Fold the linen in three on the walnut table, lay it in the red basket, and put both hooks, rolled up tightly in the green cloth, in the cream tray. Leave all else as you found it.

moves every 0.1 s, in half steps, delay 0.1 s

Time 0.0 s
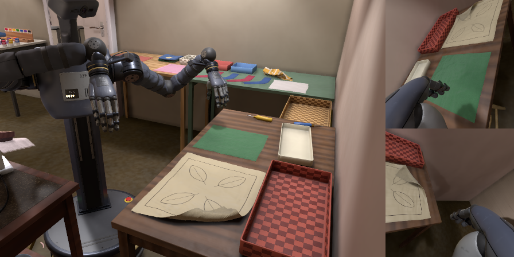C525 R441589462500600500538500407096t515488623i521606624m504606625r487607622l472604602e355553459 L531616583500600500462500593096t515512623i521394624m504394625r487393622l472396602e473619637

hold
B500500503
B500500510
B500500520
L500500502 B500500531
R502500502 B500500541
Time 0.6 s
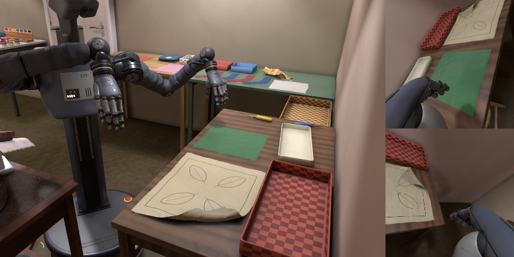C525 R445589465500600500542500409096t515488623i521606624m504606625r487607622l472604602e358553458 L530616590500600500458500591096t515512623i521394624m504394625r487393622l472396602e471619640

L501500504 B500500549
B500500556
B500500563
R500500502 B500500569
L498500502 B500500573
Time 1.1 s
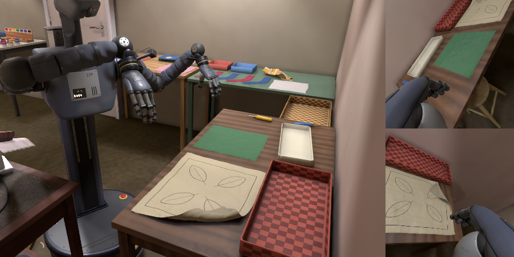C525 R469589484500600500562500421096t515488623i521606624m504606625r487607622l472604602e387553458 L522616626500600500438500579096t515512623i521394624m504394625r487393622l472396602e451619661

B500500576
B500500579
B500500580
B500500579
B500500577
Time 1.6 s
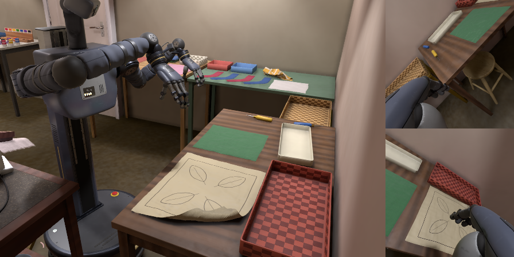C525 R489590512500600500581500441096t515488623i521606624m504606625r487607622l472604602e414553463 L502616663500600500420500559096t515512623i521394624m504394625r487393622l472396602e428619676

B500500575
B500500570
B500500564
B500500558
B500500551
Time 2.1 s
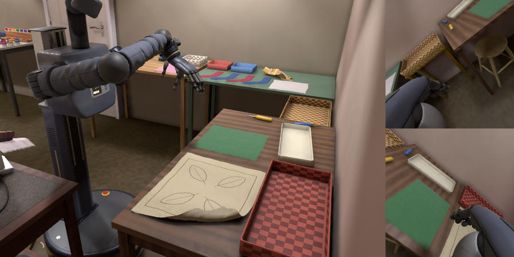C525 R501589544500600500593500464096t515488623i521606624m504606625r487607622l472604602e442553478 L473616693500600500407500536096t515512623i521394624m504394625r487393622l472396602e398619686

R500498498 L502500498 B500500542
B500500532
R499500496 L502498498 B500500523
B500500513
L502498498 B502500504
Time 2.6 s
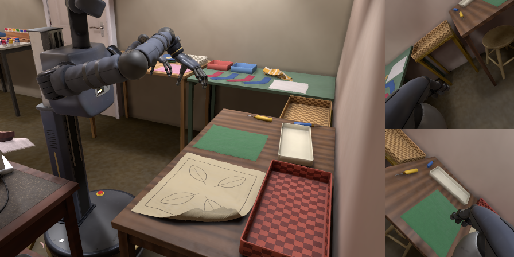C525 R503589560500600500597500477096t515488623i521606624m504606625r487607622l472604602e456553489 L457616704500600500403500523096t515512623i521394624m504394625r487393622l472396602e380619688

R500500498 B510500500
B522500499
B535500499
B545500499
B554500500
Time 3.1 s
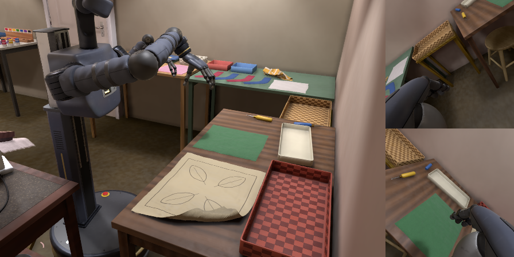C525 R514589558500600500597500477096t515488623i521606624m504606625r487607622l472604602e465553487 L468616701500600500403500523096t515512623i521394624m504394625r487393622l472396602e388619686

B559500500
B562500500
B562500500
B559500500
B552500500
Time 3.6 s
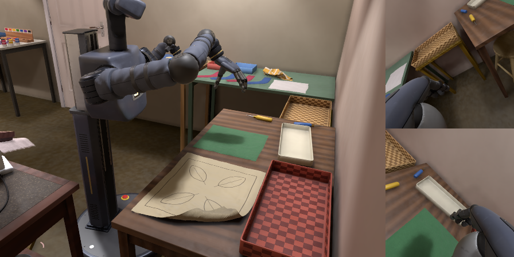C525 R550590549500600500597500477096t515488623i521606624m504606625r487607622l472604602e502553478 L503616693500600500403500523096t515512623i521394624m504394625r487393622l472396602e426619678

B544500500
B533500500
B521500500
B509500499
B501500492
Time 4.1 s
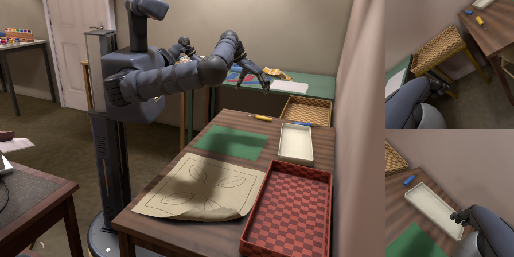C525 R565590545500600500597500477096t515488623i521606624m504606625r487607622l472604602e517553474 L519616689500600500403500523096t515512623i521394624m504394625r487393622l472396602e441619674

B499500479
L500500498 B499500463
R503502493 L505500495 B500500450
B500500440
L502498498 B500500433
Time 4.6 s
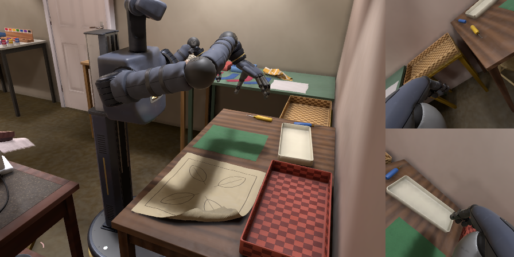C525 R561590527500600500593500463096t515488623i521606624m504606625r487607622l472604602e504553463 L537617676500600500407500537096t515512623i521394624m504394625r487393622l472396602e458619672

R498498498 B500500429
B500500428
L500500498 B500500431
B500500438
B500500447
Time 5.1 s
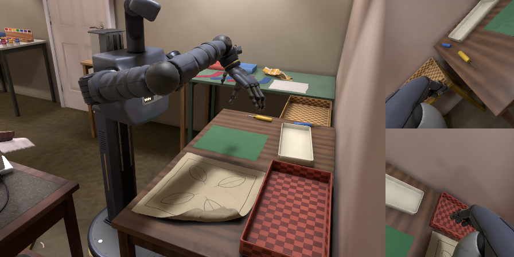C525 R549589495500600500580500440096t515488623i521606624m504606625r487607622l472604602e477553449 L565616646500600500420500560096t515512623i521394624m504394625r487393622l472396602e488619663

L498500502 B500500459
R501500504 B500500473
L499500504 B500500488
R503500504
hold
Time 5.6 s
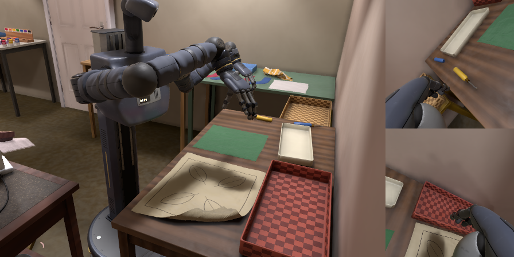C525 R543589486500600500574500433096t515488623i521606624m504606625r487607622l472604602e467553446 L572616634500600500426500567096t515512623i521394624m504394625r487393622l472396602e497619658

hold
hold
hold
Le511512490
Le525528480
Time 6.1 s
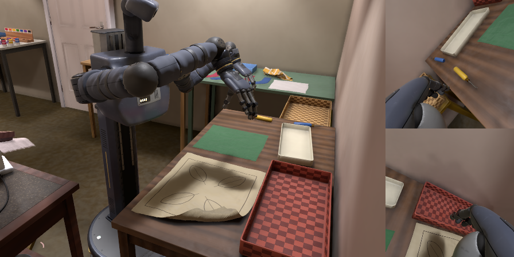C525 R543589486500600500574500433096t515488623i521606624m504606625r487607622l472604602e467553446 L571616635500600500426500567096t515512623i521394624m504394625r487393622l472396602e497620657

Le532534473
Le536532470
Le536528470
Le525520478
hold
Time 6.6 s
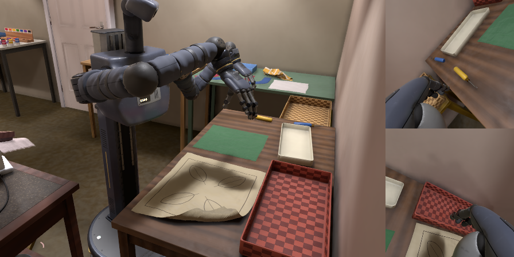C525 R543589486500600500574500433096t515488623i521606624m504606625r487607622l472604602e467553446 L572616635500600500426500567096t515512623i521394624m504394625r487393622l472396602e505627651

hold
hold
hold
Li501500500r500507501l500501500
Li502500500m501500500r500533498l502518507
Lm502500500r502562474l505549500
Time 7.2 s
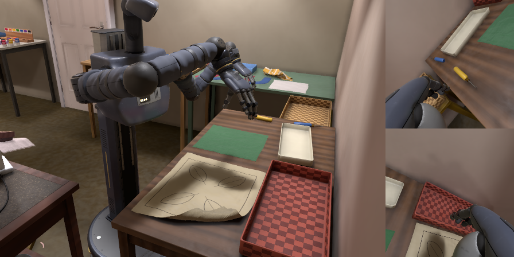C525 R543589486500600500574500433096t515488623i521606624m504606625r487607622l472604602e467553446 L572616635500600500426500567096t515512623i522395624m504394625r487403623l472400604e506628650

Li502500500r502556453l507563475
Lr503533451l505546453
Ll503519460
Lr500501490l500501479
Ll501500496
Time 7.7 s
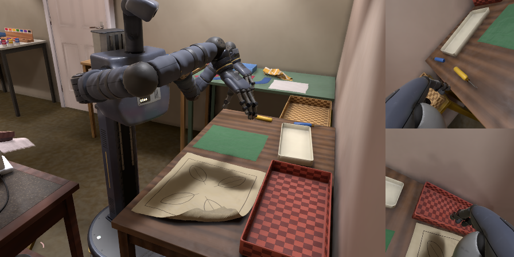C525 R543589486500600500574500433096t515488623i521606624m504606625r487607622l472604602e467553446 L572616635500600500426500567096t515512623i524395624m506394625r490460571l478462565e506628650

Lr500500498l501500498
Ri501500500r500494501l500499500 Ll501500498
Ri502500500m501500500r500467498l502482507 Lr500500498
Rm502500500r502438474l505451500 Lr500500498
Ri502500500m502500500r502443453l507437475 Ll500499499
Rr503467451l505454453 Lr500500498
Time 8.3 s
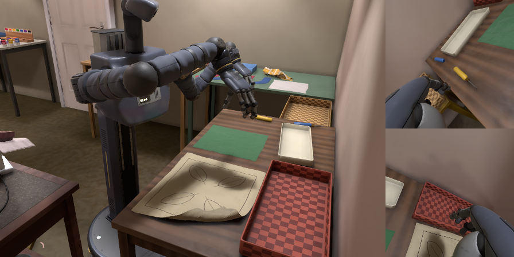C525 R543589486500600500574500433096t515488623i523605624m505606625r486572619l473585609e467553446 L572616635500600500426500567096t515512623i524395624m506394625r490460568l479462561e506628650

Rr502492470l503481460
Rr500499490l500499479
Rl501500496
R500502498t500507501i500490501m500492500r500501496l501501496 L501500496t500493501i500510501m500508500
R499504494t500512501i500485501m500488500 L504500485500500498500t500488501i500515501m500512500e496498503
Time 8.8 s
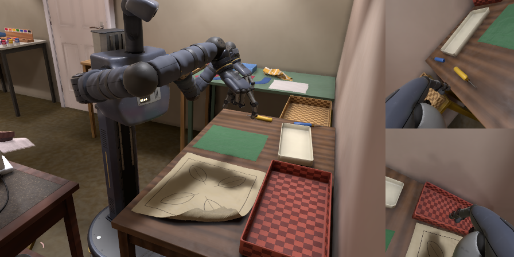C525 R543589486500600500574500433096t515488623i524605624m506606625r490540570l479538562e467553446 L572616635500600500426500567096t515512623i524395624m506394625r490460566l479461560e506628650

R496506488500502500500t500512501i500486501m500488500 L511502468497498496500t500488501i500514500m500512500e489494508
R495510482500504500500t500513500i500489500m500488500r500500499 L517504449495498495500t500487500i500511500m500512500e484490513
R494514477500504500500t500513500i500489500m500488500 L522504432495498493500t500487500i500512500m500512500e495496505
R494516471500504500500t500513500i500490500m500488500 L528504417493496491500t500487500i500513500m500512500e511506492
R493518467500504500500t500513500i500489500m500488500 L533504408491496491500t500487500i500512500m500512500
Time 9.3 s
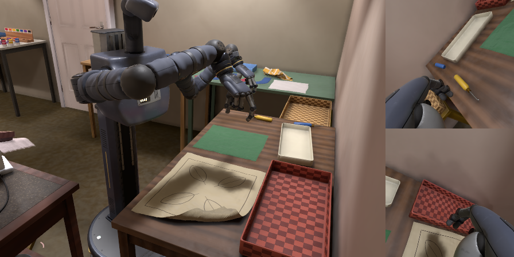C525 R542592482500600500573500431063t515508624i524584626m506587625r490540566l479539560e465555443 L576617622505600497425506566062t515492624i524417625m506413625r490460566l479461560e505627651

R493520467500504500500t500511500i500488500m500488500 L532506406493496491500t500489500i500505500m500512500
R493520467500506500500t500510500i500493500m500488500 L531506408492496489500t500491500i500505500m501507500
R493518467500506500500t500508500i500494500m500495500 L531504408490496489500t500498500i500504500m501505500
R491518467500504500500t500502500m500496500 L531504408490494489500t500498500m500503500
R491520467500504500500t500502500 L528506407493494491500t500499500i500501500
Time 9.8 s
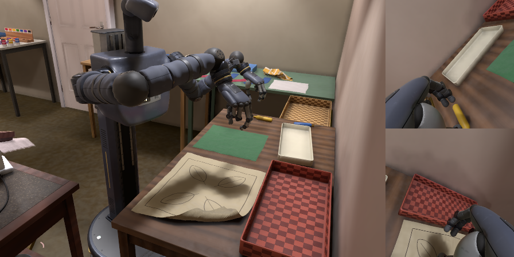C525 R540597473500600500569500428034t515523624i524571626m506572625r490540566l479539559e460558439 L585619596513599489423517562038t515480624i524428625m507427625r490460566l479461560e513628647

R493522465500506500500t500503499i500497499m500496499r500500499 L519506408495496493500t501491498i499504499m500505498r500499498l500500498
R492522463500506500500t500502500i500499500m500499500 L506506408495496495500t500499500i500501500m500501500r500499500l501500500
R490522461500506500500t500501500 L492506408497494496500i500499500
R490524459500506500500i500501500 L478504408500494500500t499503501i500498501m500498501r500500501l500500501
R490524457500508500500 L468504406500496502500i500499500
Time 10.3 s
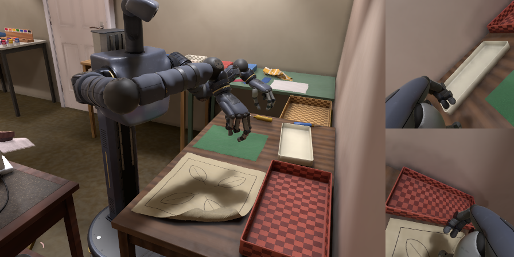C525 R538603463500600500565500424030t515525624i524569626m506569625r490540566l479539559e455562434 L587621570518597487421522557033t515477624i524429625m506429625r490460566l479461559e525624645

R491524457500508500500 L464506406501496504500
R492524459500506500500 L462508409503494504500
R490524459500506500500 L463508413503494504500
R490524459500506500500 L465508416501494504500e571486435
R492524459500506500500 L463508417501496504500e559518408
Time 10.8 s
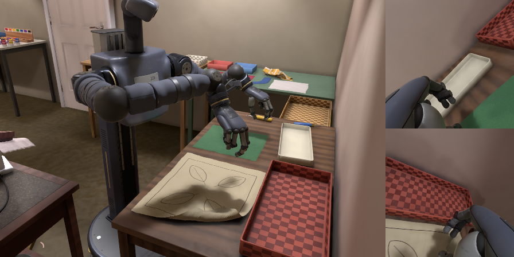C525 R535610451500600500560500420030t515524624i524569625m506569625r490540566l479539559e449566430 L578622546516598490418519553034t515478624i523429625m506429625r490460566l478461560e545614634

R492524459500506500500 L461508413503496506500e554530389
R492524459500506500500 L453508416503496506500e539538381
R490524461500506500500 L442506424503496506500
R491524465498506500500 L432508435503496506500
R493522467498506500500 L425508445503496506500e509522398
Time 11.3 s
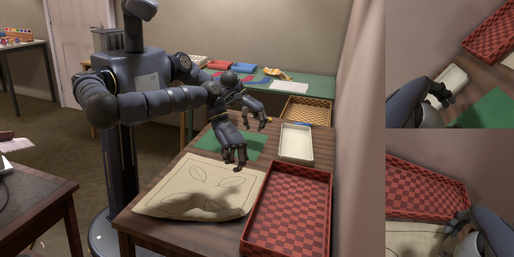C525 R533616441500600501556501417030t515524624i524569625m506569625r490540566l479539559e445569428 L566624526512599493415514550034t515478624i523429625m506429625r490460566l478461560e554622609

R494520471500504500500 L422508451503498506500e533472424
R494520473500504500500 L423506459503498506500e558414445
R494520473500504498500 L422506463503498508500e562384440
R494520473500506498500 L419508462503496508500e549384420
R491522469500506500500 L417510460503496510500e528394405
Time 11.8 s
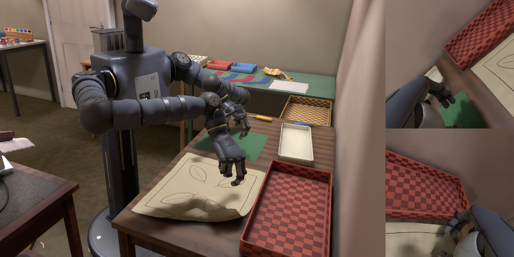C525 R531623432500600500552500415030t515524624i524569625m506569625r490540566l479539559e441573426 L543627512507600496412508548034t515478624i523429625m506429625r490460566l478461560e566604582

R493522467500504500500 L415510458503496510500e506410392
R494522471500504500500 L415512460505496507500e489432388
R494524473500504500500 L419514462505496507500e476452394
R494530477500504500500 L432520468503496508500e473470417
R495538482 L450528475501498506500e477482443
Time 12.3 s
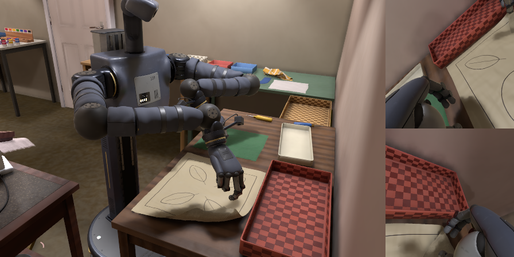C525 R530629424500600500548500412030t515524624i524569625m506569625r490540566l479539559e439576425 L520630501501600500410501544034t515478624i523429625m506429625r490460566l478461560e563587554

R497538490500502500500 L469534484e485488466
R499538496 L487536494e494488485
R500530500 L496530499e499486494
R500522502 L500522500e499484496
R500512500 L500512500e500490498
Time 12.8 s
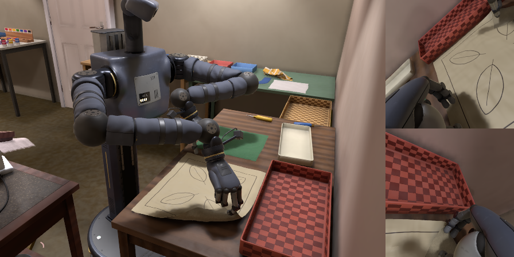C525 R529638422500600500547501412030t515524624i524569625m506569625r490540566l479539559e438580425 L514638498500600500410499544034t515478624i523429625m506429625r490460566l478461560e561584549

R500504500
hold
hold
hold
hold
R498506500 L498506500e500498498
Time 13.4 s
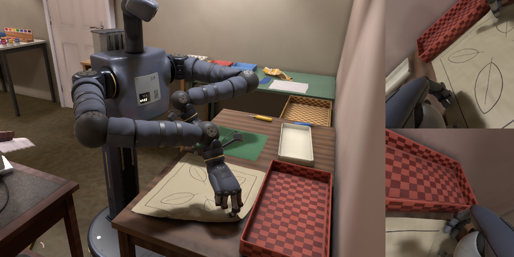C525 R529640422500600500547500412030t515524624i524569625m506569625r490540566l479539559e439581426 L514640498499600500410499544034t515478624i523429625m506429625r490460566l478461560e561583549

R498514500 L498514500e499492496
R498522498 L498522500e499488494
R498524498 L500524500e497494494
R500522500 L500520500e497494494
R500516500 L500514498e497492494
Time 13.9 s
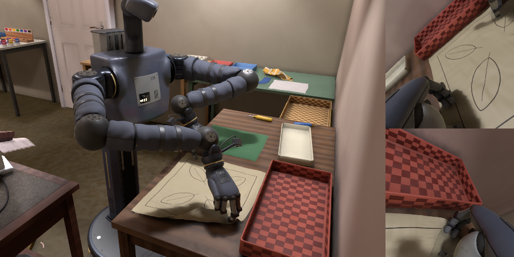C525 R529644422500600500547500412030t515524624i524569625m506569625r490540566l479539559e439583426 L514644498500600500410500544034t514478624i523429625m506429625r490460566l478461560e560580547

R500518500m501501500 Lt501500500e497494494
hold
hold
L502514500
R500516500t501503501i500497501m500497501 Li501499501
R498512500t501504500i500496500m500496500 L500510500t502500501
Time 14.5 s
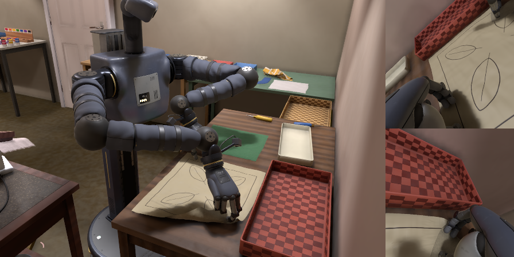C525 R529644422501600500547500412029t514525624i524569625m507569625r490540566l479539559e439583426 L514644498500600500410500544033t514478624i523429625m506429625r490460566l478461560e560579547

R496510503i500495500m500496500 L500506500e499486496
R497510505t501506500i500494500m500495500 Lm500500501
R497510505i500495500m500496500 L500506498
R497510507i500495500m500496500
R497510507t500505500i500494500m500495500
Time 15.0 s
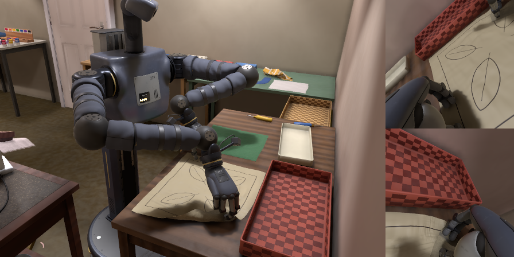C525 R528644423501600500547500412018t515530625i524563626m507562625r490540566l479539559e438583426 L514644498500600500410500544033t515477625i524429626m506429626r490460566l478461560e560577546

R497510505t500505500i500494500
R497510505t500505500i500493500m500495501 Lt502501499i500498500
R495510507t500506499i500493499m500495500 Lm500499500
R495510507t501506500i500492499m500495500
R497510505500500502500t501505500i499493499m500494500 Lt499500500
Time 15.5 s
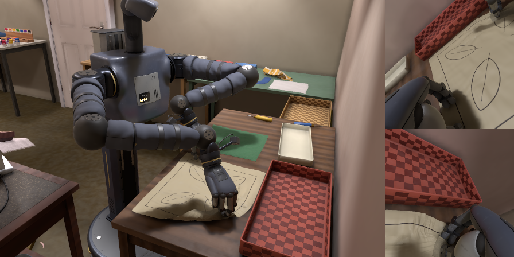C525 R527644424501600500547500412002t514537624i524555626m507554625r490540566l479539559e438583425 L514644498500600500410500544034t517478624i524429625m506429625r490460566l478461560e560577546

Rt501505500i499494499m500495500
R498508502t500506500i499494499m500494500
R498506502t500507500m499499500
R498506500t501509498i499496499m499496498 Li501498500
Rt502515495i498493498m499492496r500500497l500500498 Lt499500500
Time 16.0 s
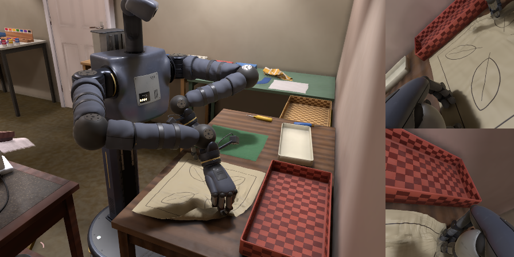C525 R527644425500600500547500412000t514539626i525551626m507552627r490540566l479539559e438583425 L514644498500600500410500544034t516478624i523429625m506429625r490460566l478461560e560577546

Rt502520493i497490496m499488495
Rr500500497l501500497
Rr500500497l501501497
Rr500500497
R500506500t502519494i497493497r500500497l500500498
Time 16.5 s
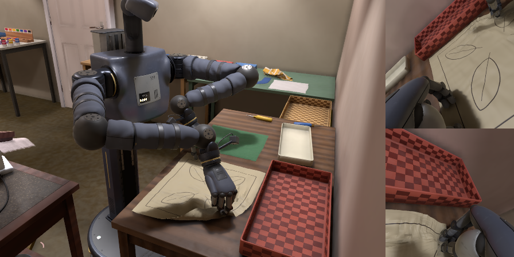C525 R527644425500600500547500412000t514539626i525549625m507551627r490540562l479540556e438583425 L514644498500600500410500544034t515478624i524428625m506429625r490460566l478461560e560577546

R500502498t502516495i497494498m498491496r500500497l500500498
R499496496500498500500t502514496l500500498 Li500499501
R499486492498492498500t502513496i498495498m499492497r500501498l500501498
R500476488495488497500t502512497m500493497
R500474484495482497500t502512497i499496499r499502500l500501500 Lm500499501
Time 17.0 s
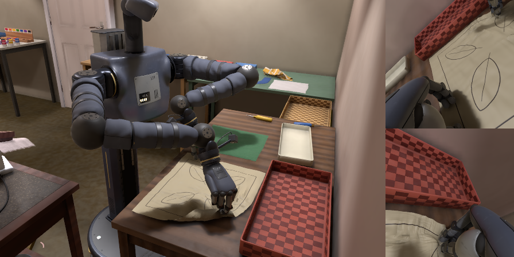C525 R527641423501600498551498414000t514538626i525549625m507551627r490541558l479540553e436581425 L514644498500600500410500544034t515478624i524429626m506429625r490460566l478461560e560577546

R499476480495476497500t502511497r499501501l500500501
R498482476495470497500r500500502l500500502
R498488474497466496500m499494497r500500502 Li500498500
R498494472497464496500t501511497r500500502l501499502
R500496472497466494500
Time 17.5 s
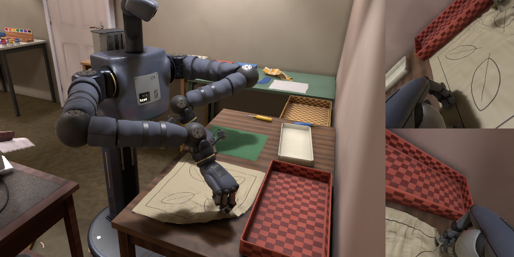C525 R527636418505600495571493430000t514538626i525548625m507551627r490541560l478541554e428579423 L514644498500600500410500544034t515478624i524429625m506429625r490460566l478461560e560577546

R500502474497468494500
R500510474497470496500r500500501
R498518476497474496500 Lm500498501
R499520482497480496500l500500501 Li501498501
R500518486500488498500
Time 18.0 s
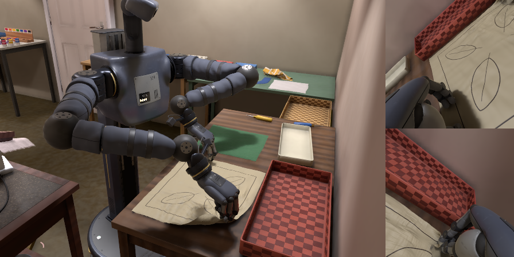C525 R527638411510599495587489453000t514538626i525548625m507551627r490541561l479540556e421580422 L514644498500600500410500544034t515478624i524429625m506429625r490460566l478461560e560577546

R501516492500494500500
R499512496
hold
hold
hold
R503500495500500498500 Li500498500
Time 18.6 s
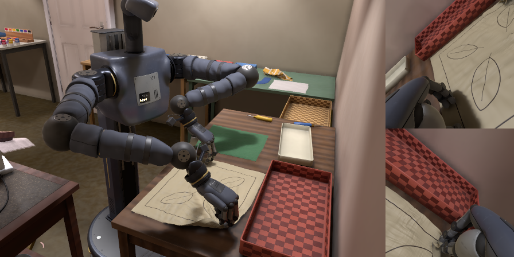C525 R526641409511599495589488457000t514538626i525548625m507551627r490541562l478540556e420581422 L514644498500600500410500544034t515478624i524429626m506429626r490460566l478461560e560577546

R504500489 Lm500498500
R505502481497500496500
R507502479
R505502481497500496500
R504502485
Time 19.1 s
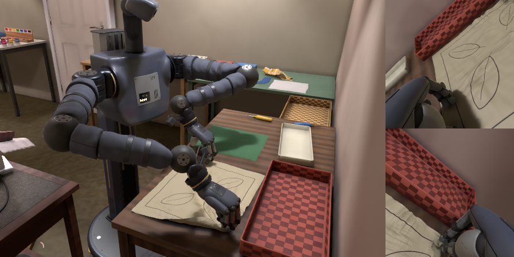C525 R528641405514599493589485457000t514538626i525548625m507551627r490541562l478540556e421582422 L514644498500600500410500544034t515478624i524429625m506428625r490460566l478461560e560577546

R503502491500500498500 Lm500499501
hold
R500500500 Li501498500
Lm500499501
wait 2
Rt501508498i499500500m499497498r500499501 Lm500499500
R502498500t501499499i501509502m500506499r500500502l500500501 Li500499500
Rt501488499i501518501m499513498r500499503l501499502 Lt501500500
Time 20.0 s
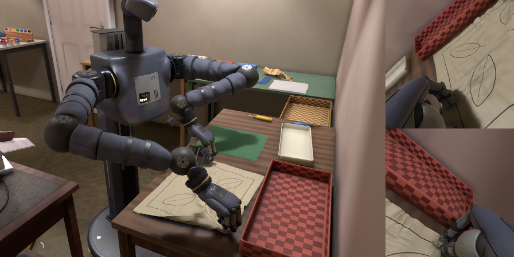C525 R528641404514599493589484457000t514538626i524549625m507552627r490541563l478540557e420582422 L514644498500600500410500544035t515478624i524428625m506428625r490460566l478461560e560577546

R500496500t501486498i501520501m499517499r500499503l501499503 Lm500500501
R498490502t500485499i499517499m499515500r500500502l500500502 Lt501499500
R495482507500500502500t500492499i499510499m500510500r500500502 Lt501495500i499502500m500502500r500500499l501500499
R485480522503500506500r500500501 Lt501491499i499503500m500503499r500500497l501500497
R473480538505500509500 Li499503500
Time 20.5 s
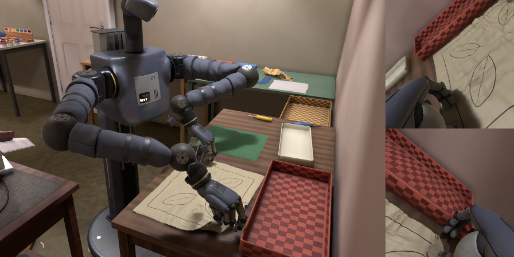C525 R526638406513599494589486457033t515523624i524571626m506571625r490540566l478539559e419580422 L514644498500600500410500544030t516474624i523429625m506430625r490460565l479461559e560577546

R460488555506500511500 Lt500496499i500503500m500503500r500500497
R455496563506500513500 Lt499500500r500500497l500500498
R462502554506500513500 Lt499502500
R475504536505500509500 Lr500499498l500499499
R488502516 Lt500502500r500499500
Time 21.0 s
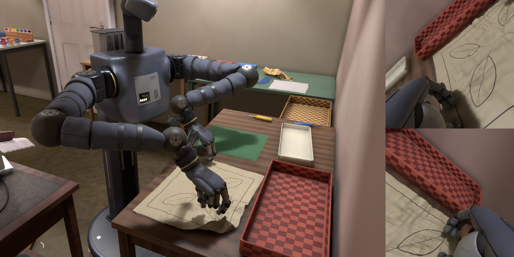C525 R516637420503600499590497456034t515522624i524571626m506572625r490540566l478539559e413578421 L514644498500600500410500544025t515471623i524431625m506432625r490460561l479461555e560577546

Lt500502501i500501500m500499500r500499501l500500501
R500500500 Lr500500502l500500502
Lr500500502
hold
Lr500500502l501501501
R500506498 Lt500502500
R497512496500502500500
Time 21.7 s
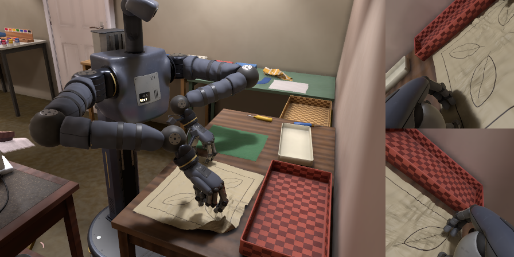C525 R516637421502600499590498456034t515522624i524571626m506572625r490540566l478539559e413578421 L514644498500600500410500544026t515472624i524431625m506432625r490459564l479461558e560577546

R496520488500504500500 Ll500500501
R499526478500504500500
R505522465
R512512456500502500500
R515506449
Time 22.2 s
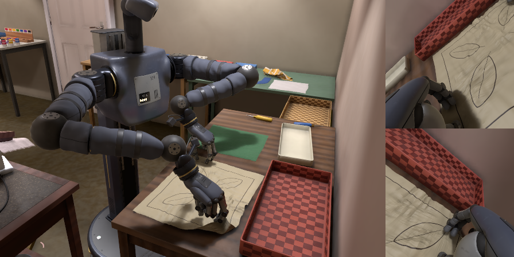C525 R516642415502600499589498454034t515522624i524571626m506572625r490540566l478539559e413580422 L514644498500600500410500544027t515473624i524431625m506432625r490459565l479461559e560577546

R516504447
R518502445
R518500445
R515492453
R510482462e514486500
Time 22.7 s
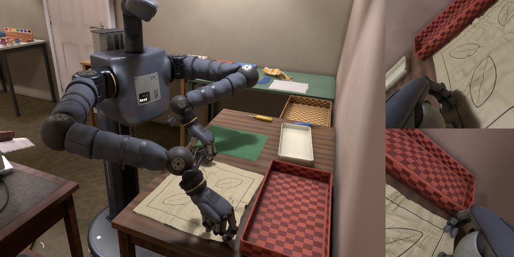C525 R520643400502600500589498454034t515522624i524571626m506572625r490540566l478539559e419581422 L514644498500600500410500544027t515473624i524431625m506432625r490459565l479461559e560577546

R495474482e498482500
R475470506
R452474527500500502500
R430484543 L498504502
R423488550501498504500
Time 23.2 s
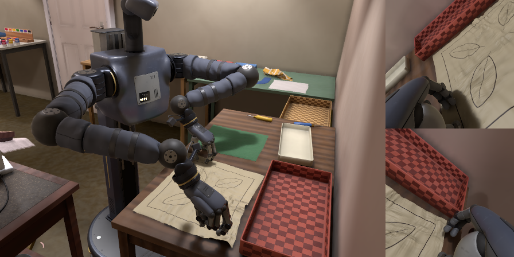C525 R512636402501600499589499454034t515522624i524571626m506572625r490540566l478539559e410577422 L514644498500600500410500544027t515473624i524431625m506432625r490459565l479461559e560576546

R419494553503498504500
R420500557
R420506559
R429512553
R442518545
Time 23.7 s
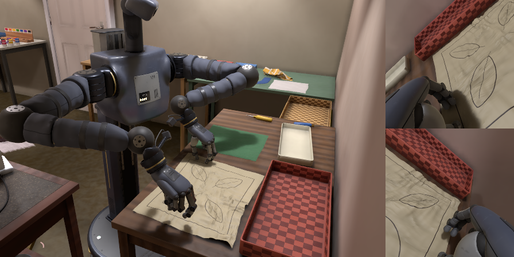C525 R492636416500600500589500454034t515522624i524571626m506572625r490540566l478539559e392577424 L514644498500600500410500544027t515473624i524431625m506432625r490459565l479461559e560576546

R460520532
R478518517
R493512505
R498506500
hold
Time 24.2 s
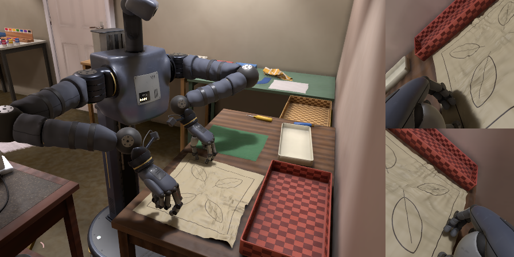C525 R484640421500600500589500454034t515522624i524571626m506572625r490540566l478539559e383578427 L514644498500600500410500544027t515473624i524431625m506432625r490459565l479461559e560576546

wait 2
L500496502
R502502500 L502488500
R502502500 L511480492500504500500t500504500i500497500m500497500r500500501l500500501
R500506500 L520482487500508500500
R500512500 L524498486500510500500
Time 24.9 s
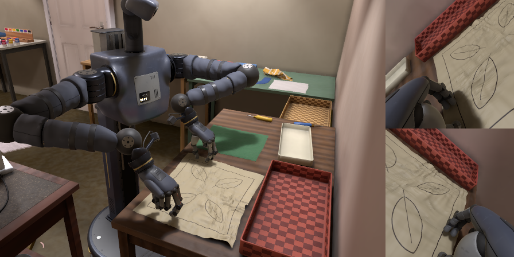C525 R484640421500600500589501454034t515522624i524571626m506572625r490540566l478539559e383578427 L516641497500600500411499546030t515475624i524430625m506430625r490459565l478461559e561574548

R500520500 L521514489500510500500
R500522500 L513520494
R500518500500502500500 L504518497
R500510500 L500510500
R498508500500500502500 L498506502m500500501
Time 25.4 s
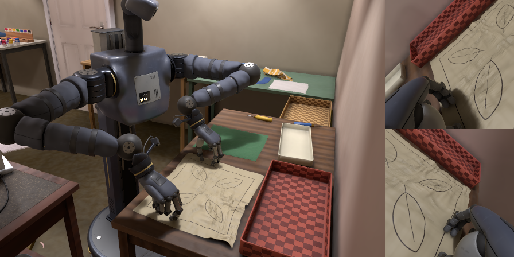C525 R485644421500600500589500454034t515522624i524571625m506571625r490540566l478539559e384580427 L519644495500600500414500550034t515477624i523429625m506429625r490459566l478461560e562575551

R500508500 Lt500500501i500500501
hold
Rt500504500i500496500m500496500 L500506500502500502500
R502508500t500505500i500495500m500495500 L502506500t500501500
R504508497t500505500 L504508497
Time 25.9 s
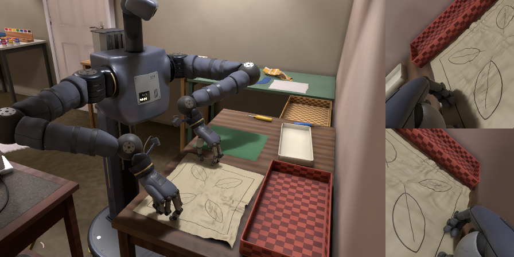C525 R485644421500600500589500454032t515523624i524570626m506570625r490540566l478539559e384580427 L519644495500600500414500550033t515477625i523429626m506429625r490459566l478461560e562575551

R504508497t500505500i500495500m500495500 L506508497
R504508497t500504500i500495500m500495500 L506506497
R504508497t500504500i500495500m500495500 L506506497i501498500m500498500
R504508497t500504500i500495500m500495500 L508506497i501497500
R504508497t500505500i500495500m500495500 L508506497i501496501
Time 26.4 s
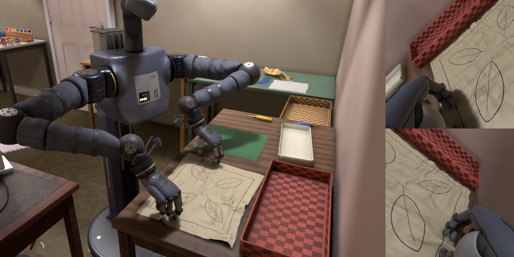C525 R486644421500600500589500454018t515529624i524562625m506562625r490540566l478539559e386580426 L520644494499600500414499550034t515479624i524431625m506429625r490459566l478461560e563575551

R505508495t500505500i500495500m500495500 L508506497i501496501
R505508495t500505500i500495500m500495500 L507506495i501496501m500498501
R506508497t500505500i500495500m500495500 L507506495t501498500
R504508497t500506500i500495500m500495500 L506506497i500495501
R503508495t500506500i500495500m500495500 L506506497i500495501
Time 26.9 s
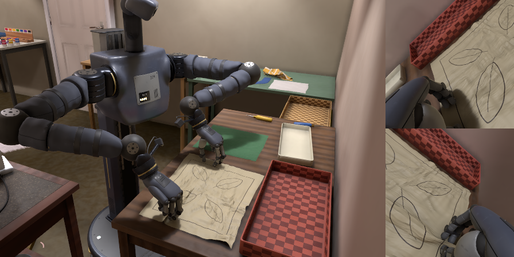C525 R487644420499600500589501454006t514534625i524555625m506555625r490540566l478539559e387580426 L522644493499600500414499550034t515478624i524430625m506429625r490459566l478461560e563575552

R503508495t500507500i500495500m500495500 L506506497i500495501
R504508497t500507499i500495499m500495500 L506506497i500495501
R502506498t501505498i499498499m500498499 L504504497
R502504498t501511497i498496499m500496498r500500499 L504502497
Rt502516495i498494498m499494497r500500497l501500497 L502502500
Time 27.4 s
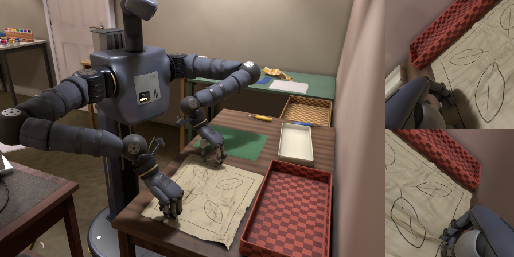C525 R488644420499600501589501454000t514537625i524551626m507551626r490540566l478539559e388580426 L522644493499600500414499550034t516477624i524428626m506428626r490459566l478461560e563575552

Rt502518494i498492497m499492496 Lt499501500
Rt502518494r500500497 L500502500
Rr500500497l501501498 Li500498500
Rr500500497l501501498 Li500499500m500501500
Rr500500497l500500498
Rr500500497l500500498
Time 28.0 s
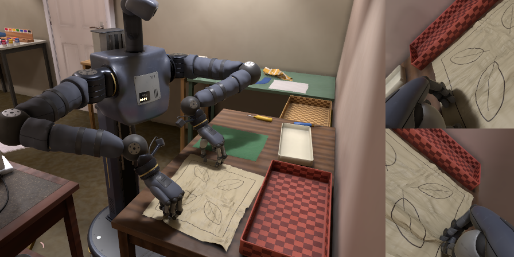C525 R488644420499600500589501454000t515538625i524550625m507551626r490540561l479540555e388580426 L522644493499600500414499550036t515478624i524427626m506428626r490459566l478461560e563575552

Rl500500498 Li500500499
Rr500501497l500501498 Li500501499m500501499
Rl500501498
Li500501500
Rr499501499l500501499 Lt500502500i500499500m500499500
Lm500498501
Rr500501499 L500498500i500499501
Rr500502499
L502498500m500499500
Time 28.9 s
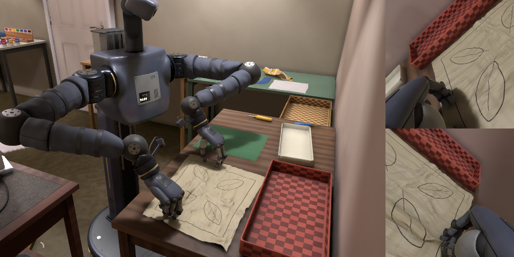C525 R488644420499600500589501454000t515538625i524550625m507551626r490542557l478542551e388580426 L522644493499600501414499550037t515479624i524426625m506428625r490459566l478461560e563575552

L502492500i500501500
L500486500
L498486500
L498492500
L498496500
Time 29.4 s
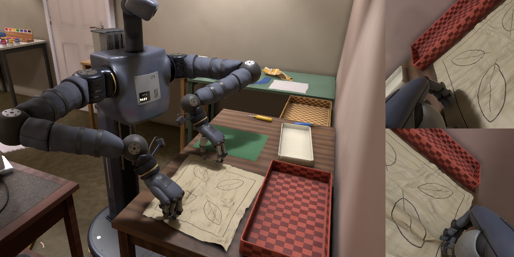C525 R488644420499600500589501454000t515538625i524550625m507551626r490543556l478542551e388580426 L522641493499600501414499550038t515480624i524427626m506427625r490459566l478461560e563573553

hold
L498504500
L498514500e497500494
L500520500
L500518500
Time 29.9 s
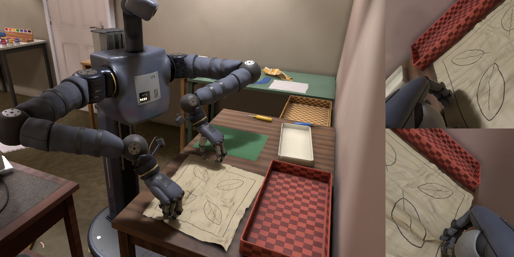C525 R488644419499600500589501454000t515538625i524550625m507551626r490543556l478542551e388580426 L522643493499600501414499550038t515480624i524427626m506427625r490459566l478461560e563574552

L500512500
hold
hold
L502506500t500495500i500506500m500505500
L504506499
L506506497t500495500i500506500m500505500
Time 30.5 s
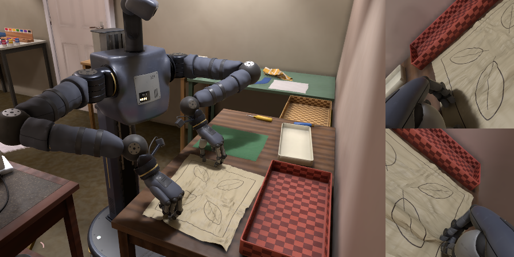C525 R488644420499600500589501454000t515538625i524550625m507551626r490543556l478542551e388580426 L522644493500600500413500550034t515478625i524429626m506429625r490459566l478461560e563574552

Lt500495500i500506500m500505500
L504506499t500495500i500506500m500505500
L506506499t500495500i500506500m500505500
L506506497t500495500i500507500m500505500
L504506497t500495500i500506500m500505500
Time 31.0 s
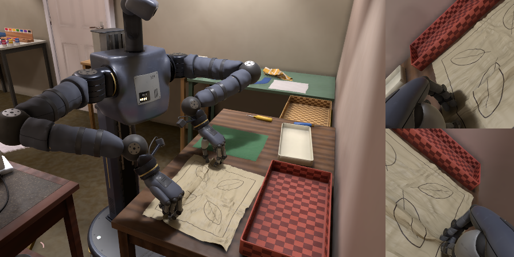C525 R488644420499600500589501454000t515538625i524550625m507551626r490543556l478542551e388580426 L523644492500600500413500550020t515472625i524436626m506436625r490459566l478461560e563574553

L504506499t500495500i500506500m500505500
L504506499t500495500i500507500m500505500
L506506499t500495500i500507500m500505500
L506508499t500494500i500507500m500505500
L504508499t500494500i500507499m500506500
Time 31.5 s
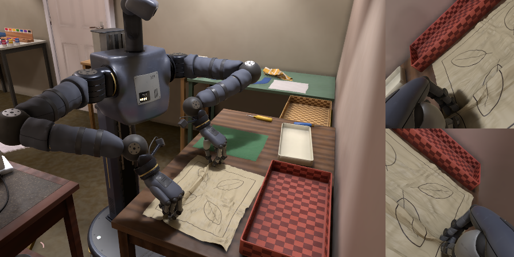C525 R488644420499600500589501454000t515538625i524550625m507551626r490543556l478542551e388580426 L525644491500600500414500550004t515464625i524447626m506444626r490459566l478461560e564574553

L504506499t500494500m500506500
L506506497t500493500i499504499m500506500
Lt500495499i499502499m500501499
L504506499t501489496i498505498m500504497r500500499l501500499
L502504500t502483494i498508497m499507496r500500497l501500497
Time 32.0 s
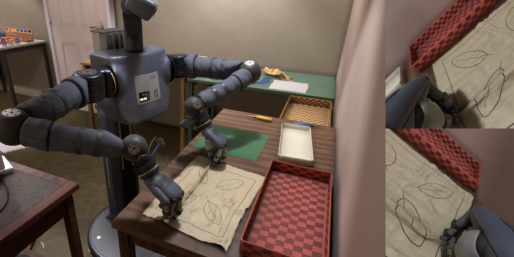C525 R488644420499600500589501454000t515538625i524550625m507551626r490543556l478542551e388580426 L525644491499600500414499550000t514462626i524451625m506449626r490459566l478461560e564574554

Lt502480493i497508497m499508496
Lr500500497
Li497507497r500500497l501500497
hold
R500502498 L502502500r500500497
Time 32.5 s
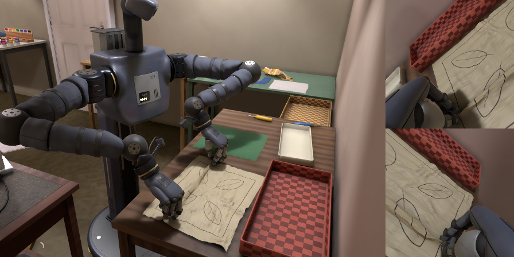C525 R488644420499600500589501454000t515538625i524550625m507551626r490543556l478542551e388580426 L525644491499600501414499550000t514462626i524452625m506450625r490459561l479461555e564574554

R502496498 L504496499r500500497l500500498
R505488495500500498500 L508488497500500498500l500500498
R513474492497500494500 L513474494497500494500r500499497
R521460489495502493500 L521460489495500493500l500499499
R530446483492502489500e510482497 L530448483492500489500l500499499e499464508
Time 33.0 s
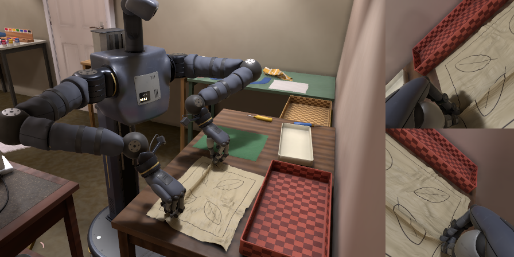C525 R491639418502600499588498453000t515538625i524550625m507551626r490543556l478542551e388579425 L528638489502600499414503550000t514462626i524453625m506450625r491459557l479461552e564571555

R537438478492502485500 L537442480492500487500r499499499
R543438475492502485500 L543442477492500485500l500499499
R548444473491502483500 L546446473491500483500r499499499
R554462470489502481500 L550462470489500481500r500499499l500499499
R558480467489502479500 L554482470489500479500e498488502
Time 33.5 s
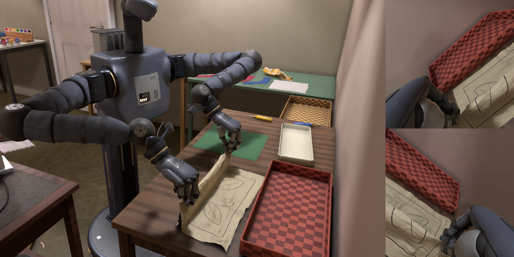C525 R502624411515598491586482453000t515538625i524550625m507551626r490543556l478542551e392576424 L539625483515598491415518550000t514462626i524453625m506450625r490458556l478459551e564564557

R557506465489502479500 L556506469489500479500e500504498
R555526465489502479500 L556524467487500480500r500499500e499514492
R552542468489502479500 L550540470489500481500e500524490
R546550473489502481500 L545548475489500483500
R537552478492502485500 L537550480492500485500
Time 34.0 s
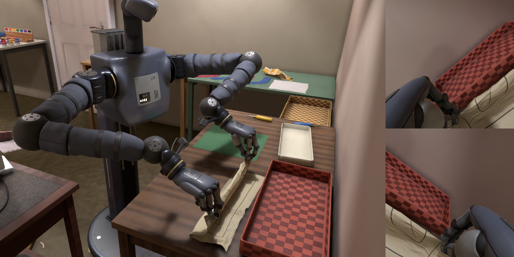C525 R519631401534592480580460454000t515538625i524550625m507551626r490543556l478542551e403584422 L556631473534592480420539546000t514462626i524453625m506450625r490457556l478459551e564567556

R530550483494502489500 L530548483492500487500
R522542487495502491500 L522542487495500491500
R517534489495500493500 L515534492497500494500e496518488
R511524494 L509524495497500496500
R506514497499500496500e505528505 L506514497
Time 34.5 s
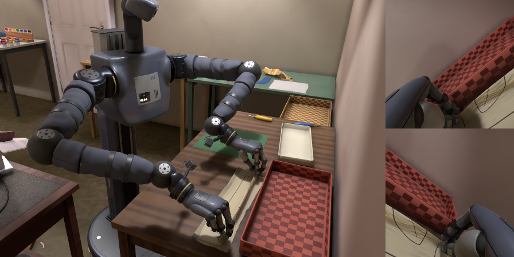C525 R526641397541588476576453456000t515538625i524550625m507551626r490543556l478542551e408593423 L562641470541588477424547544000t514462626i524453625m506450625r490457556l478459551e563574553

R502508498500502498500e499526504 L504508499
R500504498 L502502500
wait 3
R500500500t501516494i498494497m499493496 L500500500t503482494i498506498
R500498500t501507497i499501500m500501499r500499502l500500501 L500498500t502491497i500496501m500498499r500501502l500501501
R500496500t500491499i500514501m500514500r500498506l501499503 Lt501508499i501484502m500485500r500502505l500501503
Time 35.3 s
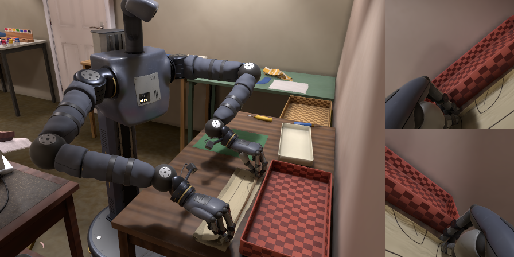C525 R526642397541588476575452455000t515539625i524550625m507551626r490543556l478542551e408596424 L562642470541588477424547544000t514462626i524453625m506450625r490457556l478459551e563575553

R500494500t500481500i500521501m500523500r500497507l501498505 L500496500t501518499i500477501m500477501r500504507l500501505
R500490500t500479500i500519500r500498507 L500488500t501523499i499476499m500481500r500502508l501501505
R498484500500498502500t500486500i500514499 L498482500t500515500i499485499m500487500
R493480505503498508500l500500502 L494480503503500506500t500506499l500500502
R487478510508498513500r500500502 L486480504506498513500t500501500i500499500l500500502
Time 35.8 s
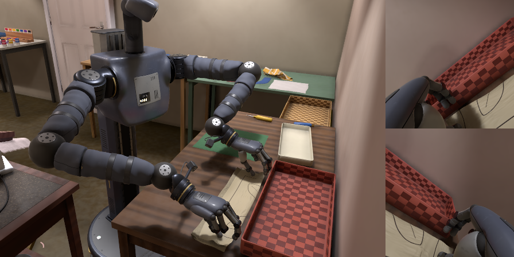C525 R525639397540588476576453456039t515520624i524573626m507574626r490540565l479540556e408593423 L562639470541588477424547544040t515481624i524426625m506427625r490460565l479460557e564573554

R482484513511498519500i500501500l500500502 L481484505511498521500e501478504
R476490516514498524500 L477490506514498524500e501480504
R472494518514498528500 L473494508514498526500t500499500l500500501e501486506
R472496518514498528500l500499501 L471498508516498528500e501490504
R474498518516498526500 L473496506514498528500e500494502
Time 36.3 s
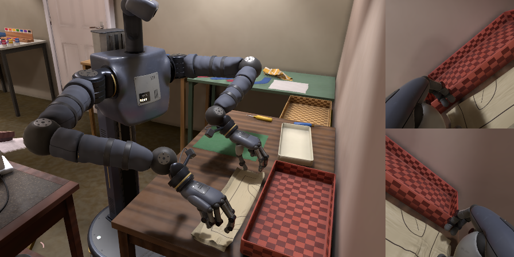C525 R519637401524596486584472453041t515519624i524575625m507574626r490540566l479540558e408584422 L556637472524596486416528547041t515481624i524426625m506425625r490460566l478460558e564570555

R476500518514496524500 L475500506514498524500e500496500
R478512515511496519500 L477512508511498519500e500506498
R482522513508498513500 L481522507506498511500e499512496
R487530506 L487532506503500506500e499514496
R492532503 L492534503
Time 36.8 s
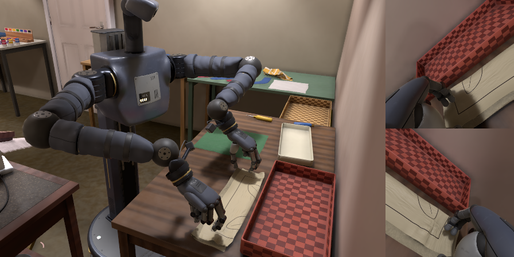C525 R512639406505600498588494453041t515519624i524575625m507574626r490540566l478539559e409579422 L549639474505600497412506547040t515481624i524426625m506425625r490460566l478460559e564570555

R496528503 L498526502
R500518502 L500516500
R500510500t500501500 L500508500
Lm500501500
hold
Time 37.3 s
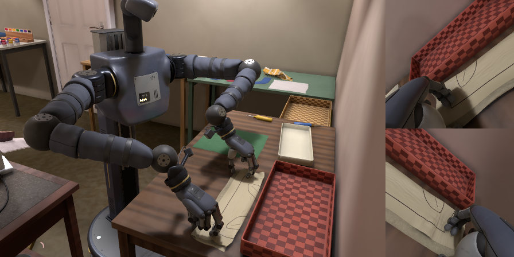C525 R511644406504600498588495453041t514519624i524575625m507574626r490540566l478539559e409581422 L548644475504600498412505547040t515480624i524426625m506425625r490460566l478460559e564573554

Lt500501501
Rm499501500
hold
Rt501505500i500495500m500495500 L502508500t500496500i500505500m500505500
R504510497 L504510499t500495500
R505510495i500494500 L506510497i500505500m500505500
R507510495i500494500m500494500 L510510497t500495500i500505500m500505500
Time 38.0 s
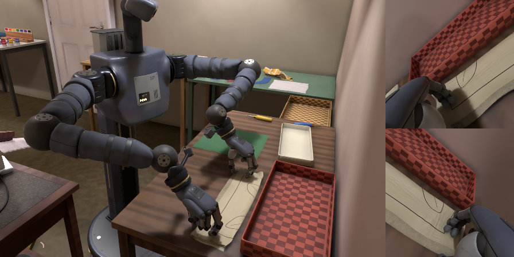C525 R511644406504600498588495453036t514520624i524571626m506570626r490540566l478539559e409581422 L548644474504600498412504547035t515480625i524430625m506430625r490460566l478460559e564573554

R507510495t500505500i500494500m500495500 L510510497500500498500t500493500i500505500m500505500
R507510495498500498500i500494500m500495500 L510510497i500505500m500505500
R507510495t500506500i500494500m500494500 L510510497499498496500t501492499i500505500m500505500
R507510495t500506500i500494500m500494500 L512510496t501492499i500505500m500505500
R507510493500500498500t500507500i499494500m500494500 L512510496t501491499i500505500m500505500
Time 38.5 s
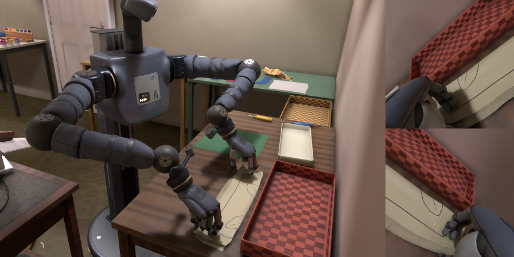C525 R513644406505600497588494454026t515521625i524562626m506562626r490540566l478539559e410582422 L549644474505600497412506547023t515476625i524437626m506438625r490460566l478460559e564573554

R507510495t500508500i499493500m500494500 L510510497499500496500i500506500m500505500
R507512495498502498500t500508500i500493500m500494500 L508510497t500494500i500506500m500505500
R507512495497502496500t501509499i500493499m500494499 L508510497t500494500i500506500m500505500
R507512493t501510499i500493499m500494499 L510510497500500498500t500494500i500506500m500505500
R507512493500500498500t501510499i500494499m500494500 L510510497499500496500t500493500i500506500m500505500
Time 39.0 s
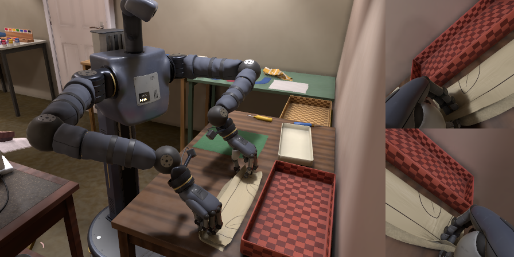C525 R514644405507600496588492453010t514528625i524552625m506554625r490540566l478539559e411582422 L550644473506600496412507547010t515470625i524445626m506445625r490460566l478460559e564573554

R507512495500500498500i500495499m500495500 L510510497t500492499i500507499m500505500
R505512495497500496500t500508499m500495500 L508512499499500496500t500491499i500507498m500506500
R503510495t500509499 L508510499t500490499m500506500
R501508496t500510499 L506508499t501491498i498504499m500502499
Rt501509498i499499500m499496498 L506506499t502483495i497507497m499506496r500500498l501500499
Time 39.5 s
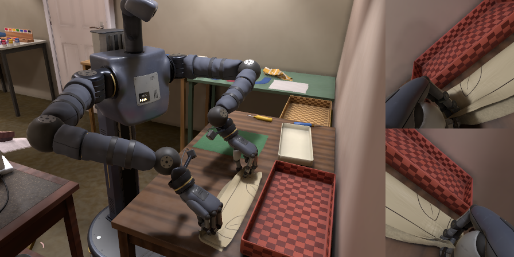C525 R515643404509599495588490453003t515531626i524548625m507549626r490540566l478539559e411583422 L551643472508600495412510547002t514468626i525451625m507451626r490460566l478460559e564573554

R502508498t501517495i498494498m499492496r500501498l501501498 Lt503475491i495511495m499509494r500500497l501500497
Rt502524491i496490496m498488494r500500497 Lt503473490i496511495m499511494
Rt502525491i496489496m498488494l501501497 Lr500500497
Rt502526491r500500497 Lr500500497l501500498
Ri497490496r500500497l500500498 Li497511495l501499498
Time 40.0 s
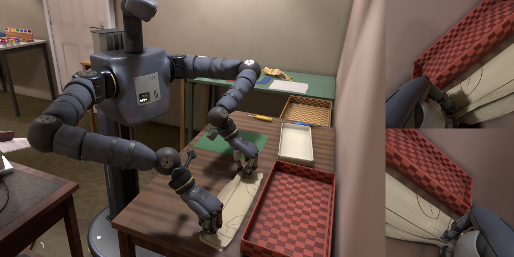C525 R515643404509599495588490453000t516532626i523547625m508548626r490540563l479540556e411582422 L552644472509600495412510547000t514467625i524451625m508451626r490460562l479460556e564573554

Rr500500497l500500498 Lr500500497l500499498
R502504498r500500497l500500498 L502502500l500500498
R502498498r500500497l500501498 L504496499r500499497l500500498
R504484497l500501498 L506484499l500500498
R506466497r500501497l500501498 L508466497e501474506
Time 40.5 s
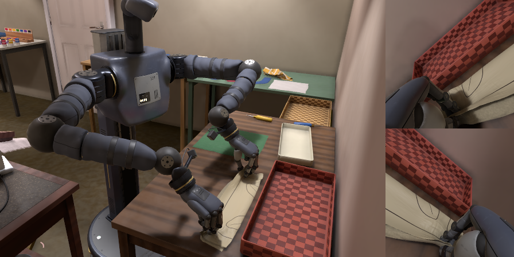C525 R516643404509600495588490453000t516533626i524547625m508547626r490540559l479541554e411582422 L552643472509600496412510547000t515467625i526452625m508450626r490460558l479460553e564573554

R511448494l500501498 L509448495r499499498l500499499
R517432491 L515432492l500499499
R523424489r499501499e520464499 L525424488e501482508
R530420485 L530420485r500498499e498458510
R532420485r500502499 L530422485e493448507
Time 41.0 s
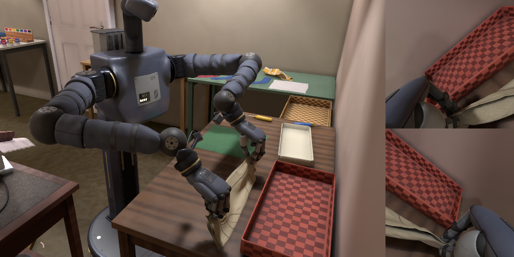C525 R521624401509599495588490453000t516533626i524548625m508547626r490541557l478542551e415574421 L558624469509600496412510547000t515467625i526452625m508450626r490458556l478459551e564563556

R526426486 L526426486
R520440487 L521440489
R517460491 L517458491
R512476496r499501500 L511476494
R504490499
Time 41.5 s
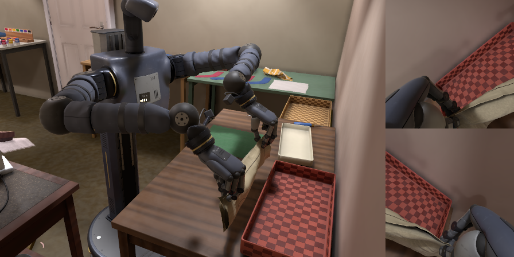C525 R526610398509600495588490453000t516533626i524548625m508547626r490543556l478542551e421570422 L563610467509600496412510547000t515467625i526452625m508450626r490457556l478459551e563557557

hold
hold
R500500500
hold
hold
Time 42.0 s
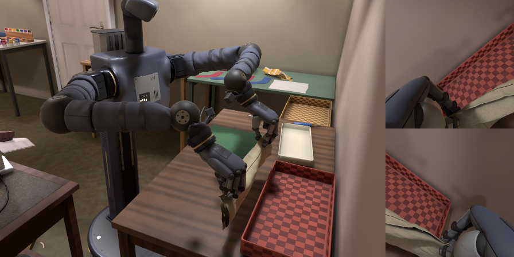C525 R527610398509599495588490453000t516533626i524548625m508547626r490543556l478542551e421569422 L563610466509600496412510547000t515467625i526452625m508450626r490457556l478459551e563557557

hold
hold
hold
hold
R502500500 L502498502
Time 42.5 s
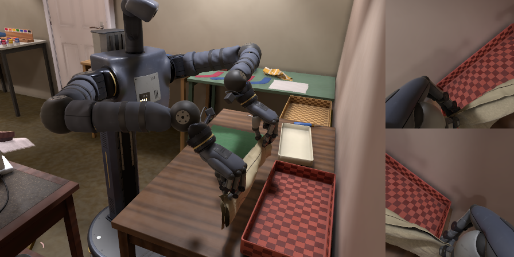C525 R527610398509599495588490453000t516533626i524548625m508547626r490543556l478542551e421569422 L563610466509600496412510547000t515467625i526452625m508450626r490457556l478459551e563557557

R510498499499498496500 L510498500498498498500
R524498496497498492500 L522498497497498494500
R544498495492498487500 L540498494497498490500
R564498492489498481500 L558498493494498489500
R581500486488498475500 L573500491492498485500e505506507
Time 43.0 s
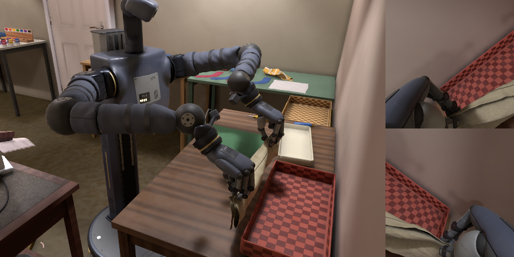C525 R536609397518598490587479455000t516533626i524548625m508547626r490543556l478542551e426571423 L572609465515599493412517545000t515467625i526452625m508450626r490457556l478459551e563558558

R590504482488496473500 L583504486491496483500e503506504
R592510478486496474500 L586510479491496483500e501514496
R589518472488498475500 L583518473492498485500e500522486
R584528469491500479500 L580526468492500485500
R576536466491500483500 L574534467494500487500
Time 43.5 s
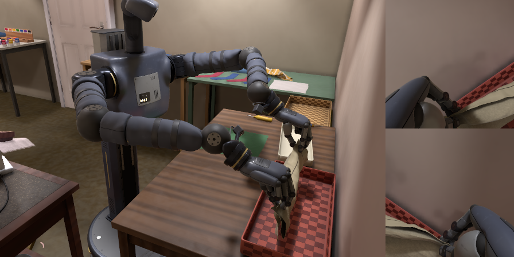C525 R561613390539590482581457461000t516533626i524548625m508547626r490543556l478542551e445578428 L595612459529595486415532541000t515467625i526452625m508450626r490457556l478459551e563562556

R558542471492500487500 L559542473495500491500
R537546480495502493500 L538548482497500494500
R511550492500502502500 L509550495500500500500
R488548504506500511500 L485550506503500506500e500516498
R471546510509500521500 L470548515506500513500
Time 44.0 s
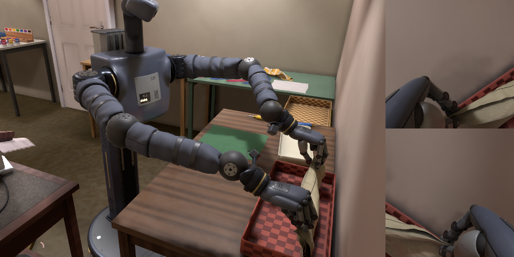C525 R569626386540589481580455461000t516533626i524548625m508547626r490543556l478542551e456586434 L603626455531594486416534541000t515467625i526452625m508450626r490457556l478459551e563571552

R466544517512500527500 L462544518507500517500
R462542518515500530500 L460544518509500519500
R462540518515500530500 L462542518509500519500
R468534515512500527500 L468536515509500517500
R474528514509500521500 L474528514508500515500
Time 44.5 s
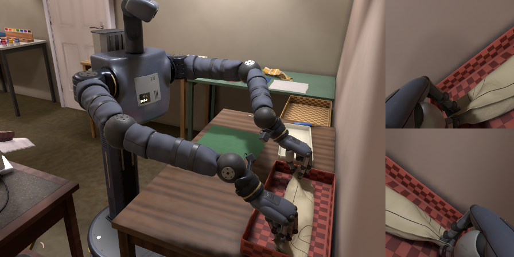C525 R559637390518598491588480457000t516533626i524548625m508547626r490543556l478542551e455586433 L593637460516598492412518543000t515467625i526452625m508450626r490457556l478459551e563574553

R481518511506500513500 L481520509506500511500
R489512506503500508500 L489512506503500508500
R494506501503500504500 L494504503i495510496
hold
hold
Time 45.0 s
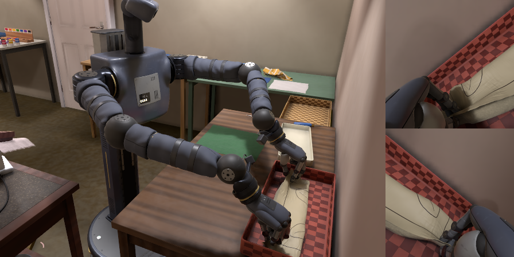C525 R555641392509599495590490457000t516533626i524548625m508547626r490543556l478542551e455586433 L589640462509599496411510543000t515467625i526452625m508450626r490457556l478459551e564575554

hold
R500498500
R500496500t501522492i498494497m498495495r500499501l500500501 L500498500t502478492i496506497m497507495r500500501l500500501
Rt500509496i500506500m499506498r500499502l501499504 L500496500t501491496i500493501m498496498r500501502
R500494500t499497499i501516501m499517500r501496506l501498506 L498494500t501504499i499484501m499486500r500502505l500501505
R500490500t499492500i500513500m499517501r500498505l501498507 L498490500t501508500i501483501m499485500r500502509l501502507e500490500
R500484500t499488501i499515500m499517501 L500484500t501512500i499485499m499485500e500486498
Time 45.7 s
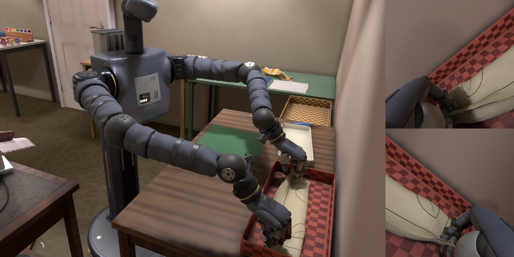C525 R555640392509599496590490457003t516536624i524554625m507553624r490542559l479541554e455586433 L589640462509599496411510543003t515464624i525446626m507445625r490458558l478459553e564575554

R500474502t500493500i499508500m499508500r500500502l500499502 L500474500t500506500i499492499m499493500e500484500
R498464502t500498500m500502500r500500502l500500501 L498464502i499497500r500500502e501480506
R490454503i500501500r500500502 L493452505l500500501
R483448509r500500502 L483450509i500501500
R468450515r500500502 L466452515
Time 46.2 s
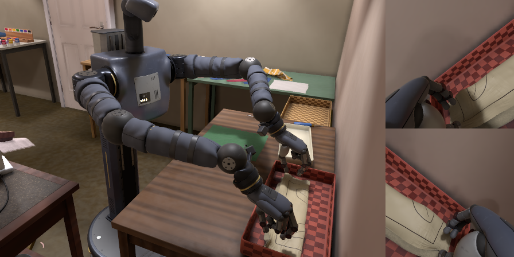C525 R555632393509599496590490457027t515526625i524568625m506568625r490540564l478539559e453581432 L588632462509599496410510543027t515474624i524432626m506432625r490459566l479461559e564570555

R453458521 L455456521
R445466524 L449464524
R447474524 L447472522e502476516
R462480518 L460482518e499478508
R476488514 L475490512
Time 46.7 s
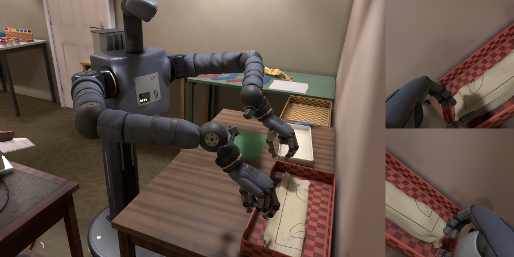C525 R542621399509599495589489457026t515526625i524567625m506567625r490540566l479539559e435574425 L575620468510599495411511543026t515474624i524433625m506432625r490459566l478461559e565562560

R489496506 L489498506
hold
R500500500
hold
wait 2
B496500504
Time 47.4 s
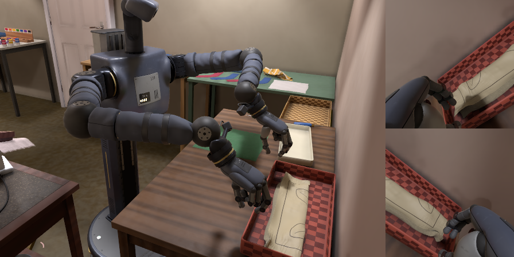C525 R539620400509599496590490457026t515526625i524567625m506567625r490540566l479539559e434573424 L573620469509599496410510543026t515474624i524433625m506432625r490459566l478461559e565562560

B483500515
B468499530
R496492511 L496492513 B459499539
B460499538
R493492507 B469499529
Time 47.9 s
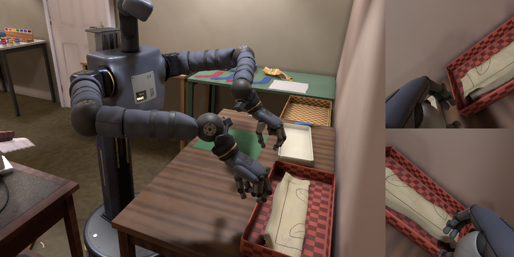C525 R543620419509600497593490465026t515526625i524567625m506567625r490540566l479539559e435573434 L570620491509600497407510535026t515474624i524433625m506432625r490459566l478461559e552561584

L501504492 B485500515
R508518485 L510514484
hold
L500500498
hold
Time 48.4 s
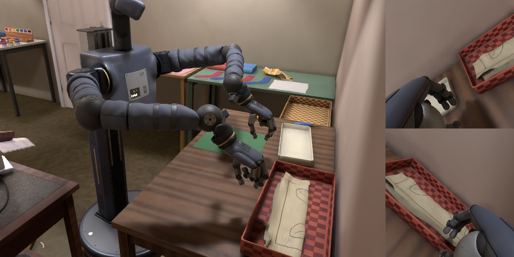C525 R544621426509600497594490469026t515526625i524567625m506567625r490540566l479539559e435573437 L569620499509600497406510532026t515474624i524433625m506432625r490459566l478461559e548562589

hold
hold
hold
hold
hold
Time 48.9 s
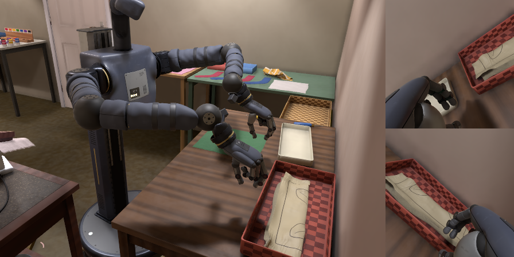C525 R543620426509600497594490469026t515526625i524567625m506567625r490540566l479539559e435573437 L568620499510600497406510532026t515474624i524433625m506432625r490459566l478461559e548562589

L505498507498496500500t500504500i500496500m501496500
L515502516498492500500t500510500i500490500m501491500
L524504527496486499500
L532502540494478499500m500494500
L540502551492472499500
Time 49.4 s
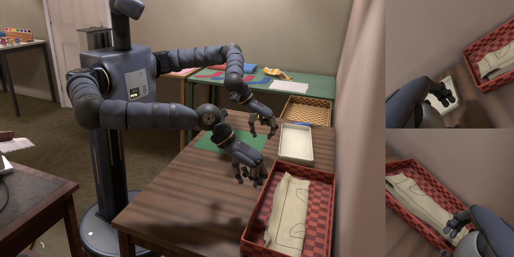C525 R543620426510599497594490469026t515526625i524567625m506567625r490540566l479539559e435573437 L572620504510599495403511523043t515482624i524424625m507424625r490459566l478461559e549563593

L547502556490470500500e506502538
L549504557490468500500
L549504559492466499500
L547504560492468499500
L549502557490468500500
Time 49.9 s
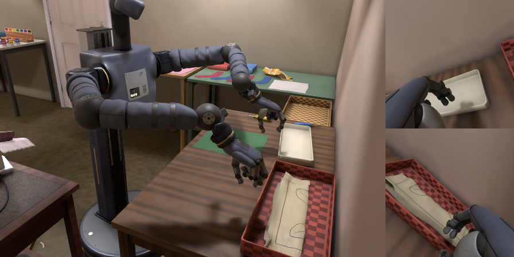C525 R543620427510599497594490469026t515526625i524567625m506567625r490540566l479539559e435573437 L585621519513599490401512493046t515484624i524423625m506423625r490459566l478461559e550565603

L549502557490468500500e500504530
L549504557492468499500e500500524
L549502557492468499500
L547504558492466499500
L549504557490466500500
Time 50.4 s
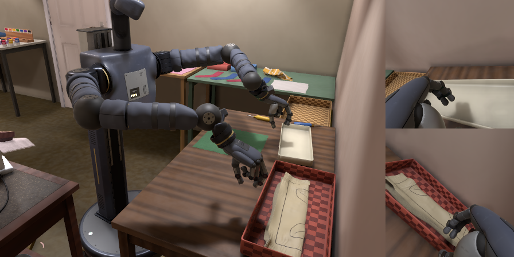C525 R543620426510599497594490469026t515526625i524567625m506567625r490540566l479539559e435573437 L597622533517598486407511465046t515484624i524423625m506423625r490459566l478461559e551566610

L549502557490468500500
L547504558492468499500e499504518
L547504560492468499500e498502516
L549502557490468500500e498502514
L549504557490468500500
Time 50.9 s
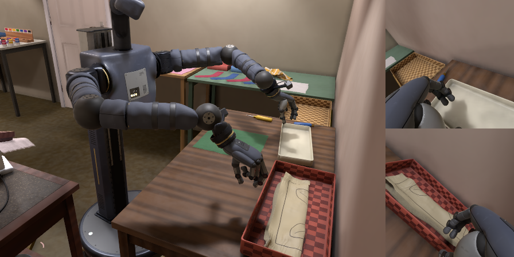C525 R543620427510599497594490469026t515526625i524567625m506567625r490540566l479539559e435573437 L612623550522596483424506435046t515484624i524423625m506423625r490459566l478461559e550569616

L549504557491468497500
L547506556492468499500
L547508556492468499500
L549508557490468500500
L549508557490468498500
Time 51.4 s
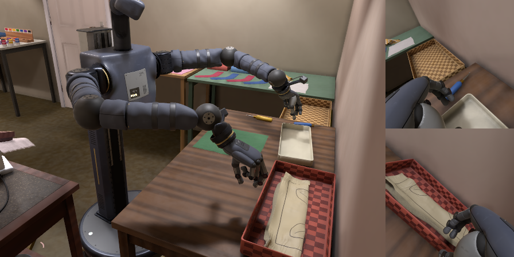C525 R543620427510599497594490469026t515526625i524567625m506567625r490540566l479539559e435573437 L626624566528594482448499415046t515484624i524423625m506423625r490459566l478461559e550572617

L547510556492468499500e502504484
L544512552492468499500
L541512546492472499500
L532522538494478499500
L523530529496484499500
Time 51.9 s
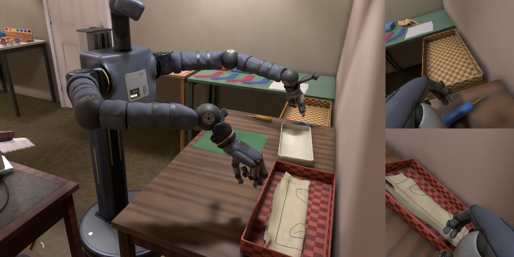C525 R543620426510599497594490469026t515526625i524567625m506567625r490540566l479539559e435574437 L638627579533593482472492404046t515484624i524423625m506423625r490459566l478461559e551574613

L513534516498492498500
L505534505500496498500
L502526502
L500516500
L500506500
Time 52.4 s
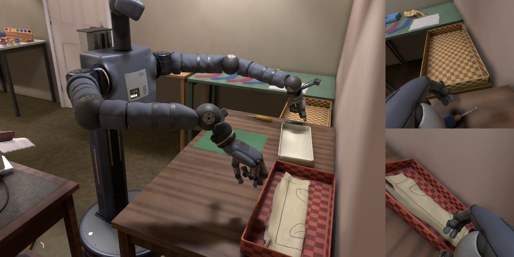C525 R543620427510599497594490469026t515526625i524567625m506567625r490540566l479539559e435574437 L641636583535592484480490403046t515484624i524423625m506423625r490459566l478461559e551580609

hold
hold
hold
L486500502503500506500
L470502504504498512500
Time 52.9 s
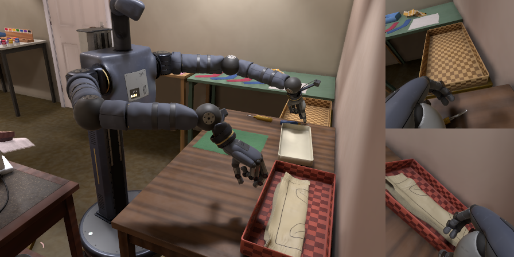C525 R543620427510599497594490469026t515526625i524567625m506567625r490540566l479539559e435574437 L641637583535592484480491403046t515484624i524423625m506423625r490459566l478461559e551579610

L453502509507496517500
L443502511509496521500
L451502507507496519500e502486512
L465502507506498515500e499488506
L480502503503498510500e500496500
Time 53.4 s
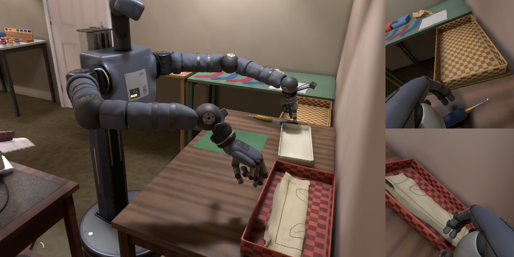C525 R543620427510599497594490469026t515526625i524567625m506567625r490540566l479539559e435573437 L628637586521597491484494402046t515484624i524423625m506423625r490459566l478461559e551577614

L494502501e498500500
Le498500500
hold
L500502500t500495500i500504500m500504500
L500510500m500505500
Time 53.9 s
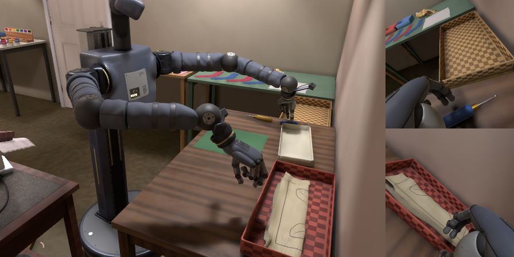C525 R543620427510599497594490469026t515526625i524567625m506567625r490540566l479539559e435573437 L627638586518598492485494401045t515483624i524424625m506423625r490459566l478461559e551577614

L500522502t500495500i500504500m500505500
L501526504t500496500i500504500m500505500
L501524504t500496500i500504500m500505500
L500514502i500504500m500505500
Lt500496500i500504500m500505500
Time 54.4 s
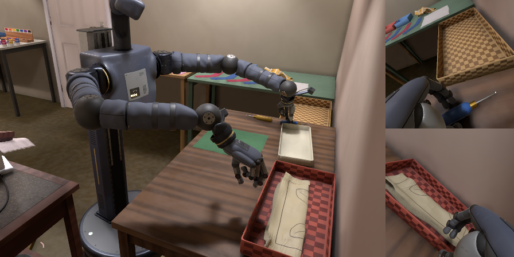C525 R543620427510599497594490469026t515526625i524567625m506567625r490540566l479539559e435573437 L627643587518598492485494401031t515477624i524430625m506431625r490459566l478461559e551580613

Lt500496500i500504500m500505500
Li500504500m500505500
Lt500496500i500504500m500505500
Lt500496500i500504500m500505500
Lt499496500i500504500m500505500
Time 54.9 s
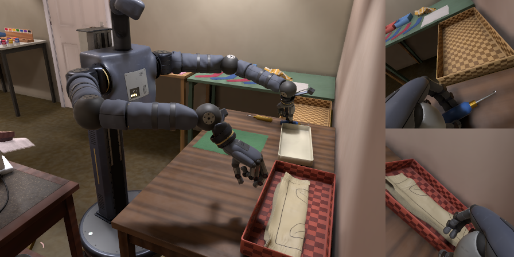C525 R543620427510599497594490469026t515526625i524567625m506567625r490540566l479539559e435573437 L627643587518598492485495401020t516472624i524436625m507438626r490459566l478461559e551580613

L500492500t499501500i500504500m500500499
L500482500i500504500m500499499
L500466500t500497499i499500500m500503499
L498454500500502500500t501489498i499501499m500506499r500500499l501500499
L493448497500504500500t502484496i499503498m499508498r500500497l501500497
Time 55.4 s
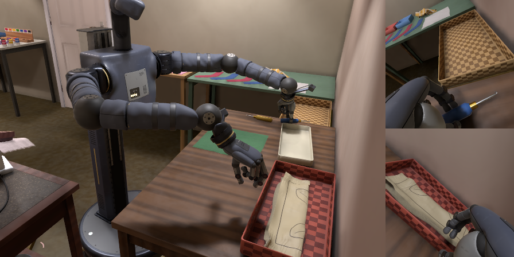C525 R543620427510599497594490469026t515526625i524567625m506567625r490540566l479539559e435573437 L627637587518598492484495401018t515472624i523439625m507439626r490459566l479461559e551577615

L489452494500508500500t502483496i499506498m499508497
L480464489500516498500t501485496i499507498m499509496r500500497
L471478482500524498500r500500497l500500498
L464490479500528500500l500500498
L460498478502532500500r500500497l500500498
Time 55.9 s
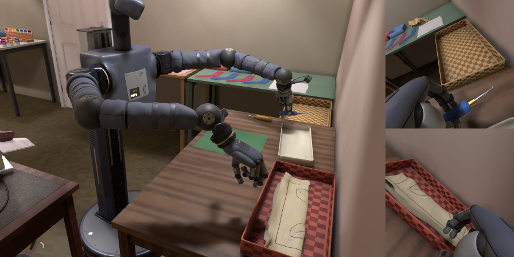C525 R543620427510599497594490469026t515526625i524567625m506567625r490540566l479539559e435573437 L621629584517598489470495405016t516470624i523438625m506439626r490460562l479460556e550573621

L458500476502534500500r500500497l501499498e491490536
L456500474500534500500
L456502474500534500500r500499497l500499498
L458502474500534500500
L458502476500534500500
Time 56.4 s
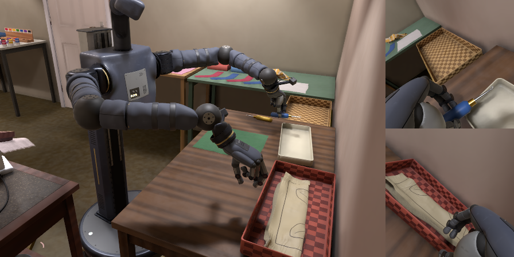C525 R543620427510599497594490469026t515526625i524567625m506567625r490540566l479539559e435573437 L608629576513598485439496421016t516470624i523438625m506439626r490459558l479459552e547572633

L458500474500534498500t500486496r499499499l500499499
L458500474500534500500
L458502476500534500500
L458502476500534500500r500499499l500500499e491494520
L458502474500534500500
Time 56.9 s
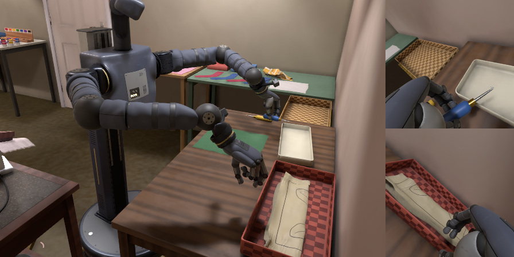C525 R543620427510599497594490469026t515526625i524567625m506567625r490540566l479539559e435573437 L598629570509598482419497442016t515470624i523439625m506439626r490458557l478458552e545573639

L458500474500534500500
L458502474500534500500
L458502474500534498500
L458502474500536498500
L458500476500536500500
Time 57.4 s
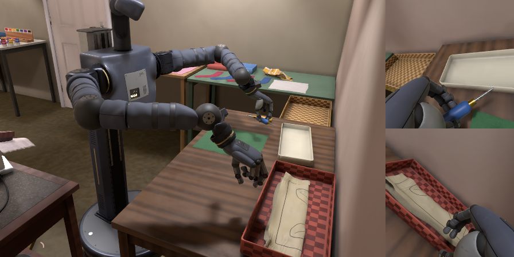C525 R543620427510599497594490469026t515526625i524567625m506567625r490540566l479539559e435574437 L586630562504598480404498472016t515470624i523439625m506439626r490457556l478458551e542572643

L456500476500534500500
L458502474500534500500
L458502474502534500500
L458500474500534500500e497494505
L458500474500534498500
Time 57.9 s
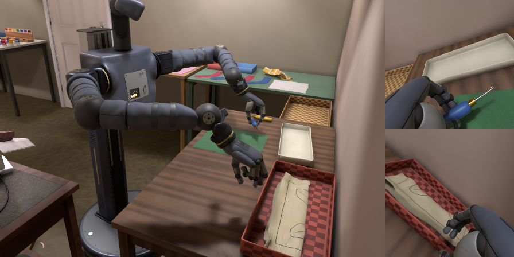C525 R543620427510599497594490469026t515526625i524567625m506567625r490540566l479539559e435573437 L573630555498598481400499508016t515470624i523439625m506439626r490457556l478458551e541573646

L458500474500534498500t499486496i500506498m500509496
L458502474500534500500
L457504472500530500500
L455510472500526500500
L453516473500520500500
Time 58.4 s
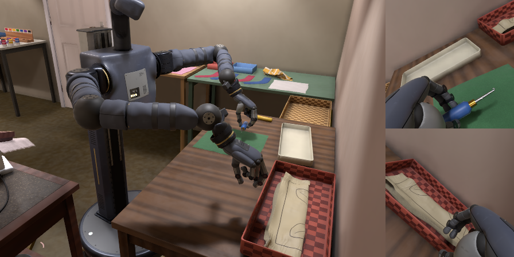C525 R543620427510599497594490469026t515526625i524567625m506567625r490540566l479539559e435573437 L562631548494598482406500534016t515470624i524439625m507439626r490457556l478458551e541573646

L455522472500514500500
L460530476
L467536481e514508472
L478534489e509510480
L489530494e508512487
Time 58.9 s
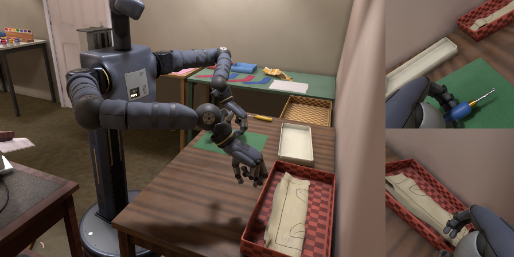C525 R543620426510599497594490469026t515526625i524567625m506567625r490540566l479539559e435574437 L551640542492598483409500542016t515470624i524439625m507439626r490457556l478458551e544576639

L495522497e503510493
L500514500e501502496
L500508502
hold
hold
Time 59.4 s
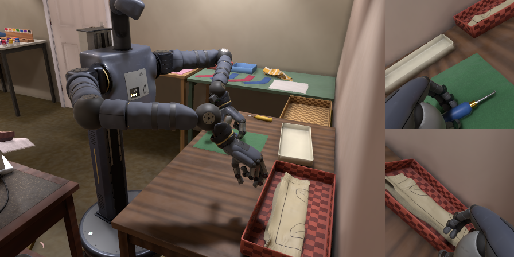C525 R543620427510599497594490469026t515526625i524567625m506567625r490540566l479539559e435573437 L550643541492598483409500542016t515471624i524439625m507440625r490457556l478458551e545577638

Lt500493498i499503499m499505498
L500498500t499500500i500501500m500501500
Lt500501500i500498500m500498500
L500496500t500502500i500497500m500497500
L500490500t500503500i500495500m500496500
L500482502t500507500i500492500m500490500r500501502l500501501
L501474504500498500500t500511500i500487501m500486500r500503503l501503503
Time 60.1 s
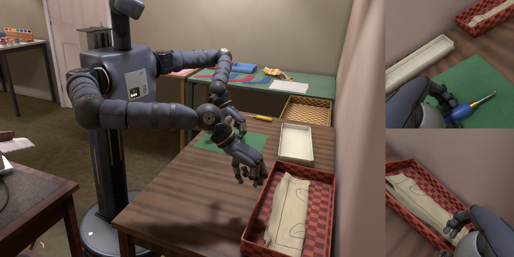C525 R543620427510599497594490469026t515526625i524567625m506567625r490540566l479539559e435573437 L550641541492598483409500542024t514474625i524435625m507436625r490457556l478458551e545576639

L505466507500496500500t500509500r500502506l501502505
L512464514502490500500i500493500r500501504
L520470525502482502500r500500503
L527478534502474502500t501500500r500500502l500499503
L535488543504468501500r500500502
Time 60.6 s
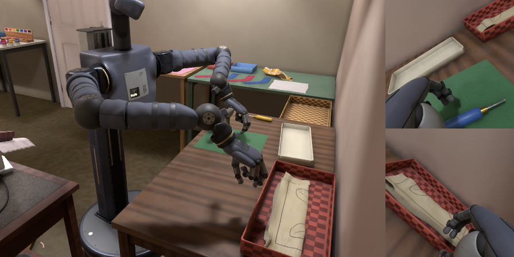C525 R543620426510599497594490469026t515526625i524567625m506567625r490540566l479539559e435573437 L554633546493598483405499532046t514484625i524423625m507423625r490460562l479461556e543573642

L537494547506466501500r500500502l500500503
L538494549506466501500r500500502
L537494547504466501500r500500502e492492513
L537494547504464501500r500500502e494488511
L538494549506464501500
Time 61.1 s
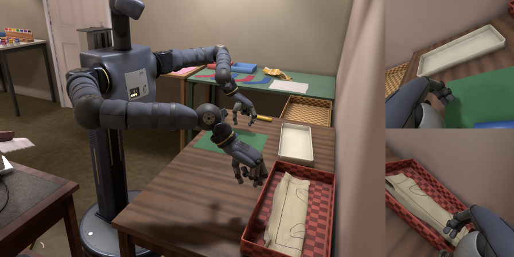C525 R543620427510599497594490469026t515526625i524567625m506567625r490540566l479539559e435574437 L564631559497599486400497500046t515484625i524423625m507423625r490460565l478461559e541572647

L538494549506466501500
L540494549506466501500
L540496549506464501500
L537496547504464501500
L537494547504466501500
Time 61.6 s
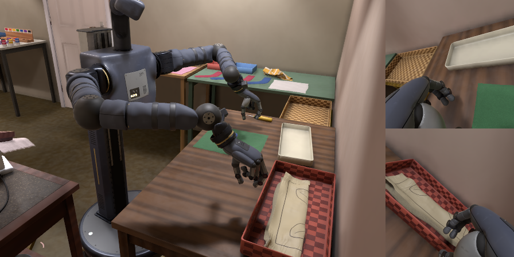C525 R543620427510599497594490469026t515526625i524567625m506567625r490540566l479539559e435573437 L574630571499599490405496470046t515484625i524423625m507423625r490460566l478461559e540572648

L537494547506466501500
L539494547506466501500
L539496547504466501500
L538496549504464501500e501490496
L538494549506464501500e505490491
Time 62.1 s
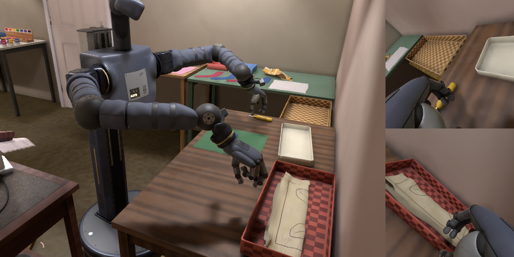C525 R543620427510599497594490469026t515526625i524567625m506567625r490540566l479539559e435574437 L586629586500600494422497438046t515484625i524423625m507423625r490460566l478461559e539572649

L539492547506466501500
L537498545506468501500
L533504542504470501500
L527512534504474499500
L520522525504482499500
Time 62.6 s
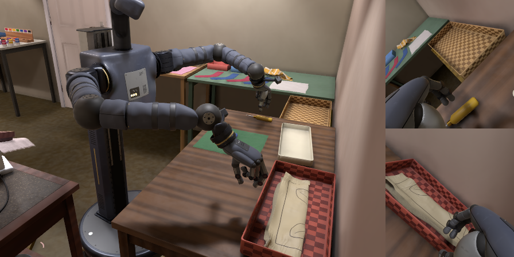C525 R543620427510599497594490469026t515526625i524567625m506567625r490540566l479539559e435573437 L596628598500600499445499417046t515484625i524423625m507423625r490460566l478461559e541572646

L510530515502490500500
L505532505500496500500
L500526502
L500518500
hold
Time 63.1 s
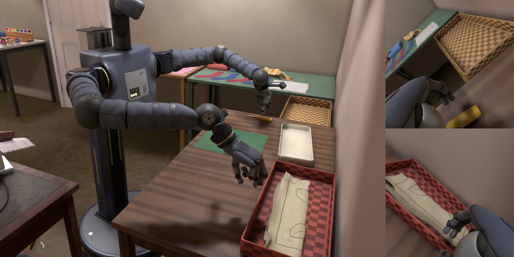C525 R543620427510599497594490469026t515526625i524567625m506567625r490540566l479539559e435573437 L598636601500600500450500413046t515484625i524423625m507423625r490460566l478461559e542574645

hold
hold
hold
L498506498t500495500i500504500m500504500
L497516496500502500500i500505500m500505500
L497524496t500494500m500505500
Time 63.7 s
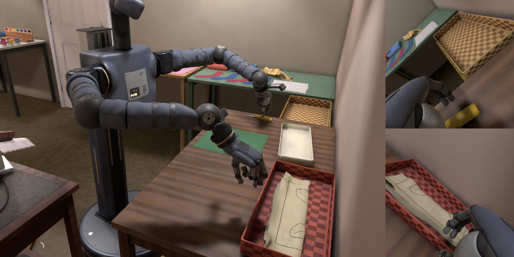C525 R543620427510599497594490469026t515526625i524567625m506567625r490540566l479539559e435573437 L598637600500600500450500413042t515482625i524425625m507424625r490460566l478461559e542574645

L497528496500502500500t500495500i500505500m500505500
L498526498t500495500i500505500m500505500
Re500502500 L500518500t500495500m500505500e501498496
L500508500t500495500i500505500m500505500
Lt500494500i500505500m500505500
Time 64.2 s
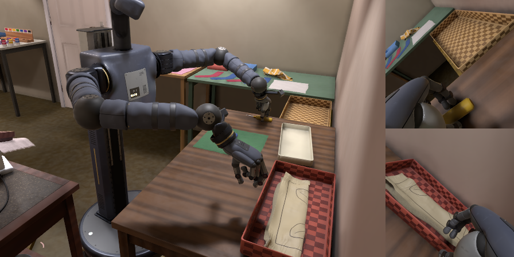C525 R543620427510599497594490469026t515526625i524567625m506567625r490540566l479539559e435573437 L597644600500600500449500414027t515474625i524432625m507432625r490460566l478461559e542576644

Lt500495500m500505500
Lt500495500i500505500m500505500
Lt500499500i500505500m500506500
Lt500496499i499501500m500502499
Lt500490497i499502499m499503498r500500499l501500499
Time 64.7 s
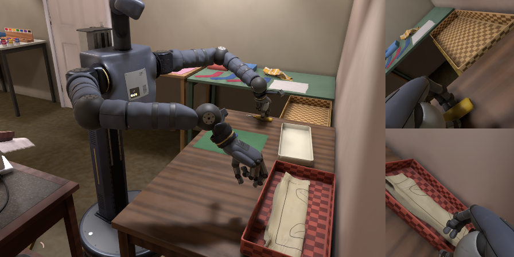C525 R543620427510599497594490469026t515526625i524567625m506567625r490540566l479539559e435573437 L597643600500600500449500414018t515471625i524438626m507438626r490460566l478461559e542576644

L500494500t501484495i499504498m499505497r500500497l501500497
L500482500t501483495i499506498m499507497
L500466500i499507498m500508497r500500497
L498454498i499508498r500500497l501500498
R497500507 L495448495500504500500t501486496l501499498
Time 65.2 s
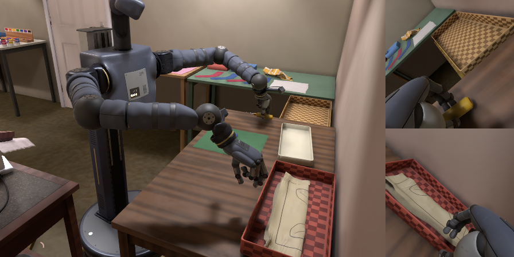C525 R543620427510599497594490469026t515526625i524567625m506567625r490540566l479539559e435573437 L597637600500600500449500414016t515468624i524437625m507437625r490460562l479461556e542574645

R492500513 L491450491500510500500r500500497l500499498
R487502522500498502500 L481462483500516500500r500500497l500500498
R482502531500496502500 L472476476500522500500
R478504540500496502500 L465490467500528500500i499507498r500499497l500499498
R475504546500496502500 L462498463500532500500
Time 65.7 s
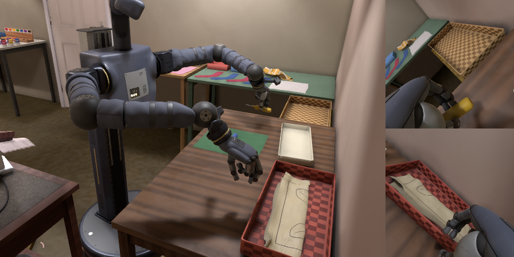C525 R540620432509600497595491470026t515526625i524567625m506567625r490540566l479539559e433573436 L593628595500600500437500422016t515469625i524437625m507437625r490460559l479460553e540572647

R475504550500496502500 L460502462500534500500e495492507
R475504550501496504500 L458502462500534500500r499499499l500499499
R475504548501496504500 L458502462500534500500
R475502548502496502500 L460502462500534500500
R473504549502496502500 L460502462500534502500r500498499
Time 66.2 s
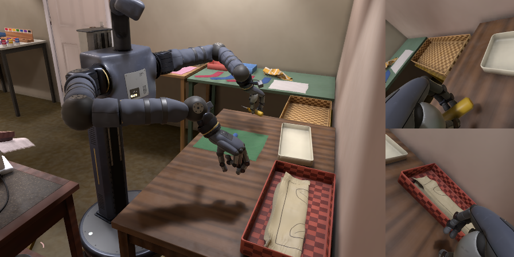C525 R533621447507600498596493474026t515526625i524567625m506567625r490540566l479539559e427573434 L580629584501600500414501449016t515469625i524437625m507437625r490459557l478458551e539571649

R475502550500494502500 L460502462500534502500
R475502550501494504500 L460502460498536500500
R475504548501496504500e494488499 L460502462498536500500
R475504548500496502500e498490500 L458502464500534500500
R475504548500496502500 L458502462500534500500
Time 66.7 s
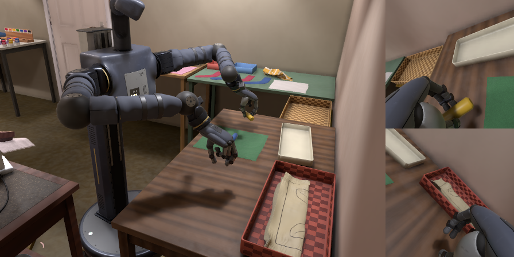C525 R526622460505600498597495478026t515526625i524567625m506567625r490540566l479539559e426572434 L570629574500600500403500477016t515469625i524437625m507437625r490457556l478458551e539572649

R473504549503496504500 L460502460500534500500
R475504548503496504500 L460502462500534500500
R475504548500496502500 L460502462498534502500
R475504550500494502500 L460502462498534502500
R473504551501494504500 L460500462500534500500e506490489
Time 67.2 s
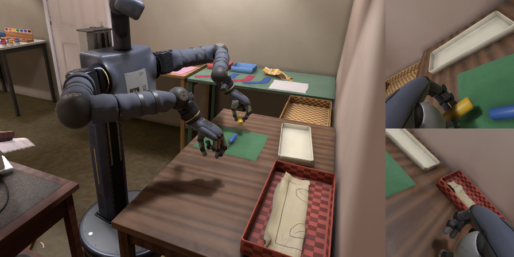C525 R519623473503600499598497482026t515526625i524567625m506567625r490540566l479539559e425571434 L559630563500600500400500509016t515469625i524437625m507437625r490457556l478458551e541572647

R475504548 L458502462500534500500
R476504544500496502500 L460504462500530500500
R480502541500496502500 L460508462500528500500
R484502531 L460516462498522500500
R491502522502498502500 L460524462498514500500
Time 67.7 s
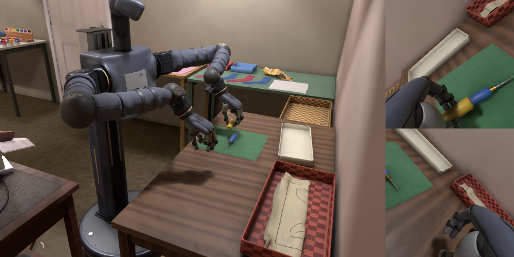C525 R513624485501600499599499485026t515526625i524567625m506567625r490540566l479539559e427571434 L548632553501600500407500538016t515469625i524437625m507437625r490457556l478458551e543571641

R496500511 L467532469500508500500
L474536476
R498500500 L483536484
L491532493
L498522498
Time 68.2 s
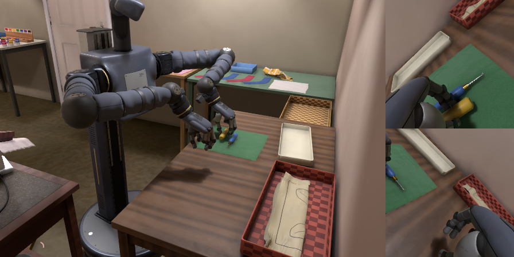C525 R512624487500600500599500486026t515526625i524567625m506567625r490540566l479539559e428571435 L540641546500600500409500542016t515469625i524437625m507437625r490457556l478458551e548575630

L500514500
hold
hold
hold
Rt500496500i500504500m500504500 Lt500493498i499504499m500504499
L500498500t501500500i500501500m500501500
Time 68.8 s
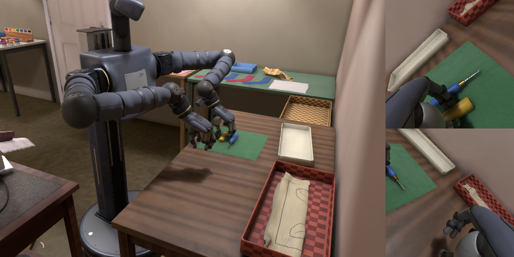C525 R512624487500600500599500486026t515526625i524568625m506567625r490540566l479539559e428572435 L540643546500600500409500542016t515469625i524437625m507437625r490457556l478458551e548576630

L500496500t500502500i500498500m500498500
L500494500t500502500i500497500m500497500
L500490500t500503500i500496500m500496500e500488498
L500484498t500507500i500492500m500493500r500501502l500501501
L498474498500502500500i500494500r500503503l501502505
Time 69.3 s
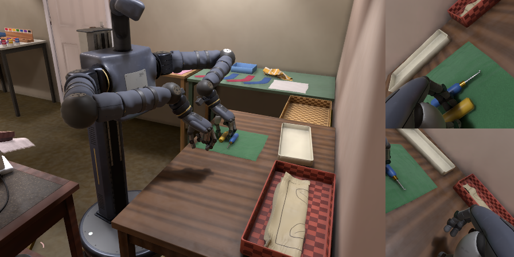C525 R512624487500600500599500486034t515522625i524571625m506571625r490540566l479539559e428571435 L540641546500600500409500542024t515472625i524433626m507434626r490457556l478458551e548574630

R498502502500502500500 L497466496500504500500r500502506l500501503
R493500507500506500500 L499462492500510500500r500501504l501502504
R489502510500510500500 L496466488500518502500l501502503
R486502514500514500500 L496474484500524502500r500500502
R483504519500518500500 L495482481500530500500r500500502l500500502
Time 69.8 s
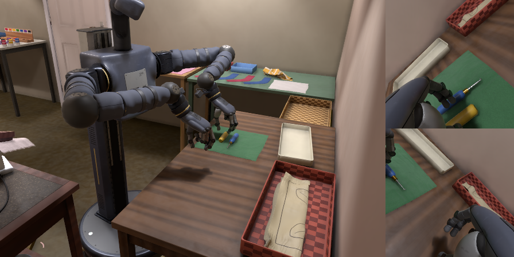C525 R510625489500600500598500480034t515522625i524571625m506571625r490540566l479539559e430571435 L539633544500600500414500551034t515478625i524428626m507429626r490459562l479461557e547571632

R481504519498520500500 L494484477500534500500r500500502
R479506519498520502500 L492486477500534500500r500500502l500500501e497484505
R479506519500518502500e523494507 L492488477500534500500r500500502l500500502e496486503
R481504519500518502500 L492488477500534500500r500500502
R482504517500518500500 L495488479500530500500
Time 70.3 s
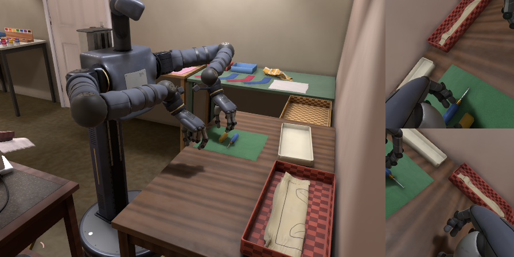C525 R505626494500600500594500465034t515522625i524571625m506571625r490540566l479539559e434571437 L538629538500600501432500574035t515478625i524428626m507429626r490460565l479461559e546568633

R486504514500516500500 L495490482500526502500
R490502512500510502500 L496492486500518502500
R493502507500506502500 L497496492500512500500
L499498496
hold
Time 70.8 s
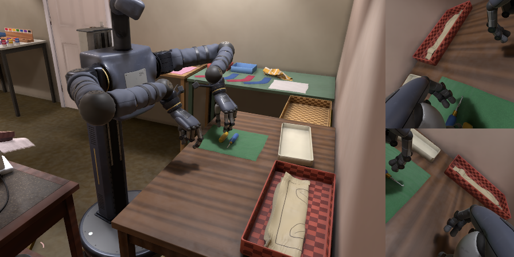C525 R502627497499600500588501453034t515522625i524571625m506571625r490540566l479539559e439571439 L537627534500600501450499586035t515478625i524428626m507429626r490460566l478461560e547567632

hold
B500500501
B499500509
B497500525
B495500543
R501498506 L499500506 B494500557
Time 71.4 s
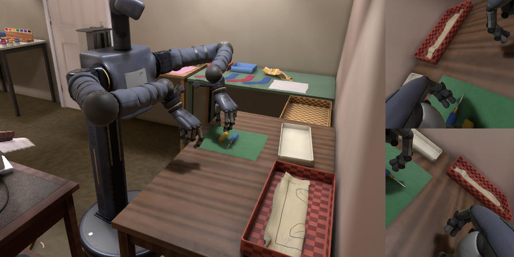C525 R504627501499600500591501458034t515522625i524571625m506571625r490540566l479539559e447571441 L538627539500600501446499584035t515478625i524428626m507429626r490460566l478461560e541567641

B494500564
L500500502 B493500565
B493500561
B494500552
B496500537
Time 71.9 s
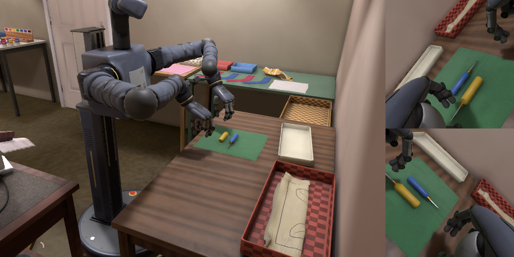C525 R515627524499600500598501479034t515522625i524571625m506571625r490540566l479539559e473571452 L538627569499600501428499569035t515478625i524428626m507429626r490460566l478461560e519567668

R500500498 B498500519
L501500496500500500500
R499502494
hold
hold
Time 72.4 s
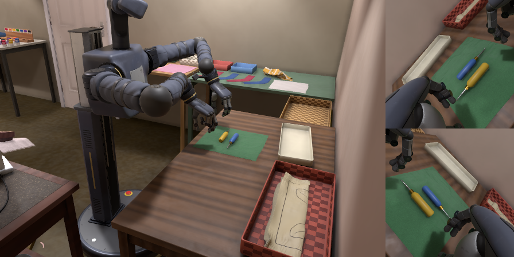C525 R516627529499600500599501484034t515522625i524571625m506571625r490540566l479539559e476571453 L538627575499600501424499566035t515478625i524428626m507429626r490460566l478461560e515567671

R500498502
hold
L500500498
hold
hold
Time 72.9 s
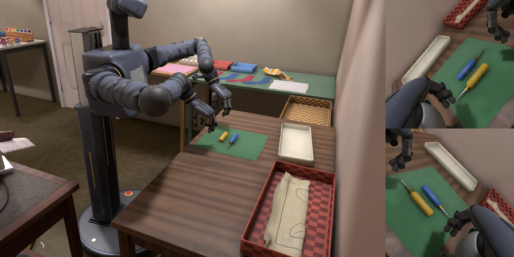C525 R516627529499600500599501484034t515522625i524571625m506571625r490540566l479539559e476571453 L538627575499600501425499566035t515478625i524428626m507429626r490460566l478461560e515567671

hold
R500508500 L500508500
R500518500 L500518500
R500534500 L500532500
R500544500 L500544500
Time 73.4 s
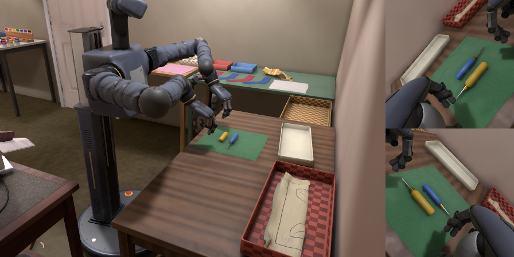C525 R516631529499600500599501484034t515522625i524571625m506571625r490540566l479539559e476573453 L538631575499600501425499566035t515478625i524428626m507429626r490460566l478461560e516569671

R500550500 L502550500
R502548500 L500550500
R500542500 L500544498
R498536498 L500534500
R500524498 L500524500
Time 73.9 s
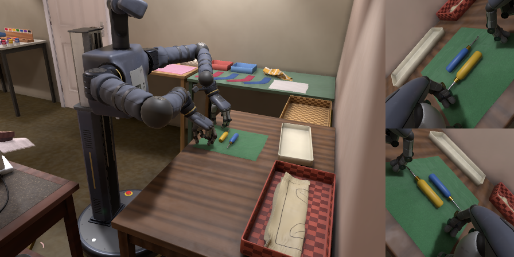C525 R517642529499600500599501484034t515522625i524571625m506571625r490540566l479539559e477579454 L538642574499600501425499566035t515478625i524428626m507429626r490460566l478461560e517575670

R500514500 L500516500
R500508500
Lt500499500m499499500
hold
Rm500501500
Rt501506499i500497500m500496500 Lt500495499i500504500m500504500
R502508500t501507500i500496500 L502508500t500494500i500505500e501496496
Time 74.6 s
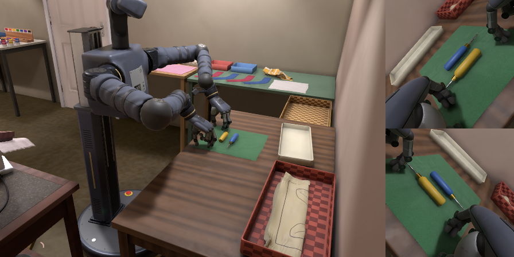C525 R517644529499600500599501484034t514522625i524571625m506571625r490540566l479539559e477581454 L538644574500600500425500566034t515478625i523429625m506429625r490460566l478461560e517577669

R506508499t501506500m500495500 L504508497m500505500e504494497
R506508497t500504500i500496500m500495500 L504508497t500496500i500505500m500505500
R506508497t500505500i500496500m500495500 L504508497t500495500i500505500m500505500
R508508497t500506500i500496500m500495500 L506508497t500494500i500505500m500505500
R508508497i500496500m500495500 L506508497t500495500i500505500m500505500
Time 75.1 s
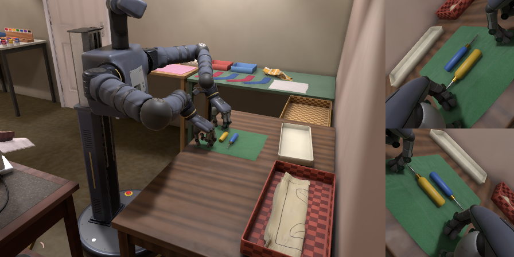C525 R518644529499600500599501484022t514527625i523565625m506564625r490540566l479539559e477581454 L539644573500600500425500566021t515472625i523436625m506436625r490460566l478461560e518576668

R506508497t501506499i500496500m500495500 L506508497t500494500i500505500m500505500
R508508497t501501499i500496500m500495500 L506508497t501492499i500505500m500505500
R510508497i500495500m500495500 L508508497t501492499i500505500m500505500
R508508497i500496500m500495500 L508508497t501491499i500505500m500505500
R508506497i500496500m500496500 L506508497i500505500m500505500
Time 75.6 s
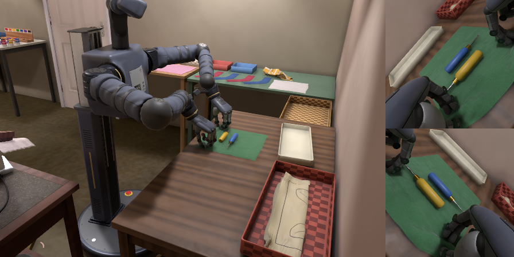C525 R519644528499600500599501484013t515529624i523558625m506556625r490540566l479539559e477581454 L540644573500600500425499566007t515466625i523443625m506444625r490460566l478461560e519576667

R506506497i500496500m500496500 L506508497t500495500i500505500m500505500
R506506497m500496500 Lt500495500i500505500m500505500
Ri500497500m500496500 L502508500t500494500i500505500m500505500
R502504500i500497500m500496500 L502506500t500492499i500505499m500505500
R502502500i500497500m500496500 L502504502t500493498i499503499m500502499
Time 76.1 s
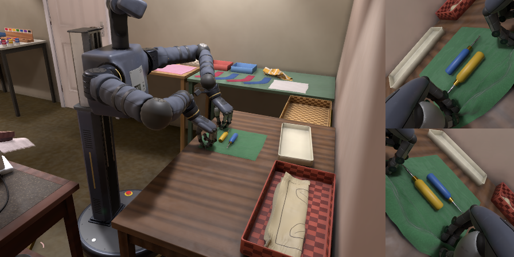C525 R520644528499600500599501484008t515529624i523553625m506550625r490540566l479539559e477581454 L541644572500600500425500566000t515463626i524449626m506449626r490460566l478461560e519576666

Ri500497500 L502504502t501487496i499505498m500505497r500500499l501500498
Ri500497500 Lt501482494i498507498m499507496r500500497
Ri500497500 Lt501480493i498507497m499508496l501499497
Rt500504500i500501500m500499500 Lr500500497
Rt501509498i499499499m499496498r500500499l500500499 Lr500500497l501500497
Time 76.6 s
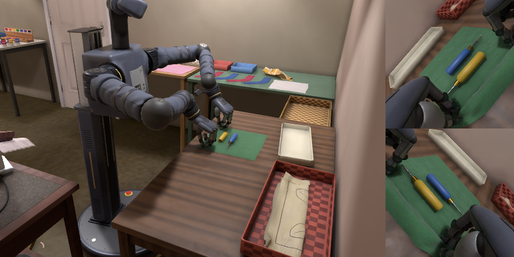C525 R521644528499600500599501484004t515529624i523549625m506547625r490540566l479539559e477581454 L541644572500600501425499566000t515462626i524451625m506450626r490460563l479461558e519576667

Rt501514497i499496498m499494497r500500497l501500497 Ll501500498
Rt501514496i499496498 Lr500500497l500500498
R500500498r500500497 Lr500500497l500500498
Rr500500497l501500498 Ll500500498
Rl500500498 Lr500499497l500499498
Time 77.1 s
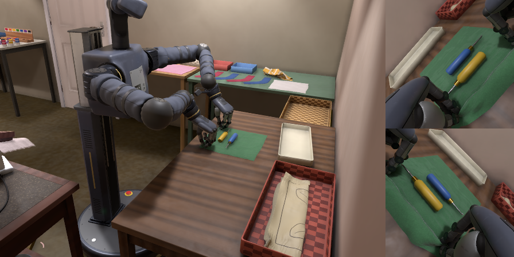C525 R520644528499600500599501484000t515532624i523546624m506545625r490540563l479539557e477581454 L541644572500600500425499566000t515462626i524451625m507450626r490460560l479461554e519576667

R500498500t501514496r500500497l500500498 L500500502l500499498
Rr500500497l500500498
R500496500l500501498 L500498500r499499499l500499499
Rr500501498l500501498 L500498500l500499499
Rl500501498 Lr499499499
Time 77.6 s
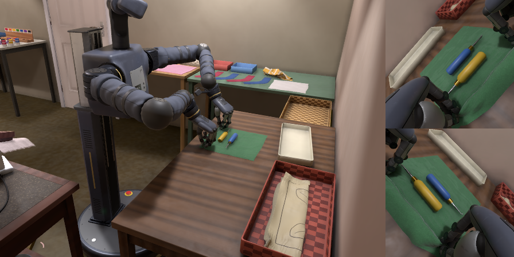C525 R520644528499600500599501484000t515532624i523546624m506546625r490540559l479540554e477581454 L541644572499600501425499566000t515462626i524450625m507450626r490459557l479459552e519575667

Rr500501499 Lr500498499
Rr500501499l500501499
Rl500501499
R498500500r499501499 L498498502
R492498503r499501499 L492498503
R485496506 L485496506
R475492510r500502499 L475492512
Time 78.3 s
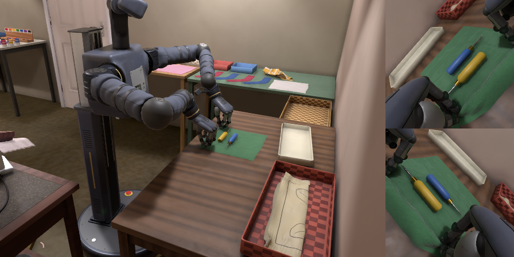C525 R520643528499600500599501484000t515532624i523546624m506546625r490542556l478542551e477581454 L540643572499600501425499566000t515462626i524450625m507450626r490457556l478459551e519575667

R472488512 L474488514
R475484512 L475486512
R487480506 L487482506
R506476497 L506476497
R523474491 L523472489
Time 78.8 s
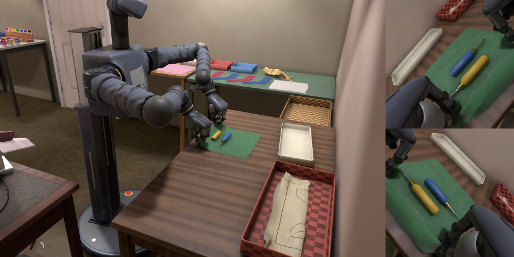C525 R514640531499600500599501484000t515532624i523546624m506546625r490543556l478542551e478579455 L535640575500600501425499566000t515462626i525450625m507450626r490457556l478459551e516575670

R538474482 L538472482e511476480
R547476477 L547476479
R553484474 L553484476
R553494476 L553494476
R549506476 L549508476
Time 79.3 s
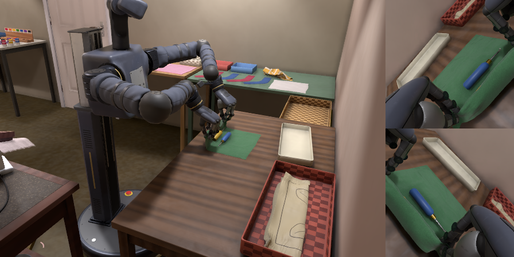C525 R524634526499600500599501484000t515532624i523546624m506546625r490543556l478542551e476575453 L545633570499600501425499566000t515462626i524450625m507450626r490457556l478459551e520570665

R545516477 L545516479
R541526480 L542524482
R534528485 L536528484
R527528488 L528528488e511508480
R521524491 L519524491
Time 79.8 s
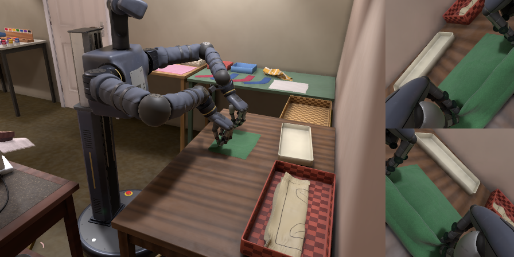C525 R536638521499600500599501484000t515532624i523546624m506546625r490543556l478542551e476578453 L557638564499600501425499566000t515462626i524450625m507450626r490457556l478459551e524573658

R513516494 L511516494
R506510497 L508510497
hold
R500500498
hold
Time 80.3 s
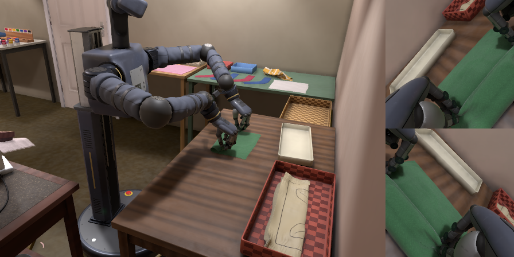C525 R540642519499600500599501484000t515532624i523546624m506545625r490543556l478542551e476579453 L560642563499600501425499566000t515462626i524450625m507450626r490457556l478459551e525574655

L500500502
R500500500
hold
Lt501482494
R500498500t501508498i501503501m500502499r500499502l500499501 Lt501489496i499501499m500501498r500501502l500500501
Rt500497500i502515503m500517502r500499503l501497503 L500498500t500505499i501488502m500488500r500501503l500501503
R500496500t500488500i503524502m500529502r500498508l501498507 L500496500t499518500i501479501m500476501r500502508l501502507
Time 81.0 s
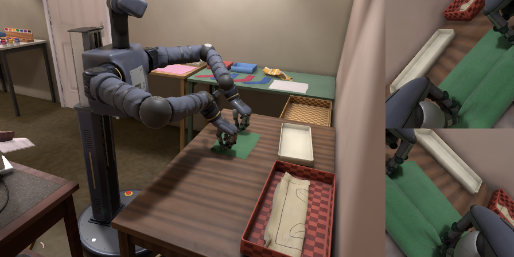C525 R540642519499600500599501484000t516534624i523548625m507549625r490543557l478541552e476579453 L560642563499600501425499566000t516460625i525448626m507447625r490457557l478459552e525574655

R500496500t499485501i502525501m500524501r500498505l501499505 L500494500t499522500i499478500m499479500r500502505l501502505
R500490500i500518498m500515499r500499503l500500503 L500490500t499517499i499485499m499486499r500501503
R500484500t500495500r500500502l500500502 L498486500t500507499m500495499r500500502l500500502
R498476498r500500502 L496476499r500500502
R497468492 L491468497498498498500
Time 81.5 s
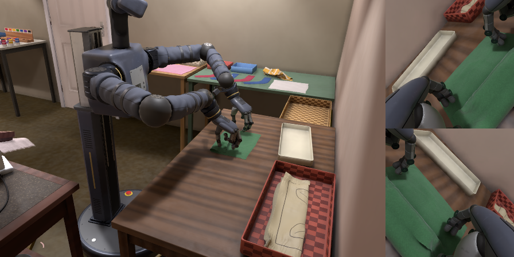C525 R540639519499600500599501484040t515519624i524574625m507575625r490541564l478539558e476577453 L560639563499600501425499566040t515481624i524426626m506426625r490459564l478461558e525572656

R496462476r500500502l500500502 L481466493495496495500r500500502l501500501
R494464458 L466470489495494491500
R491470439r500499501 L449482483492490485500r500501501e500498498
R488478423500498500500r500499501 L438492477489486481500r500501501l500500501
R489482415l501500500 L429498474487484482500
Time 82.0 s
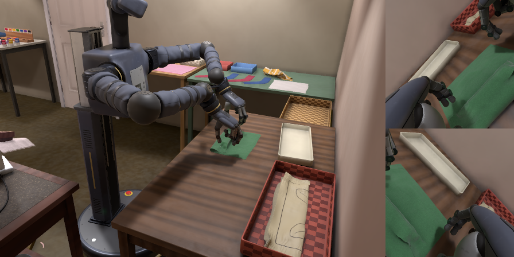C525 R538630506499600500599501485040t515519624i524574625m507575625r490540566l478539560e465573445 L550632559511599494420512559041t515481624i524426626m507425625r490460566l479461559e525572656

R489484411 L427502474487484480500
R487486411500498500500 L427502474487484478500
R487486411 L427500474487484480500e523530436
R490486419e438494475 L434500476487486482500
R492488432500500498500e451494483 L444502480489488483500
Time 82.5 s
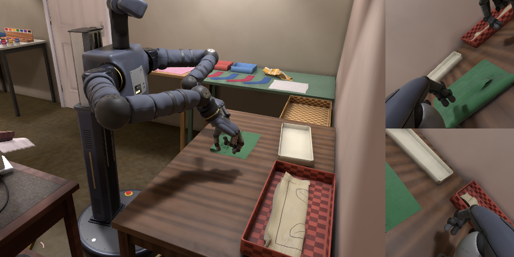C525 R535626482499600500599501486040t515519624i524574625m507575625r490540566l479539560e447572435 L531632552531594485417535544041t515481624i524426626m507425625r490460566l479461560e530581643

R493492453 L461502486492492489500
R496494470500500500500 L474502492495494493500
R498496486 L488502498
hold
R500500500 L500500500
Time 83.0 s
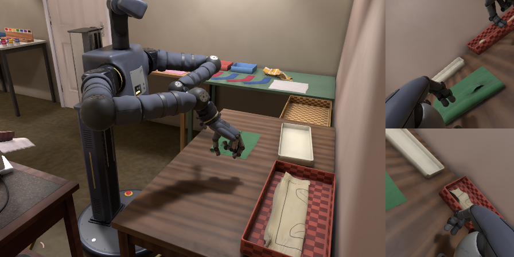C525 R534625474500600500599500486040t515519624i524574625m507575625r490540566l479539560e441572434 L525632550538591482417542538041t515481624i524426626m507425625r490460566l479461560e531585634

hold
hold
Lt513494501i500491500m500497501r500500501
Lt539475494i501469496m500485503r500501513l500500502
Lt552454479i502444483m499450497r496477546l497495526
Lt541438462i502447477m498434483r492427549l488464544
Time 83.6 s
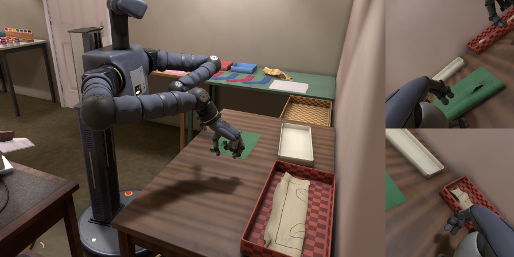C525 R534625474500600500599500486040t515519624i524574625m507575625r490540566l479539560e441572434 L525632550537591482417541538042t540469624i525407625m507416628r490462573l479461561e531585634

Lt505435454i501462476m498446480r492396517l484426530
Lt489456467r496416488l484421502
Lt486477482i500492491m499489491l487450483
Lt493493495i500496496m500492492r500489489
L500502500t496497499m500493493l499495494
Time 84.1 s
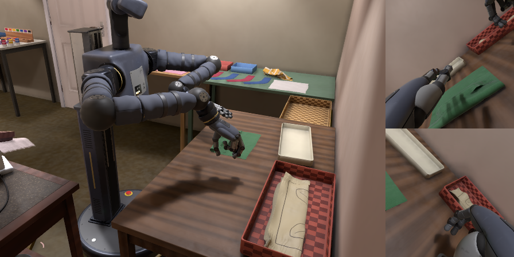C525 R534625474500600500599500486040t515519624i524574625m507575625r490540566l479539560e441572434 L525632550537591482417541538028t559397574i526357597m504351606r483357599l461380588e531585634

L498512500t497499501
L496528503500502500500
L495552505t501501500
L495572505500502500500e494538501
L496578503500504500500t500500499e491538497
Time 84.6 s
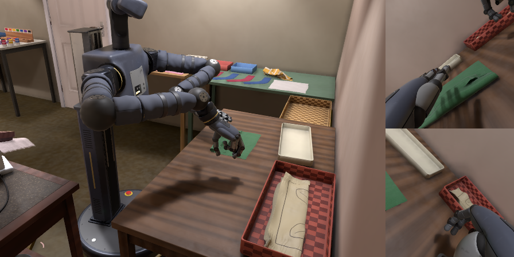C525 R534625474500600500599500486040t515519624i524574625m507575625r490540566l479539560e441572434 L524643550537591482418541539030t556397574i527356597m505346602r482355597l461377585e530592634

L498572500t499499500e492538499
L508558497e494528499
L517542491e495518497
L528526486e499504496
L538514482e501496496
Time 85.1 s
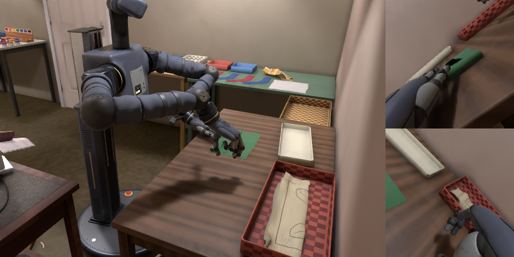C525 R533625474500600500599500486040t515519624i524574625m507575625r490540566l479539560e441572434 L528657548538591481419542540031t556396574i526354594m504346601r482353595l461377585e529598634

L543512479i501503503m500501501r501502503e503492495
L547512479e503492493
L547510477i500504504l500501501e503492493
L545512477r500503503e503492491
L545512477i500503503r500503503e503492491
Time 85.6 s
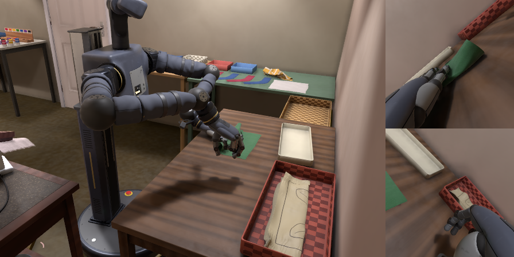C525 R533624474500600500599500486040t515519624i524574625m507575625r490540566l479539560e441572434 L540658542539590481419543540029t555396574i527357596m505347602r483354597l459375582e530596631

L545512477l501504505e502494490
L547510477l501504505e502496490
L545510477t500501501i500501501l501504505e502496490
L543508479i500500501r500499499l502503504e504490485
L539502480t499502503
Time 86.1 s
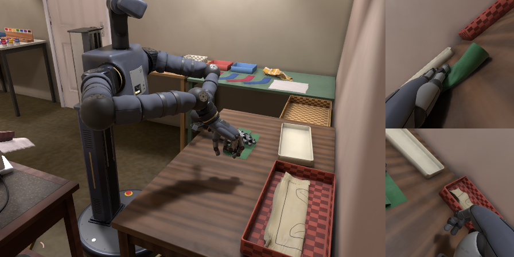C525 R533624474500600500599500486040t515519624i524574625m507575625r490540566l479539560e441572434 L551659537538590481419543540027t556395572i527359598m505347602r483356599l459378586e530595629

L528486488502500502500i500498499
L513470494t499501504
R500500500 L491458505l500499499
L468456517t500499500i500499498l499498497e502474516
L447468526i500498498e501482518
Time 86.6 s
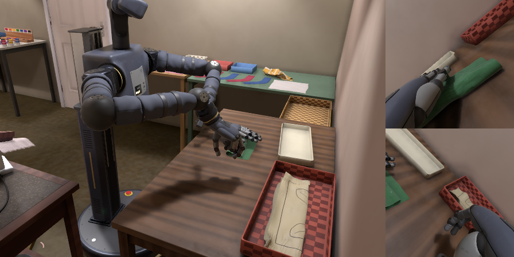C525 R534625474500600500599500486040t515519624i524574625m507575625r490540566l479539560e441572434 L554652535537591481419542541030t556397576i527356597m505347602r483355598l461379588e531590629

L438482532e499494518
L445492526t501500499l500499499e498504514
L462496518t501500499e499502508
L481498509t500500499i500501501
L494498503
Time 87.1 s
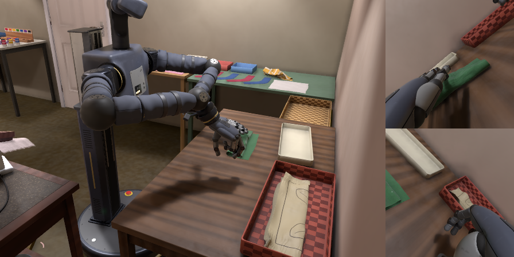C525 R533625474500600500599500486040t515519624i524574625m507575625r490540566l479539560e441572434 L541648542537591481419542540030t556396574i527355595m505347602r483355598l460377585e531589633

hold
hold
hold
hold
L497506496500496500500
L497514494500492500500
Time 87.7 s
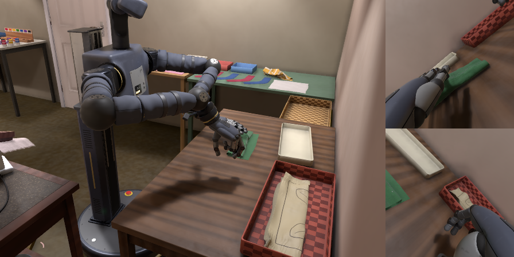C525 R533625474500600500599500486040t515519624i524574625m507575625r490540566l479539560e441572434 L541648542538591482419542540030t555396574i527356596m505347602r483355598l460377585e531589633

L499524492500490500500
L500534490500490500500
L513534490
L525528488500498500500e498512488
L536518486e500500490
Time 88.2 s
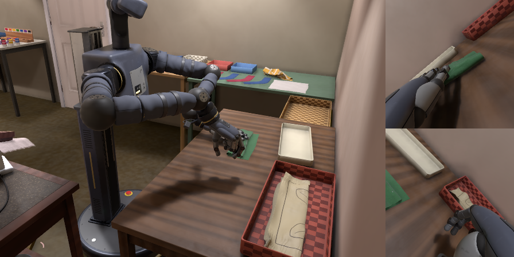C525 R533625474500600500599500486040t515519624i524574625m507575625r490540566l479539560e441572434 L543656539539591484416542534030t555396574i527355595m505347602r482355597l460377585e530595627

L542514484i500502502e502494490
L548512481
L548510481i500504504
L548510481r500501502
L548510481i500503504e500498488
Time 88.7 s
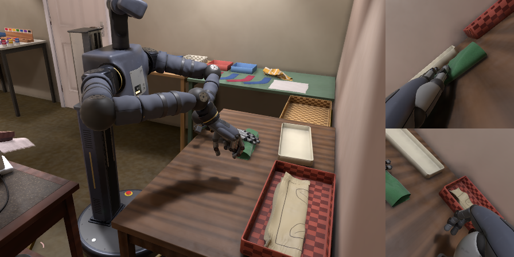C525 R533625474500600500599500486040t515519624i524574625m507575625r490540566l479539560e441572434 L556658534540591484416543534030t555396574i527356596m504347602r482354597l460376584e531595624

L548508481l501502502e502494484
L548508481r500503503e502494484
L544504483
L536498486t500500501
L521478493r500500499l500499500
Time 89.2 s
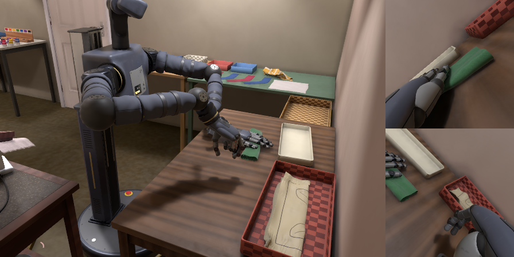C525 R533625474500600500599500486040t515519624i524574625m507575625r490540566l479539560e441572434 L568658529539591484416542534029t556396573i527358598m504347602r482356599l461378586e531593620

L508456497r500499499
L500436500i500499498e507456505
L496424503l500500499
L500418500l500500499
L504420499i500499499l500500499
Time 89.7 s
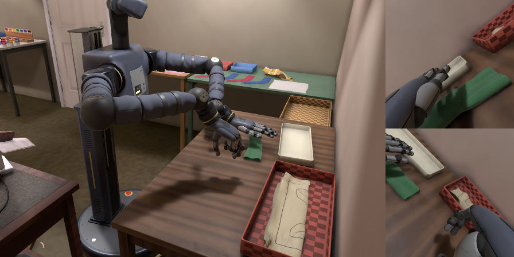C525 R533625474500600500599500486040t515519624i524574625m507575625r490540566l479539560e441572434 L569641529539591484416542534029t555396574i527357597m504347602r482355598l460377585e532583623

L504438499e503458504
L502458498
L500480498
hold
L500500502
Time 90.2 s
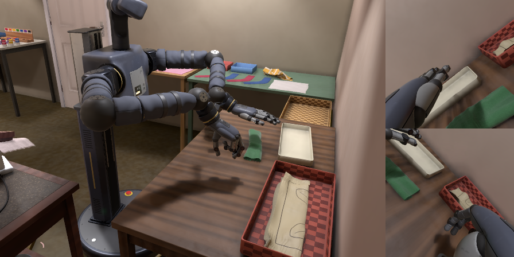C525 R533625474500600500599500486040t515519624i524574625m507575625r490540566l479539560e441573434 L569631529539591484416542534029t555396574i527357597m504347602r482355598l460377585e533577623

hold
hold
Lt510508504i499505506m500502503r500501501
Lt523532520i498516516m501513511r501525518l500507507
Lt515562538i498525522m501527519r504570520l506543520
Lt482586546i498532521m502540519r507598487l515576501
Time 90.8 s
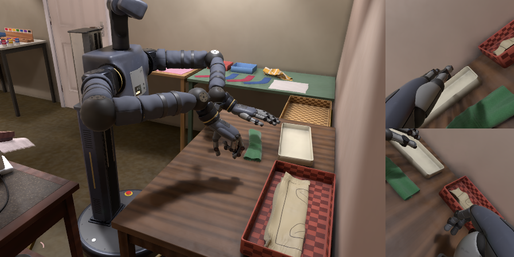C525 R534625474500600500599500486040t515519624i524574625m507575625r490540566l479539560e441573434 L569631529539591484416542534033t565404579i526362603m505350606r482360602l460378586e533577624

Lt442589532m501531512r507579453l517574471
L500500500t445561514m501520506r504538450l507543457
Lt468530500i500505502m500509501l505512473
Lt491512497r500500492l504500490
Lt494505499i500501501m500502500r500499497l502500496
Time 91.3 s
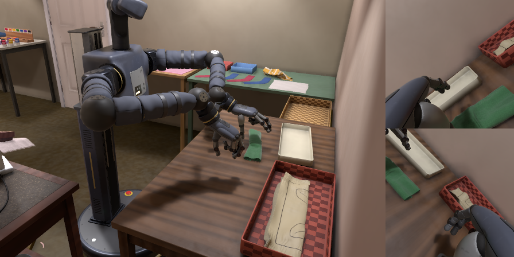C525 R534625474500600500599500486040t515519624i524574625m507575625r490540566l479539560e441573434 L569631529539591484416542534096t521508625i524393624m506392625r490460569l477461563e533577624

hold
R505500503t500491500i500509500m500508500 L501500504500498502500t495491501i500509501m500509500r500500499
R512502512502500500500t500483500i500517500m500517500 L503500510501498504500t498486501i500514501m500512500
R524504525504500499500t500483500i500517500m500516500 L507498519500500510500t499492502m500512500
R536508537504502499500 L511498531498498516500t500498501m500505500
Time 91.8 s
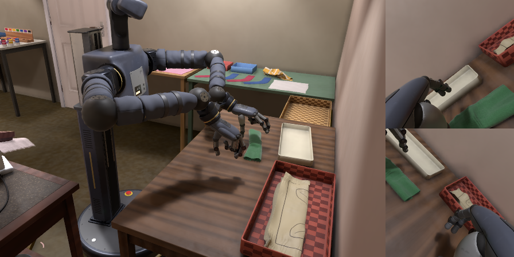C525 R535625475500600501599500486055t515512624i524582626m507582626r490540566l479539560e442573434 L570631530537592485415540533089t515506624i524403626m506401625r490460566l479461559e533576624

R548510549506504499500 L514498542499498520500m500503500
R557512558508504499500 L518500550502498524500t500502499
R562512563508502499500e572500536 L520500554502496526500t500500499e494480541
R564512565508502497500 L520498554500496526500t500498499e492480542
R562512563510504497500 L518498552500496526500t500496500
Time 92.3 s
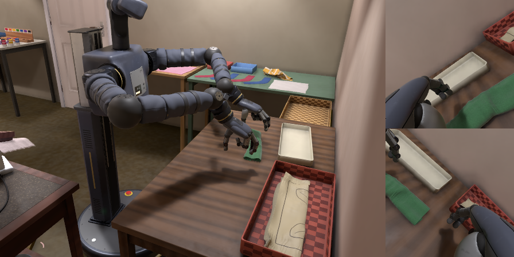C525 R548628489500600507599501484076t515501624i524592625m507592625r490540566l479539560e459573441 L573631541519597486408522531081t515503625i524408625m506407625r490460566l479461559e531573635

R558516562510504499500 L516502550500498526500t500498500
R550520551508502499500 L514508542499498522500t500496501i499502501m500503500r500500499
R538526539506502497500 L511516533500498516500t500498500i499500500m500501500r500499500
R526532524 L507528521501498510500m500499500r500500501
R512538512 L503538510i500499500m500499500r500500501
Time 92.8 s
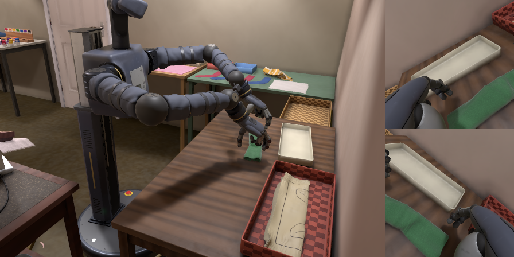C525 R564634505502599514598500481076t515501624i524592625m507592625r490540566l479539560e476578453 L577634554497599486404501529074t515498625i523409626m506409625r490460566l479461559e529573644

R505540503 L501540504500500502500m500499500e501512496
R502536500 L500536500
R498530500 L500528500
R498520500 L498520500
R498512500 L498512500
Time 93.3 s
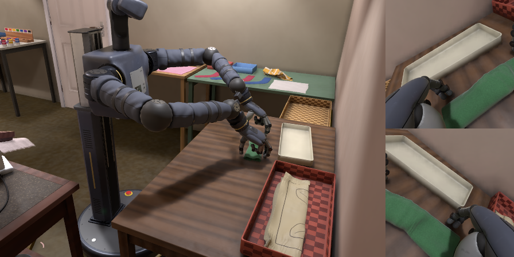C525 R565643506503599514598500481076t515501624i524592625m507592625r490540566l479539560e476582454 L577643555496599486404500529076t515498625i523408626m506408625r490460566l479461559e530576644

R500504500
hold
Rm499501500
hold
Rt500506500i500495500m500495500 Lt500496500i500504500m500505501
hold
Rt500506500i500495500 Lt500496500m500505500
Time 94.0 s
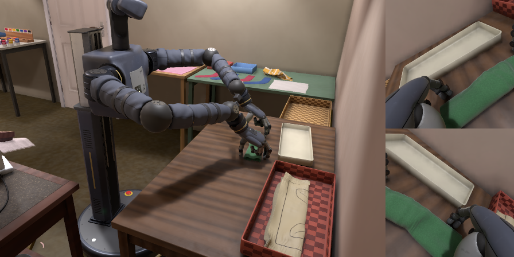C525 R565644506503599514598500481072t515503624i524590625m506591625r490540566l479539560e476583454 L577644555496599486404501529073t515497625i523410626m506408625r490460566l479461559e530577644

Rt500505500i500495500m500495500 Lt500496500i500504500m500505500
Rt500505500i500495500m500495500 Lt500496500m500505500
Rt500505500i500495500m500495500 Lt500496500i500504500m500505500
Rt500505500i500495500m500495500 Lt500496500i500504500m500505500
Rt500504500i500495500m500495500 Lt500496500i500504500m500505500
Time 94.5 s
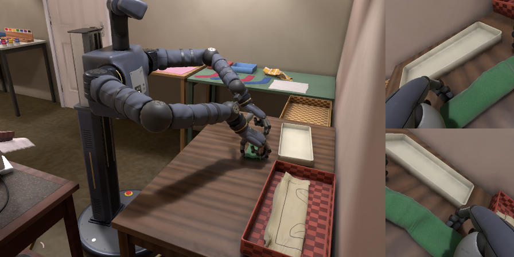C525 R565644506503599514598500481058t515511624i524582625m507586625r490540566l479539560e476583454 L577644555496599486404501529062t515491625i523415626m506413625r490460566l479461559e530577644

Rt500504500i500495500 Lt500496500i500504500m500505500
Rt500504500i500495500m499495500 Lt500496500i500504500m500505500
Rt500504500i500495500m499495500 Lt500496500i500505500m500505500
Rt500504500i500495500 Lt500496500i500505500m500505500
Rt500504500i500495500m500496500 Lt500496500i500505500
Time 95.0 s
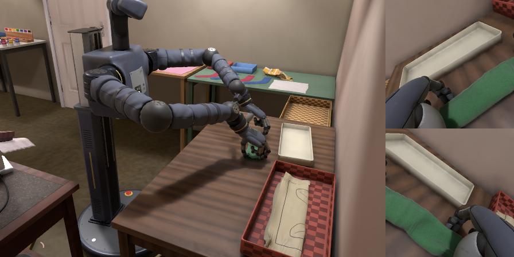C525 R565644506503599514598500481046t515517624i524575625m506580625r490540566l479539560e476583454 L577644555496599486404500529051t515485625i523422626m507418625r490460566l479461559e530577644

Ri500495500m500496500 Lt500496500i500506500m500505501
Rt500503500i500495500m500496500 Lt500496500i500506500
Rt500503500i500495500m500496500 Lt500496500i500506500m500505500
Rt500504500i500495500m500496501 Lt500496500i500506500m500506500
Rt500504500i500495500m500496501 Lt500496500i500506500m499506500
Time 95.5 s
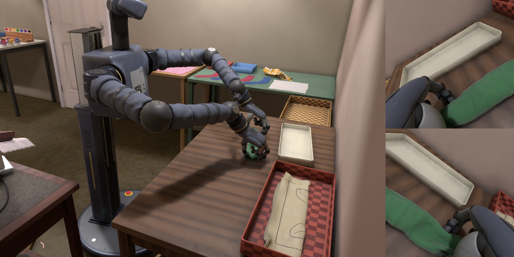C525 R565644506503599514598500481036t515521624i524568625m506576625r490540566l479539560e476583454 L577644555496599486404501529040t515480625i523429626m507422626r490460566l479461559e530577644

Rt500504500i500494500m500496500 Lt500496500i500506500m499505500
Rt500504500i499494500m500495500 Lt500495500i500506500m500505500
Rt500504500i499494500m500495500 Lt500495500i500506500m500505500
Rt500504500i500494500m500495500 Lt500495500i500507500m500505500
Rt500504500i500494500m500495500 Lt500495500i500507500m500505500
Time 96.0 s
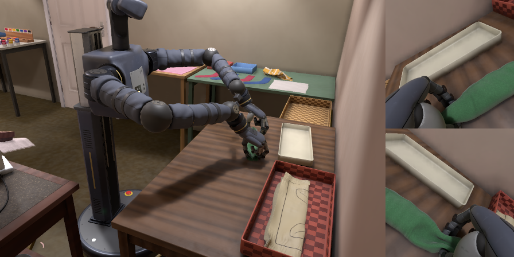C525 R565644506503599514598500481023t515527624i524560626m506570625r490540566l479539560e476583454 L577644555496599486404500529024t516474625i523439626m507429625r490460566l479461559e530577644

Rt500504500i500494499m500495500 Lt499495500i500507500m500505500
Rt500504500i500493499m500495500 Lt499495500i500507499m500505500
Rt499505500i500493499m500495500 Lt500495500i500508499m500505500
Rt499505500m500495500 Lt500494499i500507498m500505500
Rt500506500i499494499m500496500 Lt500494499m500505500
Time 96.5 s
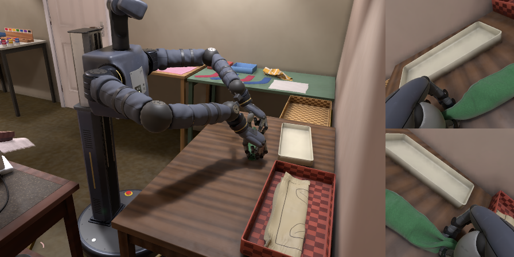C525 R565644506503599514598500481012t515531625i525552626m506563625r490540566l479539560e476583454 L577644555496599486404500529010t515467625i524448626m507436625r490460566l479461559e530577644

Rt500507500m500496501 Lt500494499m500505500
Rt500508499m500495500 Lt500498499i500501500m500505500
Rt500504499i499498499m500495500 Lm500505500
Rm500494500 Lm500505500
Rm500495500 Lm500505501
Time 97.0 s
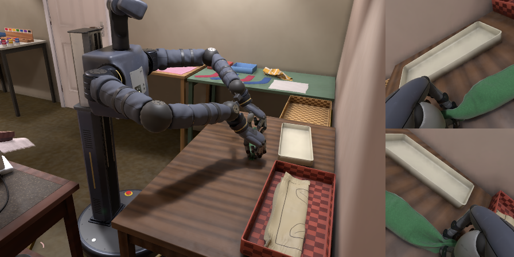C525 R565644506503599514598500481006t515533626i525550626m506557625r490540566l479539560e476583454 L577644555496599486404500529005t515467625i524451625m507442625r490460566l479461559e530577644

Rm500495500 Lm500505501
Rm500494500 Lt500498500m500505500
Rm500494500 Lm500506500
Rm500493499 Li499502499m500502499
Rt501513497i499496499m499496498r500500499l500500499 Lt501490498i498506498m499504498r500500499
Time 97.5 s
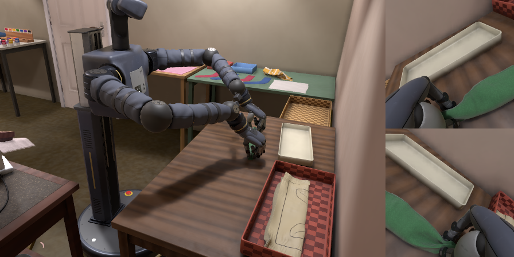C525 R565644506503599514598500481005t514530626i524548625m507551627r490540566l479539560e477583454 L577644555496599486404500529003t514468625i524451625m507449626r490460566l479461559e530577643

Rt502520494i498493497m499494495r500500497l500500497 Lt502482495i497508497m499507496r500500497l501500498
Rt502526492i497490496m498492494 Lt502478493i497509496m499509495
Rm499491495r500500497 Lr500500497l501499497
Rr500500497l501501497 Lr500500497
R502500498i496490496 L502500500r500500497l501500497
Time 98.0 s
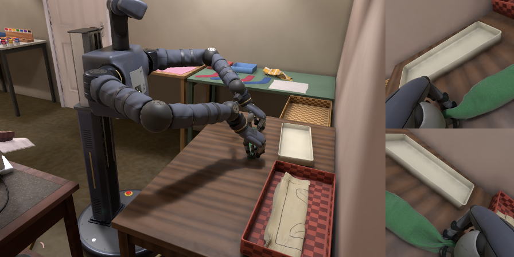C525 R565644506503599514598500481003t515532626i525548625m506552626r490540563l479539557e477583454 L577644555496599486404500529001t515467625i525452625m507450625r490460563l479461557e530577644

R502494500r500500497 L504494499r500500497l500500498
R506482501r500500497l500500498 L506480501r500500497l500500498
R508468501t502518494i496493497m499492496l500500498 L508468501t502485495i496507497m498506497l500500498
R510456500t501514496i497495498m499494497r500501497l500500498 L510456500t501489497i497505498m498504498r500499497l500499498
R512446500l500501498 L512448502
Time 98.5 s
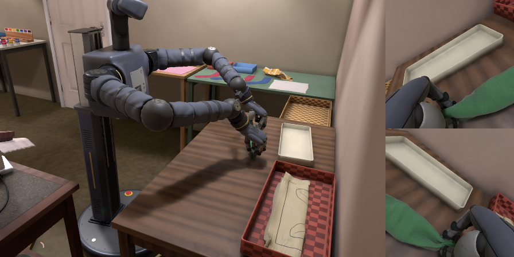C525 R566639506503599514598500481002t515532626i525548625m507552626r490540559l479540553e477580454 L578639555496599486404500529001t514466625i525451625m507450625r490460559l479461553e529575644

R512448500 L514448502l500499499
R510452502r499502499e505474503 L512454502m500505498r499499499l500499499e498472500
R508464501e505476505 L508464501
R506474501 L506476499r500498499
R502488500 L504488499
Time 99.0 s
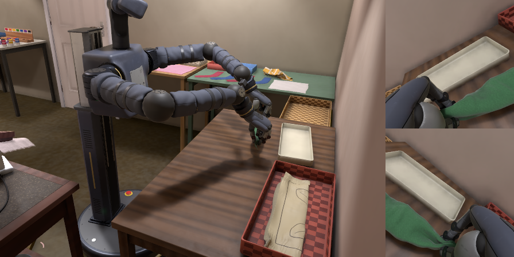C525 R569627506503599514598500481003t514532626i524548625m507552626r490542557l478541552e478574456 L581627555496599486404500529001t514466625i524451625m506449626r490459557l478459552e529569644

R502494500 L502494500
hold
hold
hold
hold
hold
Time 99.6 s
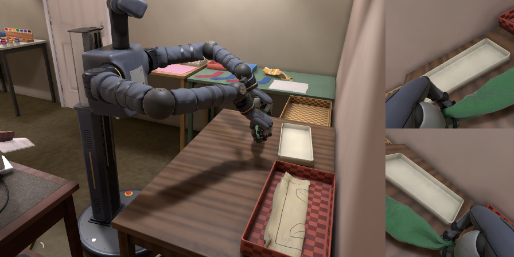C525 R569626506503599514598500481003t514532626i524548625m507552626r490542557l478541552e479574456 L582626555496599486404500529001t514466625i524451625m506449626r490457556l478459552e529568644

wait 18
R510500500500500498500 L510500500498500498500
R523500503499502496500 L525500502497500496500
R539500504499504494500 L545500503497502494500
R555500506499506490500 L561498505497502490500
R572500507498506486500 L578500507496502486500
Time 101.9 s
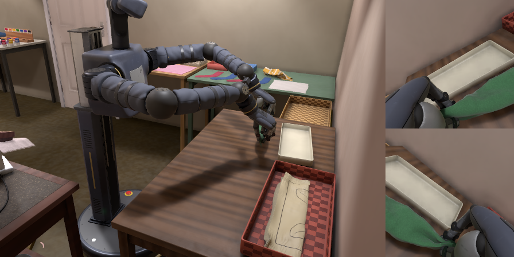C525 R576626507507599514598496479003t514532626i524548625m507552626r490542557l478541552e483575460 L589626555499599484405504530001t514466625i524451625m507449626r490457556l478459552e530571642

R580500508496506484500t502515496 L588500507496502484500t502488497
R584500508496508484500t502517495i498494498m499493497l500501500 L592500506496502484500e506514471
R584502508496508484500t502519494i497493497m499492496 L590500507494502485500t502487496i498507497m499506497e510518462
R578504508496506484500t502520494i497492497r500501499 L586504505494502485500t502485495i497508497m499507496e510524458
R570510508498506486500t502522493i496491496m498491495l500500499 L576512505496502486500t502483495i497509497m499508496l500499499e506526457
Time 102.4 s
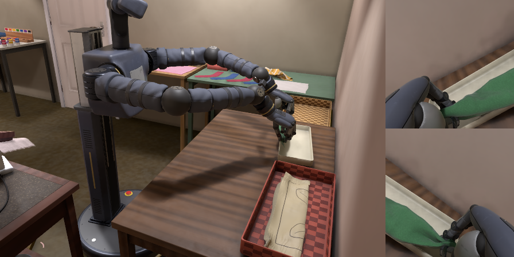C525 R599626509520597510595483474003t514533625i525549625m507552626r490542557l478542552e494578477 L613626557511597480407517531001t514466625i525451625m506449626r490457556l478459552e532576633

R553522504499506490500t503523492i496490496m498490495 L559522503497502490500t502482494i496510496m499509496e504530459
R537534503499504492500 L541532502497500492500t502480493m499509495e500530470
R518542501 L520542501r499500499e499528480
R504546501t502517495i498492497m499492496 L504546501t502485495i497507497m500507496e499524490
R496544501t502513497i498494498m499494497 L496544503t501490497i497505498m500505498
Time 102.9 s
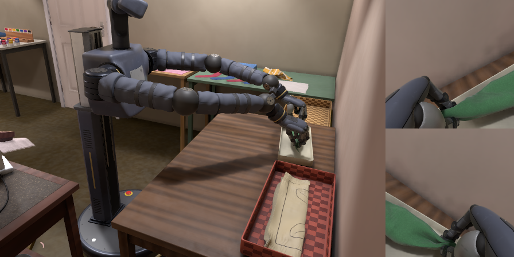C525 R610635510527596508593476471002t514533625i524549625m506552626r490543556l478542551e498585488 L625635557517596477408524531000t514466625i525452625m506450625r490457556l478458551e532584625

R494534501500500498500 L494534501
R494522501m500494497l501500501 L494524501l500500501
R496514501r500500501 L496512501r500500501
hold
R500502500
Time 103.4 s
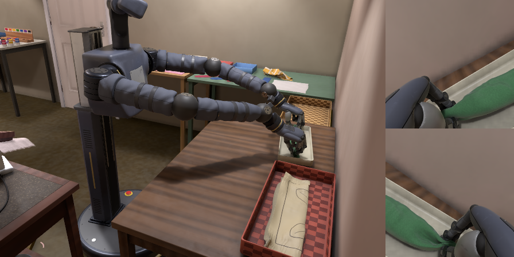C525 R609642510528596508592476471003t514533626i524549625m506552626r490543556l478542551e497588488 L624642558518596477408524531001t514466625i524451625m506449626r490457556l478458551e532586626

L500500500
hold
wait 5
Ll501501500
R500498500t502509497i500501500m500499498r500499501l501499501 L500498500t501494498i500501499m500500498r500501501l501501501
R500496500t501496499i501512502m500512500r500498504l501498503 L500496500t501506500i502487502m501487500r500500502l501502505
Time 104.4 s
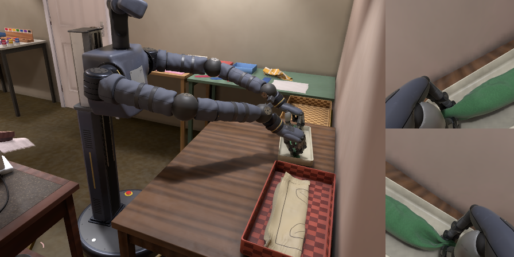C525 R609642510528596508592476471003t514533626i524549625m506552626r490543557l478542552e497588488 L624642558518596477408524531001t514466625i524451625m506449626r490457557l478458551e532586626

R498494500t501486499i500525501m500522499l501498506 L500494500t501516500i501477501m500480500r500501505l501502507
R498492500t501483499i501525500r500498507l500499504 L500490500t501518500i500477500m500477500r500501504
R500486500i499516497m500515499 L500484500i498486499l501501504
R500474500i499510498r500499505l500500502 L498474500i499491499r500500502l500500502
R498462500t500498500r500500502 L498464502r500500502
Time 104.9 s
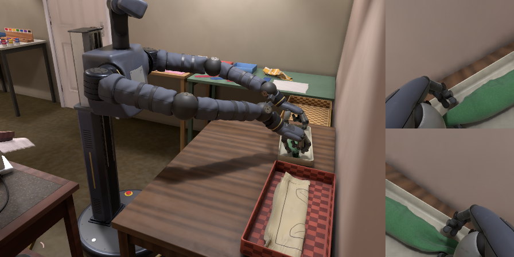C525 R609639510528596508592476471042t515517624i524573625m507575625r490540564l479540557e497586487 L624639558518596477408524531041t515482624i524427626m506425626r490459562l479461559e532585627

R494454501 L494454503r500500502
R490450503l500500501 L488450504r500500502
R477452508l500500501 L475452508e497462537
R459456512 L462458514
R442462519 L444462519r500501501
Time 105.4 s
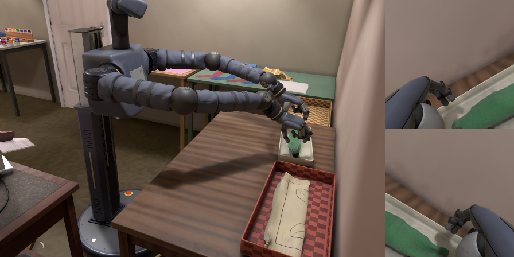C525 R606628511528596508592476471046t515516624i523577625m507577625r490540566l478539559e496580482 L622628559518596477408525531045t515484624i524423626m506424625r490459565l478461560e532578632

R431466523 L430464521
R425468525 L425466523r500501501
R425470525 L425470525
R433474522 L433474522
R442476519 L442478519e480482543
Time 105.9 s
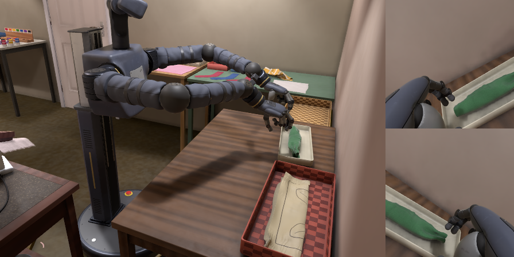C525 R586618518528596508592475471046t515516624i523577625m507577625r490540566l478540559e488572467 L602618566518596477408525531045t515484624i524423626m506424625r490460566l478461560e526571653

R460484514 L457484512
R475490508 L473490508
R488496504 L488496504
hold
hold
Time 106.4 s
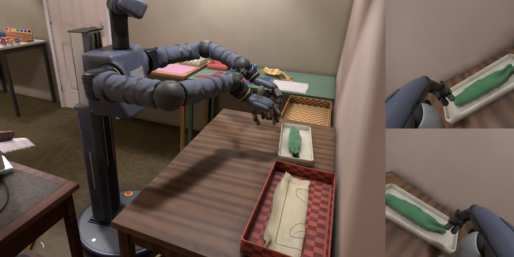C525 R578615520528596508592475471046t515516624i523577625m507577625r490540566l478540559e486570464 L593615568518596477408525531045t515484624i524423626m506424625r490460566l478461560e524569658

hold
hold
hold
hold
hold
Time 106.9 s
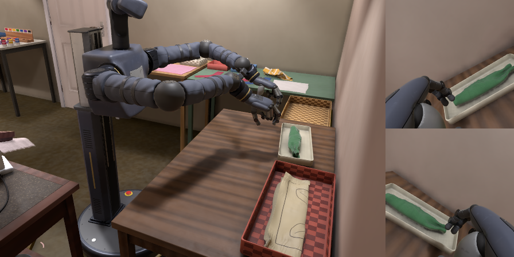C525 R578615520528596508592476471046t515516624i523577625m507577625r490540566l478540559e486570464 L593615568518596477408524531045t515484624i524423626m506424625r490460566l478461560e524569658

hold
hold
hold
hold
hold
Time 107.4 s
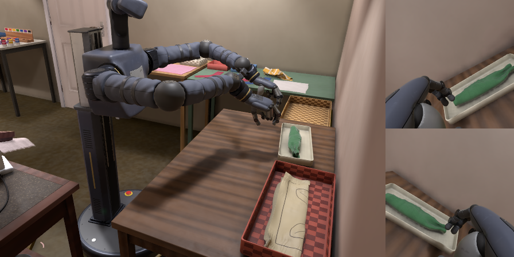C525 R578615520528596508592476471046t515516624i523577625m507577625r490540566l478540559e486570464 L594615568518596477408524531045t515484624i524423626m506424625r490460566l478461560e524569658

done
